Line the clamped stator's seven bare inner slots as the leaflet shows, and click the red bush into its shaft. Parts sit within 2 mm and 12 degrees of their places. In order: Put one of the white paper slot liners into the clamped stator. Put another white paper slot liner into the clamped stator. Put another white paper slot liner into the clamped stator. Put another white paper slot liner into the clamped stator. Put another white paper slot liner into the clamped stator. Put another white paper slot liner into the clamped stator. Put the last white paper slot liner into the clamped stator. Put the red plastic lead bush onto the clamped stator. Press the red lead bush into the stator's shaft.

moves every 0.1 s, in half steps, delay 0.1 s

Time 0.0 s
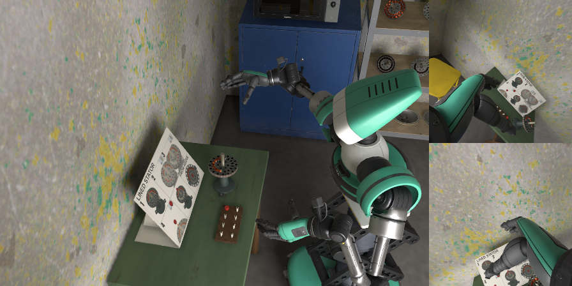C543 R511755588430538440431483570096t515488623i521606624m504606625r487607622l472604602e576796663 L539785473464531588584469545096t515512623i521394624m504394625r487393622l472396602e613840438

hold
R502496500 L502496500
R502486500e493498493 L502486500e509484494
R504472501e490490489 L502472502e517466493
R504458501e492478489 L502458502e523452494
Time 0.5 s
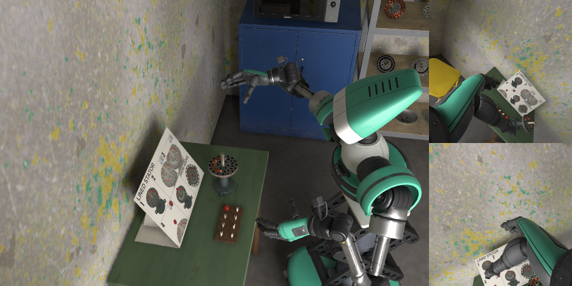C543 R512752588430538440430483570096t515488623i521606624m504606625r487607622l472604602e575796662 L540782473464531588584469545096t515512623i521394624m504394625r487393622l472396602e615837437

R504450501e492470487 L504452501500500502500e521444494
R502444500e485468480 L504444499e517438491
R500446500e487466482 L500446498e513440492
R498452498e494466487 L498452498e510444496
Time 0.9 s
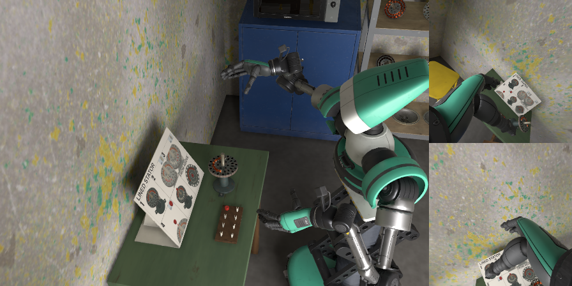C543 R513741588430538440430483570096t515488623i521606624m504606625r487607622l472604602e572789658 L540771473464530588584470545096t515512623i521394624m504394625r487393622l472396602e618825436

R498458500e498466490 L498456500e512450498
R500456500e498468490 L500456500e510450498
R500458500e501468492 L502458500e510452500
R500458500e501466492 L500458500e510452500
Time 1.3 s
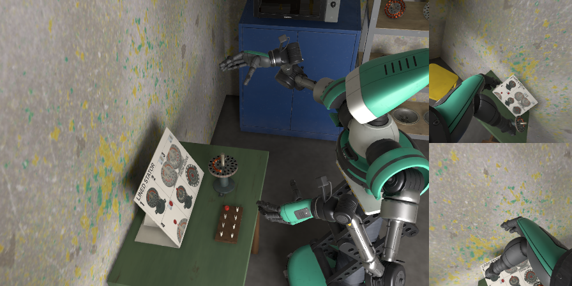C543 R512733588430538440430483570096t515488623i521606624m504606625r487607622l472604602e571784657 L540763473464530588584469545096t515512623i521394624m504394625r487393622l472396602e620817435

R500456500e498466490 L500456500e510448498
R498456500e499466492 L498458500e510450498
R498458500e498468490 L500458500e508452499
R498460500e498468490 L500460500e508452499
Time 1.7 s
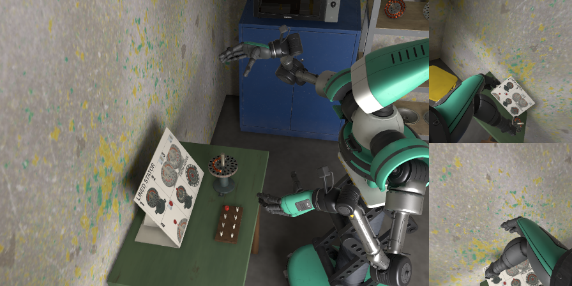C543 R512724588430538440430483570096t515488623i521606624m504606625r487607622l472604602e571775655 L540753473464530588584469545096t515512623i521394624m504394625r487393622l472396602e622805435

R500460500e498468490 L500460500e508452499
R498462498e498470490 L498462500e508454501
R498460498e496470488 L498458500e508452499
R498460500e493470485 L500458500500500498500e508452499
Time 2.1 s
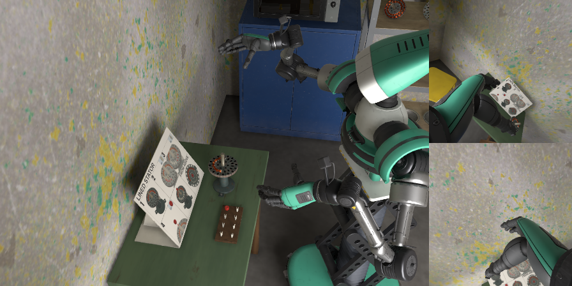C543 R512716588430538440430483570096t515488623i521606624m504606625r487607622l472604602e570769652 L540745473464530588584469545096t515512623i521394624m504394625r487393622l472396602e624795435

R500460500e493472485 L500460498e510452498
R500464500e495476485 L500466498e514456500
R500476500e497486484 L500476500e516466501
R500488500e493500481 L500488500e512480500
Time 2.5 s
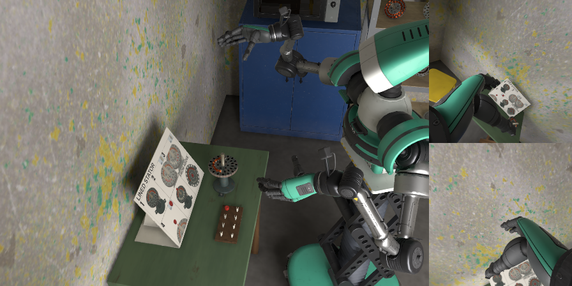C543 R512709588430538440430483570096t515488623i521606624m504606625r487607622l472604602e569764649 L540738473464531588584469545096t515512623i521394624m504394625r487393622l472396602e626786435

R498498500e492506485 Le506494497
hold
hold
hold
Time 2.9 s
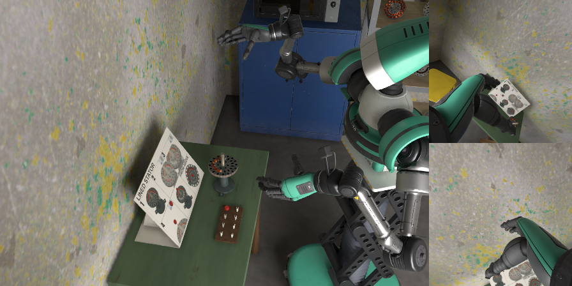C543 R511709588430538440431483570096t515488623i521606624m504606625r487607622l472604602e569765648 L539738473464531588584469545096t515512623i521394624m504394625r487393622l472396602e627786434

hold
B501502500
B504509498
B510521496
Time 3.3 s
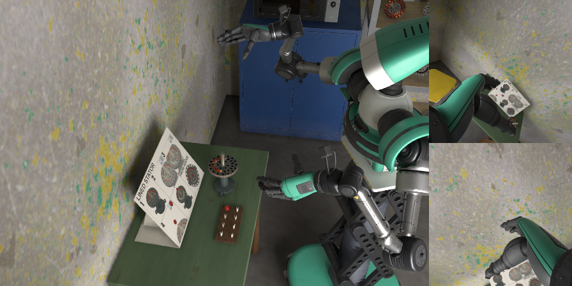C543 R512708588430538440431483570096t515488623i521606624m504606625r487607622l472604602e568765646 L539738472464531588584469545096t515512623i521394624m504394625r487393622l472396602e626786433

R498498490 B517534493
B523545492
B526553490
B528557489
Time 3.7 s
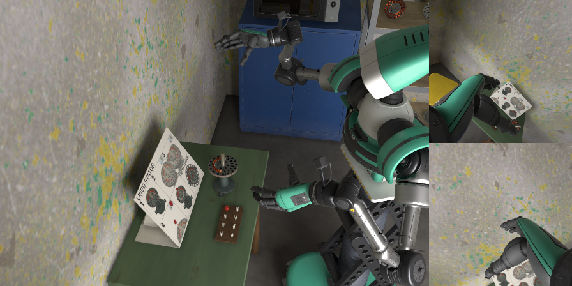C543 R507708572429538441432483571096t515488623i521606624m504606625r487607622l472604602e566765630 L533738456466531589585469543096t515512623i521394624m504394625r487393622l472396602e619786415

B529557489
B527554490
B523547491
B518537493
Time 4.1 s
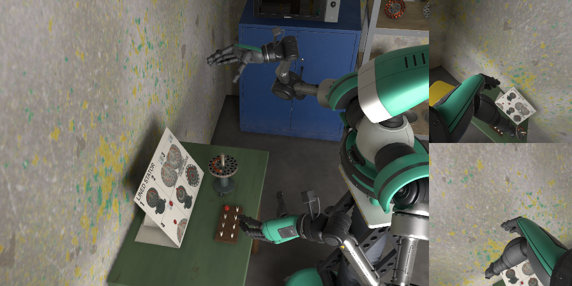C543 R502708553427538443434482573096t515488623i521606624m504606625r487607622l472604602e563765613 L524738437469531590586468541096t515512623i521394624m504394625r487393622l472396602e611786397

B512524496
hold
hold
hold
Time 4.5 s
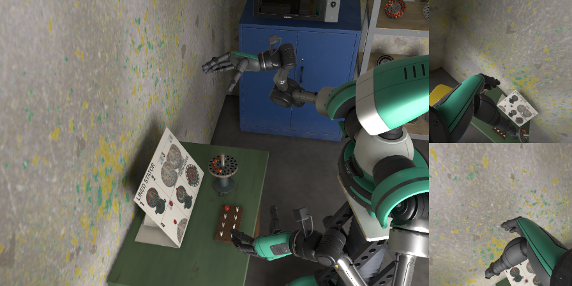C543 R500708545426538444435482574096t515488623i521606624m504606625r487607622l472604602e560765602 L521738428470530590586468540096t515512623i521394624m504394625r487393622l472396602e606786386

hold
hold
hold
hold
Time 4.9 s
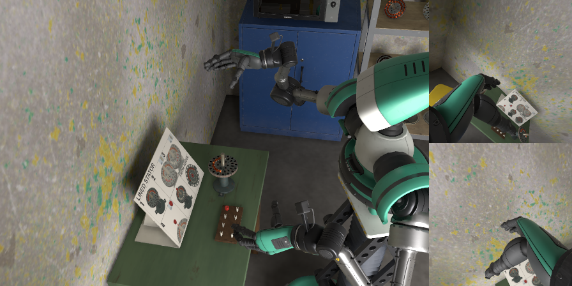C543 R500708547426538444435483574096t515488623i521606624m504606625r487607622l472604602e561765603 L521738430469531590586469540096t515512623i521394624m504394625r487393622l472396602e606786386

hold
hold
hold
hold
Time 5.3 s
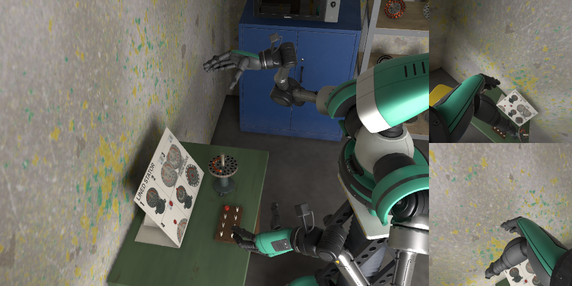C543 R500708547426538444435483574096t515488623i521606624m504606625r487607622l472604602e560765603 L521738430469531590586469540096t515512623i521394624m504394625r487393622l472396602e606786386

Rm500498500
Ri498500500m500481499r500489501l500498501
Ri496500500m500456485r500458494l502476507
Ri495500500m502445462r502437467l506446496
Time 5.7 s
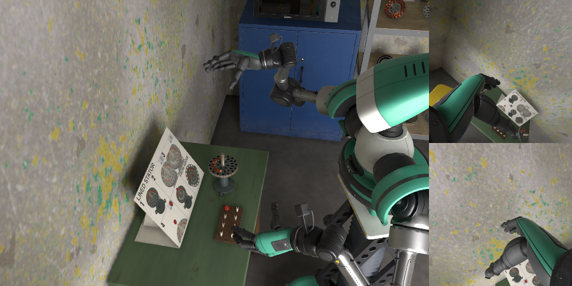C543 R500708546426538444435482574092t515488623i519606624m504584623r487590622l472598605e560765603 L521738429469531590586469540096t515512623i521394624m504394625r487393622l472396602e606786386

Rm502459456r503449447l507439468
Ri498500500m502482469r502477457l505461455
Rl501489465
Rm500499494r500500496l500501484
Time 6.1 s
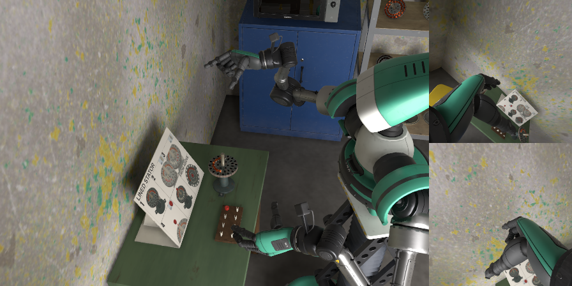C543 R500708546426538444435483574072t515488623i516605624m506544580r490540572l479537570e560765603 L521738430469531590586469540096t515512623i521394624m504394625r487393622l472396602e606786386

Ri500499500m500500495r500501495
R498508498502500500500t500506501i500494501l501500497
R496520499503498497500t500511501i500489501
R489540496509496494500t500512501i500485501
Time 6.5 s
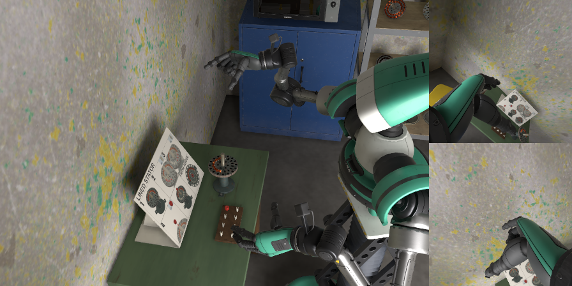C543 R500710546427539444434482573063t515494624i516599625m506543574r490540566l479539560e561766603 L521738430469531590586469540096t515512623i521394624m504394625r487393622l472396602e606786386

R484560493512494491500t500513500i500486500
R479582490516492488500t500513500i500487500
R477598489519490485500t500513500i500487500
R477608489521490483500t500513500i500488500e544530521
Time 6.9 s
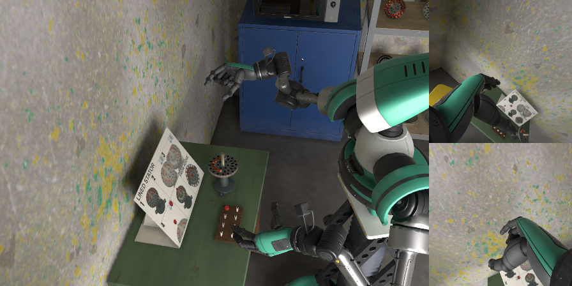C543 R496726544433550445429480568038t515510624i516581625m506543574r490540566l479539560e567772605 L521738430469531590586469540096t515512623i521394624m504394625r487393622l472396602e606786386

R479612488521490483500t500511500i500488500e544524521
R481612490519490485500t500509500i500489500e543524517
R483612487519490485500t500509500i500490500e536522512
R485612489519492485500t500509500i499495500e531516511
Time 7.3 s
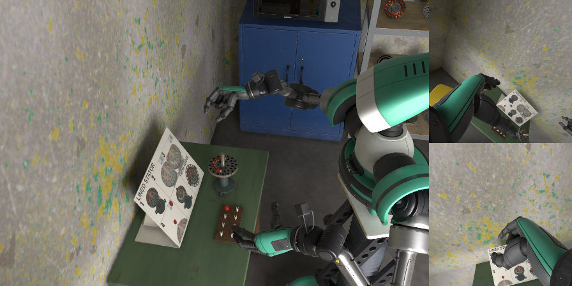C543 R493749542443564448422479559018t515522624i516567625m506543574r490540566l479539560e576777609 L521738430469531590586469540096t515512623i521394624m504394625r487393622l472396602e606786386

R487612489519492485500t500500499i500499500
R489614488519492485500t501511497i502487496m500500499r500500498l500501498
R491612488519490485500t500502500i500498500m500500501r500500499l500501500
R495612487519490485500m500500501r500500501
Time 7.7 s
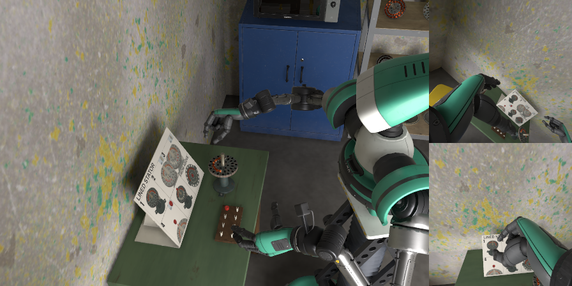C543 R491770540452575454418480553007t516529623i517559624m506543573r490540565l479539559e580780610 L521738430469531590586469540096t515512623i521394624m504394625r487393622l472396602e606786386

R497614488519492485500t499498501r500500501l500500501e514514497
R499614488517492486500t501513496i502487495m500500498r500500499l500500499e511514495
R501614487517492486500t500502500i500501500m500500499r500500499l500499500e508518492
R505614487517492486500i499504501m500501500r500500501e506522488
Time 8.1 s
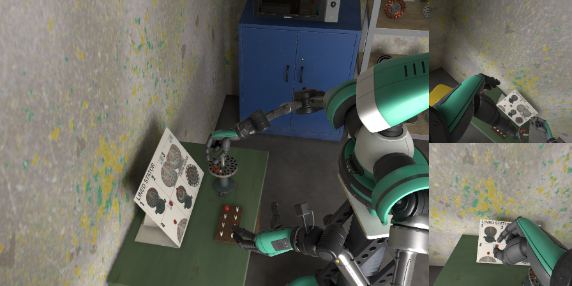C543 R491793538463584461412482545000t516535622i517555623m506543573r490540565l478539559e582783609 L521738430469531590586469540096t515512623i521394624m504394625r487393622l472396602e606785386

R507614486519490485500m500500501r500500501
R510612488519490485500
R511612487518492488500
R515614486518492488500
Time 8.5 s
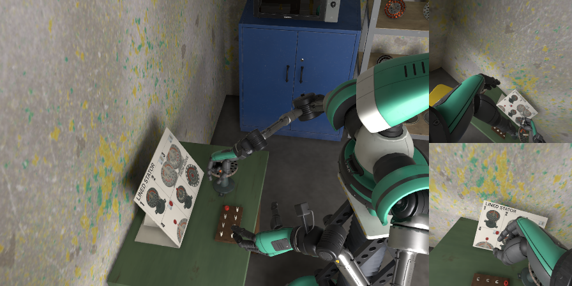C543 R493817536474592471408486537008t515531624i515563625m506544574r490540566l478539560e583788606 L521738430469531590586469540096t515512623i521394624m504394625r487393622l472396602e606786386

R517614486517492486500
R521612485519492485500e500526473
R523612485517492486500e500526471
R525610484518490488500e499526469
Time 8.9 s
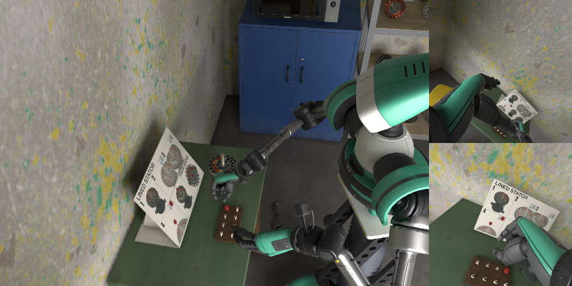C543 R497840533485597482405491530008t515531624i515563625m506544574r490540566l478539560e584794601 L521738430469531590586469540096t515512623i521394624m504394625r487393622l472396602e606786386

R528612486517490486500e501530467
R528604486518492488500e500528465
R528594488516494488500
R524574488512494491500
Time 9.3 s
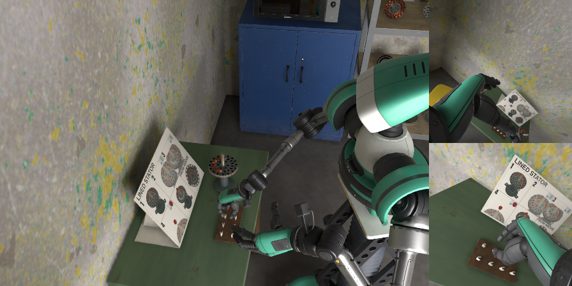C543 R504864530495600494403497522008t515531624i515563625m506544574r490540566l478539560e584801593 L521738430469531590586469540096t515512623i521394624m504394625r487393622l472396602e606785386

R519558492510496492500
R515542493507496494500
R509528496505498497500
R506514499
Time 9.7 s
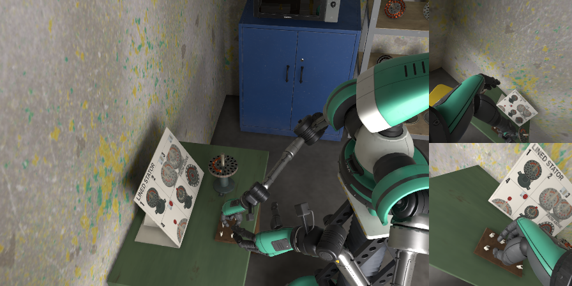C543 R507874529500600500402500519008t515531624i515563625m506544574r490540566l478539560e584803589 L521738430469531590586469540096t515512623i521394624m504394625r487393622l472396602e606786386

R502504500
hold
R500500500
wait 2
Re516514490
Re536528478
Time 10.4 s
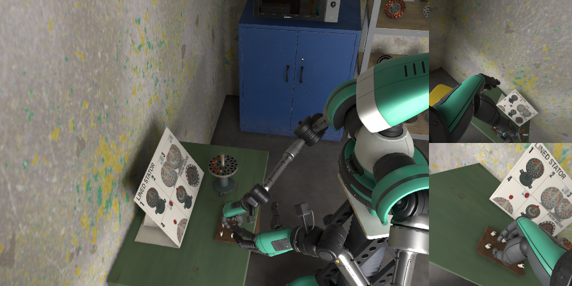C543 R507875529500600500402500520008t515531624i515563625m506544574r490540566l478539560e584804588 L521738430469531590586469540096t515512623i521394624m504394625r487393622l472396602e606786386

R502500500e548536467
Re550534460
R502500500e550532456
R502502502e545528455
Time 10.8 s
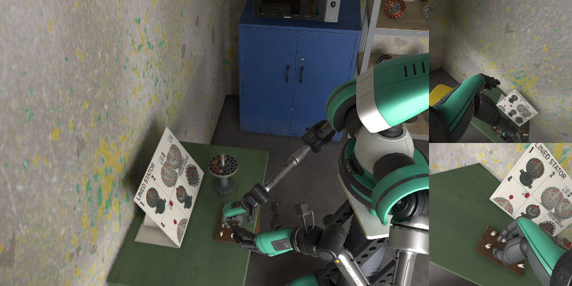C543 R507874529500600500402500520008t515531624i515563625m506544574r490540566l478539560e595811580 L521738430469531590586469540096t515512623i521394624m504394625r487393622l472396602e606785386

Re528518469
hold
hold
hold
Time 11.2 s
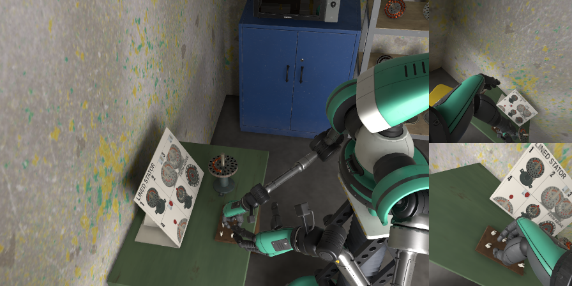C543 R507874529500600500402500520008t515531624i515563625m506544574r490540566l478539560e599813576 L521738430469531590586469540096t515512623i521394624m504394625r487393622l472396602e606786386

R497508495500498500500
R496518491
R495528489
R496532493500498500500
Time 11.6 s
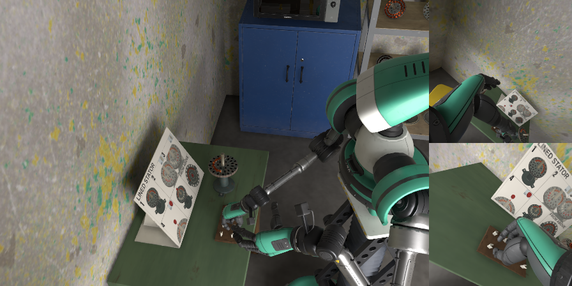C543 R507878527500600500402500519008t515531624i515563625m506544574r490540566l478539560e598814575 L521738430469531590586469540096t515512623i521394624m504394625r487393622l472396602e606786386

R497532497
R500526500
R502514500500500500500
hold
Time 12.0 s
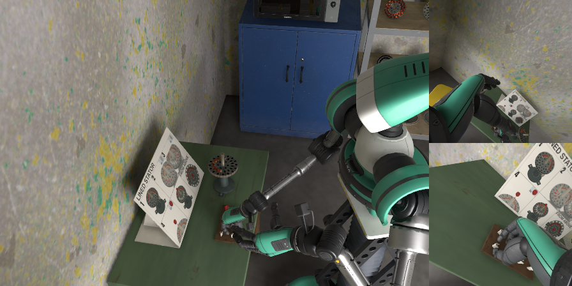C543 R506883527500600500402500518008t515531624i515563625m506544574r490540566l478539560e597814573 L521738430469531590586469540096t515512623i521394624m504394625r487393622l472396602e606786386

hold
R500500500
hold
Rt500504500i501495500
hold
Rt500504500
Rt500504500i500495500
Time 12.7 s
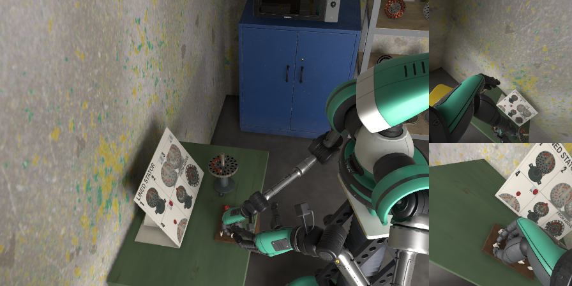C543 R506883527500600500402500518003t515533624i516559626m506543574r490540566l478539560e597814573 L521738430469531590586469540096t515512623i521394624m504394625r487393622l472396602e606786386

Ri500496500
Rt499504500i500495500
Rt500502499i501497499r500500499
Rt501504498i501496498m500500497r500500497l501501498
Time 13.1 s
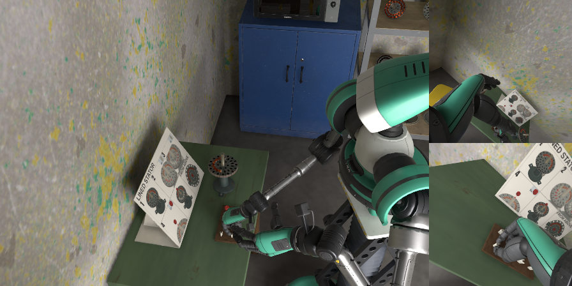C543 R506883527500600500402500518000t515536625i516556626m506543574r490540566l478539560e597814573 L521738430469531590586469540096t515512623i521394624m504394625r487393622l472396602e606786386

Rt501506498i501494498
Rm500500497r500500497l501500497
Rm500500497r500500497l500500498
hold
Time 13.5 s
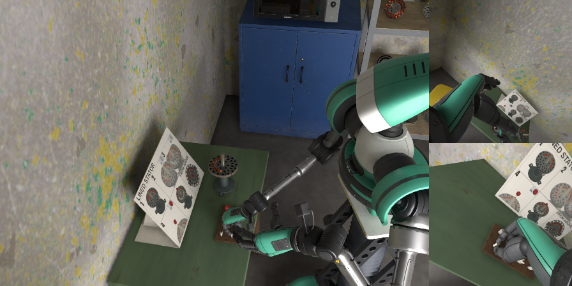C543 R506883527500600500402500518000t515536624i516556626m506543571r490540563l479539557e597814573 L521738430469531590586469540096t515512623i521394624m504394625r487393622l472396602e606786386

hold
R500486500m500500499r500501499l500501499
R500472502500502500500
R501456514500510500500
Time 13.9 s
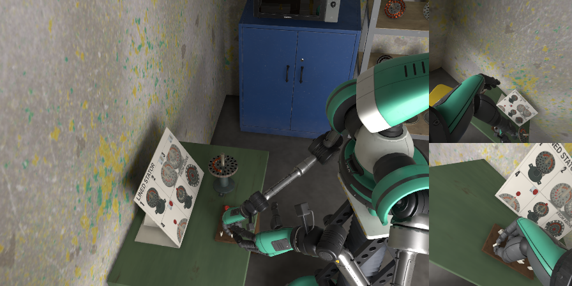C543 R506881527500600500402500518000t515536624i516555626m506544569r490541561l478540556e597814573 L521738430469531590586469540096t515512623i521394624m504394625r487393622l472396602e606786386

R502448528500520502500
R502442545499528506500
R504444554498534509500
R504452556497538513500
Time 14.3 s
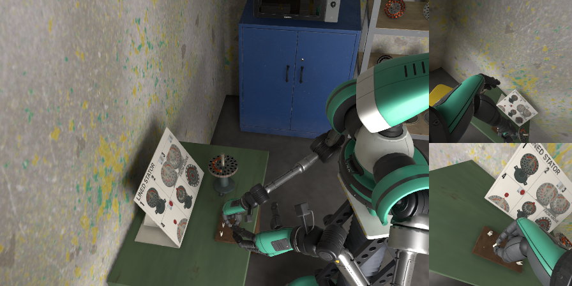C543 R507871533497600500405498532000t515536624i516555626m506544569r490541561l478540555e602814576 L521738430470531590586469540096t515512623i521394624m504394625r487393622l472396602e606786386

R504458552497538515500
R505464548496536519500
R505466548496536519500e526500504
R506470546496536519500
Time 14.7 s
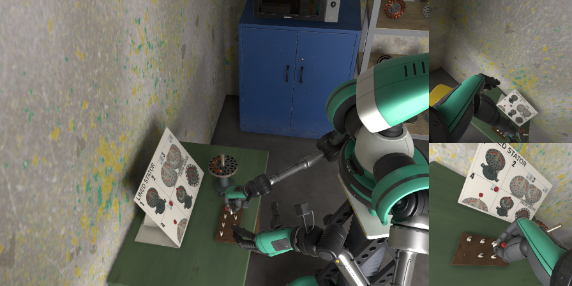C543 R507863544486599498418489556000t515536624i516555626m506544569r490541561l478540555e608814577 L521738430470531590586469540096t515512623i521394624m504394625r487393622l472396602e606786386

R505470548496536517500
R504474546495538515500
R503472549494538512500
R503472549494540508500
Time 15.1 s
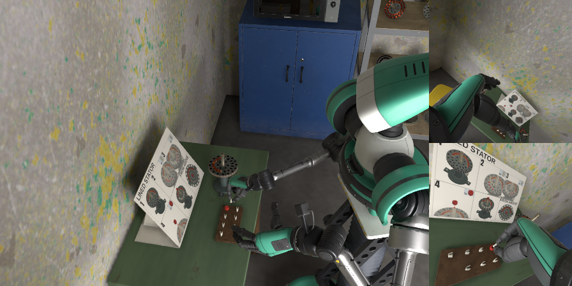C543 R507857554474597500437483575000t515536624i516555626m506544569r490541561l478540555e612815575 L521738430469531590586469540096t515512623i521394624m504394625r487393622l472396602e606786386

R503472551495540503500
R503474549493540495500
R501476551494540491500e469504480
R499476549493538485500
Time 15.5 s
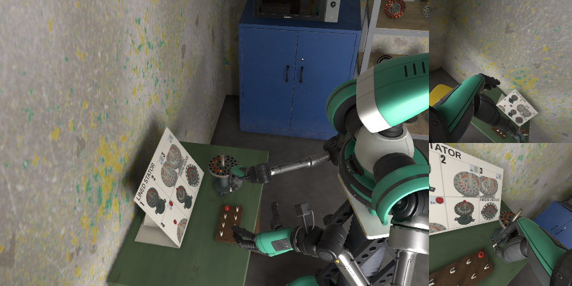C543 R508851564474597503460487591000t515536624i516555626m506544569r490541561l478540555e609816571 L521738430469531590586469540096t515512623i521394624m504394625r487393622l472396602e606786386

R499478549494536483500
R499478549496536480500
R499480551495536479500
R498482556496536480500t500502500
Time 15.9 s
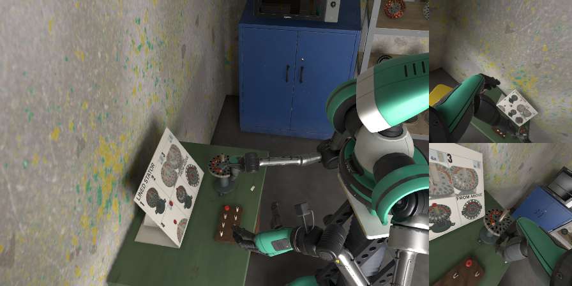C543 R508847574486599504483494598000t516539623i517552625m506544569r490541561l478540555e600816567 L521738430469531590586469540096t515512623i521394624m504394625r487393622l472396602e606786386

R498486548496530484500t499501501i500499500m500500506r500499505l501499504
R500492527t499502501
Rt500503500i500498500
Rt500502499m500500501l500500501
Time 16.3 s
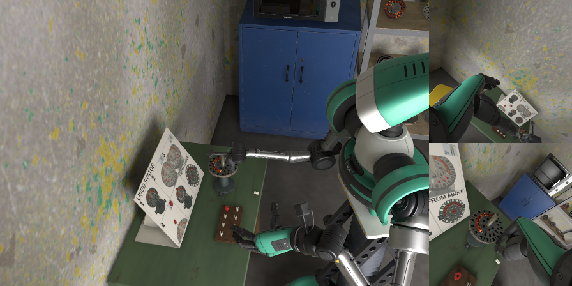C543 R508845582496600503499497600000t515540625i516553625m506543574r490540565l479539559e594815566 L521738430469531590586469540096t515512623i521394624m504394625r487393622l472396602e606786386

R502498500500500500500t500503499m500500499
R500500500t500495501i499508502
Rt500480503i498527503
Rt500462502i497543500m500500501
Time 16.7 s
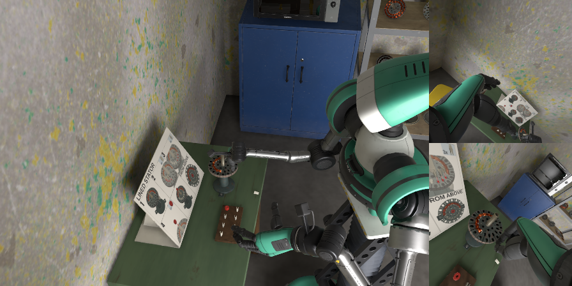C543 R508845582496600503499497600000t515538625i516557627m506543573r490540566l479539559e594815566 L521738430469531590586469540096t515512623i521394624m504394625r487393622l472396602e606786386

Rt500457498i500541496
Rt501468496
Rt500481496i501514496
hold
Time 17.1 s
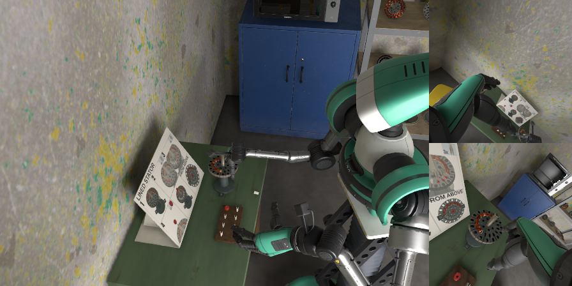C543 R508845582496600503499497600063t515493624i515598626m506543574r490540566l479539559e594815566 L521738430469531590586469540096t515512623i521394624m504394625r487393622l472396602e606786386

hold
R500498500
L500504500
Re498510500 L500510500e505508495
R500498500e495520503 L500518500e505514493
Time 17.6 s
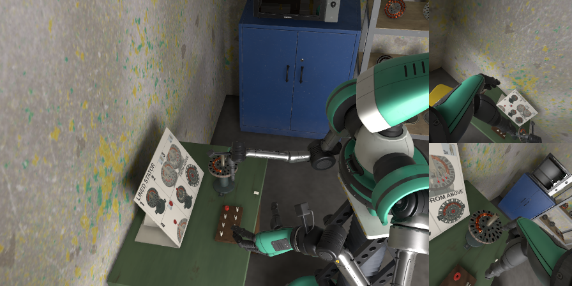C543 R508845582496600503499497600070t515487623i515601625m506543574r490540566l479539559e593815566 L521739430469531590586469540096t515512623i521394624m504394625r487393622l472396602e606786386

Re493530504 L500526500e504522491
Re491532504 L500530500e503528493
Re489536505 L500536500e503534493
Re485540505 L500540500e501538494
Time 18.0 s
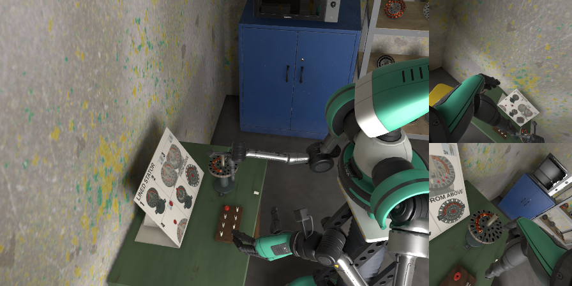C543 R508845582496600503499497600070t515487623i515601625m506543574r490540566l479539559e592821567 L521744430470531590586469540096t515512623i521394624m504394625r487393622l472396602e607792385

Re484542500 L500542500e501540494
R500496500e483546479 L500540500e501540494
Re484550456 L500540500e501540494
Re484550446 L500540500e501540494
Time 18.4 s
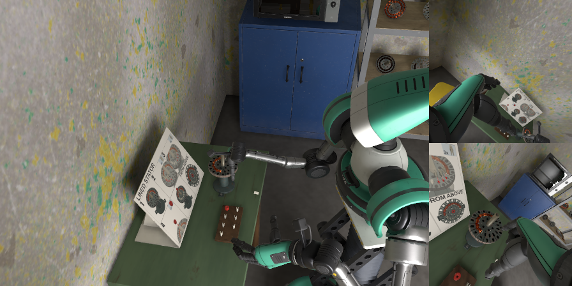C543 R508845582496600503499497600070t515487623i515601625m506543574r490540566l479539559e589831563 L521753430469531590586469540096t515512623i521394624m504394625r487393622l472396602e608800384

R502500498e483544453 L500538500e501536494
Re483536461 L500532500e501530494
R500502500e487528468 L500528500e501526496
Re488520476 L502520502e501520496
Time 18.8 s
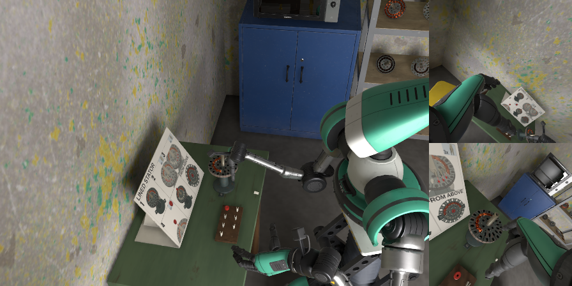C543 R508844581496600503499497600070t515487623i515601625m506543574r490540566l479539559e585838555 L521761430469531590586469540096t515512623i521394624m504394625r487393622l472396602e608807383

R500502500 L502514502e503512497
Le503504497
hold
hold
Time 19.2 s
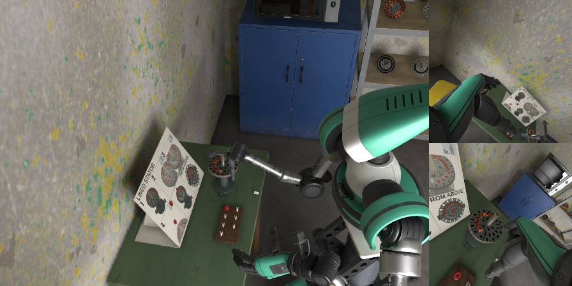C543 R508845582496600503499497600070t515487623i515601625m506543574r490540566l479539559e584840554 L521763430469531590586469540096t515512623i521394624m504394625r487393622l472396602e608808382

hold
R512502499500496498500t500502501i500499500e510504492
R526502496499490494500t500507501i500494500e520508489
R542506495499482488500t500512502i500491500e536510496
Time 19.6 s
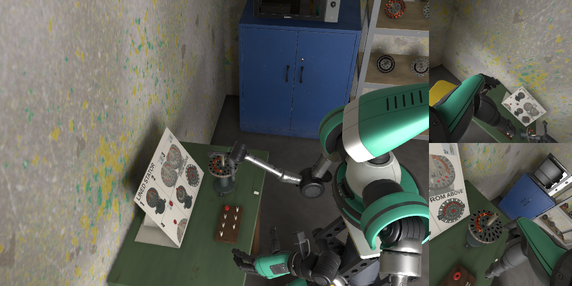C543 R510845581496600503497497600068t515488623i515598626m506543574r490540566l479539559e586841552 L521763430469531590586469540096t515512623i521394624m504394625r487393622l472396602e608808382

R552510496502474483500t500514501i500493499e548512506
R553518498502468481500i500491491e556512514
R549524501503466479500i500489485
R542526503503466479500t500501497i501489484
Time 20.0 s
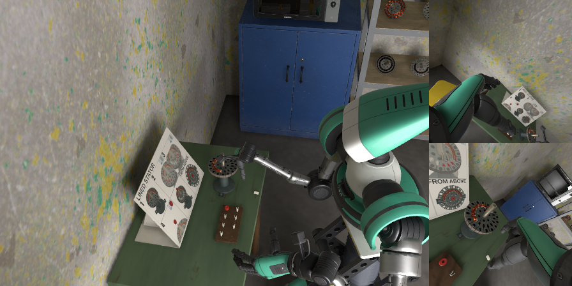C543 R520847581507600504478497598046t515504625i515585621m506543574r490540566l479539559e597843555 L521763430469531590586469540096t515512623i521394624m504394625r487393622l472396602e608808382

R538530506505466478500t500505493i501491490 L500500500
R532534507508466480500t501511484i501491496
R528536508508466480500t501511484i501498499
R525536509508466482500t501510489i501497500
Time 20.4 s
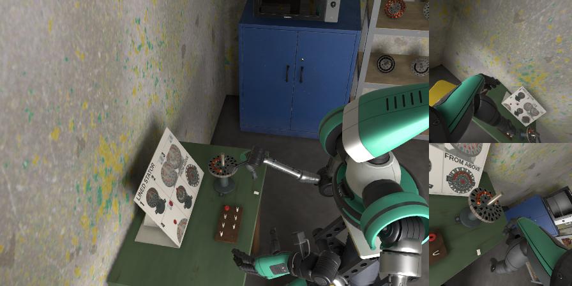C543 R528853582520597512456498590030t516513614i517572608m506543574r490540566l479539559e607844560 L521763430469531590586469540096t515512623i521394624m504394625r487393622l472396602e608808382

R521538510510466481500t500507497i500499500
R516540509513466483500t499499502i500495499m500500499r500500499l500500499
R514542509513466483500t500500499i500499500m500501500r500500501l500500501
R512544510513466485500t501503498m500500501
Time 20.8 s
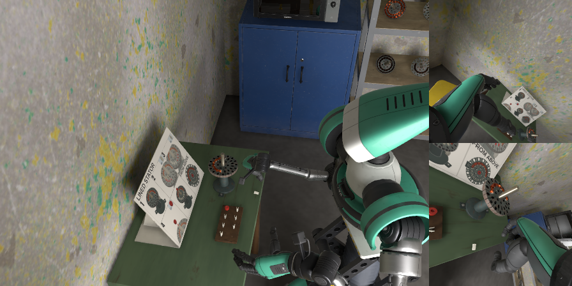C543 R532861584528593525435499576023t516519609i517570607m506543574r490540565l479539559e616842566 L521763430469531590586469540096t515512623i521394624m504394625r487393622l472396602e608808382

R512546510513468485500t500503498i500499500m500500499r500501500l501500500e536484541
R510548508515468486500t500501499i500501500m500499500r500501500
R506550509515466486500t500501500i500499500
R504556507518466488500t501502500i500501500m500500501
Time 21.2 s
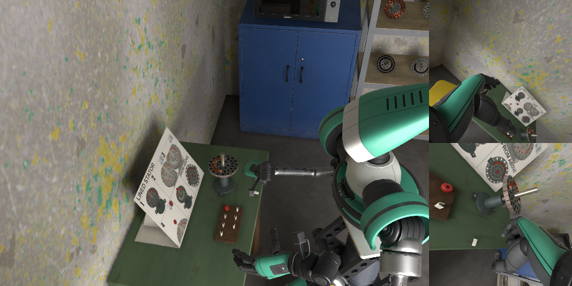C543 R534870587530586541419500559021t516521606i517570608m506543574r490541566l479539559e622839574 L521763430469531590586469540096t515512623i521394624m504394625r487393622l472396602e608808382

R502558508516466490500r500499500
R499560506515470493500t500501500
R497556507513476493500
R497544503509484496500
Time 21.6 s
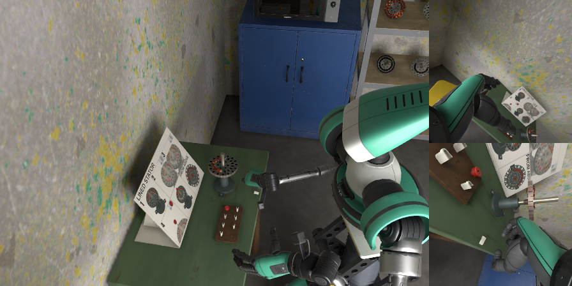C543 R535880588526580555409500542019t517523607i517570608m506543575r490540566l479539559e625837578 L521763430469531590586469540096t515512623i521394624m504394625r487393622l472396602e608808382

R497528503
R498514500500496500500
hold
hold
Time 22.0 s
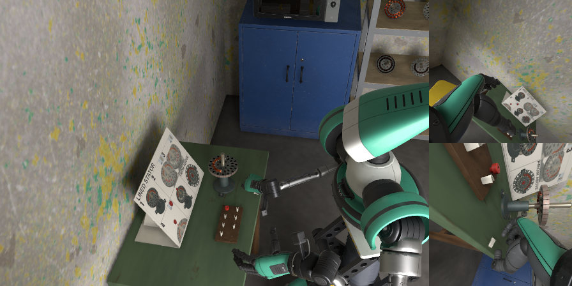C543 R534887589523577560406501535019t517523607i517571608m506543575r490540566l479539559e625836580 L521763430469531590586469540096t515512623i521394624m504394625r487393622l472396602e608808382

hold
R502510498500498502500
R503520495
R503524497500498502500
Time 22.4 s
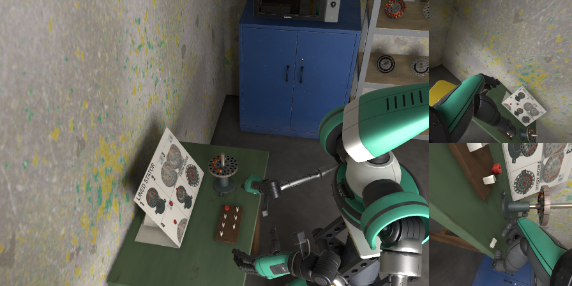C543 R534889589522577560406500534019t517523607i517571608m506543575r490540566l479539559e626836580 L521763430469531590586469540096t515512623i521394624m504394625r487393622l472396602e608808382

R500520500500498500500
R500512500500498500500
hold
hold
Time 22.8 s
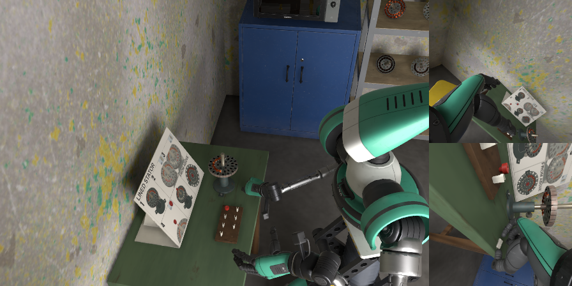C543 R534891589521577561406499533019t516523606i517571608m506543575r490540566l479539559e626836579 L521763430469531590586469540096t515512623i521394624m504394625r487393622l472396602e608808382

R500502500t501500500
hold
Rt501505500i500495500
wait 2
Ri501495500
R502500500
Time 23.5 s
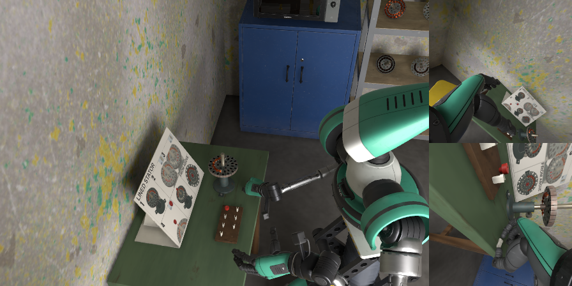C543 R534891589521577561406499533013t517528606i517567608m506543575r490540566l479539559e626836580 L521763430469531590586469540096t515512623i521394624m504394625r487393622l472396602e608808382

Rt501502500
Rt501503500i500498500
R500502502
Rt500500499i500498500m500500499
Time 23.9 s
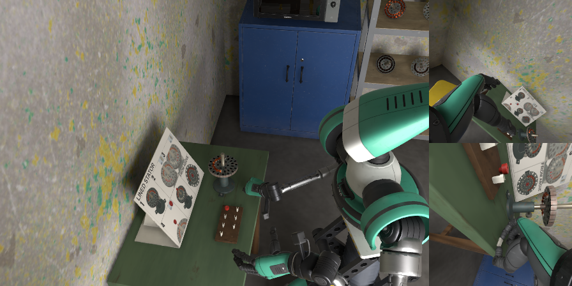C543 R534891588521577561406499533008t517530606i518563608m506543575r490540566l479539559e626836580 L521763430469531590586469540096t515512623i521394624m504394625r487393622l472396602e608808382

R500500502i500498499m500500497r500501498l500500498
Rt500500499i500497499r500500497
Rt500501500m500500497l500500497
Rm500500497r500500497
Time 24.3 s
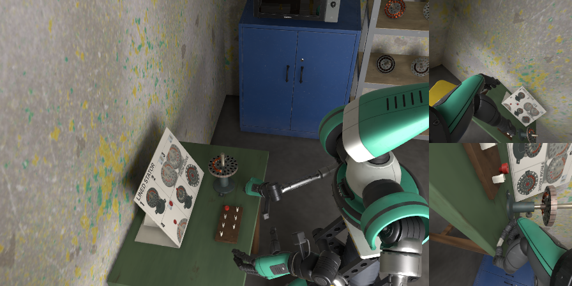C543 R534891589521577561406500533008t517530605i518562607m506543572r490540564l479539557e626836580 L521763430469531590586469540096t515512623i521394624m504394625r487393622l472396602e608808382

R500500500m500500497l500501498
hold
Rr499501499
hold
hold
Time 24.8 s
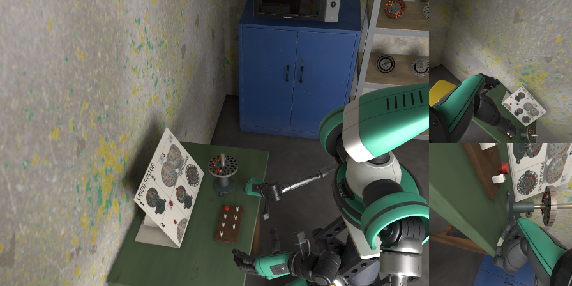C543 R534891589521577561406500533008t517530606i518562607m506543569r490541561l479540555e626836580 L521763430469531590586469540096t515512623i521394624m504394625r487393622l472396602e608808382

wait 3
R498498500
R496496501
R496492501
R495490503t500502500i500498500
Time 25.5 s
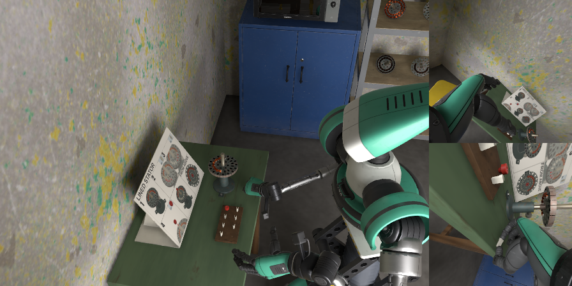C543 R534891589521577561406500533007t517530606i518561607m506543569r490541561l479540555e626836580 L521763430469531590586469540096t515512623i521394624m504394625r487393622l472396602e608808382

R494488501
R494492501i500498500
Rt501502499i501497499
hold
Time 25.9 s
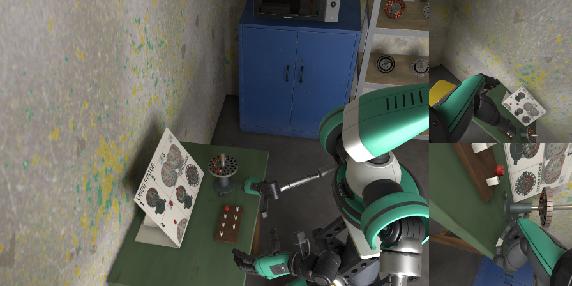C543 R533889589521577561406500533007t517531607i518561608m506543569r490541561l479540555e625836580 L521763430469531590586469540096t515512623i521394624m504394625r487393622l472396602e608808382

Rt500501499i500498499m500500501r500500501l500500501
hold
R501496504497502503500i500498500m500500502r500500502l501499502
R500492508491508504500m500500502
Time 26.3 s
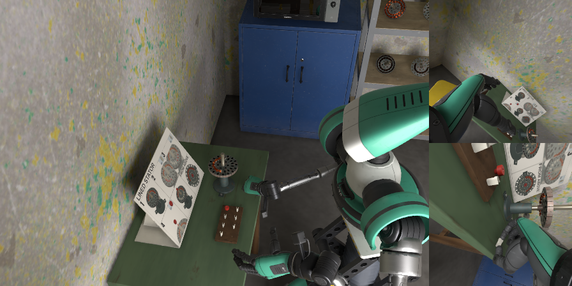C543 R533889589521577560406499533006t518531606i518561608m506543570r490541562l478540556e625836580 L521763430469531590586469540096t515512623i521394624m504394625r487393622l472396602e608808382

R500490516483516508500m500500502
R499490523477524509500t500500499i500499499r500500501l500500501
R499492525474526512500m500500501
R499496525472526514500r500500501
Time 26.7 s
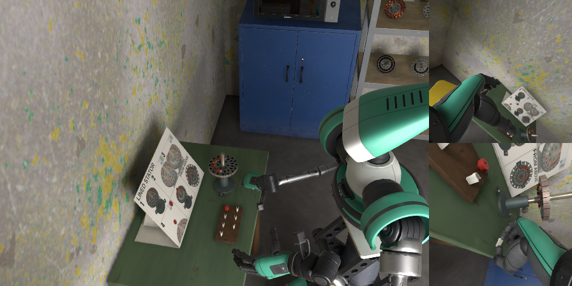C543 R533888592523585548410499544006t517531606i518561608m506543571r490540564l479539557e626837579 L521763430469531590586469540096t515512623i521394624m504394625r487393622l472396602e608808382

R500500527473526516500m500500501
R500500527473528518500i500498500
R502500526475528518500t500501500
R504498526478526519500i500498499m500500499r500500499
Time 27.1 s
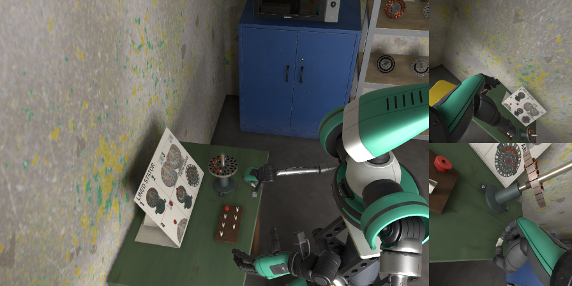C543 R532888597519595524422500563007t518531606i518561608m506543572r490540564l478540558e628837575 L521763430469531590586469540096t515512623i521394624m504394625r487393622l472396602e608808382

R503500524478526521500l500500499
R503500524479526523500e516492507
R503500524479526523500e516488517
R504500526481526523500l501500501e519490512
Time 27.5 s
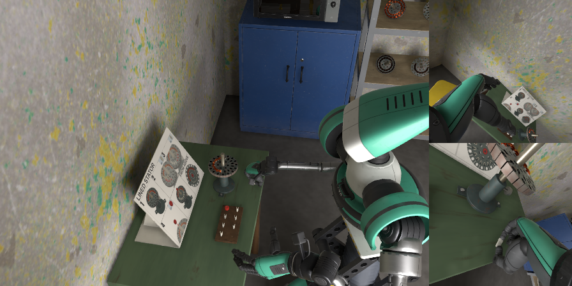C543 R533888601507600507435499576006t518531606i518561608m507543571r490540563l478540557e631836575 L521763430469531590586469540096t515512623i521394624m504394625r487393622l472396602e608808382

R505500523481528525500i500499500m500500501r500500501e521490510
R507502523483528524500e523490503
R507500521485526526500e525488501
R509502523486526528500e527488500
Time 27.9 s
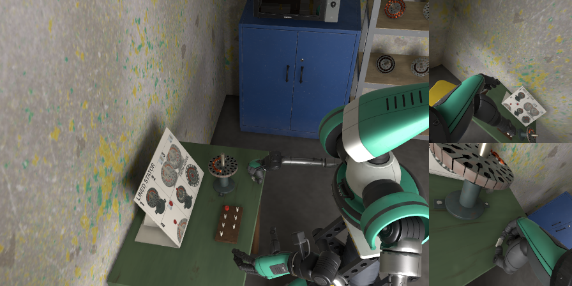C543 R533888605490599495451500587006t518531606i518561608m507543572r490540564l479540558e635834576 L521763430469531590586469540096t515512623i521394624m504394625r487393622l472396602e608808382

R511502520486526528500t500500499e529486502
R511500522488526527500e528484508
R509500521490526529500e527480510 L500498500
R511502520492528530500e526486498
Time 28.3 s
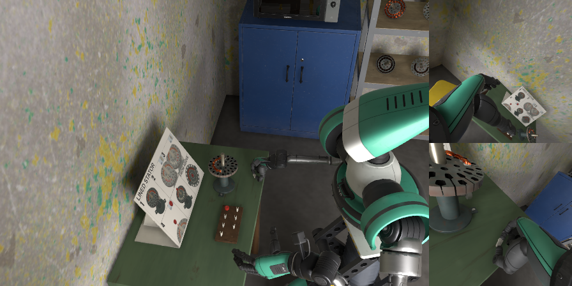C543 R534889609469595490467500595007t518531606i518561608m507543572r490540564l479540558e641831577 L521763430469531590586469540096t515512623i521394624m504394625r487393622l472396602e608808382

R510502518492528530500e524490490
R512502518492526530500e523490491
R511502520494526530500e519490494
R513502520497526531500e516494488
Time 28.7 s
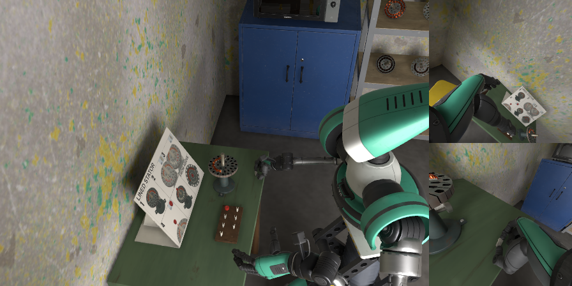C543 R536889613448585493486500599007t518531606i518561608m507543572r490540564l479540558e646829576 L521763430469531590586469540096t515512623i521394624m504394625r487393622l472396602e608808382

R513504520499528531500e511500477
R512508518499528531500e507508466
R507508515500522527500e500512463
R507512511500516518500e497512468
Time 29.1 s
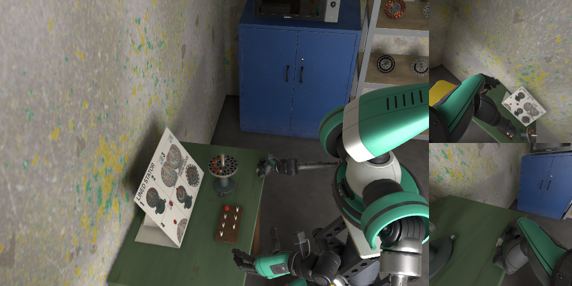C543 R537889617433574502503500600007t518531606i518561608m507543572r490540564l479540558e647829572 L521763430469531590586469540096t515512623i521394624m504394625r487393622l472396602e608808382

R503508505501510512500e497508478
R503504503t500500501
hold
R500500500
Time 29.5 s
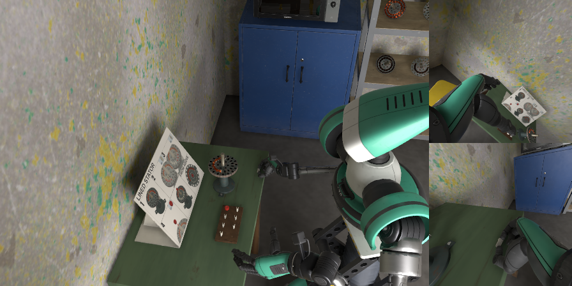C543 R538891618428569506508500600007t518531607i518561608m507543572r490540564l479540558e647831568 L521763430469531590586469540096t515512623i521394624m504394625r487393622l472396602e608808382

hold
Rt500500499
Re500498508
R500502500e501496514
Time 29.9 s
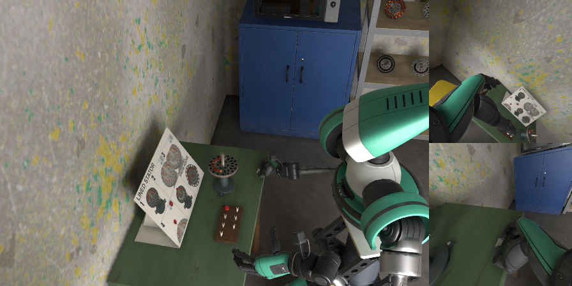C543 R537891618428569506509500600007t518530606i518561608m507543572r490540564l479540558e647831568 L521763430469531590586469540096t515512623i521394624m504394625r487393622l472396602e608808382

R500504502e500494518
R500504500e500494518
R500502500e500494518
R500502500e500494518
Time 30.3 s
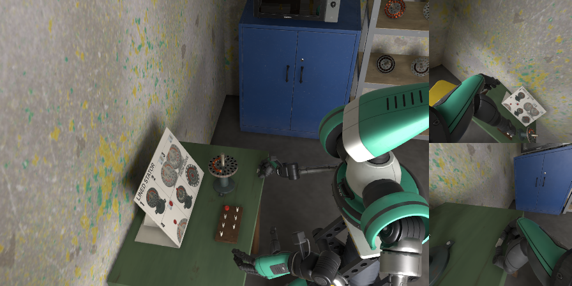C543 R537891618428569506509500600007t518530606i518561608m507543572r490540564l479540558e647829572 L521763430469531590586469540096t515512623i521394624m504394625r487393622l472396602e608808382

R500502500e500494518
Re500494518
R500502500e500494518
Re498494519
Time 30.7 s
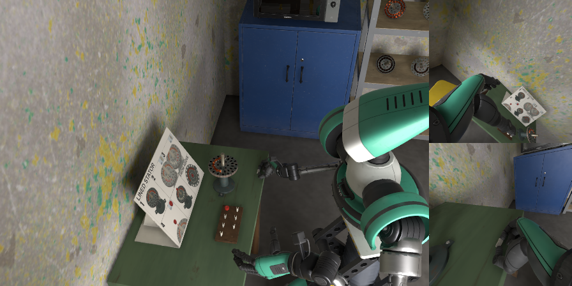C543 R538892618428569506508500600007t518530606i518561608m507543572r490540564l479540558e647828575 L521763430469531590586469540096t515512623i521394624m504394625r487393622l472396602e608808382

R500502500
hold
R500500500
hold
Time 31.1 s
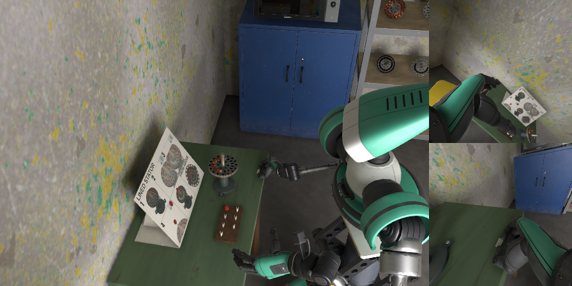C543 R538892618428569506508500600007t518530606i518561608m507543572r490540564l479540558e647828576 L521763430469531590586469540096t515512623i521394624m504394625r487393622l472396602e608808382

hold
hold
hold
hold
hold
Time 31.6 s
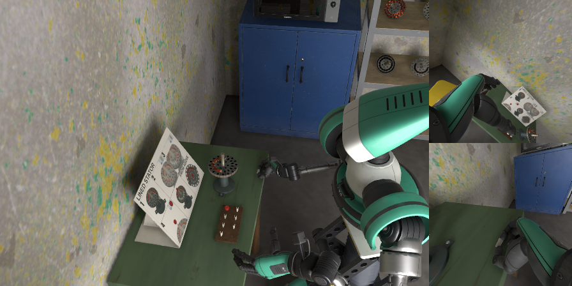C543 R538892618428569506508500600007t518530606i518561608m507543572r490540564l479540558e647828576 L521763430469531590586469540096t515512623i521394624m504394625r487393622l472396602e608808382

hold
Ri500501500
Rt500499500
Rt500497500i500502500
Rt500496500i500503500
Rt499495501i499505500
Rt499491501i499509500m500500501r500500501l500500501
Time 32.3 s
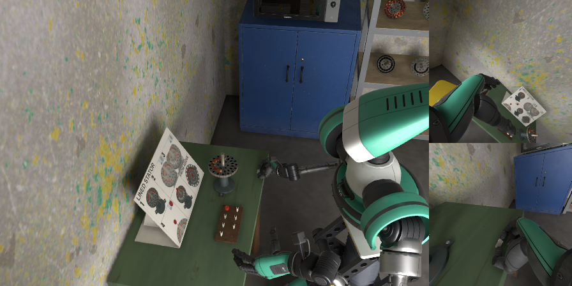C543 R537892618428569506508500600012t518527606i518564608m507543572r490540564l479540558e647828576 L521763430469531590586469540096t515512623i521394624m504394625r487393622l472396602e608808382

Rt499491501m500500502
Rt498492500r500500501
Ri500501499r500500501
R500500500
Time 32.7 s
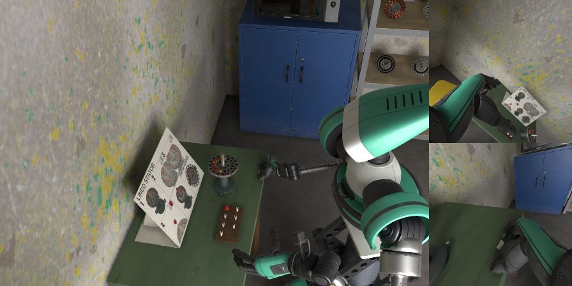C543 R538892618428569506508500600025t517518607i517572608m507543574r490540565l479539559e647828577 L521763430469531590586469540096t515512623i521394624m504394625r487393622l472396602e608808382

Rt499501499i500499499
Rt500503499i500497499m500500498r500500498l500500499
Rm500500497r500500497l500500498
Rt500502500m500500497r500500497l500500497
R500496502t500502500m500500497r500500497
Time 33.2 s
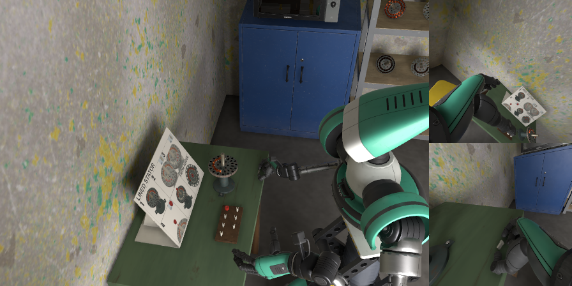C543 R538892618428569506508500600022t517520606i517569607m507543572r490540564l478540558e647828577 L521763430469531590586469540096t515512623i521394624m504394625r487393622l472396602e608808382

R498488502499496494500r500501498l501500498
R498480502499490488500t500502500i499503501m500500504r500500504l501499503
R498474502500484482500r500500502
R498472502501480475500r500500502
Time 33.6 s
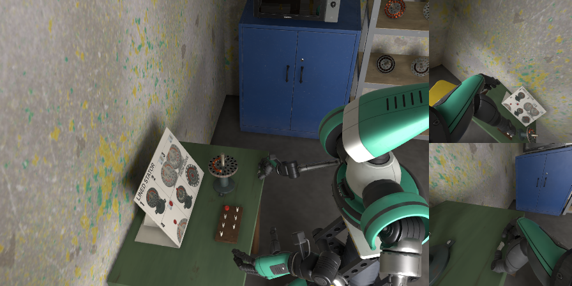C543 R538890618432573503504500600020t517522606i517570607m507543572r490540564l479539557e648824583 L521763430469531590586469540096t515512623i521394624m504394625r487393622l472396602e608808382

R498472502500478473500r500500502
R500472502500478473500
R503472503503480475500r500500501e493446567
R502472502503484479500
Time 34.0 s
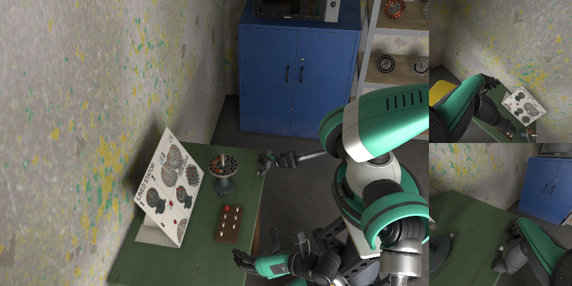C543 R538885619446584494489500599020t517522606i517572608m507543574r490540566l479539559e647814597 L521763430469531590586469540096t515512623i521394624m504394625r487393622l472396602e608808382

R506478501501490487500
R507486503
R504492501500498498500
hold
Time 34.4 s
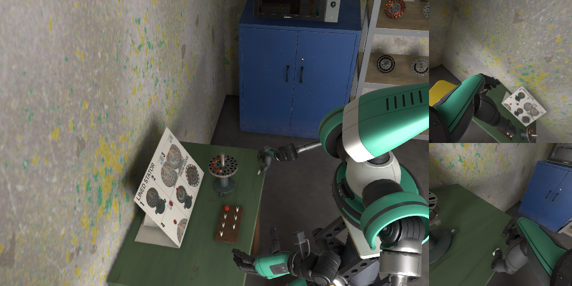C543 R540881619453588492483500599020t517522606i517572608m507543574r490540566l479539559e647810601 L521763430469531590586469540096t515512623i521394624m504394625r487393622l472396602e608808382

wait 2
Rt500500501i500500501
Rt501497507i499506509
Rt501486515i498518516
Rt499478517i498531513
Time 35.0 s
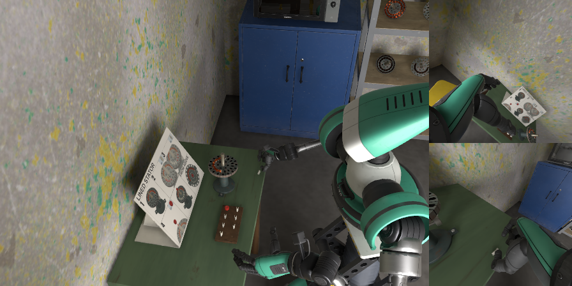C543 R540881619454588492483500599024t517521610i516576614m507543574r490540566l479539559e647810601 L521763430469531590586469540096t515512623i521394624m504394625r487393622l472396602e608808382

Rt497472510i500523507
Rt499479502
Rt500489499
Rt500495499i500502499
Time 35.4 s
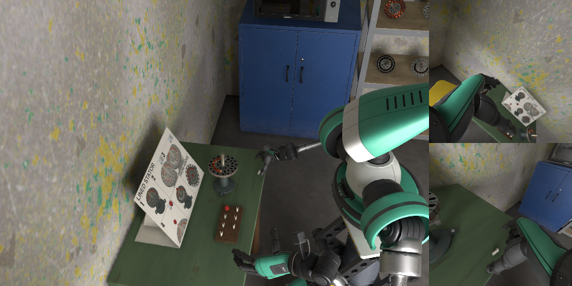C543 R540881619454588492483500599068t516491624i515603625m507543574r490540566l479539559e647810601 L521763430469531590586469540096t515512623i521394624m504394625r487393622l472396602e608808382

hold
hold
Re511528467
R502500502e517554431
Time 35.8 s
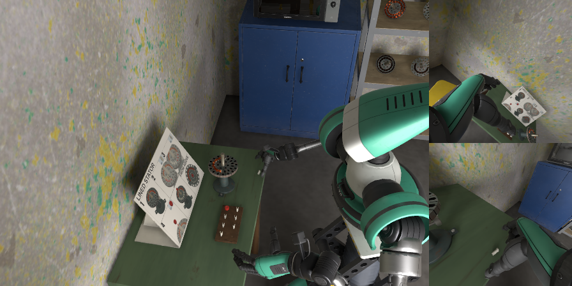C543 R540881619454588492483500599070t515488623i515601625m507543574r490540566l479539559e647811599 L521763430469531590586469540096t515512623i521394624m504394625r487393622l472396602e608808382

Re516568408
Re508564406
Re497562404
R502500500e489556404
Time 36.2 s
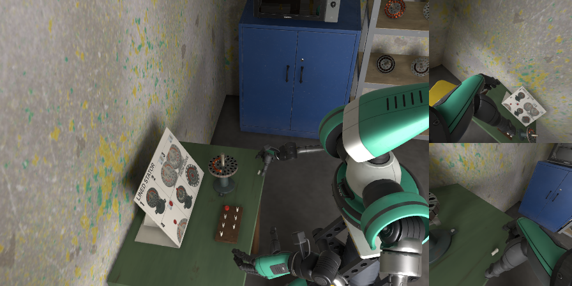C543 R540881619454588492483500599070t515488623i515601625m507543574r490540566l479539559e649824581 L521763430469531590586469540096t515512623i521394624m504394625r487393622l472396602e608808382

R502502500e480552402
Re470548402
Re462542404
R502502500e454536406
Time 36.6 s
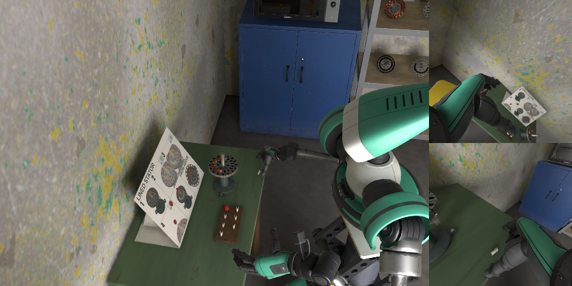C543 R540881619453588492483500598070t515488623i515601625m507543574r490540566l479539559e644834562 L521763430469531590586469540096t515512623i521394624m504394625r487393622l472396602e608808382

Re449530411
R502502500500500498500e462520439
hold
hold
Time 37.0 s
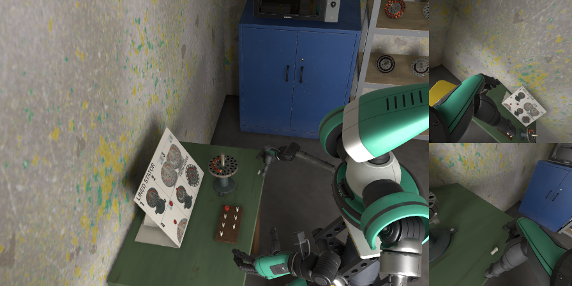C543 R540881619453588492483500598070t515488623i515601625m507543574r490540566l479539559e637838550 L521763430469531590586469540096t515512623i521394624m504394625r487393622l472396602e608808382

hold
hold
hold
R498498500500490502500t500508501i500498500e523490530
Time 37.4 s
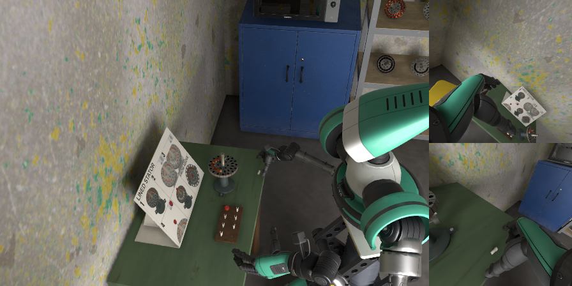C543 R540881619454588492483500598070t515488623i515601625m507543574r490540566l479539559e636838549 L521763430469531590586469540096t515512623i521394624m504394625r487393622l472396602e608808382

R497498503499480504500t500513501i500492500e546476568
R499500504499468506500t500515501i500490500e561460597
R499502506497462507500t500513500
R499502504495460507500t500513500i500492499
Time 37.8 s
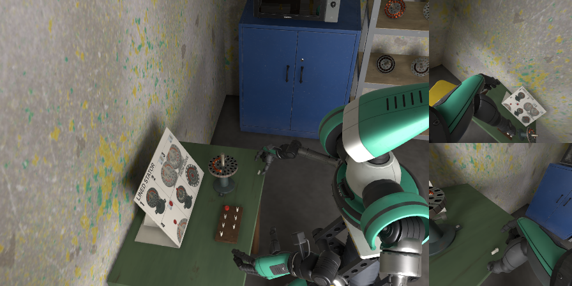C543 R540881619453587483464499593048t515504624i515590626m507543574r490540566l479539559e646832565 L521763430469531590586469540096t515512623i521394624m504394625r487393622l472396602e608808382

R499500504495460507500t500513500i500489500
R499500504495458507500t500513500i500488500
R497500505495458507500t500510500i500488500
R497500503495460507500t500509500i500488500
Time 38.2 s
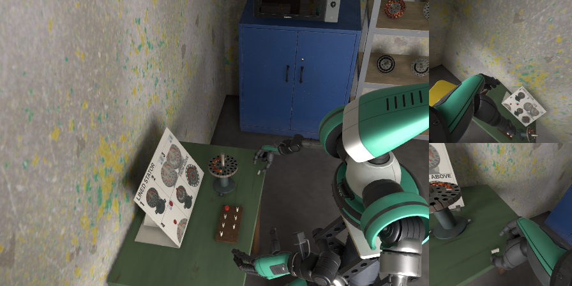C543 R540881619457584467440500580026t515519624i515577626m507543574r490540566l479539559e651818587 L521763430469531590586469540096t515512623i521394624m504394625r487393622l472396602e608808382

R496502501495462505500t500508500i500488500e483406615
R497502503495466505500t500509500i500495500e473426588
R497502505495468503500t500503500i500494500e475474543
R499502504495468503500t500503500
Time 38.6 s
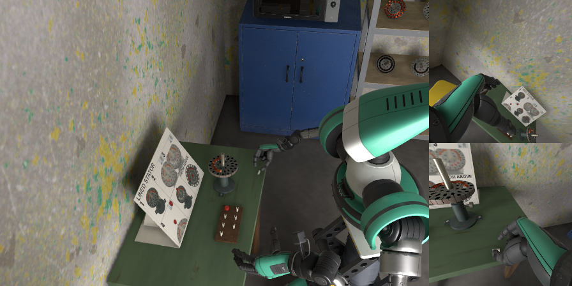C543 R540882620463582456424500565013t515528624i515567626m507543574r490540566l479539559e649806602 L521763430469531590586469540096t515512623i521394624m504394625r487393622l472396602e608808382

R498500502495464505500t500502499i500496499m500500499
R497500503495464505500t500505499i501495499m500500497r500500498l500501498
R496506501495472503500t499500500i500498500m500501500r499500500l500501500
R498510500496484501500t500502500i500496500m500500499r500500499l500500499
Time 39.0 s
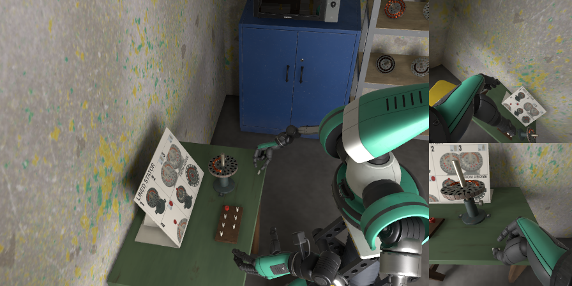C543 R539883620472579446411500545007t515531624i516561625m507543573r490540565l479539558e644811602 L521763430469531590586469540096t515512623i521394624m504394625r487393622l472396602e608808382

R500508500498494500500t500502500m500500498r500501498l500500499
Rt500500501i500502500m500500501r500500501l500500501
hold
hold
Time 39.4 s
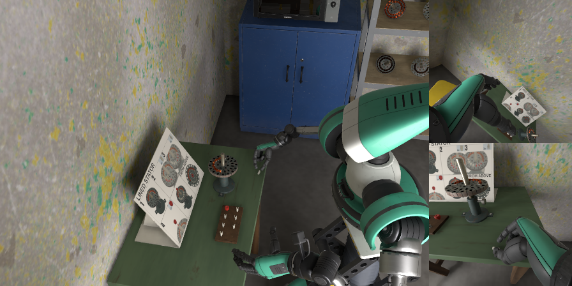C543 R539884620474578443409500541007t515531625i516561625m507544573r490540566l478539559e641814602 L521763430469531590586469540096t515512623i521394624m504394625r487393622l472396602e608808382

R500502500
R502510500
R502520502500498500500t500500499
R502522502
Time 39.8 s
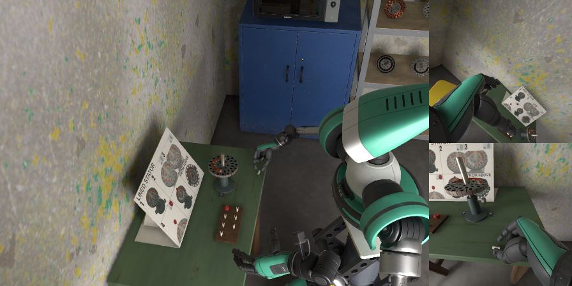C543 R540886620475578443409500541008t515530625i516563625m507544574r490540566l478539560e641815601 L521763430469531590586469540096t515512623i521394624m504394625r487393622l472396602e608808382

R500520502
R500512500
hold
R502502500
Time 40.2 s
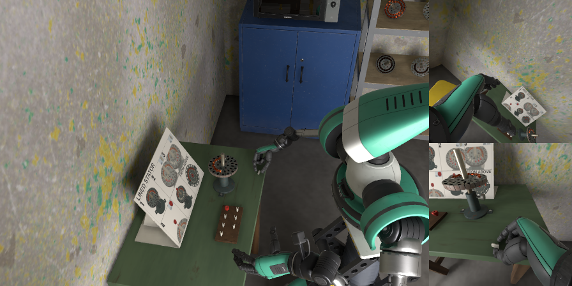C543 R540888620475578443408500540007t516531624i516563625m507544574r490540566l478539560e639817600 L521763430469531590586469540096t515512623i521394624m504394625r487393622l472396602e608808382

hold
Rt499499501
Rt499503501i500496500
R500500500
Rt499505500i500495500
Rt499504499i500497499
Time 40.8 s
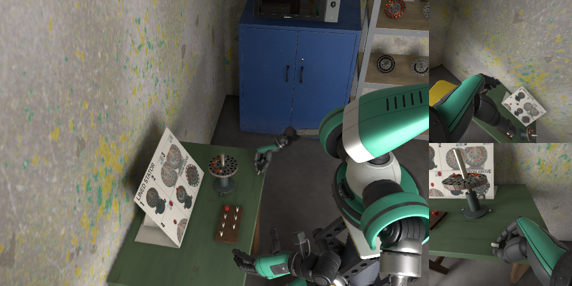C543 R540888620475578443409500540004t516533625i516559625m507544574r490540566l478539560e640816600 L521763430469531590586469540096t515512623i521394624m504394625r487393622l472396602e608808382

Rt500506498i501496499m500500497r500500498l501500498
Rr500500497
Rm500500497l501500497
Rt499502500i500498500m500500497r500500497
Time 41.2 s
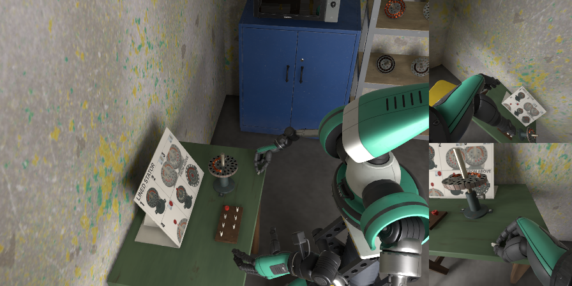C543 R540889620475578443408500540000t516537624i516556625m507544571r490540564l479539557e639817600 L521763430469531590586469540096t515512623i521394624m504394625r487393622l472396602e608808382

Rl500501498
Ri500498499m500500498r500501498
Rt499503499i500497499
Rt500503499r500501499
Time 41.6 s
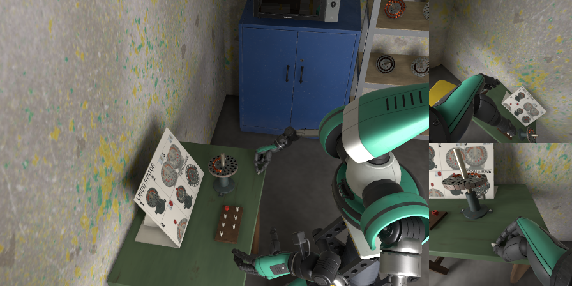C543 R540888620475578443409500540000t516537624i516556625m507544569r490541561l479540555e639817600 L521763430469531590586469540096t515512623i521394624m504394625r487393622l472396602e608808382

R500498500
R500496500
R498492500
R496490501
R494490501
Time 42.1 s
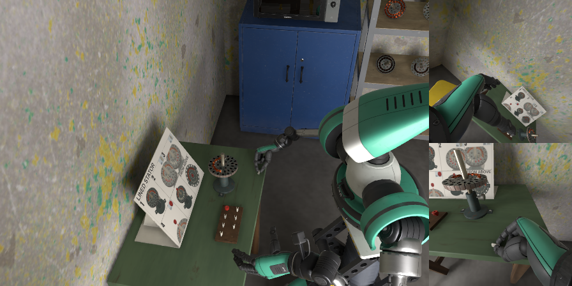C543 R540887620475578443409500540000t516538624i516556625m507544569r490541561l479540555e640816601 L521763430469531590586469540096t515512623i521394624m504394625r487393622l472396602e608808382

R492490502
hold
hold
hold
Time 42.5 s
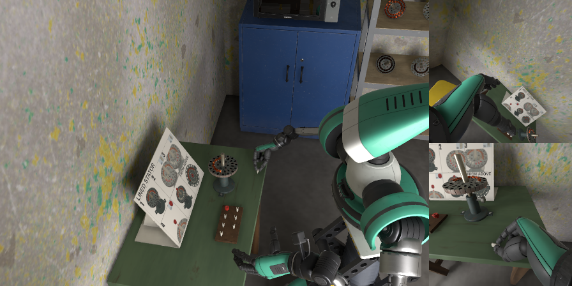C543 R539886620475578443409500540000t516538624i516556625m507544569r490541561l479540555e639815601 L521763430469531590586469540096t515512623i521394624m504394625r487393622l472396602e608808382

R498496498509500496500
R495490497521500491500
R492488494530500487500
R492492492533500484500e506458527
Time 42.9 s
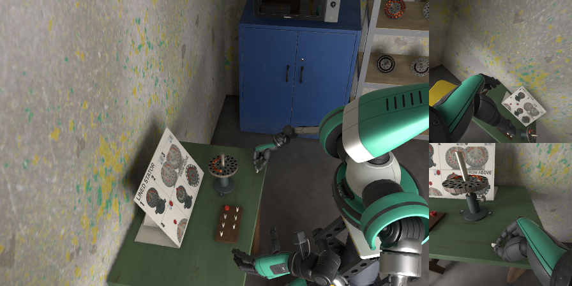C543 R538885620478584450409500540000t516538624i516556625m507544569r490541561l479540555e641810605 L521763430469531590586469540096t515512623i521394624m504394625r487393622l472396602e608808382

R490492490535500484500e504486507
R490494492537502483500e504508491
R490494494539502483500e500520484
R491496496539502483500
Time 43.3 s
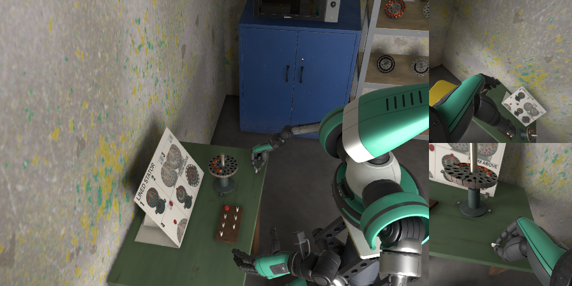C543 R537884619488596473409500541000t516538624i516556625m507544569r490541561l479540555e641809605 L521763430469531590586469540096t515512623i521394624m504394625r487393622l472396602e608808382

R490496494537502483500
R490498494537502483500
R490498494539502483500
R490498494539502483500
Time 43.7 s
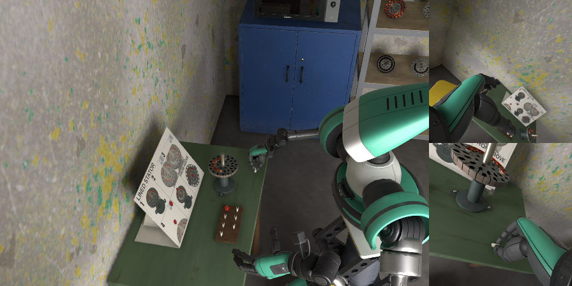C543 R535884619499600498409500542000t516538624i516556625m507544569r490541561l479540555e639816601 L521763430469531590586469540096t515512623i521394624m504394625r487393622l472396602e608808382

R490498492539500483500
R490500492537500481500
R490500492537500481500
R490502494537502481500
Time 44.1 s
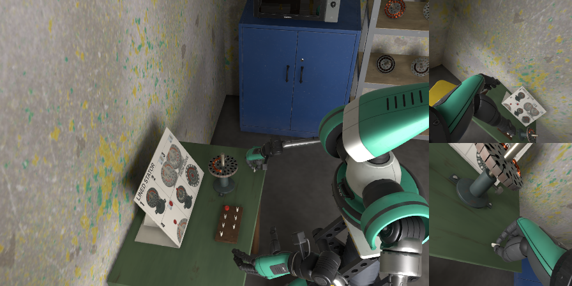C543 R534884618511596524409500542000t516538624i516556625m507544569r490541561l479540555e633821599 L521763430469531590586469540096t515512623i521394624m504394625r487393622l472396602e608808382

R490502492537502483500
R490502492537502483500
R490502492537500481500
R490504494537500481500
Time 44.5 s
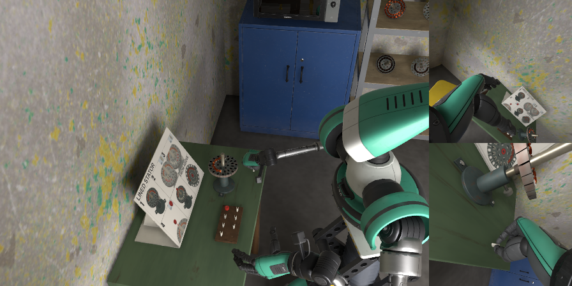C543 R532884618522585548410500543000t516538624i516556625m507544569r490541561l479540555e625826598 L521763430469531590586469540096t515512623i521394624m504394625r487393622l472396602e608808382

R490506494537502481500
R492508494535502484500
R495510495528500486500
R495508497520500489500
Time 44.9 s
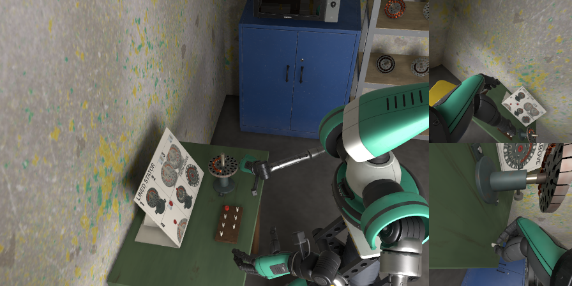C543 R531884617532567567410500544000t516538624i516556625m507544569r490541561l479540555e616829596 L521763430469531590586469540096t515512623i521394624m504394625r487393622l472396602e608808382

R498506498
R500502498504500499500
hold
hold
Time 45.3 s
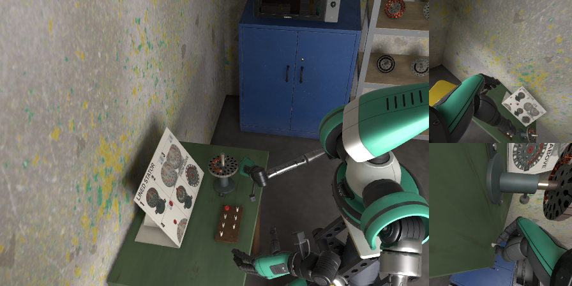C543 R530885617534561571410500544000t516538624i516556625m507544569r490541561l479540555e614830595 L521763430469531590586469540096t515512623i521394624m504394625r487393622l472396602e608808382

hold
R500502500500500502500
R502504500501500506500
R502504500502500508500
R502502500504500507500
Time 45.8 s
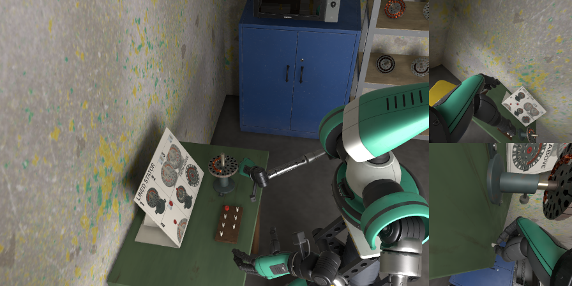C543 R530885617533562571410498544000t516538624i516556625m507544569r490541561l479540555e615830595 L521763430469531590586469540096t515512623i521394624m504394625r487393622l472396602e608808382

hold
R500500500500500502500
hold
hold
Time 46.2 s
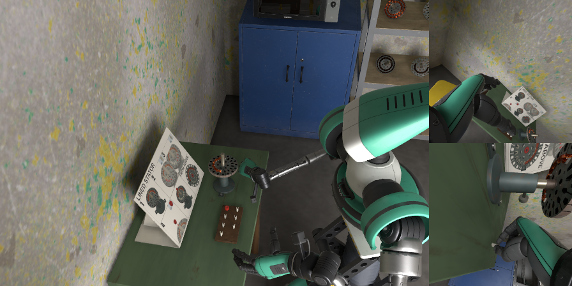C543 R530886617531562572410494544000t516538624i516556625m507544569r490541561l479540555e615830594 L521763430469531590586469540096t515512623i521394624m504394625r487393622l472396602e608808382

R500500500
hold
hold
R500500500
hold
R500502500
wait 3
R500500500
hold
hold
Rt501501500i500499500
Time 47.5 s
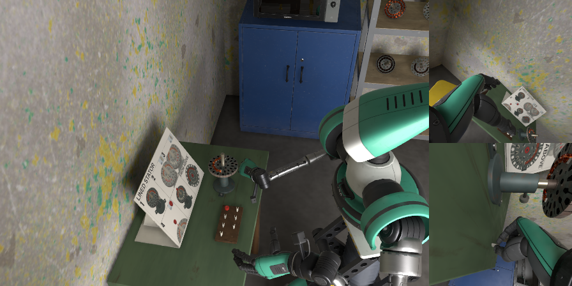C543 R530886617531562572410494544000t516538624i516556625m507544569r490541561l479540555e615830594 L521763430469531590586469540096t515512623i521394624m504394625r487393622l472396602e608808382

Rt500501500i500499500
Rt500499500i500501500
Rt500498500i500502500
Rt500497500i500503500
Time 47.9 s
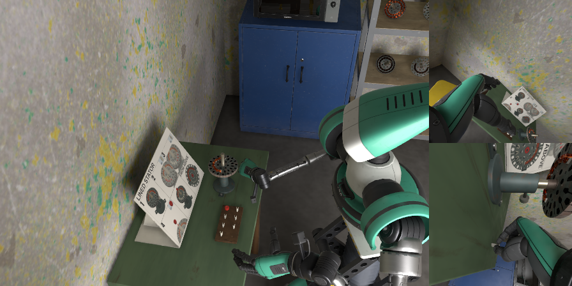C543 R530886617531562572410494544000t516537624i516557625m507544569r490541561l479540555e615830594 L521763430469531590586469540096t515512623i521394624m504394625r487393622l472396602e608808382

Rt500497500i500503500
Rt499496500i499504500m500500502r500500502l500500502
Rt499496500i499504500r500499503l500499503
hold
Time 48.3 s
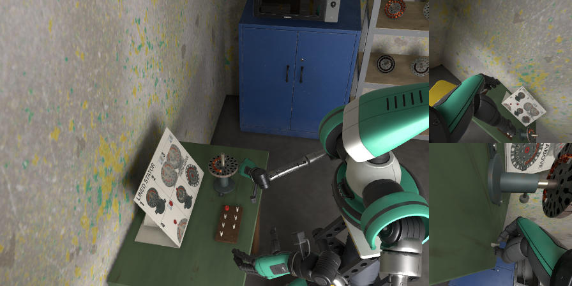C543 R530886617531562572410494544005t515533624i516560625m507544570r490541562l478540556e615830594 L521763430469531590586469540096t515512623i521394624m504394625r487393622l472396602e608808382

Ri500502500m499500502r500500502l500499502
Rm499500502r500500502
Rm500500502
Rm500500502l501500501
Rr500500501
hold
R500498500m500500501
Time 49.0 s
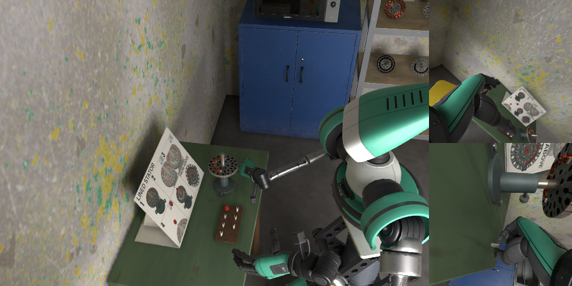C543 R530886617531562572410494544008t515531624i516563625m506544574r490540566l479539560e615830594 L521763430469531590586469540096t515512623i521394624m504394625r487393622l472396602e608808382

R500492502492500502500
R501486504485498505500e515486519
R503482505476498510500
R503484505470498513500
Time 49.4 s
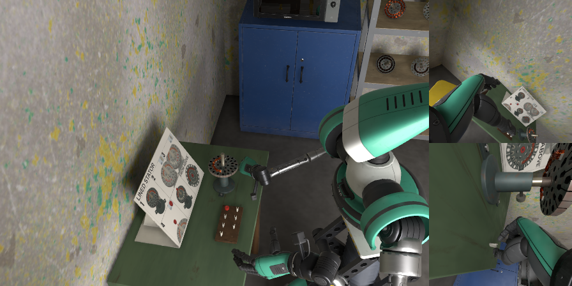C543 R530885618529567568410495543008t515531624i516563625m506544574r490540566l479539560e617829596 L521763430469531590586469540096t515512623i521394624m504394625r487393622l472396602e608808382

R504486507466498514500
R504492507466496514500
R504494507464496514500
R502496508464496512500
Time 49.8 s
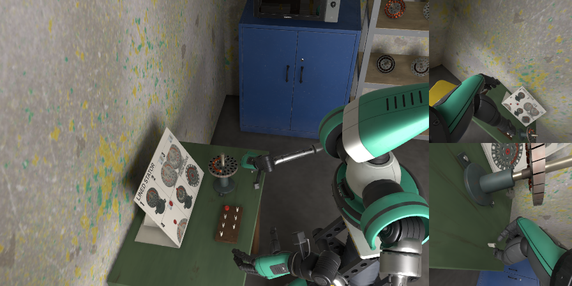C543 R531883618521584551410497542008t515531624i516563625m506544574r490540566l479539560e624825599 L521763430469531590586469540096t515512623i521394624m504394625r487393622l472396602e608808382

R502496508466498512500
R504496507466498514500e529478510
R504498507466498514500
R504498507466496514500
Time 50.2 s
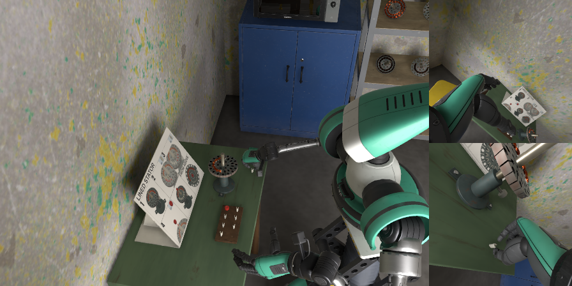C543 R531883619511596526409499541008t515531624i516563625m506544574r490540566l479539560e632820602 L521763430469531590586469540096t515512623i521394624m504394625r487393622l472396602e608808382

R504498509466496514500
R502498510466498514500
R502498508472498510500
R501500504481498508500
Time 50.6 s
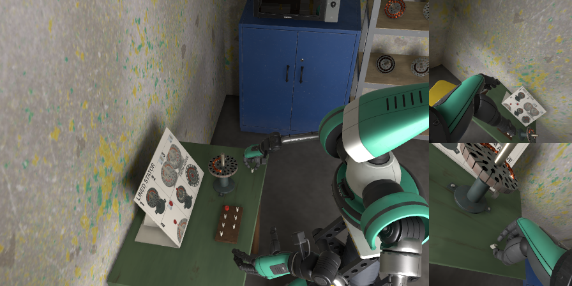C543 R531883620502600504408500540008t515531624i516563625m506544574r490540566l479539560e635816604 L521763430469531590586469540096t515512623i521394624m504394625r487393622l472396602e608808382

R500500502491498504500
hold
R500498500
hold
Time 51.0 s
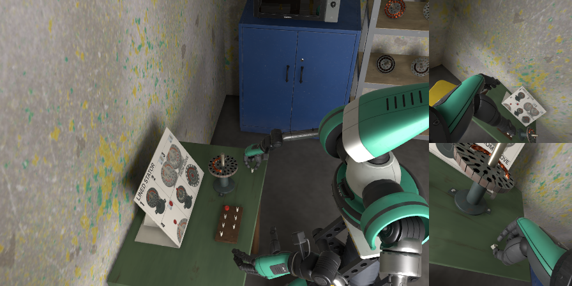C543 R531883620500600500408500539008t515531624i516563625m506544574r490540566l479539560e636815604 L521763430469531590586469540096t515512623i521394624m504394625r487393622l472396602e608808382

hold
R502506500500506500500
R502512500500512500500
R502514500498514500500
R500514500498510500500
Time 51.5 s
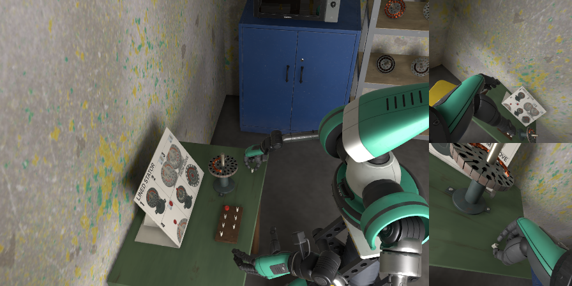C543 R531885620500600500411500545008t515531624i516563625m506544574r490540566l479539560e636817602 L521763430469531590586469540096t515512623i521394624m504394625r487393622l472396602e608808382

R500510500500506500500
hold
hold
R500498500
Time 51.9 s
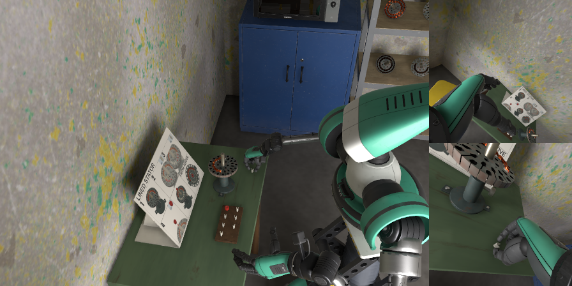C543 R531886619500600500412500547008t515531624i516563625m506544574r490540566l479539560e636819601 L521763430469531590586469540096t515512623i521394624m504394625r487393622l472396602e608808382

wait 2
Rt500502500i500498500
Rt500504500i500496500
Rt500504500
Rt500504500i500496500
Rt500504500i500496500
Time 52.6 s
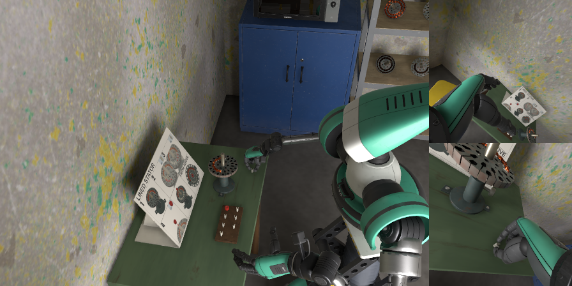C543 R531886619500600500412500547003t515534624i516559625m506544574r490540566l479539560e636819601 L521763430469531590586469540096t515512623i521394624m504394625r487393622l472396602e608808382

Rt500504500i500496500
Rt500504500i501495500
Rt500502499i500497499m500500499r500500499l500500499
Rt501503498i501496498m500500497r500500497l500500498
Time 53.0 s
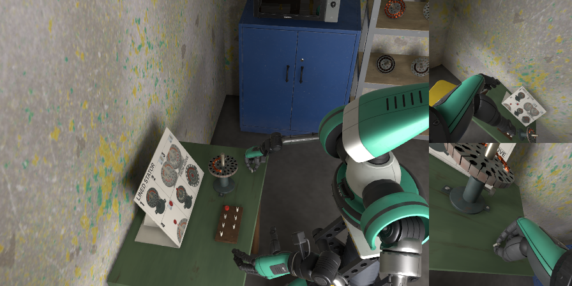C543 R531886619500600500412500547000t515537625i516557626m506544574r490540566l479539560e636819601 L521763430469531590586469540096t515512623i521394624m504394625r487393622l472396602e608808382

Rt501506498i501494498l500500497
Rm500500497r500500497
Rm500500497r500500498l500501498
hold
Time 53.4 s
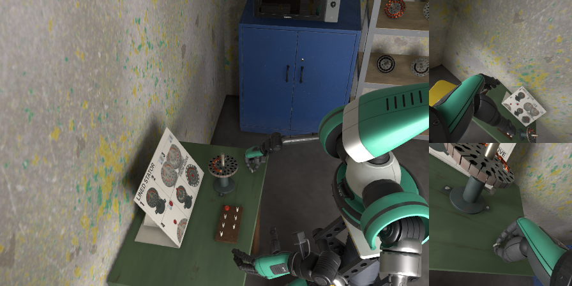C543 R531886620500600500412500547000t515537624i516556626m506544571r490540563l479539557e636819601 L521763430469531590586469540096t515512623i521394624m504394625r487393622l472396602e608808382

Rm500500498r500501498l500501499
R500496500 L500494500
R500484500e504496489 L502482500e506480499
R500466500500500502500e503488479 L502466500e510462498
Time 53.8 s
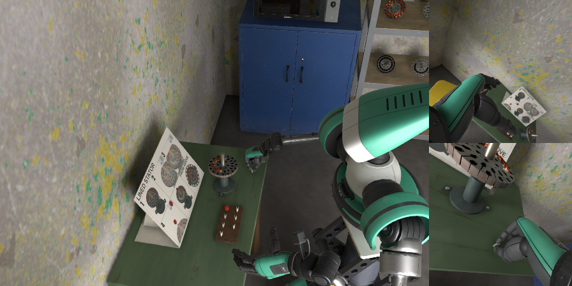C543 R531886620500600500412500547000t515537624i516556626m506544569r490541561l478540556e636819600 L521762430469531590586469540096t515512623i521394624m504394625r487393622l472396602e608807382

R500450500e503478475 L502450500e510446498
R502444500e501474479 L502444502e505440497
R502446500e500470484 L500446500e505442497
R500450500e499468486 L498452500e506446499
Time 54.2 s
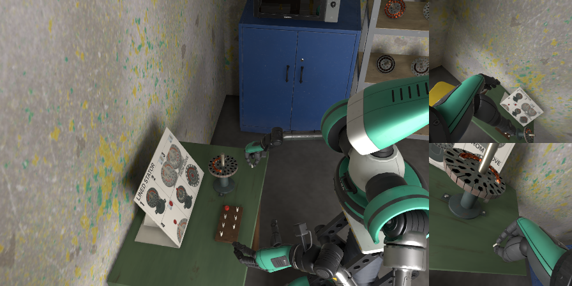C543 R531875619499600500412499547000t515537624i516556626m506544569r490541561l478540555e636813596 L522752430469531590586469540096t515512623i521394624m504394625r487393622l472396602e609795381

R500456502e499468486 L498456500e508450500
R500456500e497468486 L500456500e506450501
R500458500e497468486 L500458500e506452501
R502462500500500498500e496468484 L500462500e508456500
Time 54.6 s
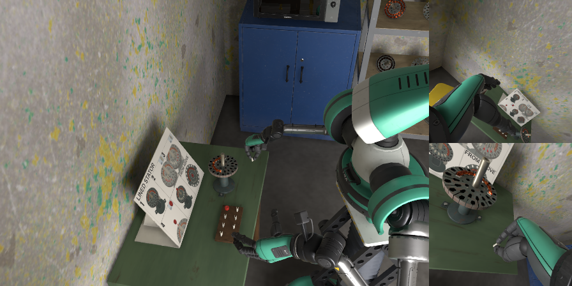C543 R531866620499600500412499547000t515537624i516556626m506544569r490541561l478540555e636807593 L522743430469531590586469540096t515512623i521394624m504394625r487393622l472396602e611785381

R502472500e496470482 L498470498e511462504
R500484500e496484482 L498484498e509476502
Re497498488
hold
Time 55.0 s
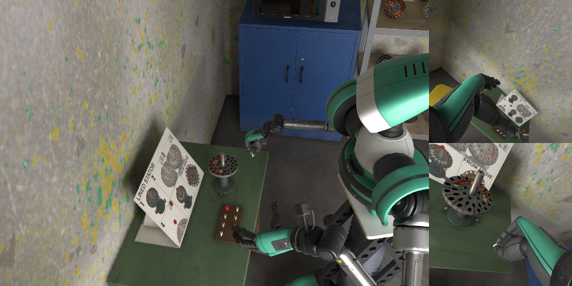C543 R531861620500600500412500547000t515537624i516556626m506544569r490541561l478540555e635803590 L521738430469531590586469540096t515512623i521394624m504394625r487393622l472396602e612780381

hold
hold
hold
R500488498500506500500
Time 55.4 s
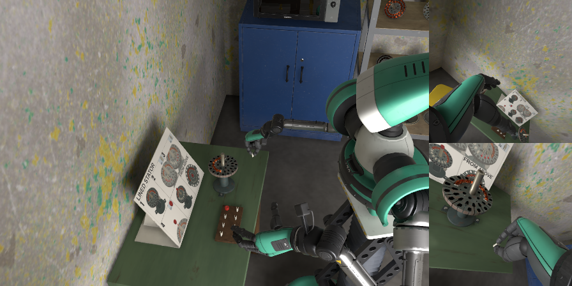C543 R531861620500600500412500547000t515537624i516556626m506544569r490541561l478540555e635803590 L521738430469531590586469540096t515512623i521394624m504394625r487393622l472396602e612780381

R497476495502512502500
R491466488503524505500
R486464483506532509500
R483466479509536514500
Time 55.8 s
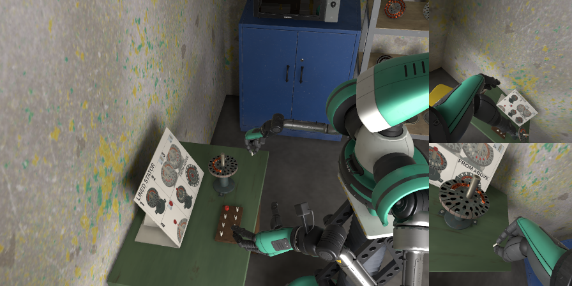C543 R531857619499600501416498554000t515537624i516556626m506544569r490541561l478540555e635805587 L521738430469531590586469540096t515512623i521394624m504394625r487393622l472396602e612780381

R483472479510534518500
R485478481509534521500e494518456
R485480481509534521500e500506480
R485482481507532521500e497502495
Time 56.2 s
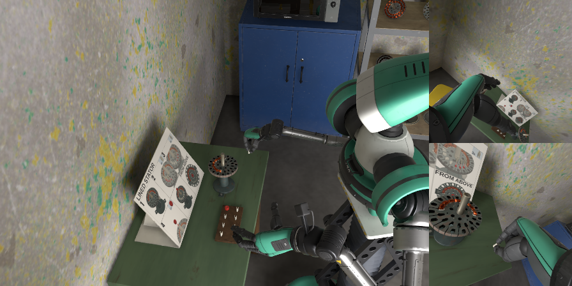C543 R526851615486599510435484574000t515537624i516556626m506544569r490541561l478540555e633811575 L521738430469531590586469540096t515512623i521394624m504394625r487393622l472396602e612780381

R483484479502534520500e489504498
R481486480498536519500e478506503
R479484480495536513500e464512494
R477486481489536507500e450516487
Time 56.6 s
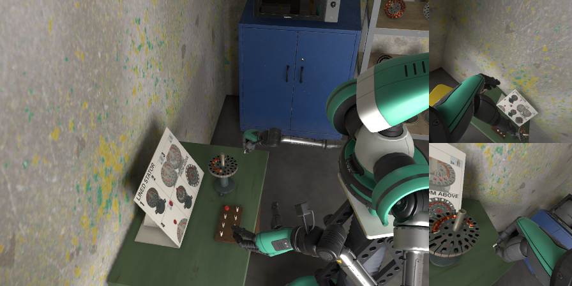C543 R523847611476596515458476587000t515537624i516556626m506544569r490541561l478540555e629812575 L521738430469531590586469540096t515512623i521394624m504394625r487393622l472396602e612780381

R475488479485538499500e435516494
R475488479484536493500e423514493
R475490481485536487500e414514482
R475494479486534483500
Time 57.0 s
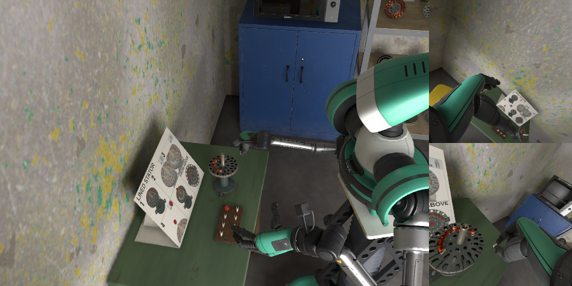C543 R518845607481597512481484597000t515537624i516556626m506544569r490541561l478540555e615816572 L521738430469531590586469540096t515512623i521394624m504394625r487393622l472396602e612780381

R472496478486534483500
R472498476488534482500
R470502474492536483500
R470510474495534485500
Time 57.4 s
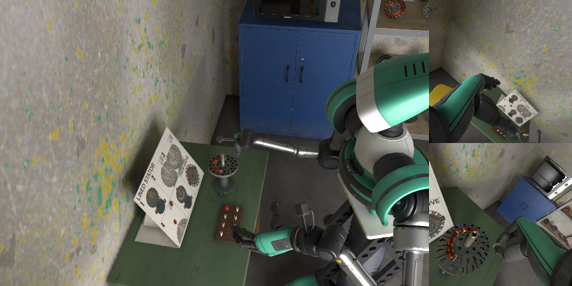C543 R513845602494600506504494600000t515537624i516556626m506544569r490541561l478540555e596815566 L521738430469531590586469540096t515512623i521394624m504394625r487393622l472396602e612780381

R472518476498532490500
R482520482499522494500
R490520490500512498500
R497512497
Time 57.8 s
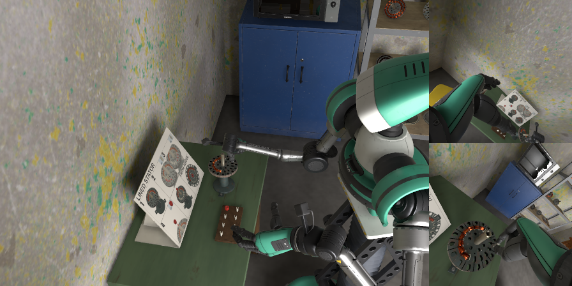C543 R508848598502600505523495597000t515537624i516556626m506544569r490541561l478540555e586813562 L521738430469531590586469540096t515512623i521394624m504394625r487393622l472396602e612780381

hold
hold
hold
hold
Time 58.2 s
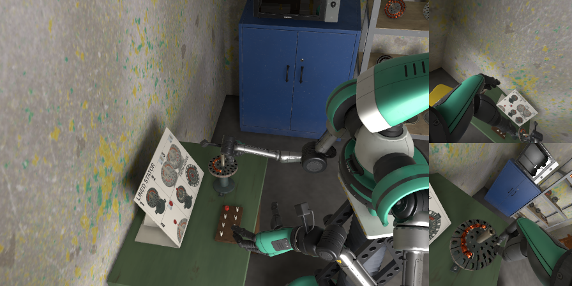C543 R508849597502600505523495597000t515537624i516556626m506544569r490541561l478540555e586813561 L521738430469531590586469540096t515512623i521394624m504394625r487393622l472396602e612780381

R498506502502502500500
R498510502504504499500
R498514500506504499500
R498512500
R500508500
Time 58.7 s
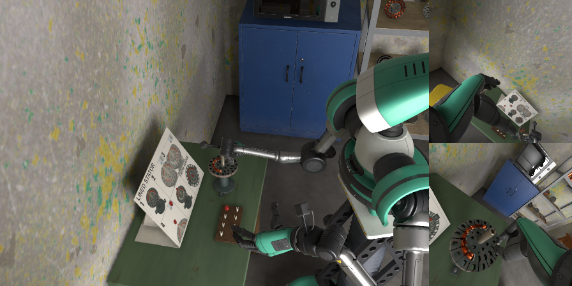C543 R508851598503600508525492596000t515537624i516556626m506544569r490541561l478540555e585813561 L521738430469531590586469540096t515512623i521394624m504394625r487393622l472396602e612780381

hold
hold
hold
R500504500
R500506498
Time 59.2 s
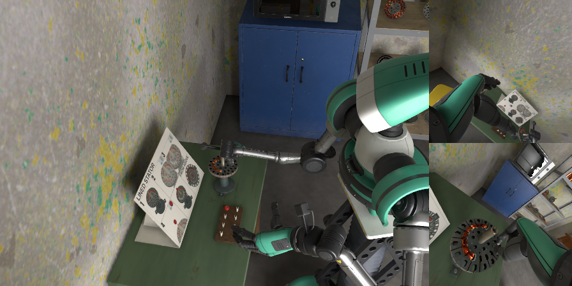C543 R508852598503600508525492596000t515537624i516556626m506544569r490541561l478540555e585813561 L521738430469531590586469540096t515512623i521394624m504394625r487393622l472396602e612780381

R500508498
R500508500
R500510500
R500508500
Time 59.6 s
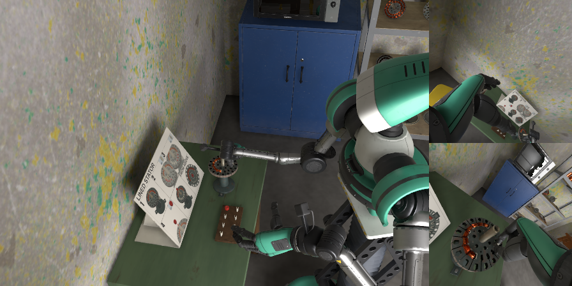C543 R508854598503600508525492596000t515537624i516556626m506544569r490541561l478540555e585813561 L521738430469531590586469540096t515512623i521394624m504394625r487393622l472396602e612780381

R500504500
hold
hold
R502500500502498500500t500503499i500497499
Rt499500500i500499500
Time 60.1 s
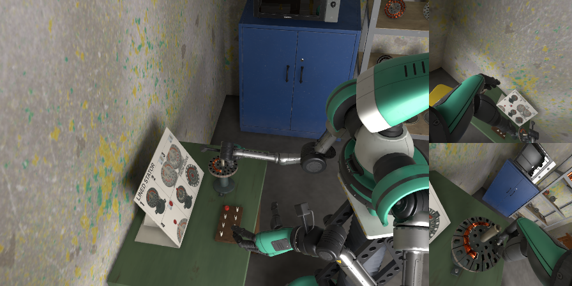C543 R508855598503600508525492596000t515537624i516556626m506544569r490541561l478540555e585813561 L521738430469531590586469540096t515512623i521394624m504394625r487393622l472396602e612780381

R500500500500498500500t500499500i500501500
Rt500498500i500502500
R500498500500498500500t501498500i500502500
R500494500500496500500t501497500i500503500
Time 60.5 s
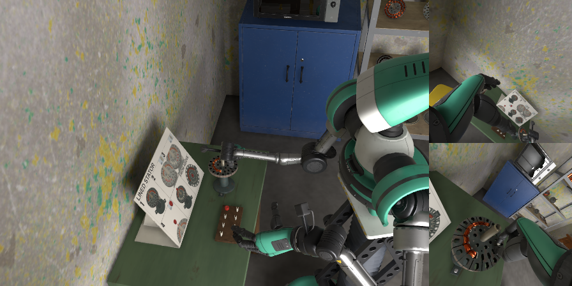C543 R508855598503600508524491597001t515535624i516558626m506544569r490541561l478540555e586813561 L521738430469531590586469540096t515512623i521394624m504394625r487393622l472396602e612780381

R500484500t500495500i499506500m500500502r500500502l500500501
R499472496500496500500t500496500r500499503l500500502
R497464476500486500500m500500502
R494466454498476502500i500501500m500500502r500499503l500500502
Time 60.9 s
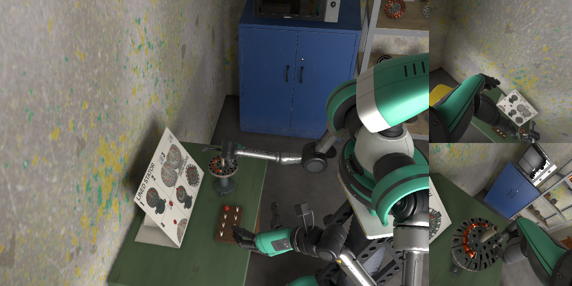C543 R508852597502600508522491597008t515531624i515562626m506544570r490541562l478540556e586813561 L521738430469531590586469540096t515512623i521394624m504394625r487393622l472396602e612780381

R492478436499468506500m500500502e530510495
R492492430500464510500m500500502r500500502
R493502434501464514500m500500502l501499501e546512506
R493508440500464516500l501499501e547508526
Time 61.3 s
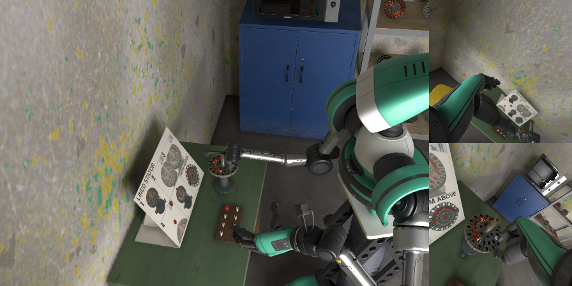C543 R506847586497600508502492600009t515530624i516563626m506544572r490540565l478540558e592815560 L521738430469531590586469540096t515512623i521394624m504394625r487393622l472396602e612780381

R494510446500464518500e547502543
R495514450502464518500e547502537
R495516452502464518500e546502524
R495518452504464518500e544502521
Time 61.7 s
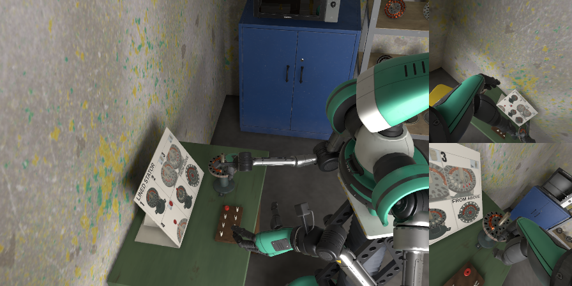C543 R504850573482598506475489596009t515530624i516563626m507544574r490540566l479539559e603816567 L521738430469531590586469540096t515512623i521394624m504394625r487393622l472396602e612780381

R495516450504462516500
R493518450505462511500
R493520450505460505500
R491522451506460499500
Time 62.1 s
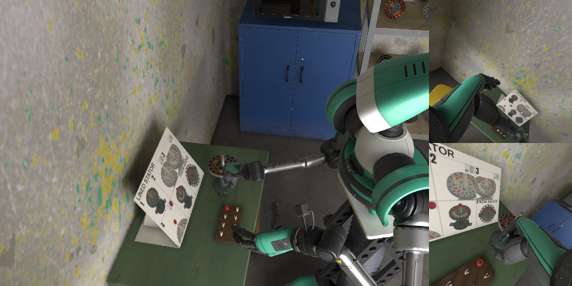C543 R503853563472596503453483586009t515530624i516563626m507544574r490540566l479539559e609816571 L521738430469531590586469540096t515512623i521394624m504394625r487393622l472396602e612780381

R491522453507462494500
R489522453508462490500
R489522453507464484500
R490522455506464482500
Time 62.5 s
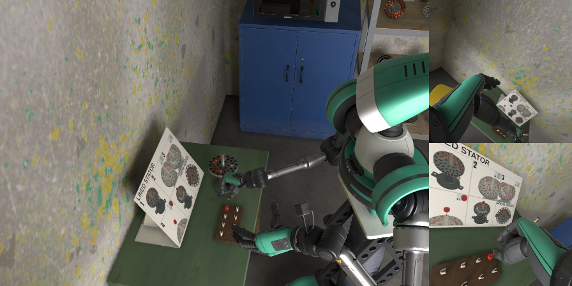C543 R501858553476597501430482569009t515530624i516563626m507544574r490540566l479539559e606815573 L521738430469531590586469540096t515512623i521394624m504394625r487393622l472396602e612780381

R489524453504466481500
R491528453504466481500
R489528451504464481500e462494502
R489532451502464481500e461492501
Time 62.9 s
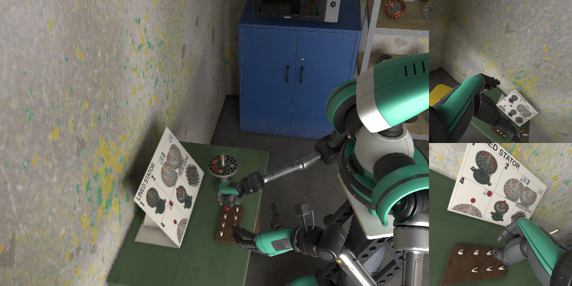C543 R500863543489599501414490550009t515530624i516563626m507544574r490540566l479539559e600815573 L521738430469531590586469540096t515512623i521394624m504394625r487393622l472396602e612780381

R488538447501464485500e464494496
R490542447499466488500
R494542454501472494500
R494538464499478496500
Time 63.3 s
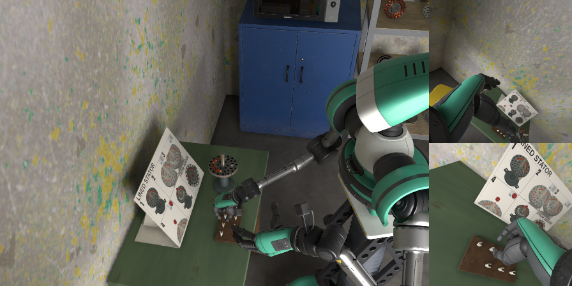C543 R498870534499600501405498530009t515530624i516563626m507544574r490540566l479539559e595814572 L521738430469531590586469540096t515512623i521394624m504394625r487393622l472396602e612780381

R497532478498486498500
R498524490
R501512496
R500504498
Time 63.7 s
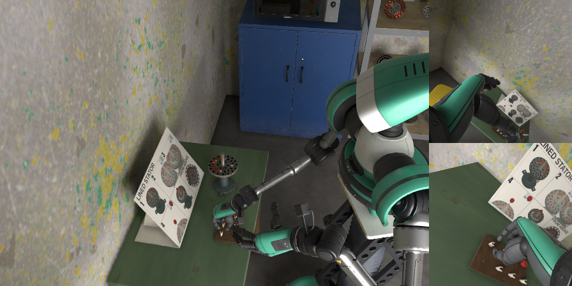C543 R497877529501600500402501519009t515530624i516563626m507544574r490540566l479539559e592814570 L521738430469531590586469540096t515512623i521394624m504394625r487393622l472396602e612780381

hold
hold
hold
R496504501500498502500
R492510500
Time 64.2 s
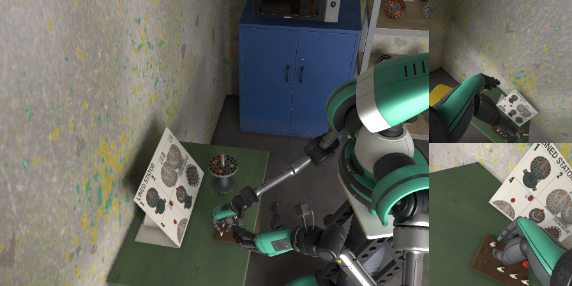C543 R497878529500600500402500519009t515530624i516563626m507544574r490540566l479539559e592814570 L521738430469531590586469540096t515512623i521394624m504394625r487393622l472396602e612780381

R490518500500498500500
R492520500
R496520501500498500500
R500514500
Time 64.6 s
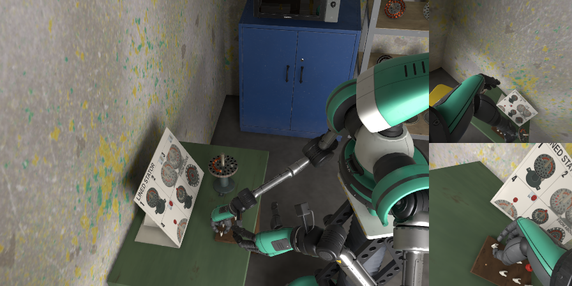C543 R495881529500600500402500518009t515530624i516563626m507544574r490540566l479539559e591814569 L521738430469531590586469540096t515512623i521394624m504394625r487393622l472396602e612780381

R500508502
hold
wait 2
Rt500503500i500496500
Rt500505500i501494500
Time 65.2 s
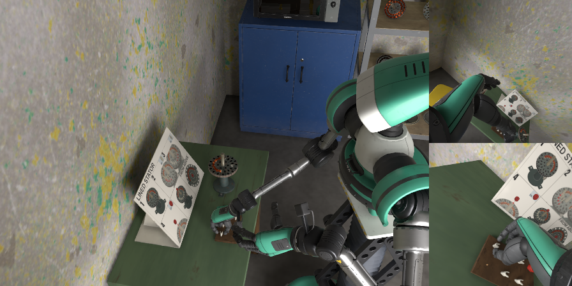C543 R495883529500600500402500518009t515530624i516563626m507544574r490540566l479539559e590814568 L521738430469531590586469540096t515512623i521394624m504394625r487393622l472396602e612780381

Ri501494500
Rt500505500i501493500
Rt499504500i500494500
Rt499505500i500494499
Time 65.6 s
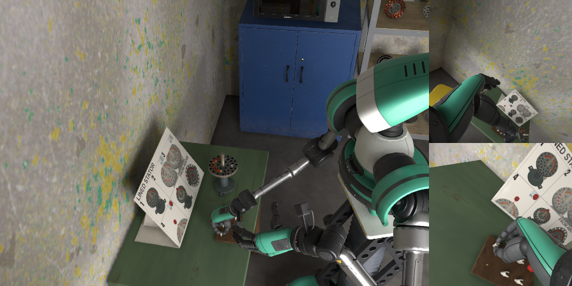C543 R495883529500600500402500518000t515535625i516556626m507544574r490540566l479539559e590814568 L521738430469531590586469540096t515512623i521394624m504394625r487393622l472396602e612780381

Rt500504499i500494498
Rt501505498i501495498m500500497r500500498l500500498
Rr500500497
Rt501504498m500500497l500500497
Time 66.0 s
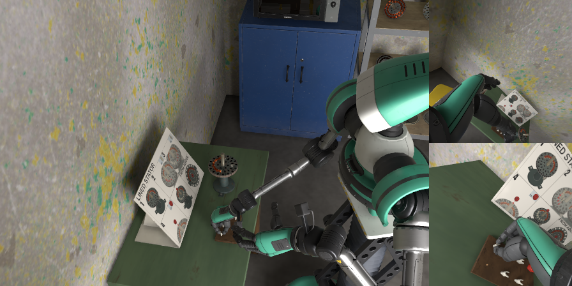C543 R495883529500600500402500518000t515536625i516555626m507544572r490540565l479539558e590814568 L521738430469531590586469540096t515512623i521394624m504394625r487393622l472396602e612780381

Rm500500497r500500497
hold
hold
R500486500t501505499r499501499l500501499
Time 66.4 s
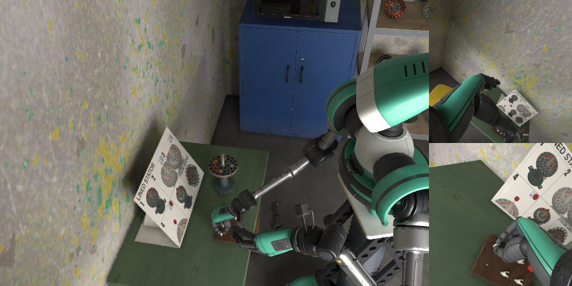C543 R495883529500600500402500518000t515535624i516555626m507544569r491540562l479539556e590814568 L521738430469531590586469540096t515512623i521394624m504394625r487393622l472396602e612780381

R500474502500502500500
R503460512500510502500
R505454521500520502500
R507450533499530504500
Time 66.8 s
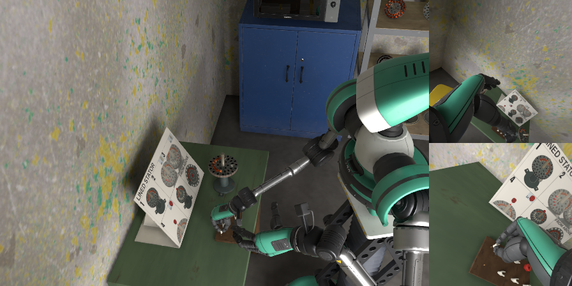C543 R496877530499600500402499522000t515536624i516555626m507544569r490541561l478540555e592814570 L521738430469531590586469540096t515512623i521394624m504394625r487393622l472396602e612780381

R509452539497536507500
R509460541498538509500
R509466541496536511500e521504503
R509470539497536513500e521504503
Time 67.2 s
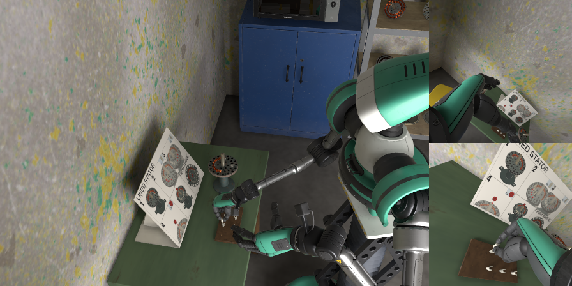C543 R497869537495600499409496542000t515536624i516555626m507544569r490541561l478540555e596815570 L521738430469531590586469540096t515512623i521394624m504394625r487393622l472396602e612780381

R509472539497536515500
R508474535495536515500
R510476535495536515500
R509476533495536515500
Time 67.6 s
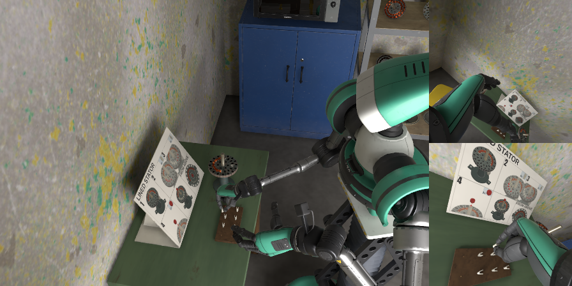C543 R498862546483599498426488566000t515536624i516555626m507544569r490541561l478540555e602816569 L521738430469531590586469540096t515512623i521394624m504394625r487393622l472396602e612780381

R509478533495536513500
R508478535492536512500
R508480535492536512500
R508480535494538508500e495500497
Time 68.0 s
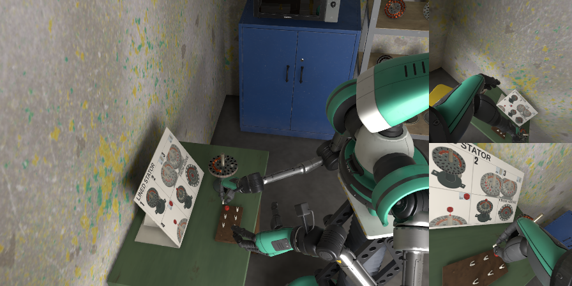C543 R500858553474596499446486583000t515536624i516555626m507544569r490541561l478540555e605817566 L521738430469531590586469540096t515512623i521394624m504394625r487393622l472396602e612780381

R508480535493538506500e483496508
R504478538492538502500e479496505
R504480538491538498500e475496499
R504480536492538494500e466494502
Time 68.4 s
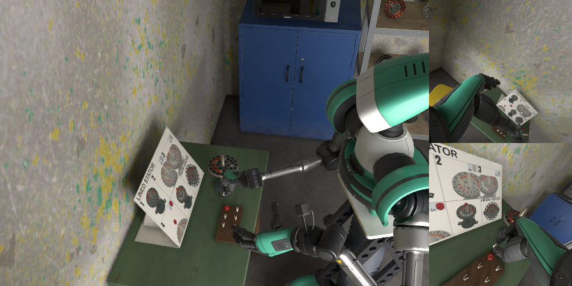C543 R501854559470595501467488594000t515536624i516555626m507544569r490541561l478540555e603816567 L521738430469531590586469540096t515512623i521394624m504394625r487393622l472396602e612780381

R504480538492538492500e462494496
R504482538491538488500e462496486
R504482536493536485500
R504484536495536485500
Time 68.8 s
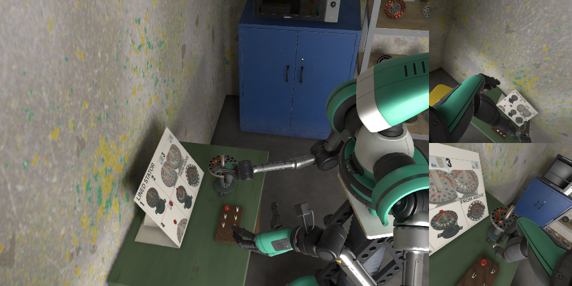C543 R502850568477597503496496600000t515536624i516555626m507544569r490541561l478540555e594815565 L521738430469531590586469540096t515512623i521394624m504394625r487393622l472396602e612780381

R504484538495536485500
R505484540494536483500
R505486542494536483500
R506486546495536485500
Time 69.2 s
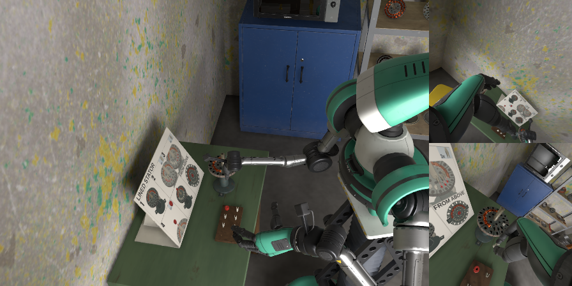C543 R503847576489599503520499598000t515536624i516555626m507544569r490541561l478540555e585813562 L521738430469531590586469540096t515512623i521394624m504394625r487393622l472396602e612780381

R507488550495536487500e461486472
R508492554495536489500e462486457
R510502555498536490500e462484459
R509512551501532494500e470486484
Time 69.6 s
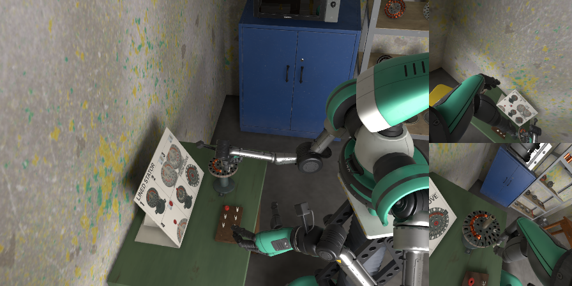C543 R505845586498600501544500590000t515536624i516555626m507544569r490541561l478540555e578810556 L521738430469531590586469540096t515512623i521394624m504394625r487393622l472396602e612780381

R508520545501526496500
R507522531502518498500
R504518516500510500500
R501512504
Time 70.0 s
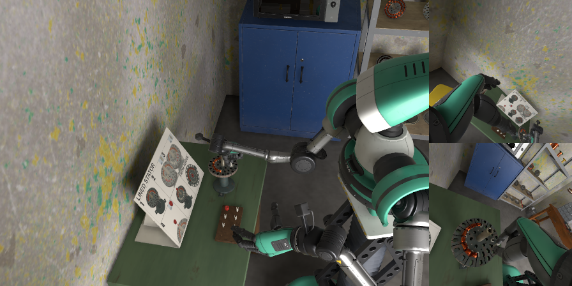C543 R507849594501600501559499581000t515536624i516555626m507544569r490541561l478540555e574808557 L521738430469531590586469540096t515512623i521394624m504394625r487393622l472396602e612780381

hold
hold
hold
hold
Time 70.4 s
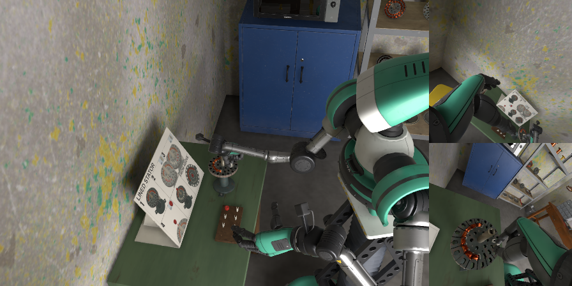C543 R507850594501600501559499581000t515536624i516555626m507544569r490541561l478540555e574808557 L521738430469531590586469540096t515512623i521394624m504394625r487393622l472396602e612780381

R500504502503500497500
R500508502507502496500
R498508500507502496500
R498506500505500497500
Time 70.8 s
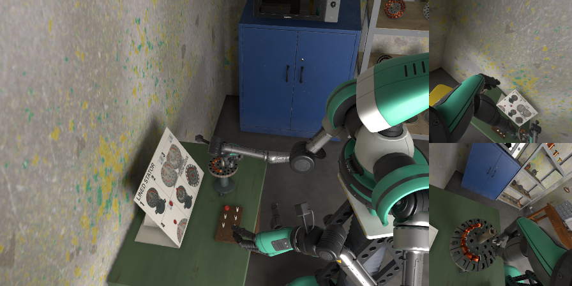C543 R507851594502600504560495580000t515536624i516555626m507544569r490541561l478540555e574808557 L521738430469531590586469540096t515512623i521394624m504394625r487393622l472396602e612780381

R498508500503500497500
R500510502
R500512500
R502510500
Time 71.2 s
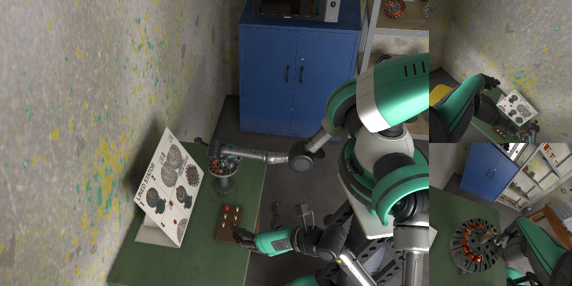C543 R506853595504600506560493580000t515536624i516555626m507544569r490541561l478540555e573807557 L521738430469531590586469540096t515512623i521394624m504394625r487393622l472396602e612780381

R502506500
hold
R500502500
hold
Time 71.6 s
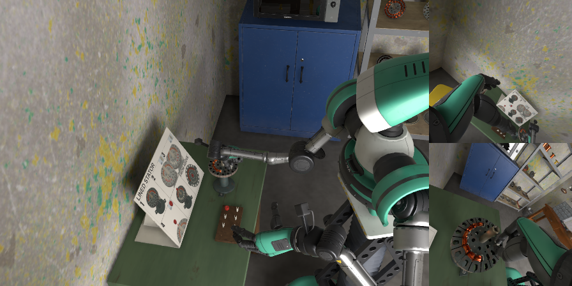C543 R506854595504600506560493580000t515536624i516555626m507544569r490541561l478540555e573807557 L521738430469531590586469540096t515512623i521394624m504394625r487393622l472396602e612780381

hold
Rt500502499i500498499
R500502500500498500500t500499500i500499500
R500500500i500501500
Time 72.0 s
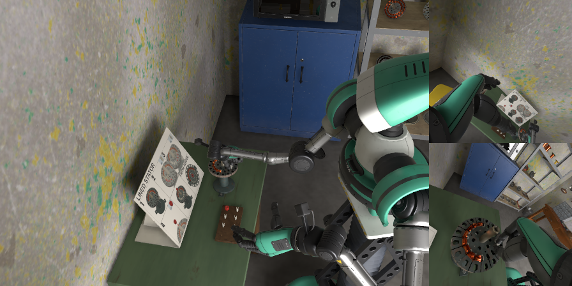C543 R506854595504600506560493580000t515535624i516555626m507544569r490541561l478540555e573807557 L521738430469531590586469540096t515512623i521394624m504394625r487393622l472396602e612780381

R500500500500498500500t500499500i500502500
R500500500498498500500t500498500i500503500
R500496500498496500500t500497500i499503500
R500484500500496500500t500495500i499509500m500500502r500500502l500500501
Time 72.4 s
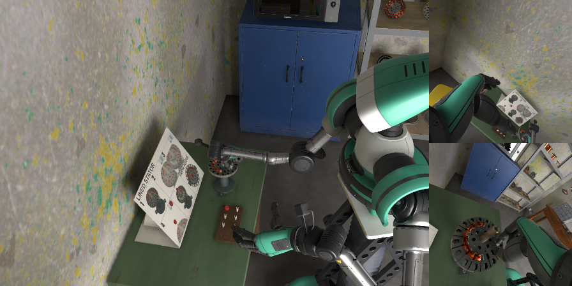C543 R506854594504600505558494581004t515532624i516558626m507544569r490541561l478540555e574808557 L521738430469531590586469540096t515512623i521394624m504394625r487393622l472396602e612780381

R501474496500494500500t500497500i499506500l500499503
R502466481500484500500t500499500m500500502r500500504
R504468462498472502500m500500502r500500502l501499503
R506478452499464506500m500500502r500500502
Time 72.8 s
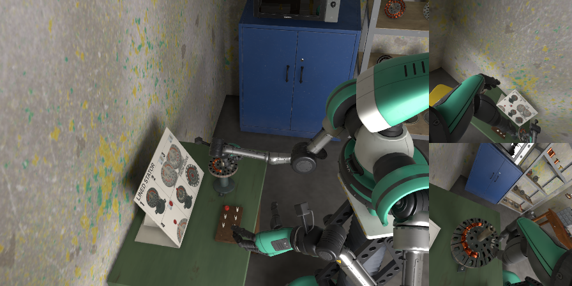C543 R507848591503600505549494587009t515530624i515563626m507544571r490540564l478539558e577810556 L521738430469531590586469540096t515512623i521394624m504394625r487393622l472396602e612780381

R507492449500462508500m500500502r500500502
R507504451501462512500
R506508456501462514500m500500502
R505510460504462516500
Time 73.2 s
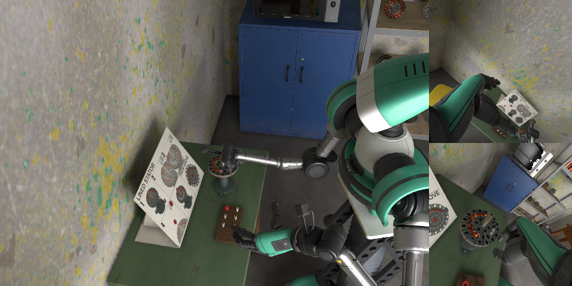C543 R508847581493600505524497597009t515530624i515564626m507544573r490540566l479539559e589815554 L521738430469531590586469540096t515512623i521394624m504394625r487393622l472396602e612780381

R504512462504464516500
R504512464504464516500e561512523
R504512464505462515500e558506548
R505514466507462515500e551500571
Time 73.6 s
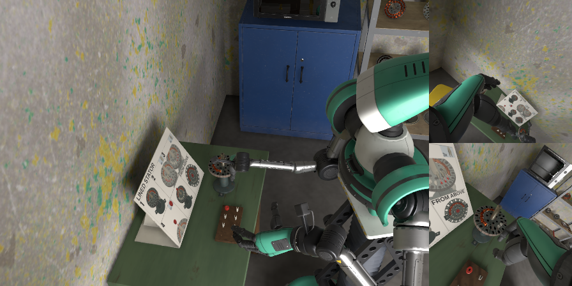C543 R508850573481598505499495600009t515530624i515564626m507544574r490540566l479539559e601817558 L521738430469531590586469540096t515512623i521394624m504394625r487393622l472396602e612780381

R505516466505462515500e546496566
R503518469507462511500e542496550
R503518469508462506500e538496532
R503518467507460503500e533498517
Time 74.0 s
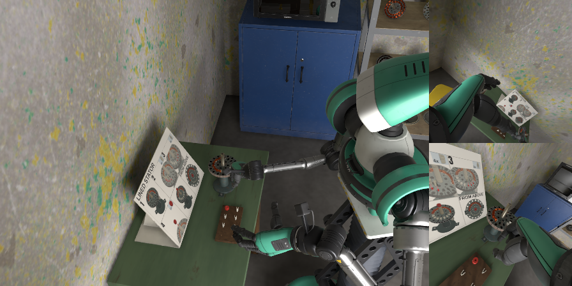C543 R509853566473596504473489596009t515530624i515564626m507544574r490540566l479539559e609816569 L521738430469531590586469540096t515512623i521394624m504394625r487393622l472396602e612780381

R503518467506460501500
R501518467507460496500
R499518469508462492500
R499518469508462488500
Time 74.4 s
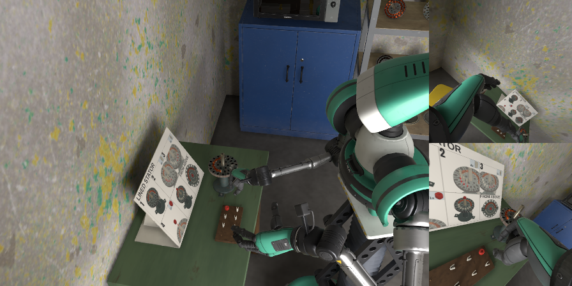C543 R509857559475597502448485584009t515530624i515564626m507544574r490540566l479539559e613816572 L521738430469531590586469540096t515512623i521394624m504394625r487393622l472396602e612780381

R499518469508462488500
R499520467505462487500
R499522467505464485500
R497522470504464483500
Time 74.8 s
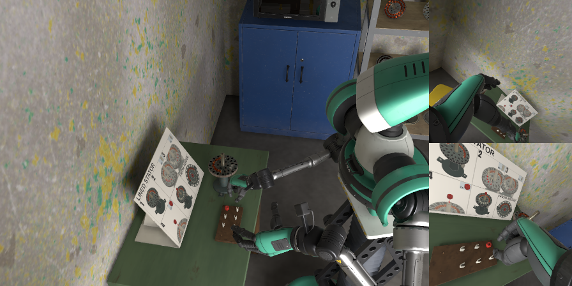C543 R509861553484599501427488567009t515530624i515564626m507544574r490540566l479539559e611814576 L521738430469531590586469540096t515512623i521394624m504394625r487393622l472396602e612780381

R499522467502462483500
R499524467502462483500e478490521
R498526466501462485500e478490519
R498532464501462487500e479492515
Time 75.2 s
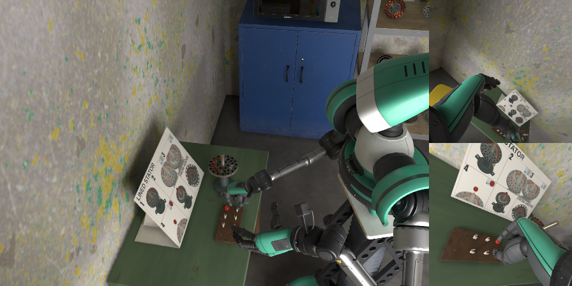C543 R510866547494600500412495548009t515530624i515564626m507544574r490540566l479539559e608813579 L521738430469531590586469540096t515512623i521394624m504394625r487393622l472396602e612780381

R500536463500462492500e482494512
R501538467499466494500
R502538471499472496500
R502532481500482498500
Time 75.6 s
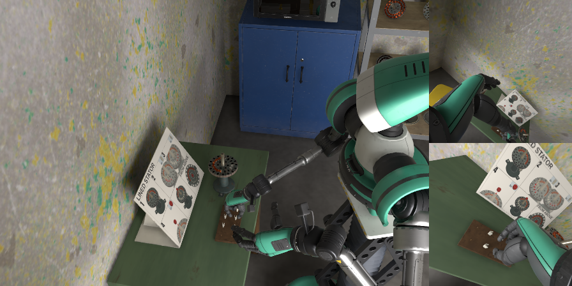C543 R510874539500600500403500523009t515530624i515564626m507544574r490540566l479539559e604812581 L521738430469531590586469540096t515512623i521394624m504394625r487393622l472396602e612780381

R502524489498490500500
hold
hold
hold
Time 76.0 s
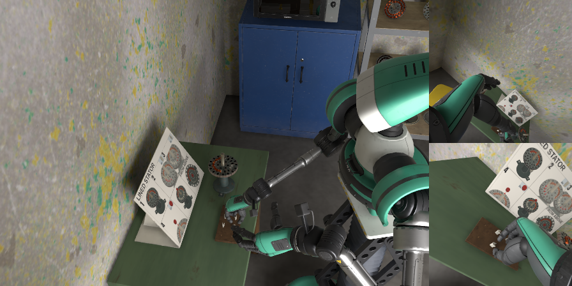C543 R510877538500600499402500518009t515530624i515564626m507544574r490540566l479539559e603812581 L521738430469531590586469540096t515512623i521394624m504394625r487393622l472396602e612780381

hold
R494506501
R492512502
R492520500
R494522499502500500500
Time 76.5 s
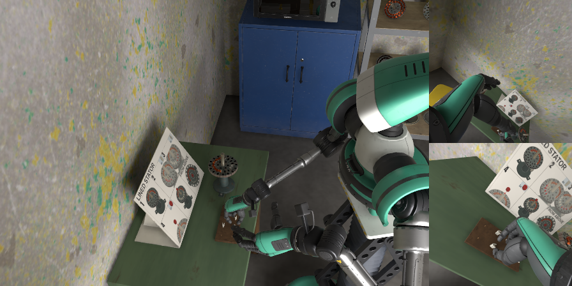C543 R509879538500600499402500518009t515530624i515564626m507544574r490540566l479539559e603812581 L521738430469531590586469540096t515512623i521394624m504394625r487393622l472396602e612780381

R496520501
R498514500
R500508500500502502500
hold
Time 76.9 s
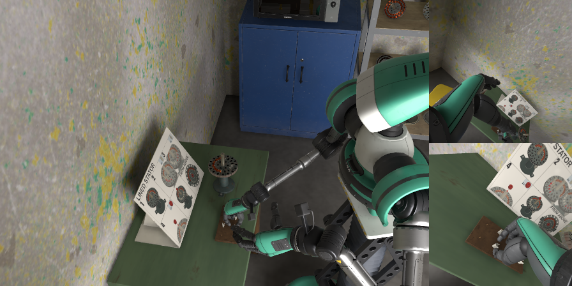C543 R508883538500600500402500519009t515530624i515564626m507544574r490540566l479539559e602813579 L521738430469531590586469540096t515512623i521394624m504394625r487393622l472396602e612780381

hold
hold
Rt500503500i501495500
Rt500505500i501493500
Rt500505500i501493500
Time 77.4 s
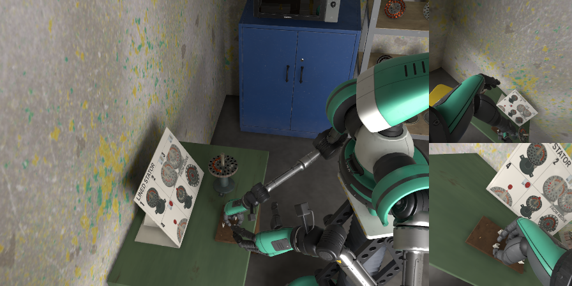C543 R508883538500600500402500519007t515531624i516561626m507544574r490540566l479539559e602813579 L521738430469531590586469540096t515512623i521394624m504394625r487393622l472396602e612780381

Rt500505500i501493499
Rt500505500i501493499
Rt500501499i500496499
Rt501504498i501495498m500500498r500500498l500500499
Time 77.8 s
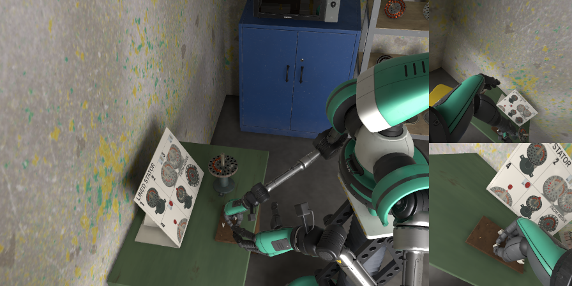C543 R508883538500600500402500519000t515535625i516555626m507544574r490540566l479539559e602813579 L521738430469531590586469540096t515512623i521394624m504394625r487393622l472396602e612780381

Rt501505498m500500497r500500497l500500498
Rt501507499i501495499m500500497l500500497
Rm500500497r500500497
hold
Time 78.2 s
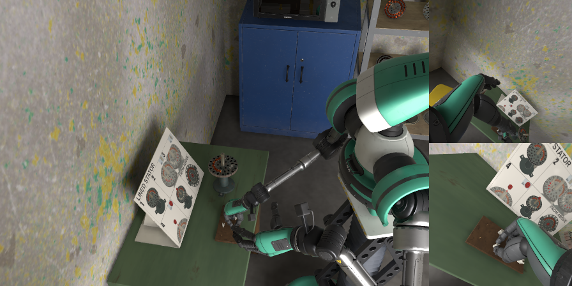C543 R508883538500600500402500519000t515536625i517555626m507544571r490540563l478539557e602813579 L521738430469531590586469540096t515512623i521394624m504394625r487393622l472396602e612780381

Rt500505499m500500498r500501498l500501498
hold
hold
R500488502
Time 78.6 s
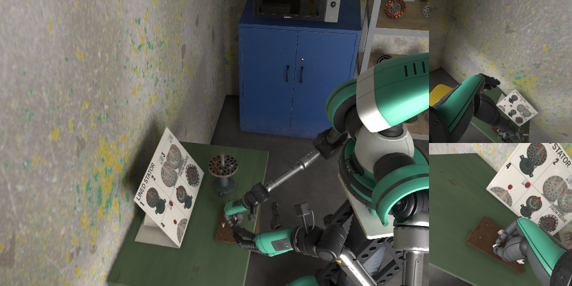C543 R508883538500600500402500519000t515536625i517555626m507544569r490541561l478540555e602813579 L521738430469531590586469540096t515512623i521394624m504394625r487393622l472396602e612780381

R500474502500502500500
R500460508500512500500
R500456516500524500500
R499456525498534502500
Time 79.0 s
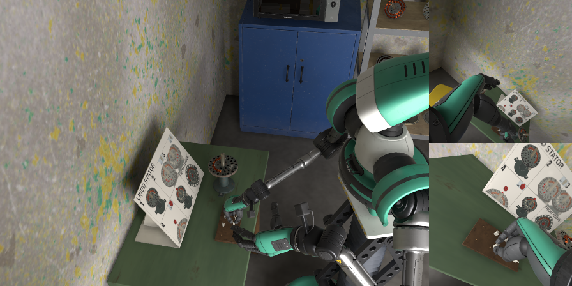C543 R508877539500600500403499524000t515536625i517555626m507544569r490541561l478540555e603813579 L521738430469531590586469540096t515512623i521394624m504394625r487393622l472396602e612780381

R498460527499538504500
R498464527500540508500e509506486
R500468527498540511500
R500474529496538511500
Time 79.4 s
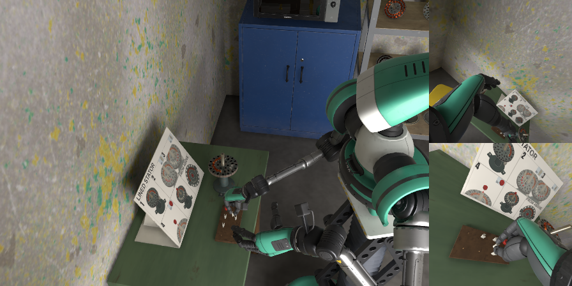C543 R508869544495600500413496549000t515536625i517555626m507544569r490541561l478540555e605814577 L521738430469531590586469540096t515512623i521394624m504394625r487393622l472396602e612780381

R502476526496538511500
R499476525497538513500
R501478522497538513500
R501480524497538513500
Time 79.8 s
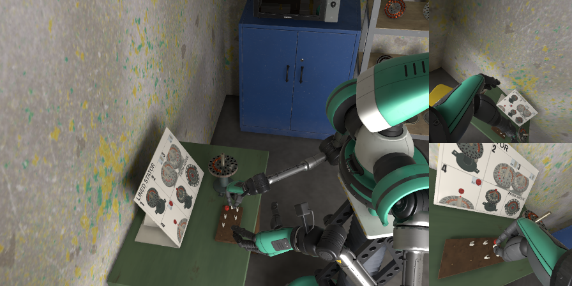C543 R507864550485599499432491573000t515536625i517555626m507544569r490541561l478540555e608816572 L521738430469531590586469540096t515512623i521394624m504394625r487393622l472396602e612780381

R501480524495538513500
R499480525495538513500
R499480525494538512500e496504482
R499482525494538510500e485500499
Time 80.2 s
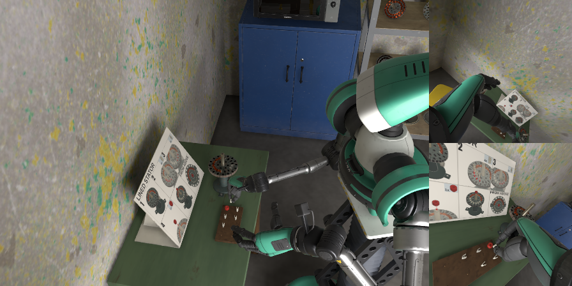C543 R507860555476597500454489588000t515536625i517555626m507544569r490541561l478540555e609817567 L521738430469531590586469540096t515512623i521394624m504394625r487393622l472396602e612780381

R499482525492538510500t502505498m500500499l501500500e482498502
R497482525492538508500e479498499
R497480525491538504500e471498500
R497482525490538500500e468498495
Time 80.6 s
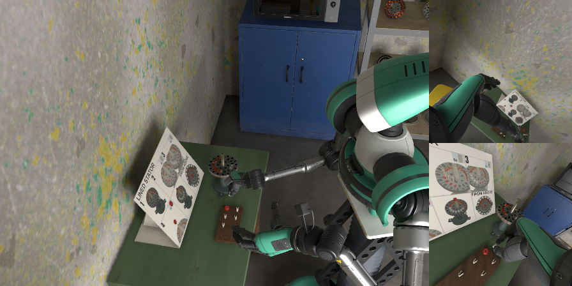C543 R506856560471596501480493598000t516536624i517555626m507544568r490541561l479540555e605816567 L521738430469531590586469540096t515512623i521394624m504394625r487393622l472396602e612780381

R497482525491540498500e466500485
R497482525491540496500e459496493
R497482525492538494500e454494496
R494482528492538490500e453492490
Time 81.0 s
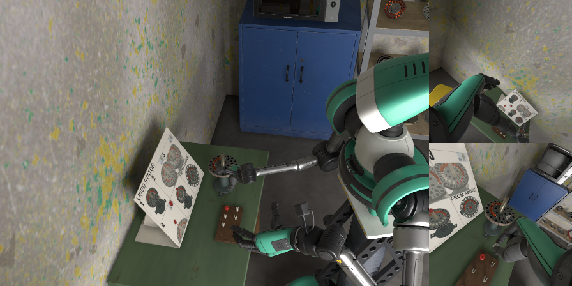C543 R506852566474596503507499600000t516536624i517555626m507544568r490541561l479540555e597816566 L521738430469531590586469540096t515512623i521394624m504394625r487393622l472396602e612780381

R496484528491538488500
R496484526491538488500
R496486528493538485500
R494486528493536485500e450486458
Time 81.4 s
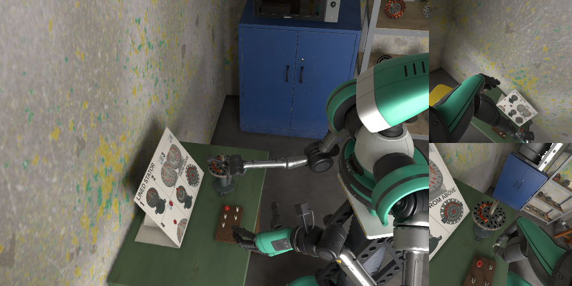C543 R505849571483599503533503594000t516536624i517555626m507544568r490541561l479540555e588814562 L521738430469531590586469540096t515512623i521394624m504394625r487393622l472396602e612780381

R495486532495536485500e451484429
R496488530495536485500e448478415
R496490530496538484500e440468425
R497490531499538486500e436460445
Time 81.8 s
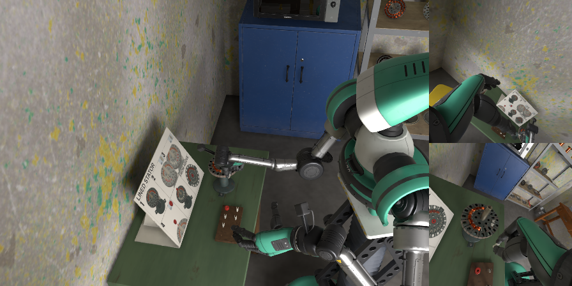C543 R505847578494600501557502582000t516536624i517555626m507544568r490541561l479540555e577809548 L521738430469531590586469540096t515512623i521394624m504394625r487393622l472396602e612780381

R496492536499538486500t500505499e434456464
R495494542499538488500e437454483
R496500544500538490500e439454501
R496508544501536494500e449460520
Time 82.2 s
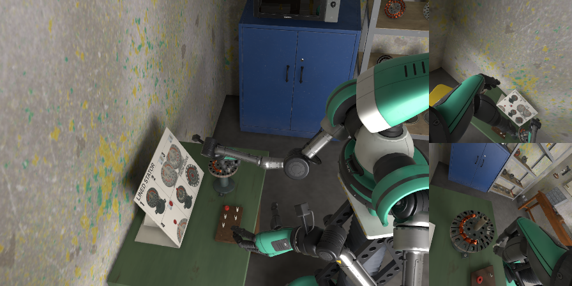C543 R504846586503600500577497564000t516536625i517555626m507544568r490541561l479540555e564800543 L521738430469531590586469540096t515512623i521394624m504394625r487393622l472396602e612780381

R497516540501530496500
R498520529502522498500
R499518515502512500500
hold
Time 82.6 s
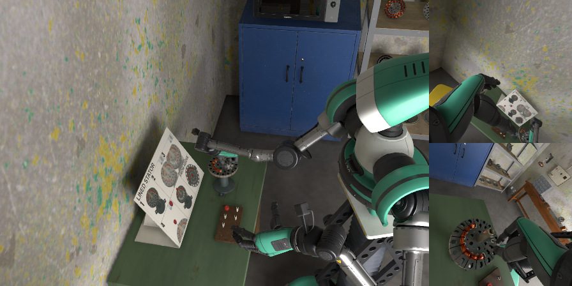C543 R504850592505600501586495551000t516536625i517555626m507544568r490541561l479540555e558795549 L521738430469531590586469540096t515512623i521394624m504394625r487393622l472396602e612780381

hold
R500500500
hold
hold
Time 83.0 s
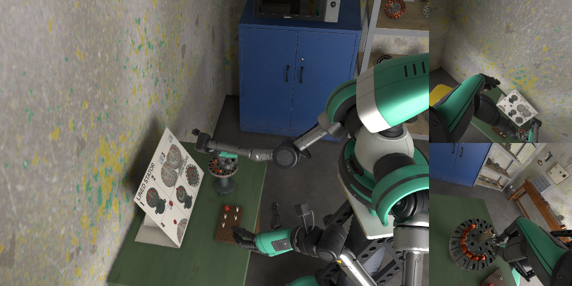C543 R504850592505600501586495551000t516536625i517555626m507544568r490541561l479540555e558795549 L521738430469531590586469540096t515512623i521394624m504394625r487393622l472396602e612780381

R500502502503500497500
R500506500507500496500
R500506500509502496500
R500506500
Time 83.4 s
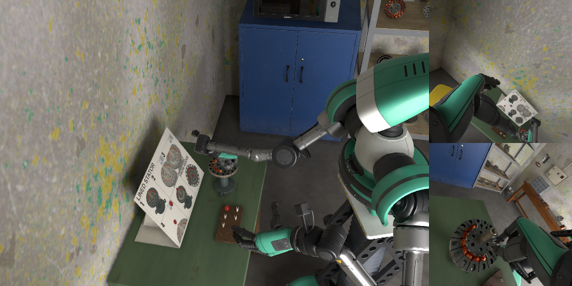C543 R504851592507600504586492550000t516536625i517555626m507544568r490541561l479540555e558795549 L521738430469531590586469540096t515512623i521394624m504394625r487393622l472396602e612780381

R500506500504500499500
R500510500
R500512500
R500512502
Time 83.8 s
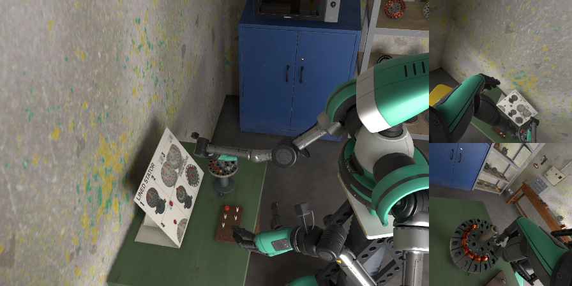C543 R504853592508599506586490550000t516536625i517555626m507544568r490541561l479540555e557795550 L521738430469531590586469540096t515512623i521394624m504394625r487393622l472396602e612780381

hold
hold
hold
Rt500504499i501496499
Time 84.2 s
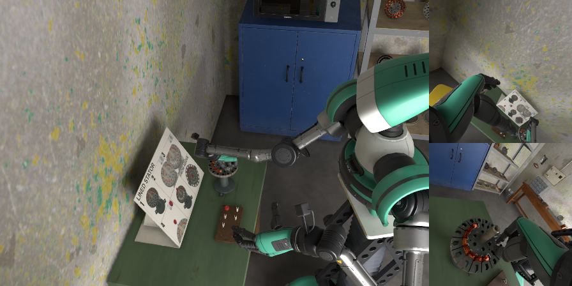C543 R504854592508599507586490550000t516536625i516555626m507544568r490541561l479540555e557794550 L521738430469531590586469540096t515512623i521394624m504394625r487393622l472396602e612780381

Rt500501500i500499500
R500502498500498498500t500499500i500501500
Rt500499500i500501500
R500500500500496500500t500498500i500502500
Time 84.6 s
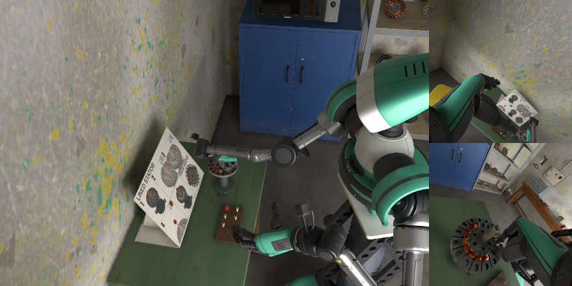C543 R504854592508599507586489550000t515534625i517555626m507544568r490541561l479540555e557794550 L521738430469531590586469540096t515512623i521394624m504394625r487393622l472396602e612780381

R502496500t500498500i499504500
R502486500498496500500t500495500i498511500m500500501r500500501l500500501
R500474498498494500500t500494499i497518499m500500503r500500502l500500502
R499468488498484500500t500497499i499509498m500499505r500499503l500499503
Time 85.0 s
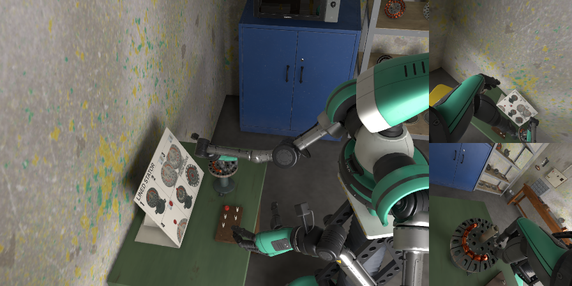C543 R504851592508600506584490553009t515529625i515562626m507544569r490541562l478540556e558796549 L521738430469531590586469540096t515512623i521394624m504394625r487393622l472396602e612780381

R498470474498472502500t500501500i500502499r500499503e534530480
R498480462499464504500m499500502r500500502l500499502e546538484
R499490459499462506500t500502500i500497500m499500501r500500502e551540489
R499498459498462511500l501500501e554540492
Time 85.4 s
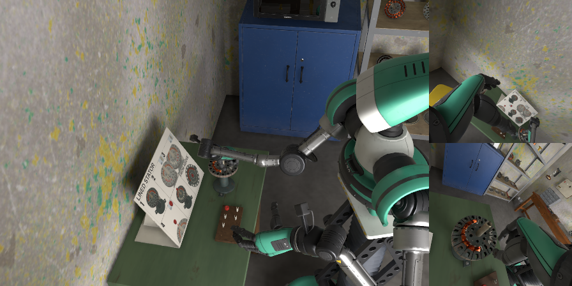C543 R503847585504600506570493571010t515529625i515564625m506543573r490540565l478539559e566802545 L521738430469531590586469540096t515512623i521394624m504394625r487393622l472396602e612780381

R500504463499462513500i500499500m500500501e558538501
R501506467501462512500e558536510
R500508471501462514500e557534518
R500510471501464514500e557532524
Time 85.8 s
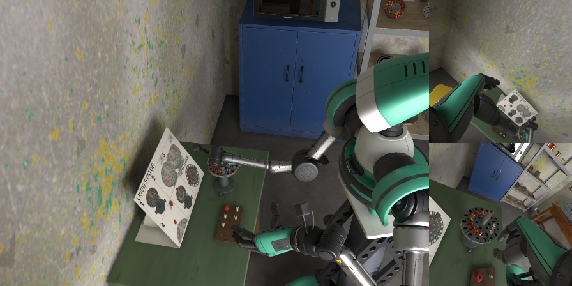C543 R503848578493600506549498587009t515530624i515564625m506543574r490540566l479539559e578810547 L521738430469531590586469540096t515512623i521394624m504394625r487393622l472396602e612780381

R500510471502464516500e556528528
R500510473504464516500e556524522
R501512475504464516500e555520516
R500512473505464513500e553516515
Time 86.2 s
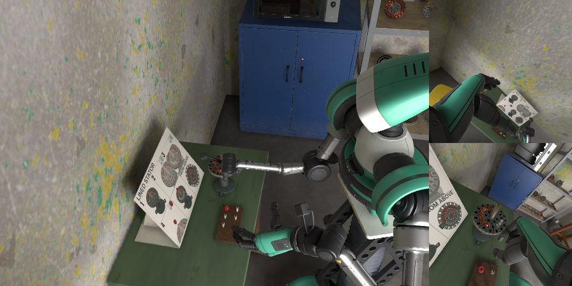C543 R502850572482598505526500597009t515530624i515564625m506543574r490540566l479539559e589815551 L521738430469531590586469540096t515512623i521394624m504394625r487393622l472396602e612780381

R498510474507462513500e550512530
R499512476508462510500e543510546
R499512476508462508500e535504558
R499514476508462506500e528500561
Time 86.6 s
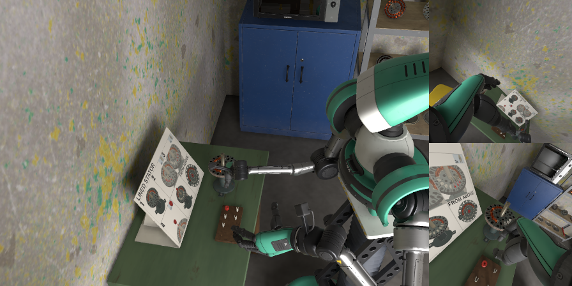C543 R502853567473596504500496600009t515530624i515564625m506543574r490540566l479539559e597817559 L521738430469531590586469540096t515512623i521394624m504394625r487393622l472396602e612780381

R499512476507462505500e519496559
R499516476508462500500e517496547
R498516474507460496500e512496534
R496516474509460494500e510494526
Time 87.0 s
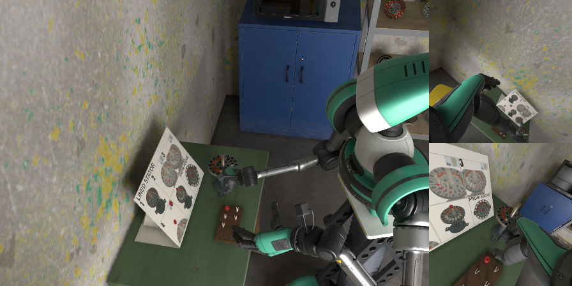C543 R501856561472596502473490596009t515530624i515564625m506543574r490540566l479539559e601816569 L521738430469531590586469540096t515512623i521394624m504394625r487393622l472396602e612780381

R496514474508462492500e506494525
R497514476508464490500
R497516478506464488500
R495516479505462487500
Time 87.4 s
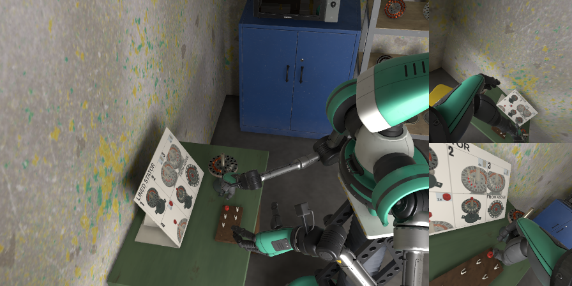C543 R501859556478598501449488585009t515530624i515564625m506543574r490540566l479539559e601815573 L521738430469531590586469540096t515512623i521394624m504394625r487393622l472396602e612780381

R495516477505462487500
R495516477505464487500
R495518477505464485500
R495518477503464485500
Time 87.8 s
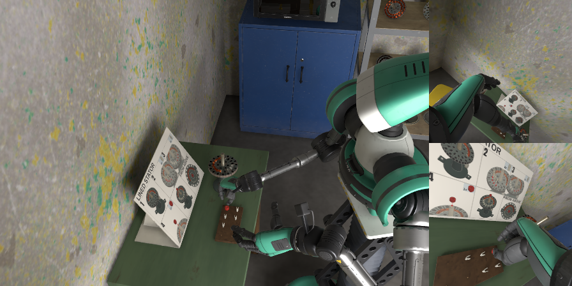C543 R500863552488599501428491568009t515530624i515564625m506543574r490540566l479539559e599813576 L521738430469531590586469540096t515512623i521394624m504394625r487393622l472396602e612780381

R494520475501462487500
R496522474501462487500
R496524472502462489500
R496528472500462492500e484490518
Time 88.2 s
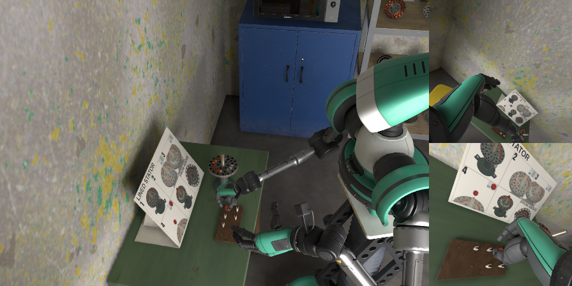C543 R500867546497600500412497547009t515530624i515564625m506543574r490540566l479539559e596812579 L521738430469531590586469540096t515512623i521394624m504394625r487393622l472396602e612780381

R496532472501462494500
R496534474499464496500
R497534476498470498500
R501530485498480498500
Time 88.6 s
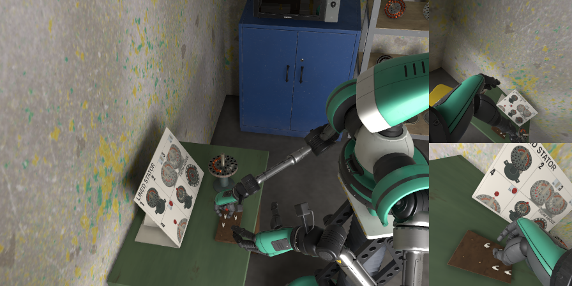C543 R499874541500600500403500524009t515530624i515564625m506543574r490540566l479539559e594810581 L521738430469531590586469540096t515512623i521394624m504394625r487393622l472396602e612780381

R500522492498488500500
hold
R500504498
hold
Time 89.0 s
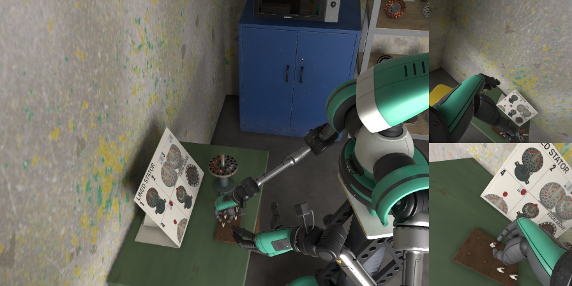C543 R499877540500600499402500518009t515530624i515564625m506543574r490540566l479539559e593810581 L521738430469531590586469540096t515512623i521394624m504394625r487393622l472396602e612780381

hold
hold
R496510501
R492520502502500500500
R492526502
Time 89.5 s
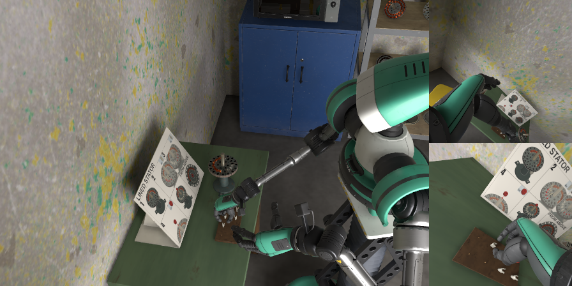C543 R499879540500600499402500519009t515530624i515564625m506543574r490540566l479539559e593810581 L521738430469531590586469540096t515512623i521394624m504394625r487393622l472396602e612780381

R494522501
R498516500
hold
hold
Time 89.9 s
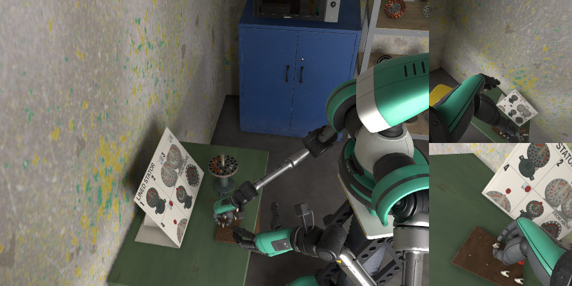C543 R498883540500600500402500519009t515530624i515564625m506543574r490540566l479539559e592811579 L521738430469531590586469540096t515512623i521394624m504394625r487393622l472396602e612780381

hold
R500498502500498500500t500505500i500495500
hold
Ri501495500
Rt500504500i501495500
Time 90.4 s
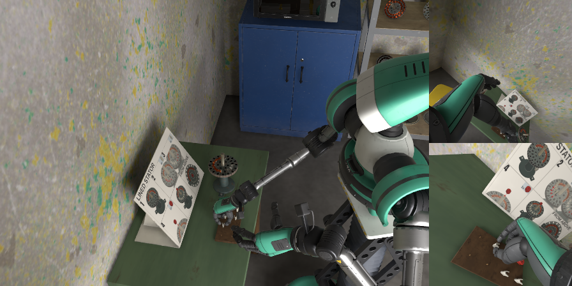C543 R498883540500600500402500518003t515534624i516559626m506543574r490540566l479539559e592811579 L521738430469531590586469540096t515512623i521394624m504394625r487393622l472396602e612780381

Rt500504500i501495500
Rt500504500i500495500
R500500500t500502499i500497499
Rt500504498i500495498m500500498r500500498l500500499
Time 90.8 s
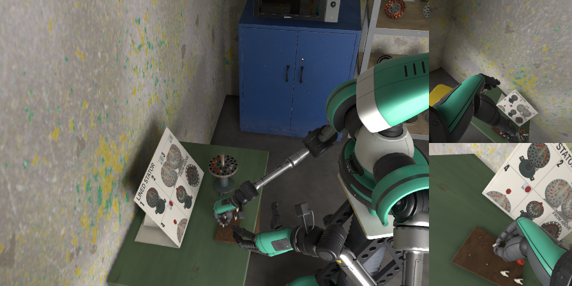C543 R498883540500600500402500518000t515536625i516556626m506543574r490540566l479539559e592811579 L521738430469531590586469540096t515512623i521394624m504394625r487393622l472396602e612780381

Rt500506498i501494498m500500497r500500497l500500498
Rt501507499m500500497l500500497
Rm500500497r500500497
hold
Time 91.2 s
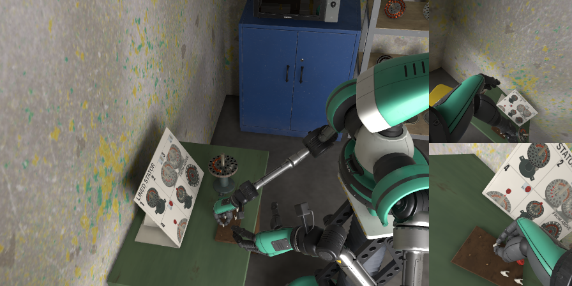C543 R498883540500600500402500518000t515537625i516556626m506543571r490540563l479539557e592811579 L521738430469531590586469540096t515512623i521394624m504394625r487393622l472396602e612780381

Ri501494498m500500498r500501498l500501499
R500498500
R500488500
R500474502500504500500
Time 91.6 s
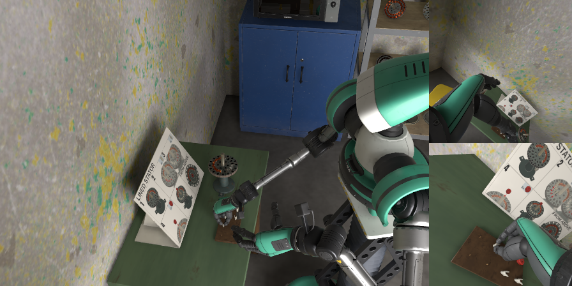C543 R498882540500600500402500518000t515537625i516556626m506544569r490541561l478540555e592811579 L521738430469531590586469540096t515512623i521394624m504394625r487393622l472396602e612780381

R502462508500516502500
R501458514500528502500
R502460518499536504500
R501464522499540504500
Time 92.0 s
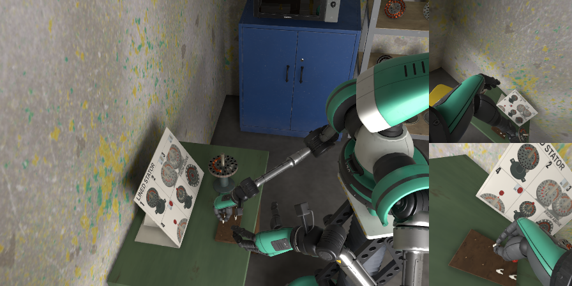C543 R498875542499600500405499530000t515537625i516556626m506543569r490541561l478540555e594812578 L521738430469531590586469540096t515512623i521394624m504394625r487393622l472396602e612780381

R503468524499540506500
R503472524500540508500e507506486
R503474522498540511500e507506486
R503476522498540511500
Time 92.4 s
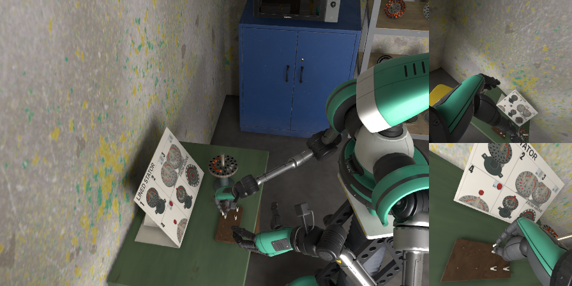C543 R498869546495600500415496553000t515537625i516556626m506543569r490541561l478540555e596813576 L521738430469531590586469540096t515512623i521394624m504394625r487393622l472396602e612780381

R504478520496540511500
R504480520496538511500
R504482520495538513500
R502482520495538513500
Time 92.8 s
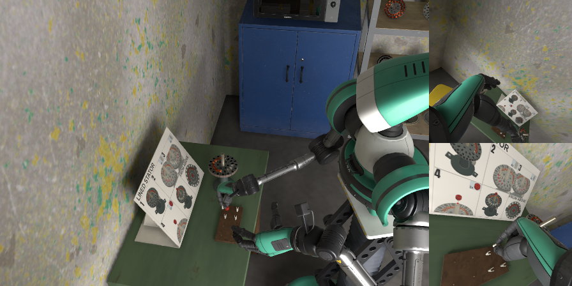C543 R498864551486599500436491576000t515537625i516556626m506543569r490541561l478540555e598815571 L521738430469531590586469540096t515512623i521394624m504394625r487393622l472396602e612780381

R504482518494540512500
R502482520494540512500
R502482520492538512500
R502482520492538510500e493502485
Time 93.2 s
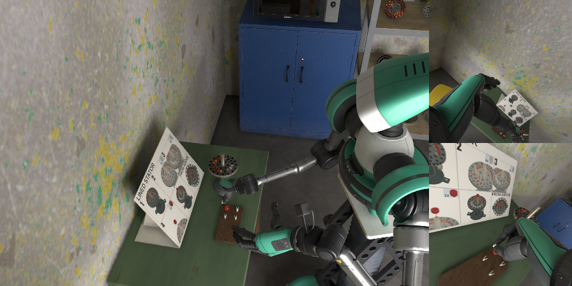C543 R499861555477597500460490591000t515537625i516556626m506543569r490541561l478540555e598816566 L521738430469531590586469540096t515512623i521394624m504394625r487393622l472396602e612780381

R502482520492540508500e483496498
R502484520492540508500e477496499
R502484520491540506500e481496490
R502484520491540504500e477496491
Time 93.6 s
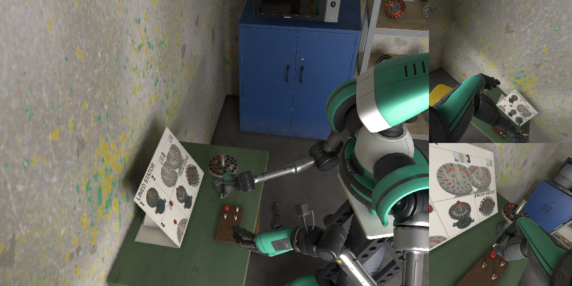C543 R499857559471596501487494599000t515537625i516556626m506543569r490541561l478540555e595815565 L521738430469531590586469540096t515512623i521394624m504394625r487393622l472396602e612780381

R500484520490540500500e470492496
R501484522489540498500e468494493
R501484522489540496500
R500486520488538494500
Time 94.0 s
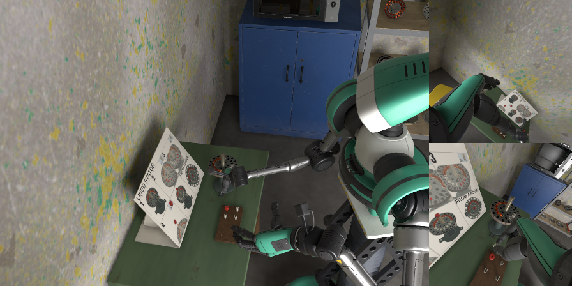C543 R499854563471596503515502599000t515537625i516556626m506543569r490541561l478540555e589814563 L521738430469531590586469540096t515512623i521394624m504394625r487393622l472396602e612780381

R499484523490538494500
R501486522492540492500
R501486522492540490500
R499486523492538490500
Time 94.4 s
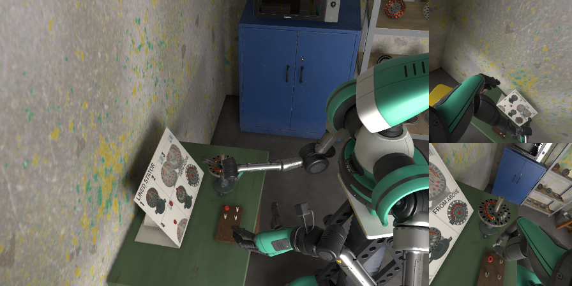C543 R499851568476597504542507591000t515537625i516556626m506543569r490541561l478540555e582812558 L521738430469531590586469540096t515512623i521394624m504394625r487393622l472396602e612780381

R497486525492538490500e457480454
R499486525493540487500e455474428
R503488522493540485500e450466423
R501488522495538487500e445460439
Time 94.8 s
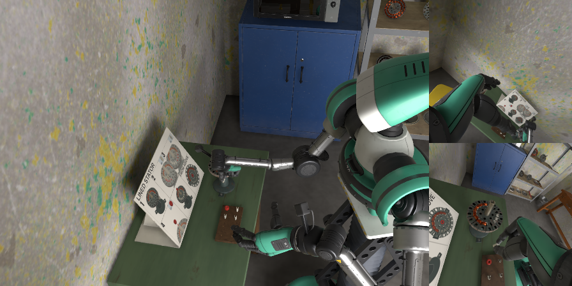C543 R499848573485599503565508575000t515537625i516556626m506543569r490541561l478540555e573807547 L521738430469531590586469540096t515512623i521394624m504394625r487393622l472396602e612780381

R500490527495538487500e443454455
R500490529495538489500e442450470
R501492531497540488500e444446486
R501492533498540490500e445446502
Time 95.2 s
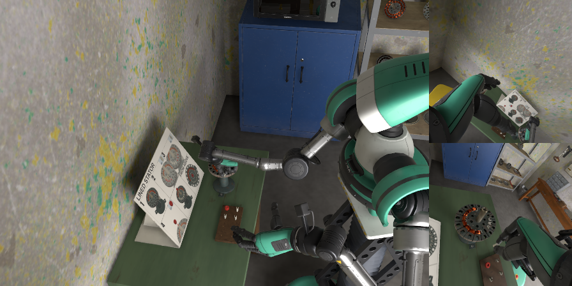C543 R500846578494600502583504555000t515537625i516556626m506543569r490541561l478540555e561797541 L521738430469531590586469540096t515512623i521394624m504394625r487393622l472396602e612780381

R500494535498540492500e449448518
R500498537499538494500e454454531
R501508539499538494500e461460546
R502514536499534496500
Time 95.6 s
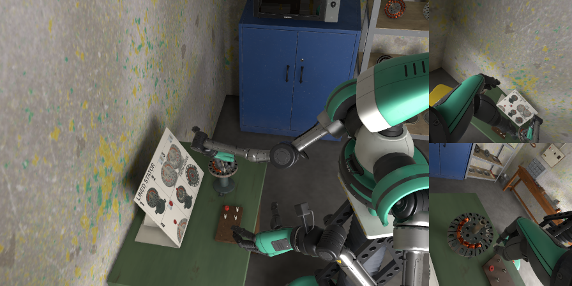C543 R500846585499600501594500533000t515537625i516556626m506543569r490541561l478540555e554790544 L521738430469531590586469540096t515512623i521394624m504394625r487393622l472396602e612780381

R502518526500526498500
R501518512500514500500
R501512504
hold
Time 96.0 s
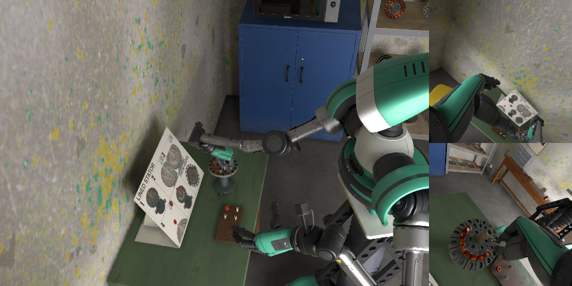C543 R500850590502600501599498515000t515537625i516556626m506543569r490541561l478540555e549785553 L521738430469531590586469540096t515512623i521394624m504394625r487393622l472396602e612780381

hold
hold
hold
R498504502500502502500
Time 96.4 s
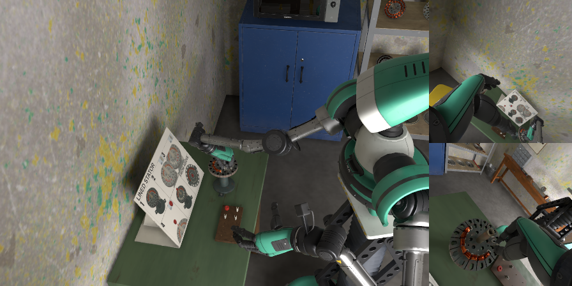C543 R500850590501600501599499515000t515537625i516556626m506543569r490541561l478540555e550785553 L521738430469531590586469540096t515512623i521394624m504394625r487393622l472396602e612780381

R498508502500504502500
R498508502502504502500
R498506502
R500506502500502500500
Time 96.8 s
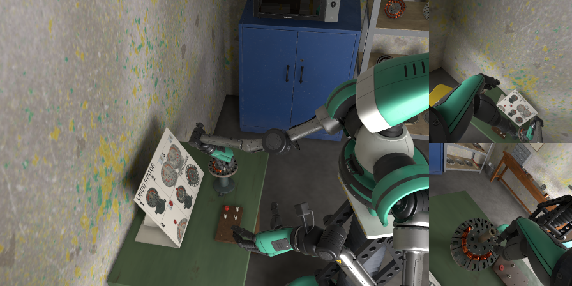C543 R500851591500600502599499513000t515537625i516556626m506543569r490541561l478540555e549785554 L521738430469531590586469540096t515512623i521394624m504394625r487393622l472396602e612780381

R500508500
R500510500
R500510500
hold
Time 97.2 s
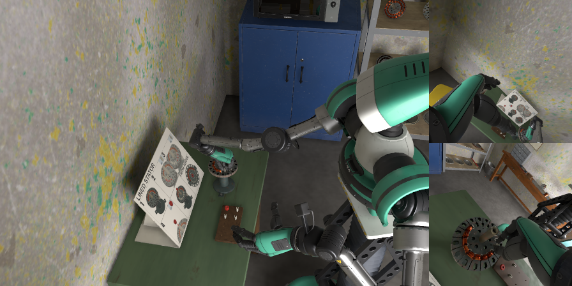C543 R500853591500600501599499512000t515537625i516555626m506543569r490541561l478540555e549784555 L521738430469531590586469540096t515512623i521394624m504394625r487393622l472396602e612780381

hold
Rt500505498i500496499
R500502500500498500500t500502500i500499500
R500500500t500499500i500501500
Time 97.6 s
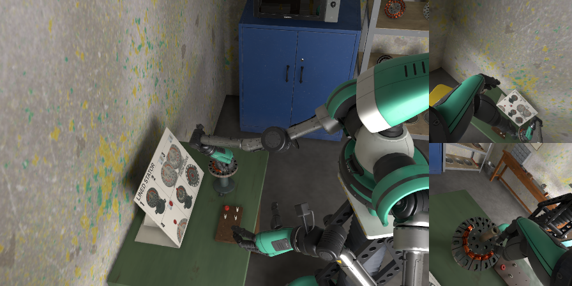C543 R500853591500600502599499512000t515536625i516556626m506543569r490541561l478540555e549784555 L521738430469531590586469540096t515512623i521394624m504394625r487393622l472396602e612780381

R502500500500498500500t500499500i500501500
R502500500500498500500t501498500i500502500
R500496500t501498500i500503500
R500486500500496500500t500495500i499507500m500500501r500500501l500500501
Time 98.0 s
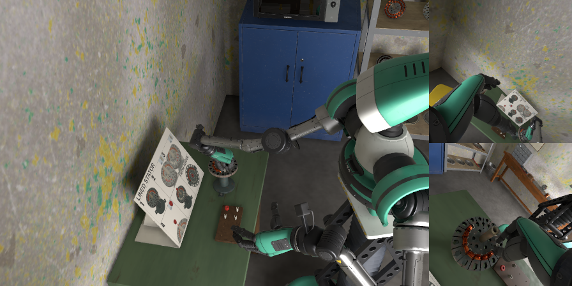C543 R500853591500600501599499514002t515534625i516557626m506543569r490541561l478540555e549785555 L521738430469531590586469540096t515512623i521394624m504394625r487393622l472396602e612780381

R502476498500492500500t500495499i499507499m500500502r500500502l500500502
R504472489500480502500t500497499m500499503
R508472480500468502500i500502500m500499503r500500502l500500502
R510480471503462503500m500500502r500500502e544548451
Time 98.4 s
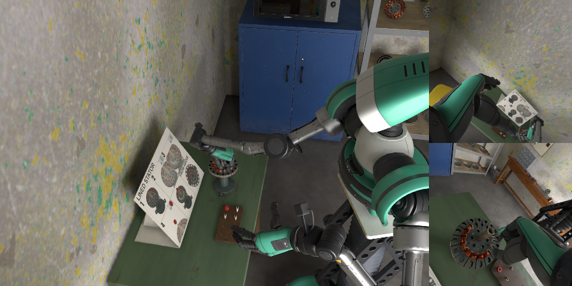C543 R500849589499600501597500523009t515530624i515563625m506543571r490541563l478540557e551787550 L521738430469531590586469540096t515512623i521394624m504394625r487393622l472396602e612780381

R511488469503460505500t500501500m500501502e551554464
R511498469503460505500r500500502l500500501e558554475
R510504471504460507500r500499501e558552485
R508506474504462509500m500500501r500499501e561552499
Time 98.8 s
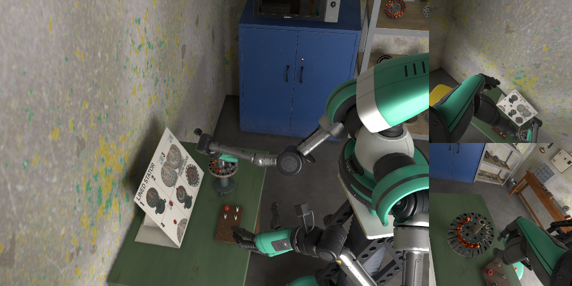C543 R502847582494600503585503552008t515530624i516564625m506544574r490541565l478540559e564799541 L521738430469531590586469540096t515512623i521394624m504394625r487393622l472396602e612780381

R509508475504462509500l501499501e563550508
R509508477507462511500e564546518
R509508477507462511500e564542529
R508508480507462511500e562536537
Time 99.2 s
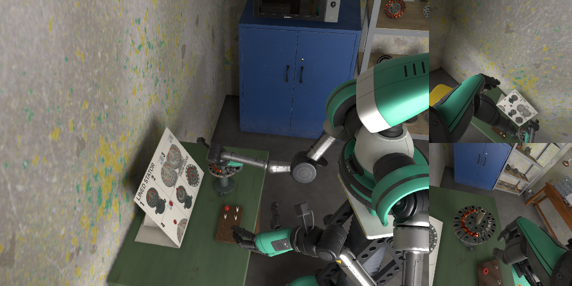C543 R504848577486599504568506573008t515531624i516564625m506543574r490540566l479539560e577809544 L521738430469531590586469540096t515512623i521394624m504394625r487393622l472396602e612780381

R508512480507462511500e561532542
R508512482507462511500e559526534
R508512482508462510500e557522524
R506510482508462508500
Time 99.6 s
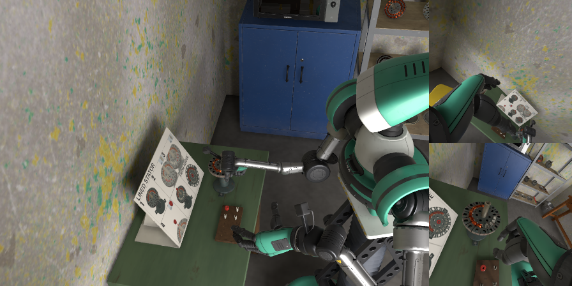C543 R505850573479598505549506587008t515531624i516564625m506543574r490540566l479539560e585813550 L521738430469531590586469540096t515512623i521394624m504394625r487393622l472396602e612780381

R508512480510460508500
R506512482510460506500
R506512482512462506500e544508539
R504512483511462504500e532502562
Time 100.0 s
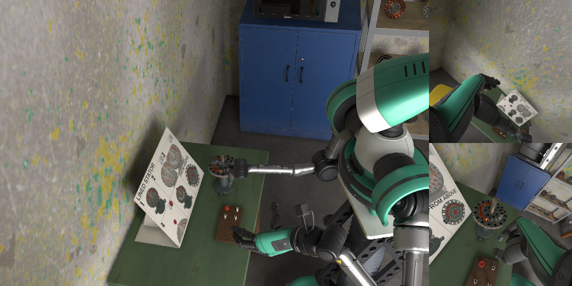C543 R506853569473596504520501598008t515531624i516564625m506543574r490540566l479539560e598817556 L521738430469531590586469540096t515512623i521394624m504394625r487393622l472396602e612780381

R505512485511460502500e525496574
R505514485508460498500e522494563
R505514485507462496500e526498535
R504514483509462496500e527498521
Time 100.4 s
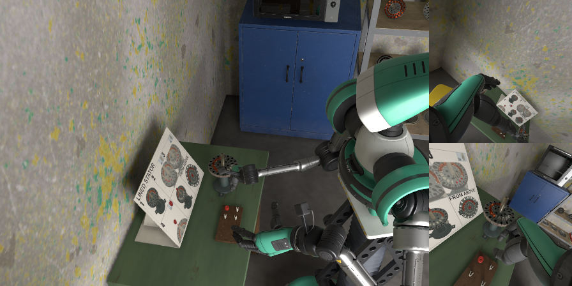C543 R507856565472596503492494600008t515531624i516564625m506543574r490540566l479539560e603816567 L521738430469531590586469540096t515512623i521394624m504394625r487393622l472396602e612780381

R504512483509460494500
R504512483508460492500
R503514485508462490500
R503516485508462490500
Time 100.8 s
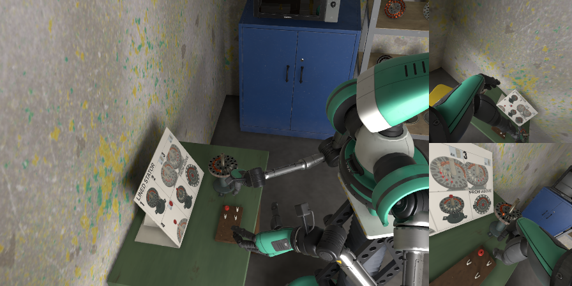C543 R509859562477597503465489593008t515531624i516564625m506543574r490540566l479539560e607815572 L521738430469531590586469540096t515512623i521394624m504394625r487393622l472396602e612780381

R501514485506462488500
R502516483506462488500
R502514483504462489500
R504516483503462487500
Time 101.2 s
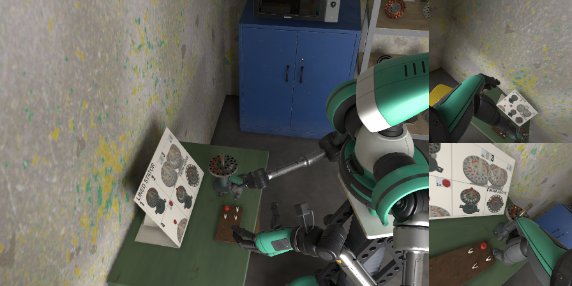C543 R509862558484599501441489580008t515531624i516564625m506543574r490540566l479539560e608814578 L521738430469531590586469540096t515512623i521394624m504394625r487393622l472396602e612780381

R503516485503462487500e495488534
R503518485503462487500e493486534
R502520483502460489500
R502520483502460489500
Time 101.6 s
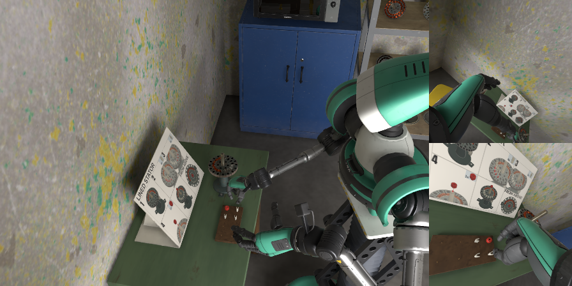C543 R510866555493600501421494561008t515531624i516564625m506543574r490540566l479539560e607811584 L521738430469531590586469540096t515512623i521394624m504394625r487393622l472396602e612780381

R504522483502460489500
R502524481500462492500
R504526481499462494500
R504530483499462496500
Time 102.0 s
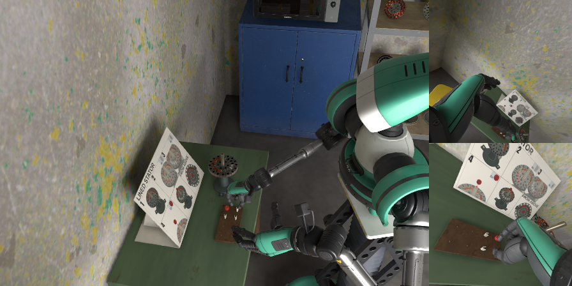C543 R511870552498600500409498540008t515531624i516564625m506543574r490540566l479539560e606809588 L521738430469531590586469540096t515512623i521394624m504394625r487393622l472396602e612780381

R505532487500466498500
R504528489500476498500
R503522493500486500500
R499512496500494500500
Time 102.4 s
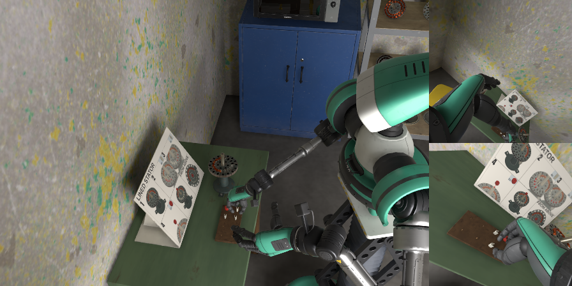C543 R512877549500600500402500520008t515531624i516564625m506543574r490540566l479539560e605807591 L521738430469531590586469540096t515512623i521394624m504394625r487393622l472396602e612780381

hold
hold
hold
R496510501500498500500
R492520502
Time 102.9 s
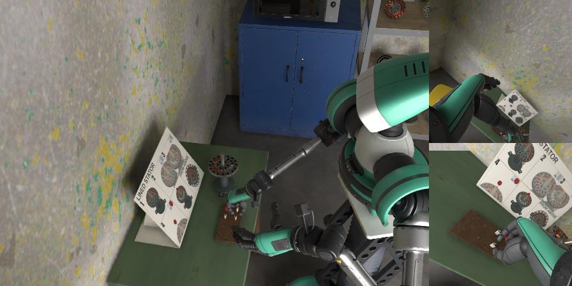C543 R512878549500600500402500519008t515531624i516564625m506543574r490540566l479539560e604807591 L521738430469531590586469540096t515512623i521394624m504394625r487393622l472396602e612780381

R492526502
R496522501498500500500
R498514500
hold
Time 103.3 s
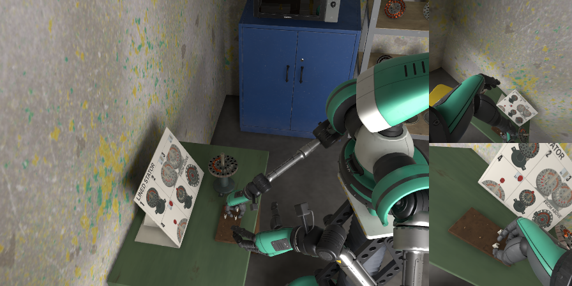C543 R511883549500600500402500518008t515531624i516564625m506543574r490540566l479539560e603808589 L521738430469531590586469540096t515512623i521394624m504394625r487393622l472396602e612780381

hold
hold
Rt500505500i500495500
hold
Rt500505500i500495500
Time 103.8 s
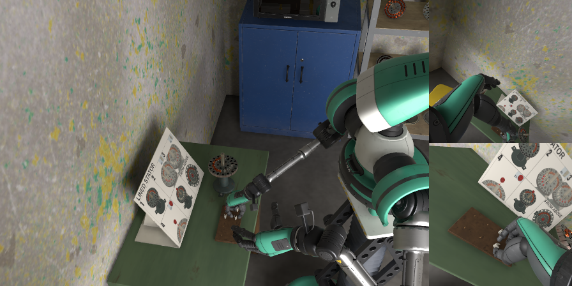C543 R511883549500600500402500518003t515534624i516560626m506543574r490540566l479539560e603808589 L521738430469531590586469540096t515512623i521394624m504394625r487393622l472396602e612780381

Rt500505500i501495500
Rt500504500i501495500
Ri501494500
Rt500503498i500496498m500500499l500500499
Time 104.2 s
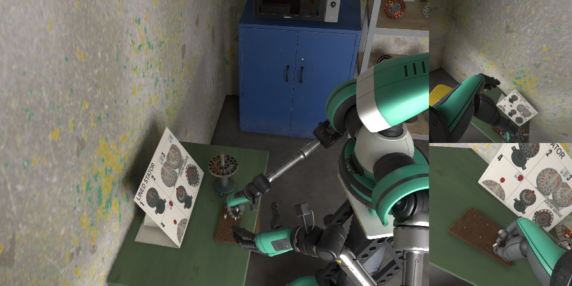C543 R511883549500600499402500518000t515537625i516557627m506543574r490540566l479539560e603808589 L521738430469531590586469540096t515512623i521394624m504394625r487393622l472396602e612780381

Rt500504498i500496498m500500497r500500498l500500498
Rt500505498r500500497l500500497
Rm500500497
Rt501504499m500500497r500500497l500501498
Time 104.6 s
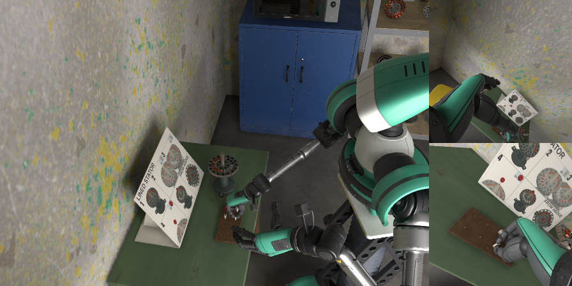C543 R511883549500600500402500518000t515537624i516556626m506544571r490540563l479539557e603808589 L521738430469531590586469540096t515512623i521394624m504394625r487393622l472396602e612780381

hold
hold
R500488500m500500499r499501499l500500499
R500474502e497492515
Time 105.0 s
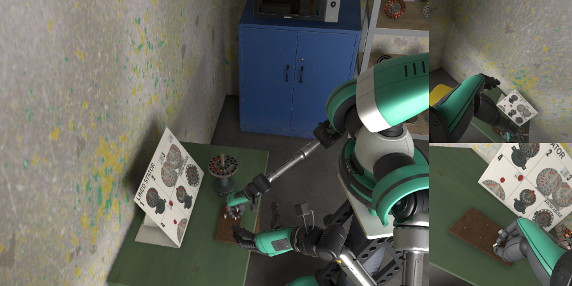C543 R511882549500600499402500518000t515537624i516556626m506544569r490540561l478540555e604808589 L521738430469531590586469540096t515512623i521394624m504394625r487393622l472396602e612780381

R501458512500508502500e502490518
R501448522500516502500
R501442533501526506500
R503444542501530512500
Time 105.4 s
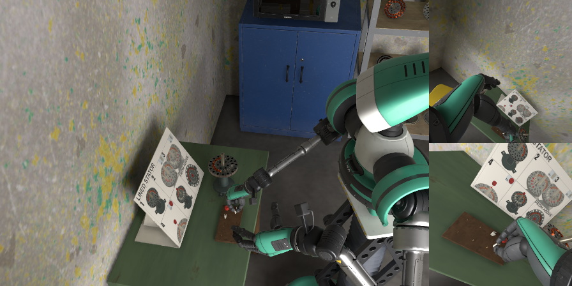C543 R511872553498600500404498528000t515537624i516556626m506544569r490541561l478540555e605806593 L521738430469531590586469540096t515512623i521394624m504394625r487393622l472396602e612780381

R504450544500532518500
R504456544500532520500
R503462540501534522500
R503466540499532523500
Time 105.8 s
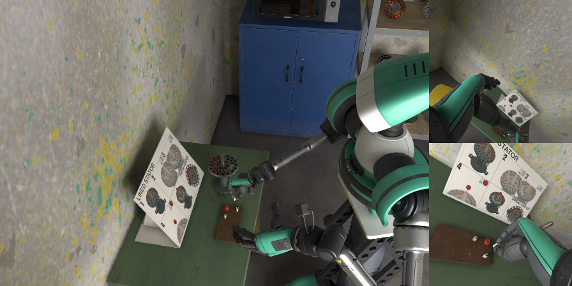C543 R511863562484599502414485549000t515537624i516556626m506544569r490541561l478540555e612806593 L521738430469531590586469540096t515512623i521394624m504394625r487393622l472396602e612780381

R502468538499532521500e527504492
R503468542498534517500e519504492
R500466545496538511500
R500468547495538505500
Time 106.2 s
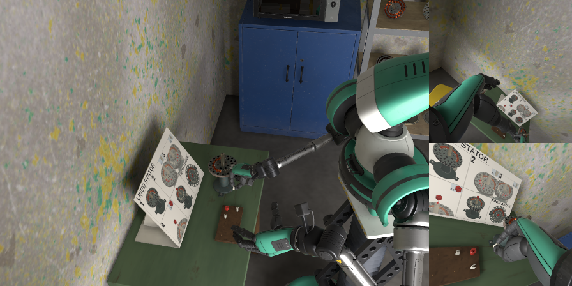C543 R511857569474596504428477565000t515537624i516556626m506544569r490541561l478540555e616807592 L521738430469531590586469540096t515512623i521394624m504394625r487393622l472396602e612780381

R496466548493538497500
R496470546493536489500
R494472546494534483500
R494474546495534479500
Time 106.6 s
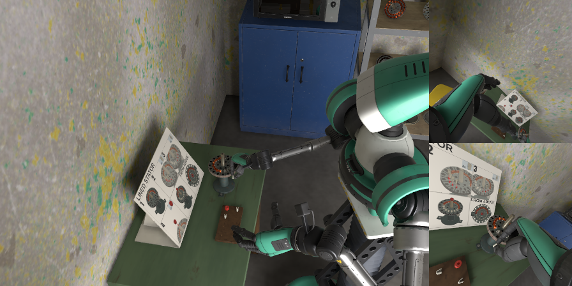C543 R510850580480598507449484584000t515537624i516556626m506544569r490541561l478540555e613810587 L521738430469531590586469540096t515512623i521394624m504394625r487393622l472396602e612780381

R493476549495532479500
R493478551495532479500e443500492
R493482559496532480500
R492488565498532484500
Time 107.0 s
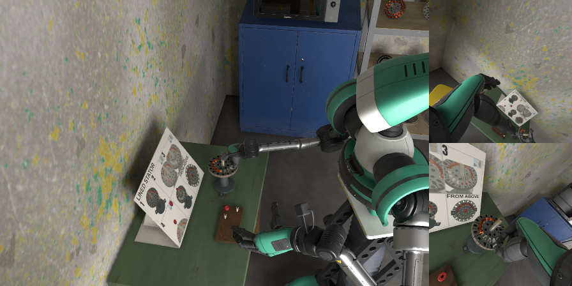C543 R509846589494600506465492593000t515537624i516556626m506544569r490541561l478540555e605811585 L521738430469531590586469540096t515512623i521394624m504394625r487393622l472396602e612780381

R493502561500528490500
R493514549501522494500
R494520530500514498500
R495518515500508500500
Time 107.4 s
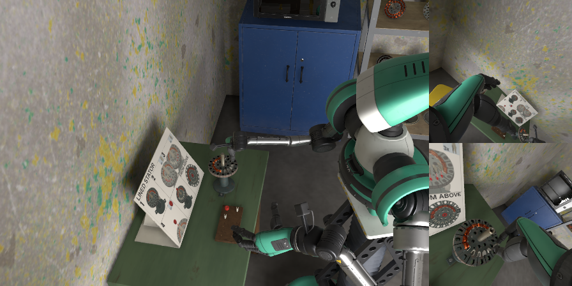C543 R508848601502600505482495598000t515537624i516556626m506544569r490541561l478540555e596810584 L521738430469531590586469540096t515512623i521394624m504394625r487393622l472396602e612780381

R499512506
hold
hold
hold
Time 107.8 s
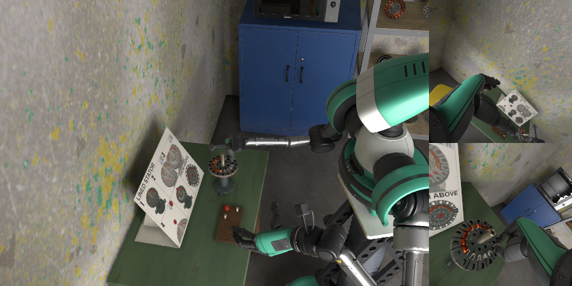C543 R508850601502600506484495599000t515537624i516556626m506544569r490541561l478540555e596810584 L521738430469531590586469540096t515512623i521394624m504394625r487393622l472396602e612780381

R500504500502500502500
R502510500503500503500
R502512500503500503500
R502508500501500504500
R502508500
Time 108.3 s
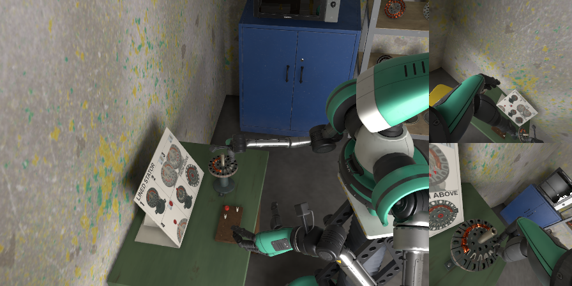C543 R508851601500600507484493598000t515537624i516556626m506544569r490541561l478540555e597810583 L521738430469531590586469540096t515512623i521394624m504394625r487393622l472396602e612780381

R502510500
R500510500
R500508500
R500504500
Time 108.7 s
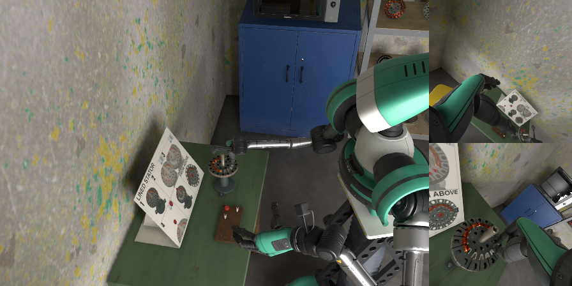C543 R508853601499600507484493598000t515537624i516556626m506544569r490541561l478540555e598810583 L521738430469531590586469540096t515512623i521394624m504394625r487393622l472396602e612780381

R500502500
hold
hold
Rt500502499i500498499
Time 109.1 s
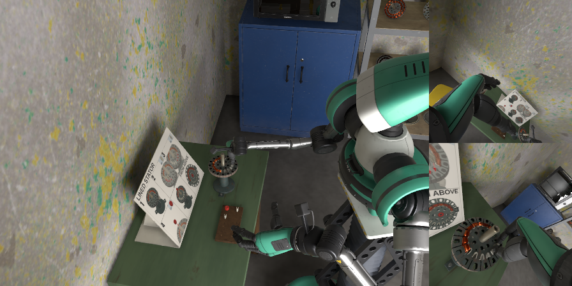C543 R508854601499600507484493598000t515537624i516556626m506544569r490541561l478540555e598810583 L521738430469531590586469540096t515512623i521394624m504394625r487393622l472396602e612780381

Rt500499500i500499500
R500498500500498500500i500501500
Rt500498500i500502500
R500498500500498500500t500498500i500503500
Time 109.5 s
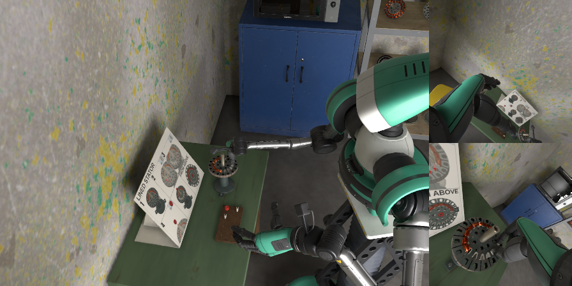C543 R508854601499600507483493598000t515535624i516557626m506544569r490541561l478540555e598810583 L521738430469531590586469540096t515512623i521394624m504394625r487393622l472396602e612780381

R500496500500498500500t500497500i499503500
R500484500500496500500t500496500i499505500m500500502r500500502l500500502
R501472496500494500500
R504466474500486502500m500500502
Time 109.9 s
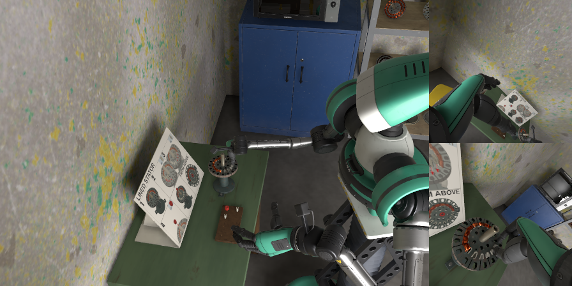C543 R508852601499600507481493598006t515532624i515561626m507544570r490541562l478540556e599810584 L521738430469531590586469540096t515512623i521394624m504394625r487393622l472396602e612780381

R509470451501478504500m500500502r500500502l501500502e525498511
R510484436502470510500m500500502e538500512
R505498433503466514500m500500502r500500502e543500511
R502514436504464518500m500500502r500500502l500500501e547500510
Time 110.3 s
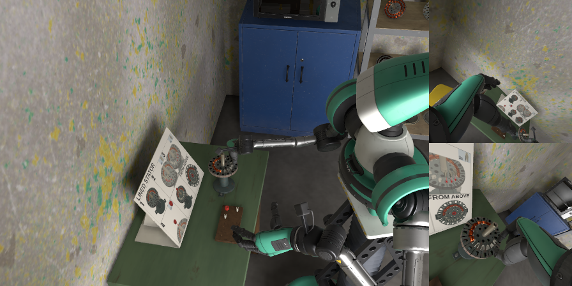C543 R509847593494600507469491595008t515531624i515563626m507544572r490541564l478540558e603810586 L521738430469531590586469540096t515512623i521394624m504394625r487393622l472396602e612780381

R499518443505464521500
R498522447505464521500l500499501
R497524449506464519500
R493528450507464513500
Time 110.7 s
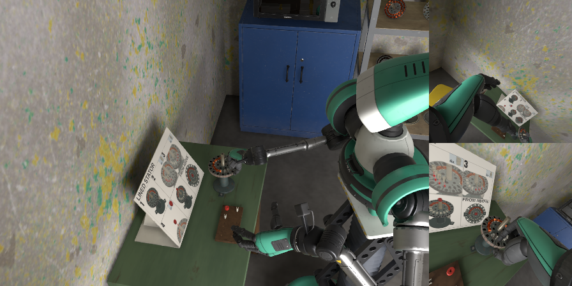C543 R509851580478597507446481582008t515531624i515563626m507544574r490541566l478539559e613809588 L521738430469531590586469540096t515512623i521394624m504394625r487393622l472396602e612780381

R491530449506462507500l501500500
R489530451506460499500
R488532454506462488500e480490519
R486532456504464483500
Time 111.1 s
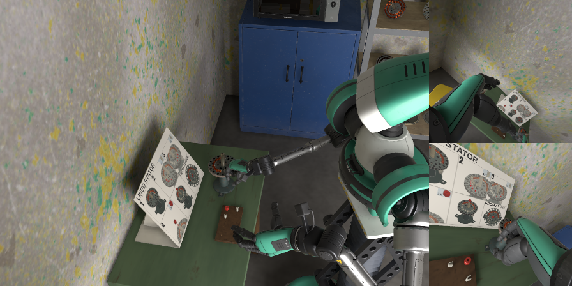C543 R507857569474596505426477564008t515531624i515563626m507544574r490541566l479539559e613808591 L521738430469531590586469540096t515512623i521394624m504394625r487393622l472396602e612780381

R485530460501466479500
R485532460501466475500
R485534460501468475500
R484542456499466478500
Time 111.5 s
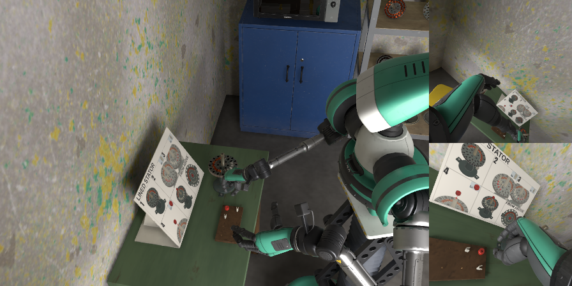C543 R505863562486599503412486546008t515531624i515563626m507544574r490541566l479539559e607807592 L521738430469531590586469540096t515512623i521394624m504394625r487393622l472396602e612780381

R484546456498466482500
R485548462499472488500
R489544470498478492500
R494536481497486497500
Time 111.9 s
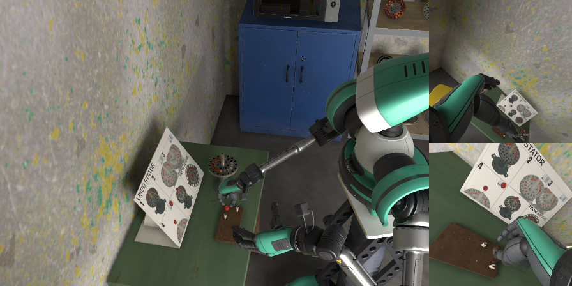C543 R502872554499600501403498526008t515531624i515563626m507544574r490541566l479539559e599807590 L521738430469531590586469540096t515512623i521394624m504394625r487393622l472396602e612780381

R496524491498492500500
R500514498
R500504500
hold
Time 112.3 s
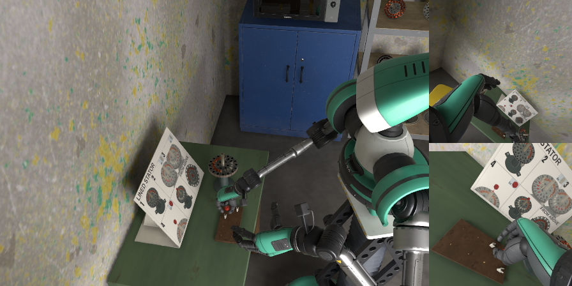C543 R501878551500600500402500519008t515531624i515563626m507544574r490541566l479539559e597808588 L521738430469531590586469540096t515512623i521394624m504394625r487393622l472396602e612780381

hold
R496510499
R492522500
R492528500
R496522501
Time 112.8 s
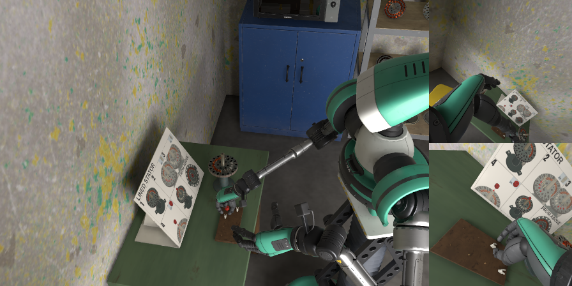C543 R500880551500600500402500519008t515531624i515563626m507544574r490541566l479539559e596808587 L521738430469531590586469540096t515512623i521394624m504394625r487393622l472396602e612780381

R498514500500498500500
hold
R500500500500500500500
hold
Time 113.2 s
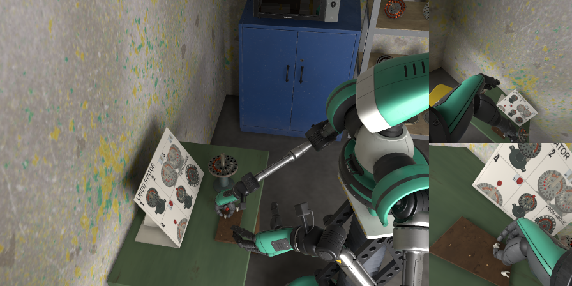C543 R500883551500600500402500518008t515531624i515563626m507544574r490541566l479539559e595809586 L521738430469531590586469540096t515512623i521394624m504394625r487393622l472396602e612780381

hold
Rt500504500i501494500
hold
Rt500504500i501494500
Rt500504500i501494500
Ri501494500
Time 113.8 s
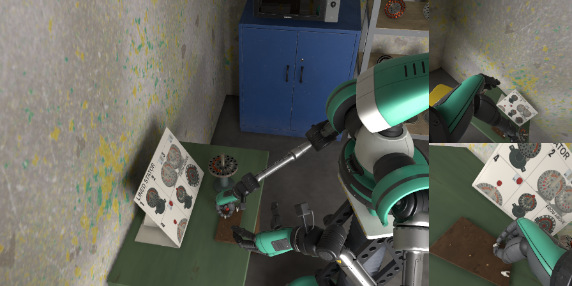C543 R500883551500600500402500518001t515535624i516557626m507544574r490541566l479539559e596809586 L521738430469531590586469540096t515512623i521394624m504394625r487393622l472396602e612780381

Rt500499500
Rt500503499i500495498m500500499r500500499l500500499
Rt500504499m500500497r500500497l500500498
Rt501508498i501495498l500500497
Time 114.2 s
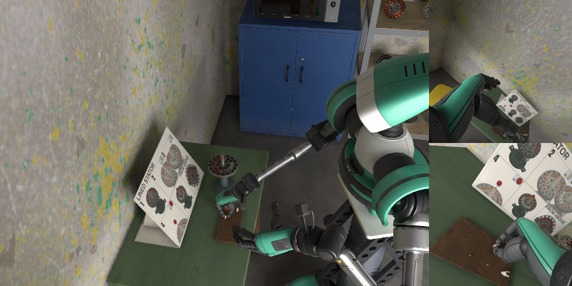C543 R500883551500600500402500518000t515534624i516554626m507544573r490540565l479539559e596809586 L521738430469531590586469540096t515512623i521394624m504394625r487393622l472396602e612780381

Rm500500497r500500497
Rt501506499m500500497r500501498l500501498
Rr500501498
hold
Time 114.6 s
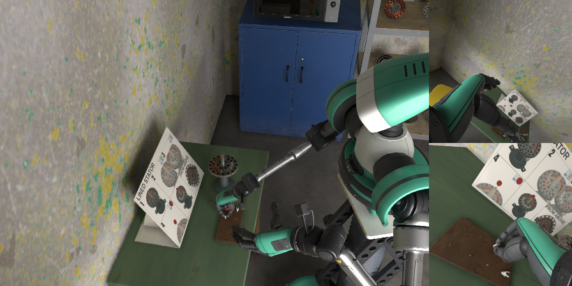C543 R500883551500600500402500518000t515536624i517555626m507544570r490541562l478539556e596809586 L521738430469531590586469540096t515512623i521394624m504394625r487393622l472396602e612780381

R500498500
R500486500
R500472502
R507456511500506502500e507488523
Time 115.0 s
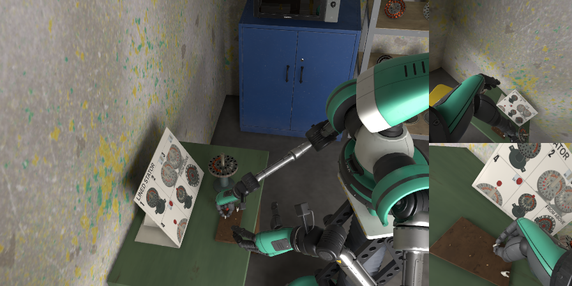C543 R500881551500600500402500518000t515536625i517555626m507544568r490541561l478540556e596808587 L521738430469531590586469540096t515512623i521394624m504394625r487393622l472396602e612780381

R514446524501514504500
R523438540500520510500
R530438553500526516500
R531442557501528522500
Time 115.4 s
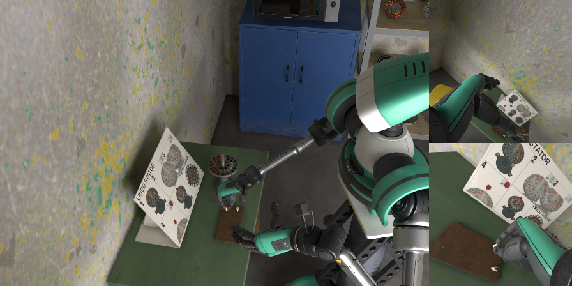C543 R502872555496600500404496526000t515536625i517555626m507544568r490541561l478540556e600806591 L521738430469531590586469540096t515512623i521394624m504394625r487393622l472396602e612780381

R529450555500528527500
R526456554500530529500
R525458556501532524500
R522456563499534515500
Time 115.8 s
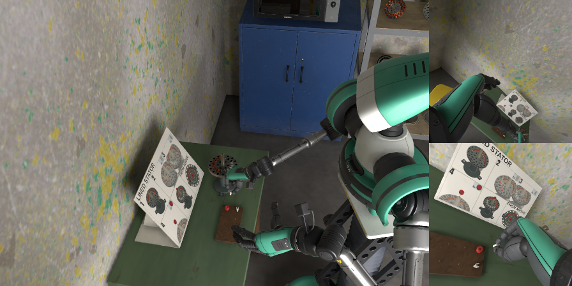C543 R507861566480598502413481545000t515536625i517555626m507544568r490541561l478540556e613804596 L521738430469531590586469540096t515512623i521394624m504394625r487393622l472396602e612780381

R518454570497536505500e525492509
R512458573496536493500e503492512
R508462570494534483500e484496510
R501466567492532475500e469498507
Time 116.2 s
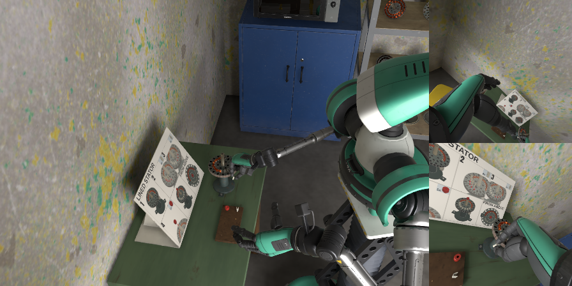C543 R511852580476597506427478564000t515536625i517555626m507544568r490541561l478540556e618803597 L521738430469531590586469540096t515512623i521394624m504394625r487393622l472396602e612780381

R497470570492530473500
R488476576492528475500
R483484578493526479500
R476500567497522486500t502506498l501500499
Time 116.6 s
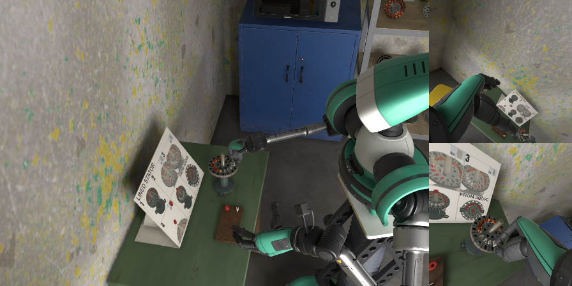C543 R511846596495600504441494581000t515536625i517555626m507544568r490541561l478540556e609802599 L521738430469531590586469540096t515512623i521394624m504394625r487393622l472396602e612780381

R476514550499516494500
R484522528500510498500
R490520512
R497514503502502500500
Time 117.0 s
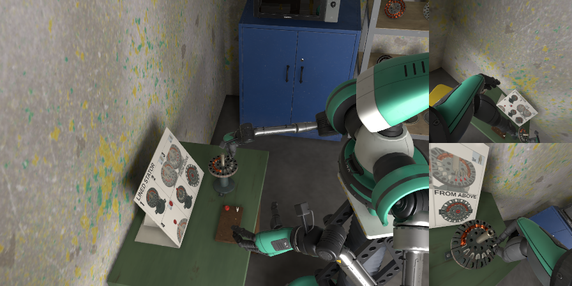C543 R507849605500600502449498586000t516536624i517555626m507544568r490541561l479540555e604803597 L521738430469531590586469540096t515512623i521394624m504394625r487393622l472396602e612780381

hold
hold
hold
R502506500500498502500
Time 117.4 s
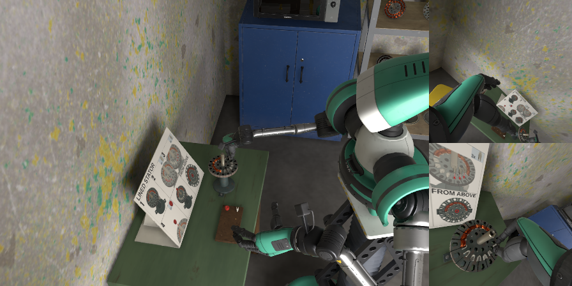C543 R506850605500600503450498586000t516536624i517555626m507544568r490541561l479540555e604803597 L521738430469531590586469540096t515512623i521394624m504394625r487393622l472396602e612780381

R502510500501496504500
R504510499503496505500
R502506500
R502508500
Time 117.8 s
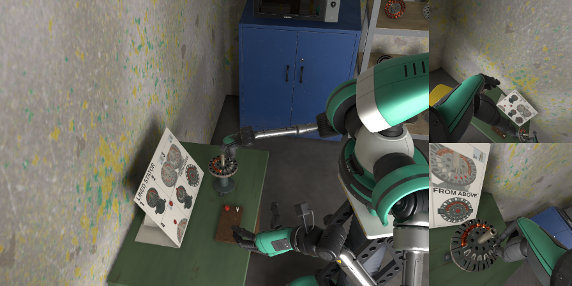C543 R507852605498600505448495585000t516536624i517555626m507544568r490541561l479540555e606803597 L521738430469531590586469540096t515512623i521394624m504394625r487393622l472396602e612780381

R500508500
R500510500
R500510500
hold
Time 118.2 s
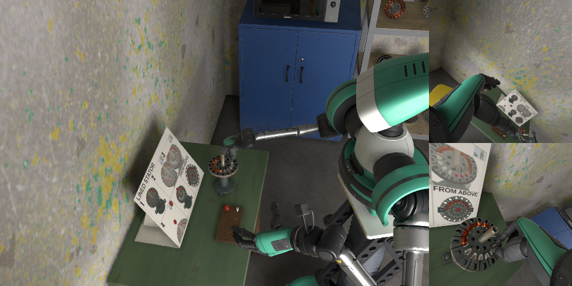C543 R507854605498600505448495585000t516536624i517555626m507544568r490541561l479540555e606804597 L521738430469531590586469540096t515512623i521394624m504394625r487393622l472396602e612780381

hold
hold
hold
Rt500503499i500497499
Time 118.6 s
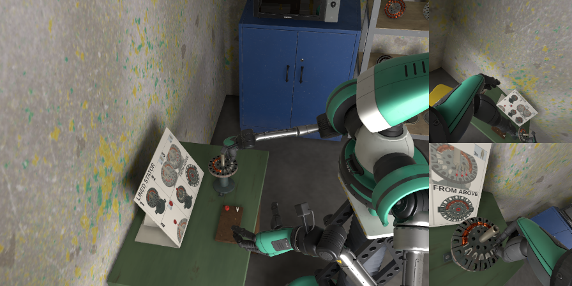C543 R507854605497600505448495585000t516536624i517555626m507544568r490541561l479540555e606804597 L521738430469531590586469540096t515512623i521394624m504394625r487393622l472396602e612780381

R500500500500498500500t500499500i500499500
Ri500501500
R500500500500498500500t500498500i500501500
R500498500500498500500t500498500i500502499
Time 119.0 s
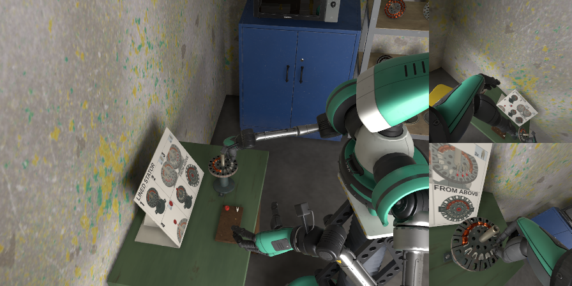C543 R507854605497600504447495585000t516535624i517556626m507544568r490541561l479540555e606803597 L521738430469531590586469540096t515512623i521394624m504394625r487393622l472396602e612780381

R500496500500496500500t500497500i500503500
R500484500t500494500i499508499m500500502r500500502l500500502e503492512
R503472495500496500500t500496500i499506500m500499503r500499503l500499502e505490513
R515466476501490504500t500498500m500499503l500499504e520490514
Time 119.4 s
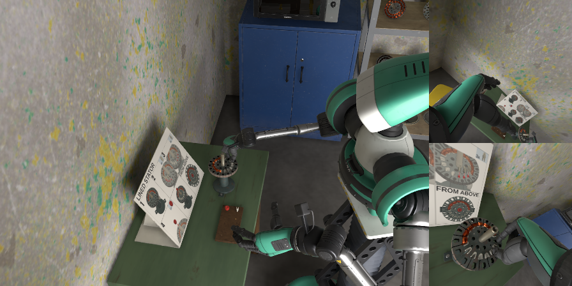C543 R507851605497600504445495583008t516530624i516563626m507543570r490541563l479540556e606802599 L521738430469531590586469540096t515512623i521394624m504394625r487393622l472396602e612780381

R526472453502482508500t499500500m500500502r500500502
R531488438505476513500m500500502r500500502
R528506432509472521500r500500502
R522522432510470524500m499500502
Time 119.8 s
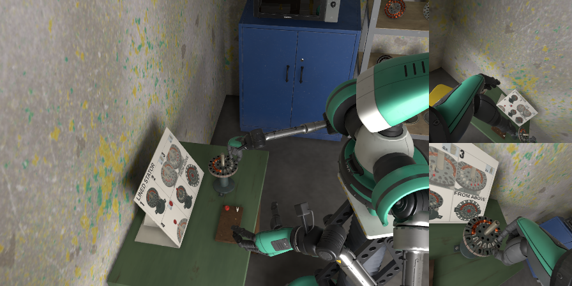C543 R512848594487599507434487574009t515530624i516564626m507543573r490540565l478539559e616801600 L521738430469531590586469540096t515512623i521394624m504394625r487393622l472396602e612780381

R516530435509468523500
R512536436508466517500e531494501
R508540435506464507500e514492507
R505542439503464493500e492492510
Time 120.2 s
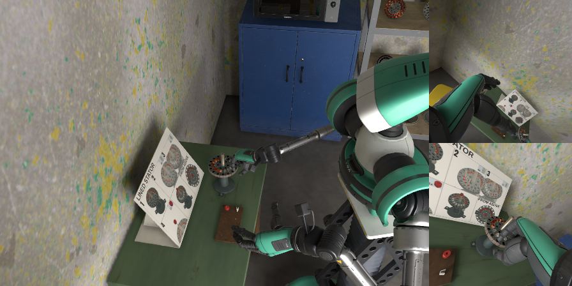C543 R514855580474596508421475556009t515530624i516564626m506543574r490540566l478539559e623800600 L521738430469531590586469540096t515512623i521394624m504394625r487393622l472396602e612780381

R500542445500466482500e474494512
R497542449497470476500e460496513
R493542452496472472500
R495548452496470474500
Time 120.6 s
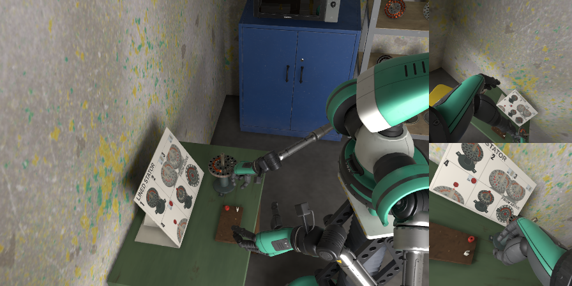C543 R515863571485599503409485539009t515530624i516564626m506543574r490540566l478539559e618800601 L521738430469531590586469540096t515512623i521394624m504394625r487393622l472396602e612780381

R495552452497472478500
R497552460496476484500
R497546468498482490500
R498536480499490496500
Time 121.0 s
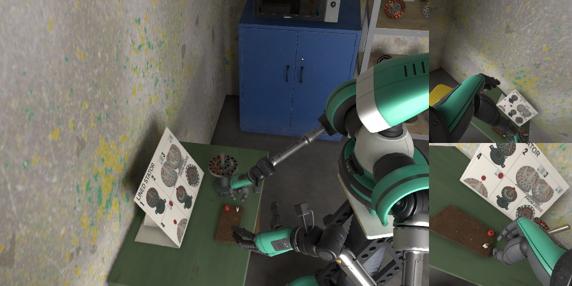C543 R514874561500600500402500521009t515530624i516564626m506543574r490540566l478539559e609802599 L521738430469531590586469540096t515512623i521394624m504394625r487393622l472396602e612780381

R498524490500494500500
R500512498
hold
R500500500
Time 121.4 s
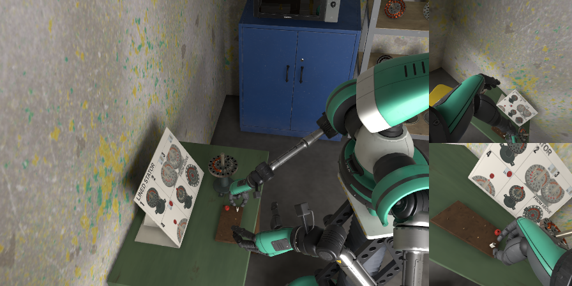C543 R514878560500600500402500518009t515530624i516564626m506543574r490540566l478539559e608803598 L521738430469531590586469540096t515512623i521394624m504394625r487393622l472396602e612780381

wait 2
R496510501
R492522500
R494526499
R498524500498500500500
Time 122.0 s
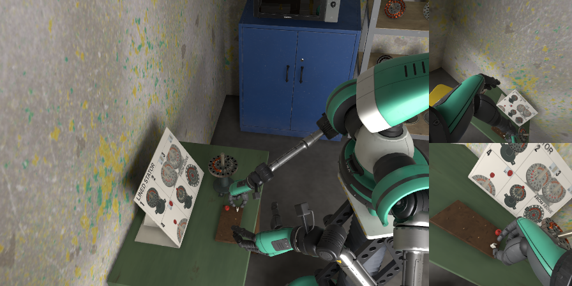C543 R513880560500600500402500518009t515530624i516564626m506543574r490540566l478539559e607804596 L521738430469531590586469540096t515512623i521394624m504394625r487393622l472396602e612780381

R500514500
R500506500
hold
hold
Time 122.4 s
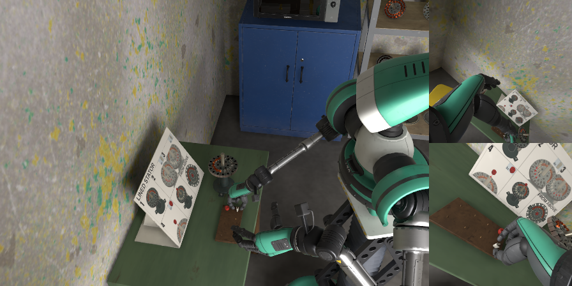C543 R513883560500600499402500518009t515530624i516564626m506543574r490540566l478539559e607805595 L521738430469531590586469540096t515512623i521394624m504394625r487393622l472396602e612780381

hold
Rt500505500i500494500
hold
Ri500493499
Rt500504500i501493499
Rt500504500i501494500
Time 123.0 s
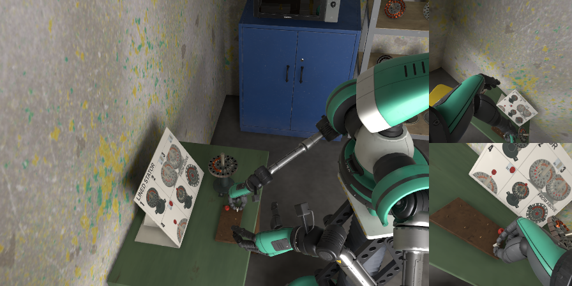C543 R513883560500600499402500518001t515534624i516557626m506543574r490540566l478539559e607805595 L521738430469531590586469540096t515512623i521394624m504394625r487393622l472396602e612780381

Rt500501500i500499500
Rt501504499i501496498m500500499r500500499
Ri501495497m501500497r500500497l501500498
Ri500498498
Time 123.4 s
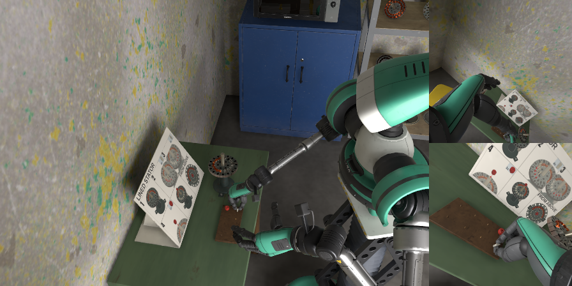C543 R513883560500600499402500518000t515534625i517553626m506543574r490540565l478539559e607805595 L521738430469531590586469540096t515512623i521394624m504394625r487393622l472396602e612780381

Rt500505498m500500497r500500497l501500497
Rm500500497
hold
Rt501503499r500501498l500501499
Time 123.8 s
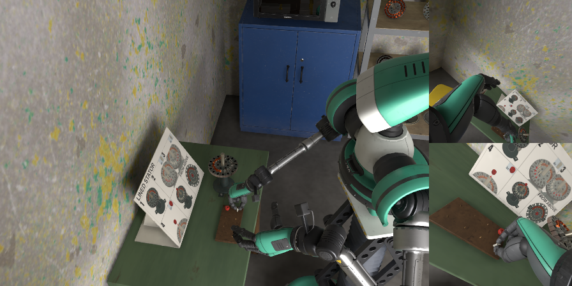C543 R513883560500600499402500518000t515536624i516555625m506543570r490540562l479539556e607805595 L521738430469531590586469540096t515512623i521394624m504394625r487393622l472396602e612780381

R500496500
R500486500
R500474502
R502458508500504500500
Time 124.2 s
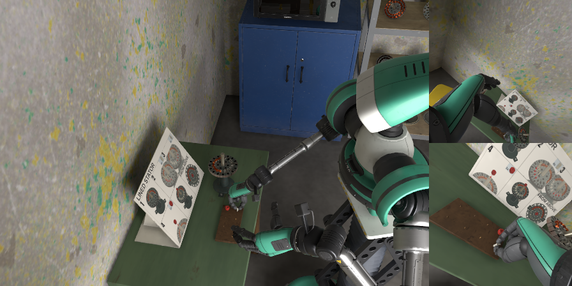C543 R513881560500600499402500518000t515536624i516555625m507543569r490541561l479540555e607804596 L521738430469531590586469540096t515512623i521394624m504394625r487393622l472396602e612780381

R506442517500508502500
R512430534502512510500e526470535
R519428549504514520500e544464539
R519432559506516527500
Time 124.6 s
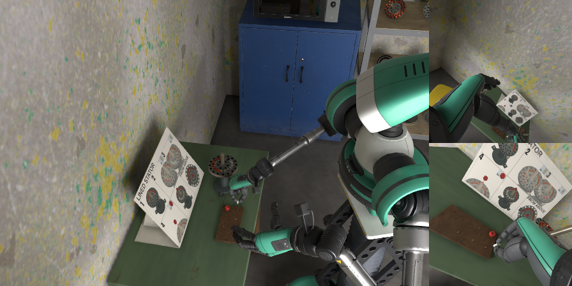C543 R514870565495600500403495524000t515536624i516555625m507543569r490541560l479540555e613799603 L521738430469531590586469540096t515512623i521394624m504394625r487393622l472396602e612780381

R518440562507518529500
R513444569506520527500
R509446576505524521500
R498448582503524503500e514470524
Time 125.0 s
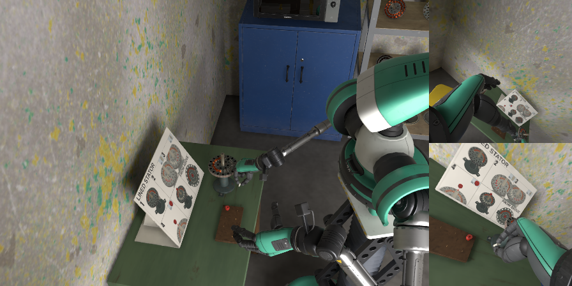C543 R517857578477597506410476536000t515536624i516555625m507543569r490541560l479540555e624794606 L521738430469531590586469540096t515512623i521394624m504394625r487393622l472396602e612780381

R488452583499524486500e477464536
R475458579494520473500
R468466575493520469500
R459474571493518471500
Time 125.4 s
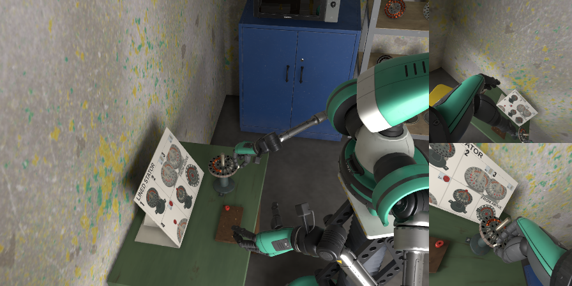C543 R515849594488599507414486550000t515536624i516555625m507543569r490541560l479540555e617787613 L521738430469531590586469540096t515512623i521394624m504394625r487393622l472396602e612780381

R451484566495516477500
R452500552496512484500
R461514535498508492500
R477522517
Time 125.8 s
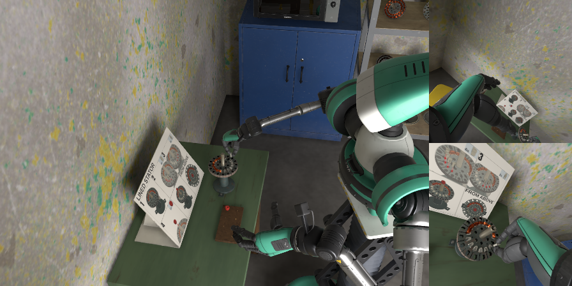C543 R506847606503600504419500559000t515536624i516555625m507543569r490541560l479540555e605787613 L521738430469531590586469540096t515512623i521394624m504394625r487393622l472396602e612780381

R489522507500502500500
hold
hold
R500500500
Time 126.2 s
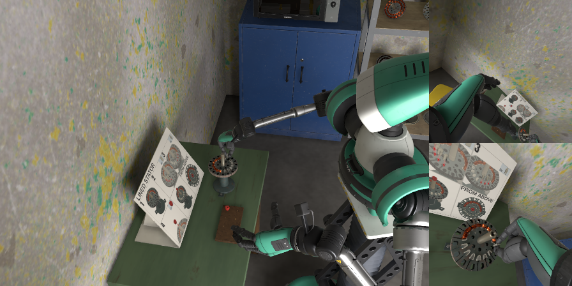C543 R504850608504600504420501560000t515536624i516555625m507543569r490541560l479540555e604788612 L521738430469531590586469540096t515512623i521394624m504394625r487393622l472396602e612780381

hold
hold
R500506500
R502510502498500500500
R502512502
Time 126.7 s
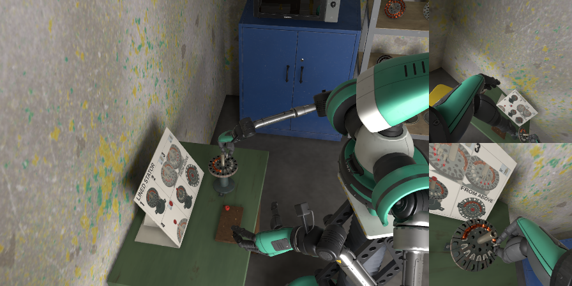C543 R504851608504600504420501560000t515536624i516555625m507543569r490541560l479540555e604789612 L521738430469531590586469540096t515512623i521394624m504394625r487393622l472396602e612780381

R502508502498500498500
R500508500
R500508500
R500510500t500502500m500501499
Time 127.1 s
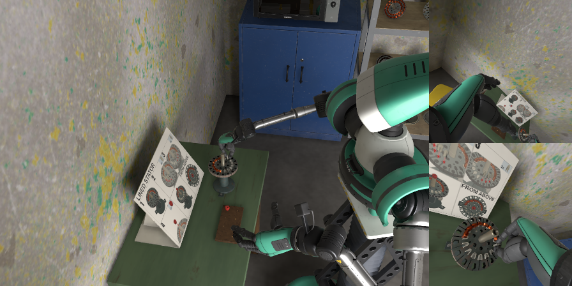C543 R504853608505600502420502560000t515536624i516555625m507543569r490541560l479540555e604789611 L521738430469531590586469540096t515512623i521394624m504394625r487393622l472396602e612780381

R500508500
R500506500
Rt500504499i501496499e499494504
hold
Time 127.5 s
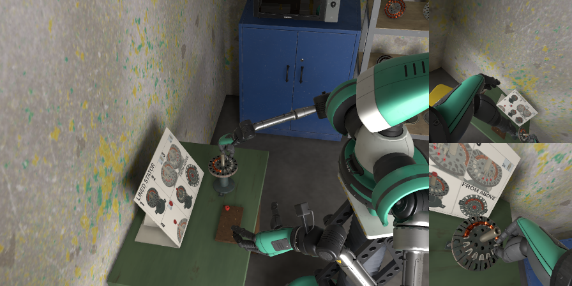C543 R504855608504600502420502560000t515535624i516555625m507544568r490541560l479540555e604789611 L521738430469531590586469540096t515512623i521394624m504394625r487393622l472396602e612780381

hold
hold
hold
hold
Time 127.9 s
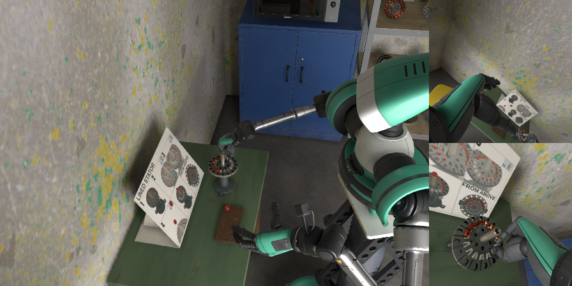C543 R504855608504600502420502560000t515535624i517555625m507544568r490541560l479540555e604789611 L521738430469531590586469540096t515512623i521394624m504394625r487393622l472396602e612780381

Rt500502499i500498499
Rt500499500i500501500
R500500502500502500500
Rt500498500i500502500
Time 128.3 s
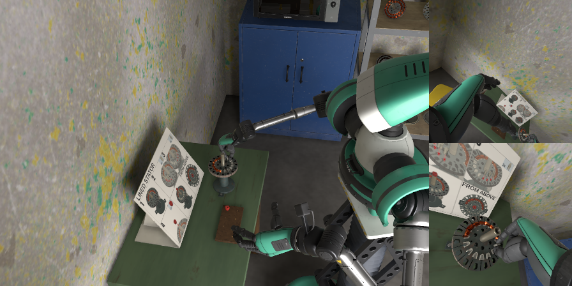C543 R504855608505600502420502560000t515535624i516556625m507544568r490541560l479540555e604789611 L521738430469531590586469540096t515512623i521394624m504394625r487393622l472396602e612780381

R500498500t500497500i500502500
R500494498500502500500t500496500i499504500
R500484498t500492500i499510500m500500502r500500502l500500502
R502472498500504502500t500487500i499515500m500499504l500499503
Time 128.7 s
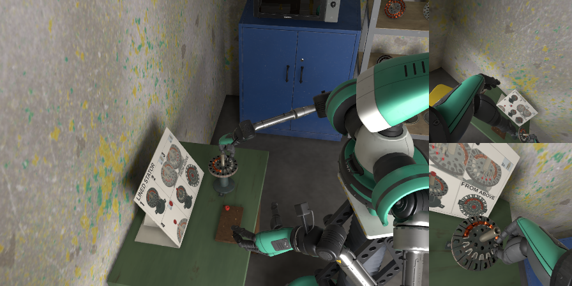C543 R504854608505600502421502561006t515531624i516559625m507544568r490541561l479540555e604789611 L521738430469531590586469540096t515512623i521394624m504394625r487393622l472396602e612780381

R516458488502508508500t500488500i499515500
R529452473501512514500m500499503r500500502l500499502
R541466454502518520500m500500502l500500502
R544488439504522526500m500500502r500500502
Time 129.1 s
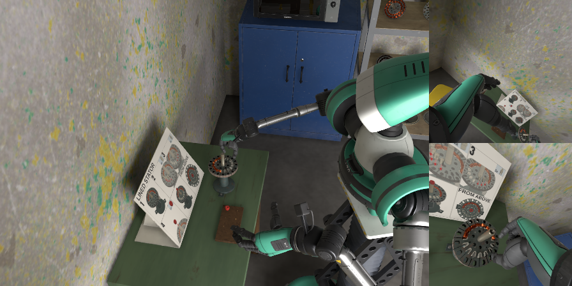C543 R507846604498600503425497566026t515519624i515575625m507543572r490541563l478539558e610788612 L521738430469531590586469540096t515512623i521394624m504394625r487393622l472396602e612780381

R538510432505524530500r500500502
R527524430503526530500
R516536427500528527500r500499501e513560440
R505546423495532522500e496562429
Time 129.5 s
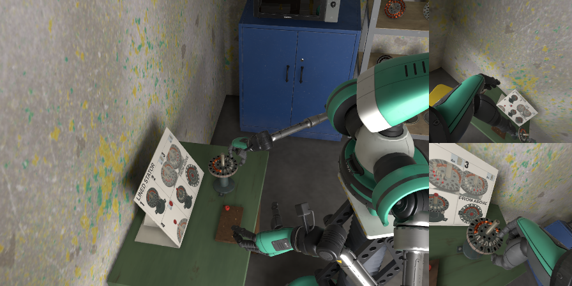C543 R514848591479598507439481577027t515518624i515576625m507543574r490541565l478539560e617799602 L521738430469531590586469540096t515512623i521394624m504394625r487393622l472396602e612780381

R493554422489534513500
R483560424482534504500
R475564426480532500500
R470568429480530502500
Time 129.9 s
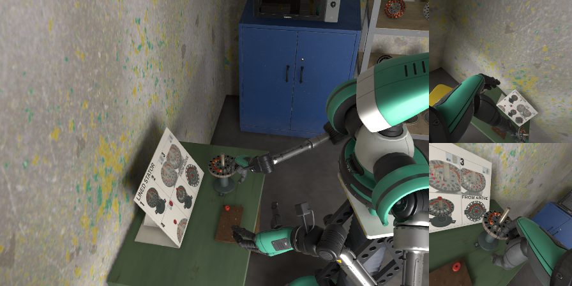C543 R512857578473596506458483589027t515518624i515576625m507543574r490540566l478539560e613808590 L521738430469531590586469540096t515512623i521394624m504394625r487393622l472396602e612780381

R468570438483528506500
R471566451488524509500
R478558466492516508500
R485548477495510505500
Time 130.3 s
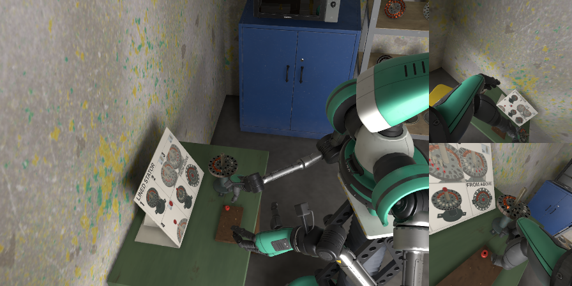C543 R505872564469595500478493597027t515518624i515576625m507543574r490540566l478539560e603815571 L521738430469531590586469540096t515512623i521394624m504394625r487393622l472396602e612780381

R491536488497506505500
R495524495
hold
R500504500
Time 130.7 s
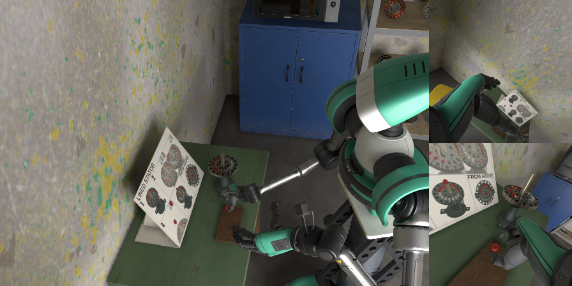C543 R503879561467594499482495598027t515518624i515576625m507543574r490540566l478539560e601816568 L521738430469531590586469540096t515512623i521394624m504394625r487393622l472396602e612780381

hold
hold
hold
R498510502500502500500t500505500i500495500e491498504
R497520503e488498501
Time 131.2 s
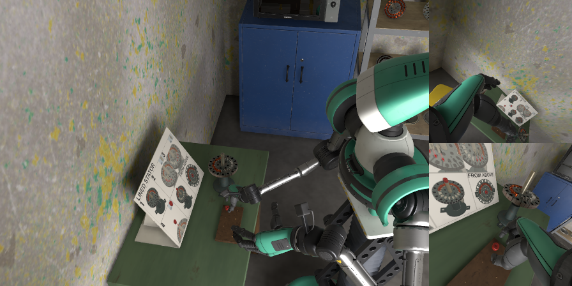C543 R503879561467594499482495598027t515518624i515576625m507543574r490540566l478539560e601816567 L521738430469531590586469540096t515512623i521394624m504394625r487393622l472396602e612780381

R497524503500502498500t500505500i500495500
R498522500t500504500i500495500
Rt500504500i500495500
Rt500504500i500495500
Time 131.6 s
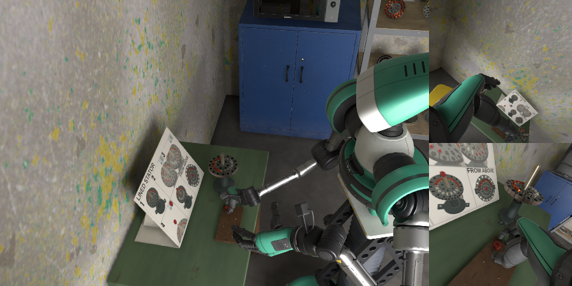C543 R502884562468595499483495598017t515524624i515569625m507543574r490540566l478539560e599816567 L521738430469531590586469540096t515512623i521394624m504394625r487393622l472396602e612780381

Rt500504500i500495500
Rt500504500i500495500
Rt500504500i500495500
R500500500t500505500i500494500
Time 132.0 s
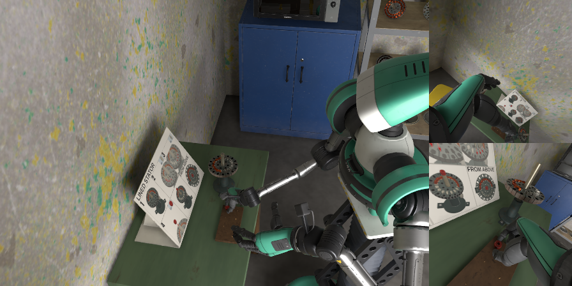C543 R502884562468595499483495598010t515528624i515563626m507543574r490540566l478539560e599816567 L521738430469531590586469540096t515512623i521394624m504394625r487393622l472396602e612780381

Rt500504500i501494500
Rt500501500i500498500
Rt500505499i501494498m500500499l501500499
Rt501509497i502490496m500500497r500500497l501500497
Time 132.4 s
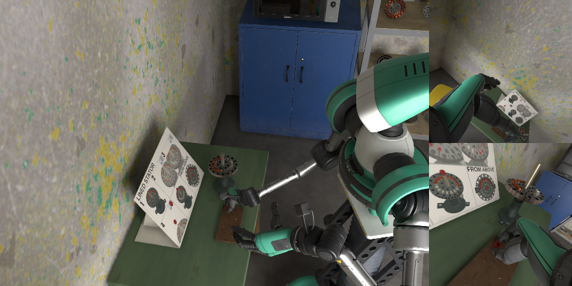C543 R502884562468595499483495598007t515530625i516560626m507543574r490540566l478539560e599816567 L521738430469531590586469540096t515512623i521394624m504394625r487393622l472396602e612780381

Rt501511496i502489496
Rt501513496i502489496m500500497r500500497
Rm500500497r500500497l500500498
Rt501512497m500500497l500500498
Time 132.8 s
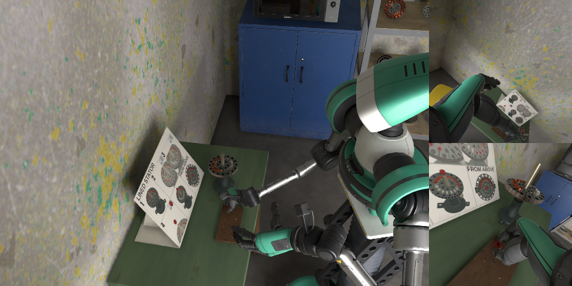C543 R502884562468595499483495598005t515531624i516559625m507543571r490540563l479539557e599816567 L521738430469531590586469540096t515512623i521394624m504394625r487393622l472396602e612780381

Rm500500497r500500497l501501498
Rm500500497r500500497l501501498
hold
Rm500500497r500501498l500500498
R500498500
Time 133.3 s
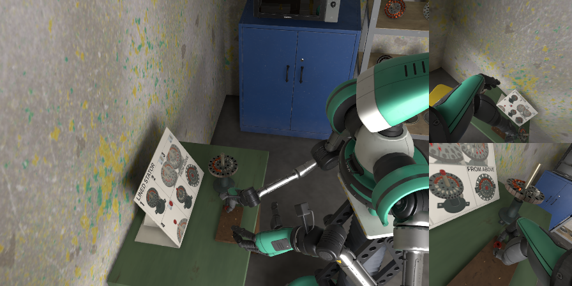C543 R502884562468595499483495598005t515531624i516559625m507543566r491540559l479540553e599816567 L521738430469531590586469540096t515512623i521394624m504394625r487393622l472396602e612780381

R500488500
R500474502t502512497m500501498r499501499l500501499
R500454508
R500438516
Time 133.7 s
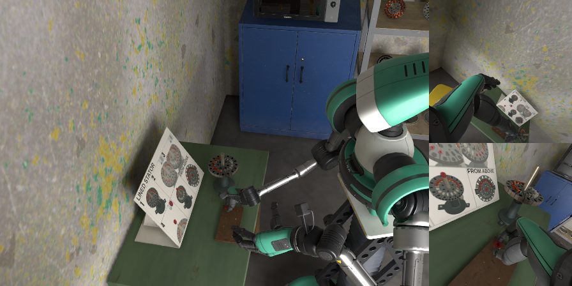C543 R502881562468595499483495598006t515531624i516559625m507544563r490541557l479541552e600816568 L521738430469531590586469540096t515512623i521394624m504394625r487393622l472396602e612780381

R498420527502500498500r500501499l500501499
R496410536505500497500
R494404544507502496500e495490534
R494406546509502496500e490488537
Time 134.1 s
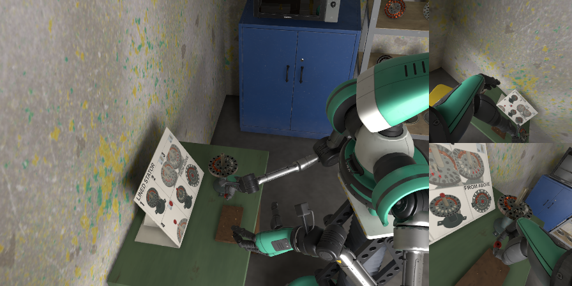C543 R502867567469595501483494598006t515531624i516559625m507545563r490542556l478542551e601815572 L521738430469531590586469540096t515512623i521394624m504394625r487393622l472396602e612780381

R493406551
R494410555
R496412562500500500500
R495418569496500501500
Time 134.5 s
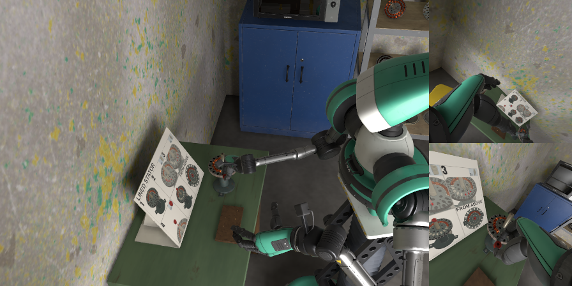C543 R501846579470595505484490598006t515531624i516559625m507545563r490542556l478542551e600812581 L521738430469531590586469540096t515512623i521394624m504394625r487393622l472396602e612780381

R494430575492498502500
R493446577492498502500e501480541
R495474569e504484534
R494498557e505488523
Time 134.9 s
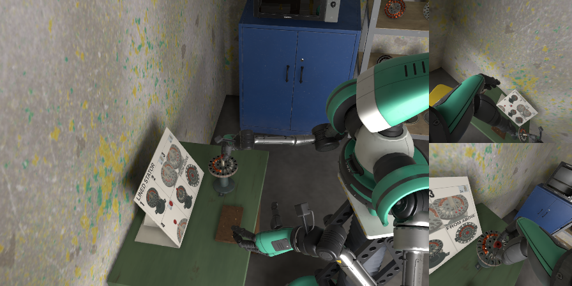C543 R500833593469595500483494598006t515531624i516559625m507545563r490542556l478542551e600808588 L521738430469531590586469540096t515512623i521394624m504394625r487393622l472396602e612780381

R498516535
R498516519
hold
R500504500
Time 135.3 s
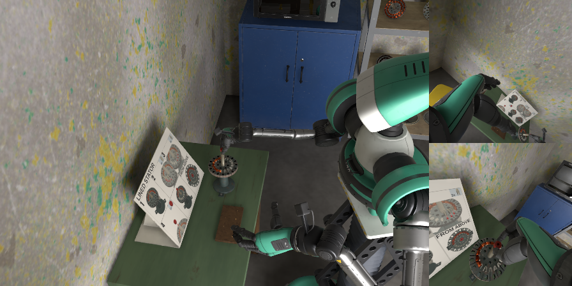C543 R499836600470595500483494598006t515531624i516559625m507545563r490542556l478542551e601808589 L521738430469531590586469540096t515512623i521394624m504394625r487393622l472396602e612780381

hold
R500500500
hold
R500502500
R498506500
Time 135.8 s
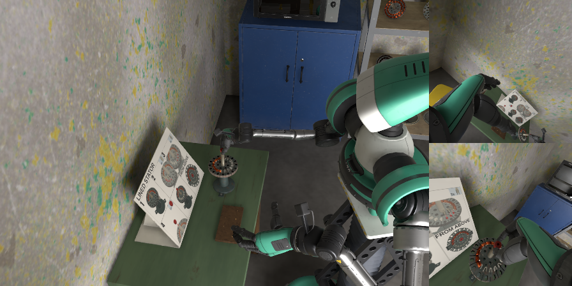C543 R499836600469595500483494598006t515531624i516559625m507545563r490542556l478542551e601808589 L521738430469531590586469540096t515512623i521394624m504394625r487393622l472396602e612780381

R500510500
R500508500
R500510500
R500512500
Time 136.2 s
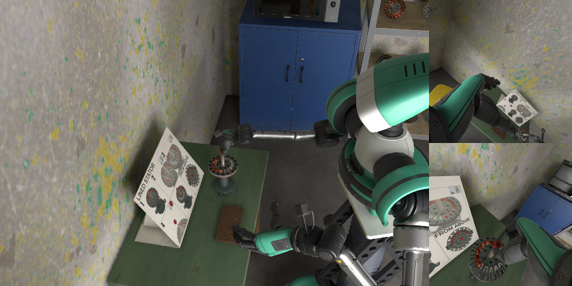C543 R499838600469595500483494598006t515531624i516559625m507545563r490542556l478542551e601808589 L521738430469531590586469540096t515512623i521394624m504394625r487393622l472396602e612780381

R500510500
hold
hold
hold
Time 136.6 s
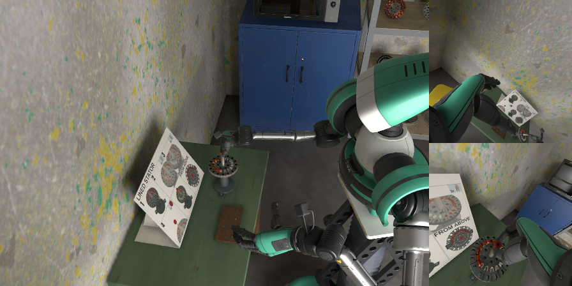C543 R499839600469595500483494598006t515531624i516559625m507545563r490542556l478542551e602808589 L521738430469531590586469540096t515512623i521394624m504394625r487393622l472396602e612780381

Rt501506499i500495499
Rt500501500i500499500
R500500500500498500500t500499500i500501500
R500498500t500498500i500501500
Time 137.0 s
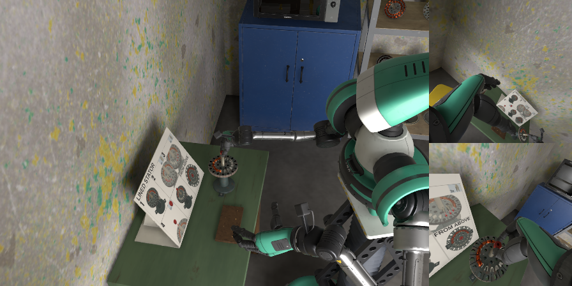C543 R499839600469595500482494598008t515530625i516560626m507545563r490542556l478542551e602808589 L521738430469531590586469540096t515512623i521394624m504394625r487393622l472396602e612780381

R500498500500498500500t500498500i500502500
R500496500500498500500t500497500i500503500
R500488500t500495500i500508500m500500503r500499504l500498502
R502480498502498498500t500497500m500499504l500499503
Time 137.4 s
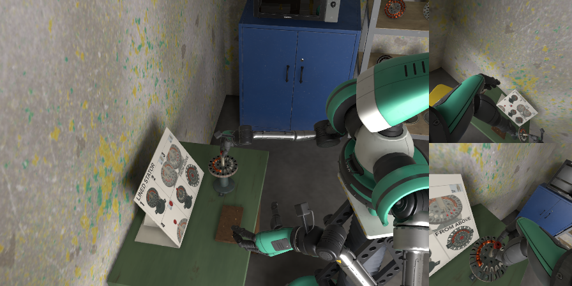C543 R499839600469595500481494598011t515527625i516563626m507545563r490542556l478542551e602808589 L521738430469531590586469540096t515512623i521394624m504394625r487393622l472396602e612780381

R502480491510494492500i499505500m500499508r500497504l501498506
R502484483519490483500m499499507r500499505l500500504
R501492479524488480500m499500506l500500502
R501498479524488478500m500500502r500501503l500500502
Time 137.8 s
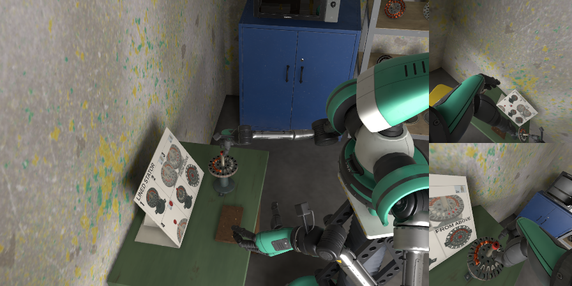C543 R500835598476597507476488596016t515525625i515569626m506543571r490540563l478540557e600807590 L521738430469531590586469540096t515512623i521394624m504394625r487393622l472396602e612780381

R502502481524488478500m500500502r500500502
R504504481522490481500r500500502
R503506485515492486500l500500501
R502506489508496492500m500501501
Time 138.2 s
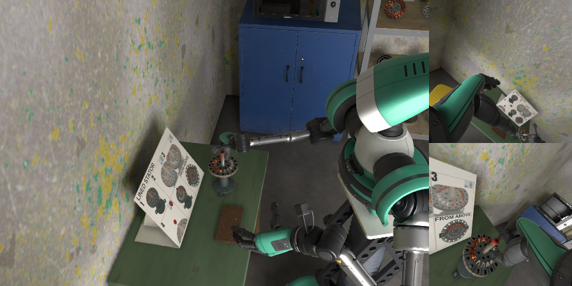C543 R500836594489597522465476591016t515525625i515569626m506543574r490540566l478540558e595806590 L521738430469531590586469540096t515512623i521394624m504394625r487393622l472396602e612780381

Rl500499501
R502502498502500500500
hold
hold
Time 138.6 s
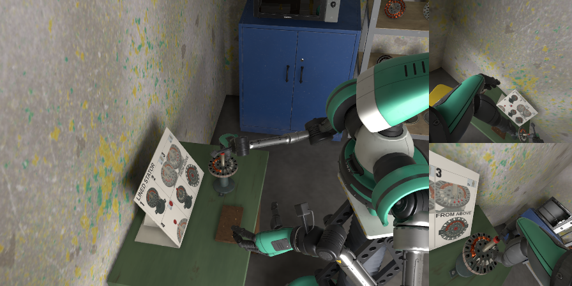C543 R501837594491597524464474590017t515525625i515569626m506544574r490540566l478539559e594806590 L521738430469531590586469540096t515512623i521394624m504394625r487393622l472396602e612780381

Rl501500500
R500502498
R502506498500498500500
R501510496e501498506
R502514498
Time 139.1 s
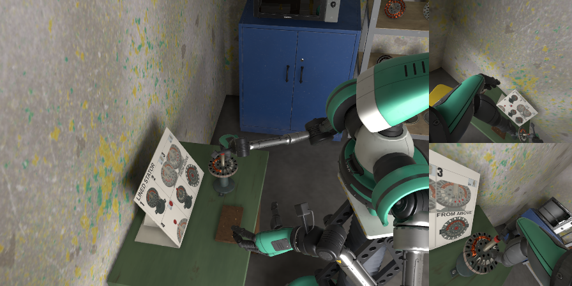C543 R501838593490597524464474590017t515525625i515569626m506544574r490540566l479539559e594806590 L521738430469531590586469540096t515512623i521394624m504394625r487393622l472396602e612780381

R500516500
R500522500
R500526502
R500532502i501498500
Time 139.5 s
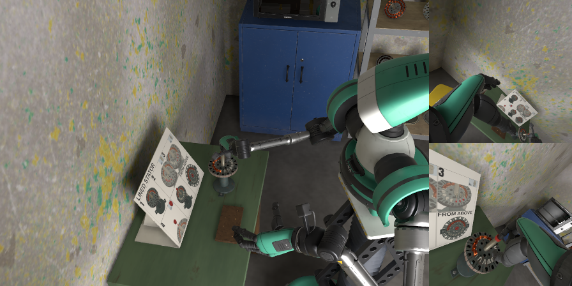C543 R501838593489596525464472589018t515525625i514571626m506544574r490540566l479539559e594806590 L522738429469531590586469540096t515512623i521394624m504394625r487393622l472396602e612780381

R499534504i501497499
R498536502
R499538504i501496500
Ri502495501
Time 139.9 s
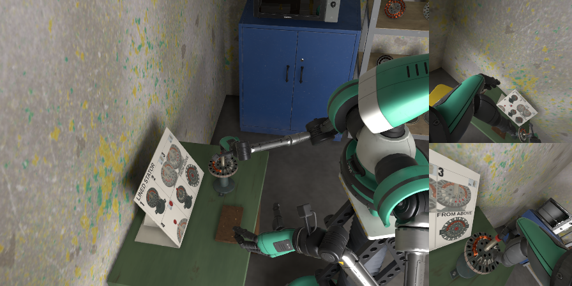C543 R501839593488596527465471589018t515525625i514572625m506544574r490540566l479539559e594806590 L522738429469530590586469540096t515512623i521394624m504394625r487393622l472396602e612780381

Ri502494501
R499536504
Ri502493500
R499534504
R499522504i502493500
R499504504i502492500
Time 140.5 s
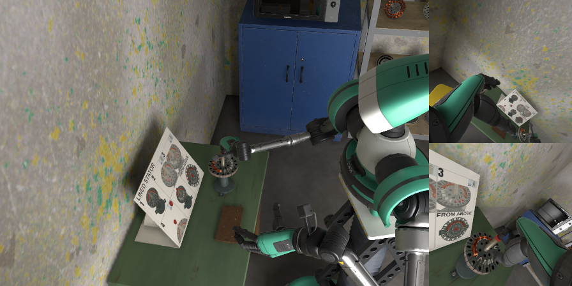C543 R501839593488596527465471589018t515525625i515571626m506544574r490540566l479539559e594806590 L522738429469531590586469540096t515512623i521394624m504394625r487393622l472396602e612780381

R503474505493496495500
R510446510494492501500i501492499
R534432523494486510500i500498500
R559442536493478514500i499504500e593466565
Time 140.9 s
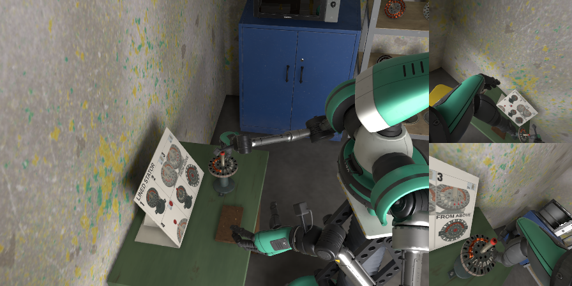C543 R503830595486596523460474588014t515525625i516563625m506544574r490540566l479539559e599804595 L521738430469531590586468540096t515512623i521394624m504394625r487393622l472396602e612780381

R578464546493472516500i499505500
R581484549494472518500i499504500
R572498547495476513500
R560504540496482511500
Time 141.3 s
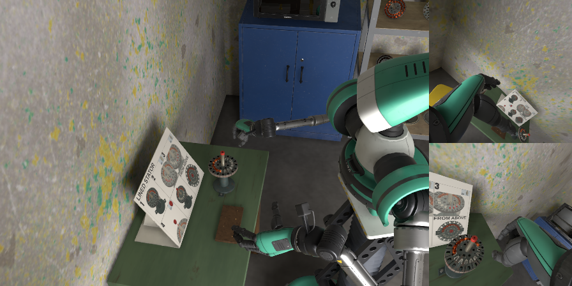C543 R518826604472595514448473581016t515525625i515568625m506544574r490540566l479539559e626795604 L522738430469531590586469540096t515512623i521394624m504394625r487393622l472396602e612780381

R543504527497490507500
R529504518499496504500i500501500e549480497
R514502509500498502500e521488501
Re508494500
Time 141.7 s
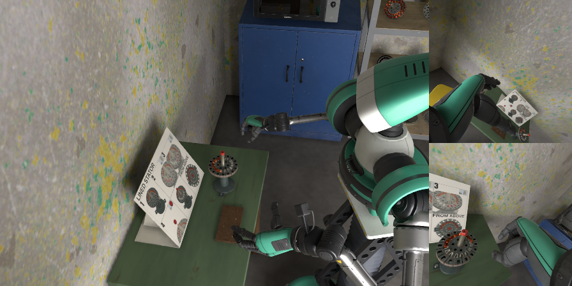C543 R524826608468594511445472578016t515525625i515568625m506544574r490540566l479539559e637791604 L521738430469531590586469540096t515512623i521394624m504394625r487393622l472396602e612780381

hold
hold
hold
hold
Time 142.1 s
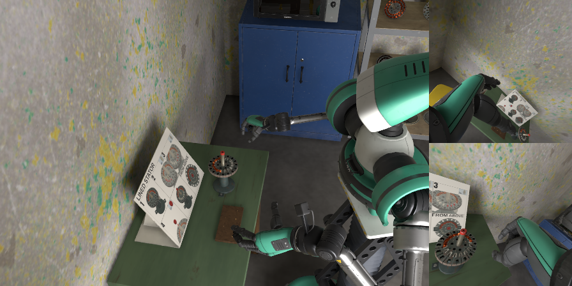C543 R525826608468594511444471578017t515525625i515569625m506544574r490540566l479539559e638791604 L521738430469531590586469540096t515512623i521394624m504394625r487393622l472396602e612780381

hold
hold
hold
hold
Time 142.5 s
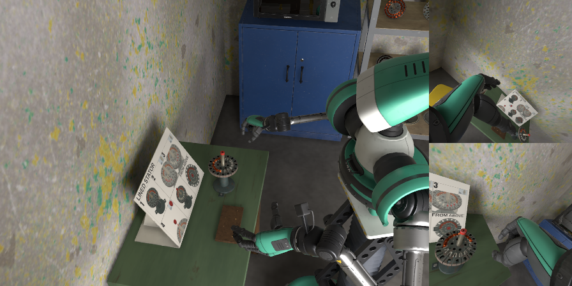C543 R525826608468594511444471578017t515525625i515569625m506544574r490540566l479539559e638791604 L521738430469531590586469540096t515512623i521394624m504394625r487393622l472396602e612780381

hold
hold
hold
hold
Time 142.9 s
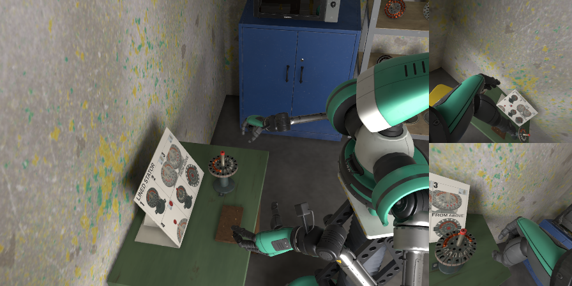C543 R525826608468594511444472578017t515525625i515569625m506544574r490540566l479539559e638791604 L521738430469531590586469540096t515512623i521394624m504394625r487393622l472396602e612780381

done
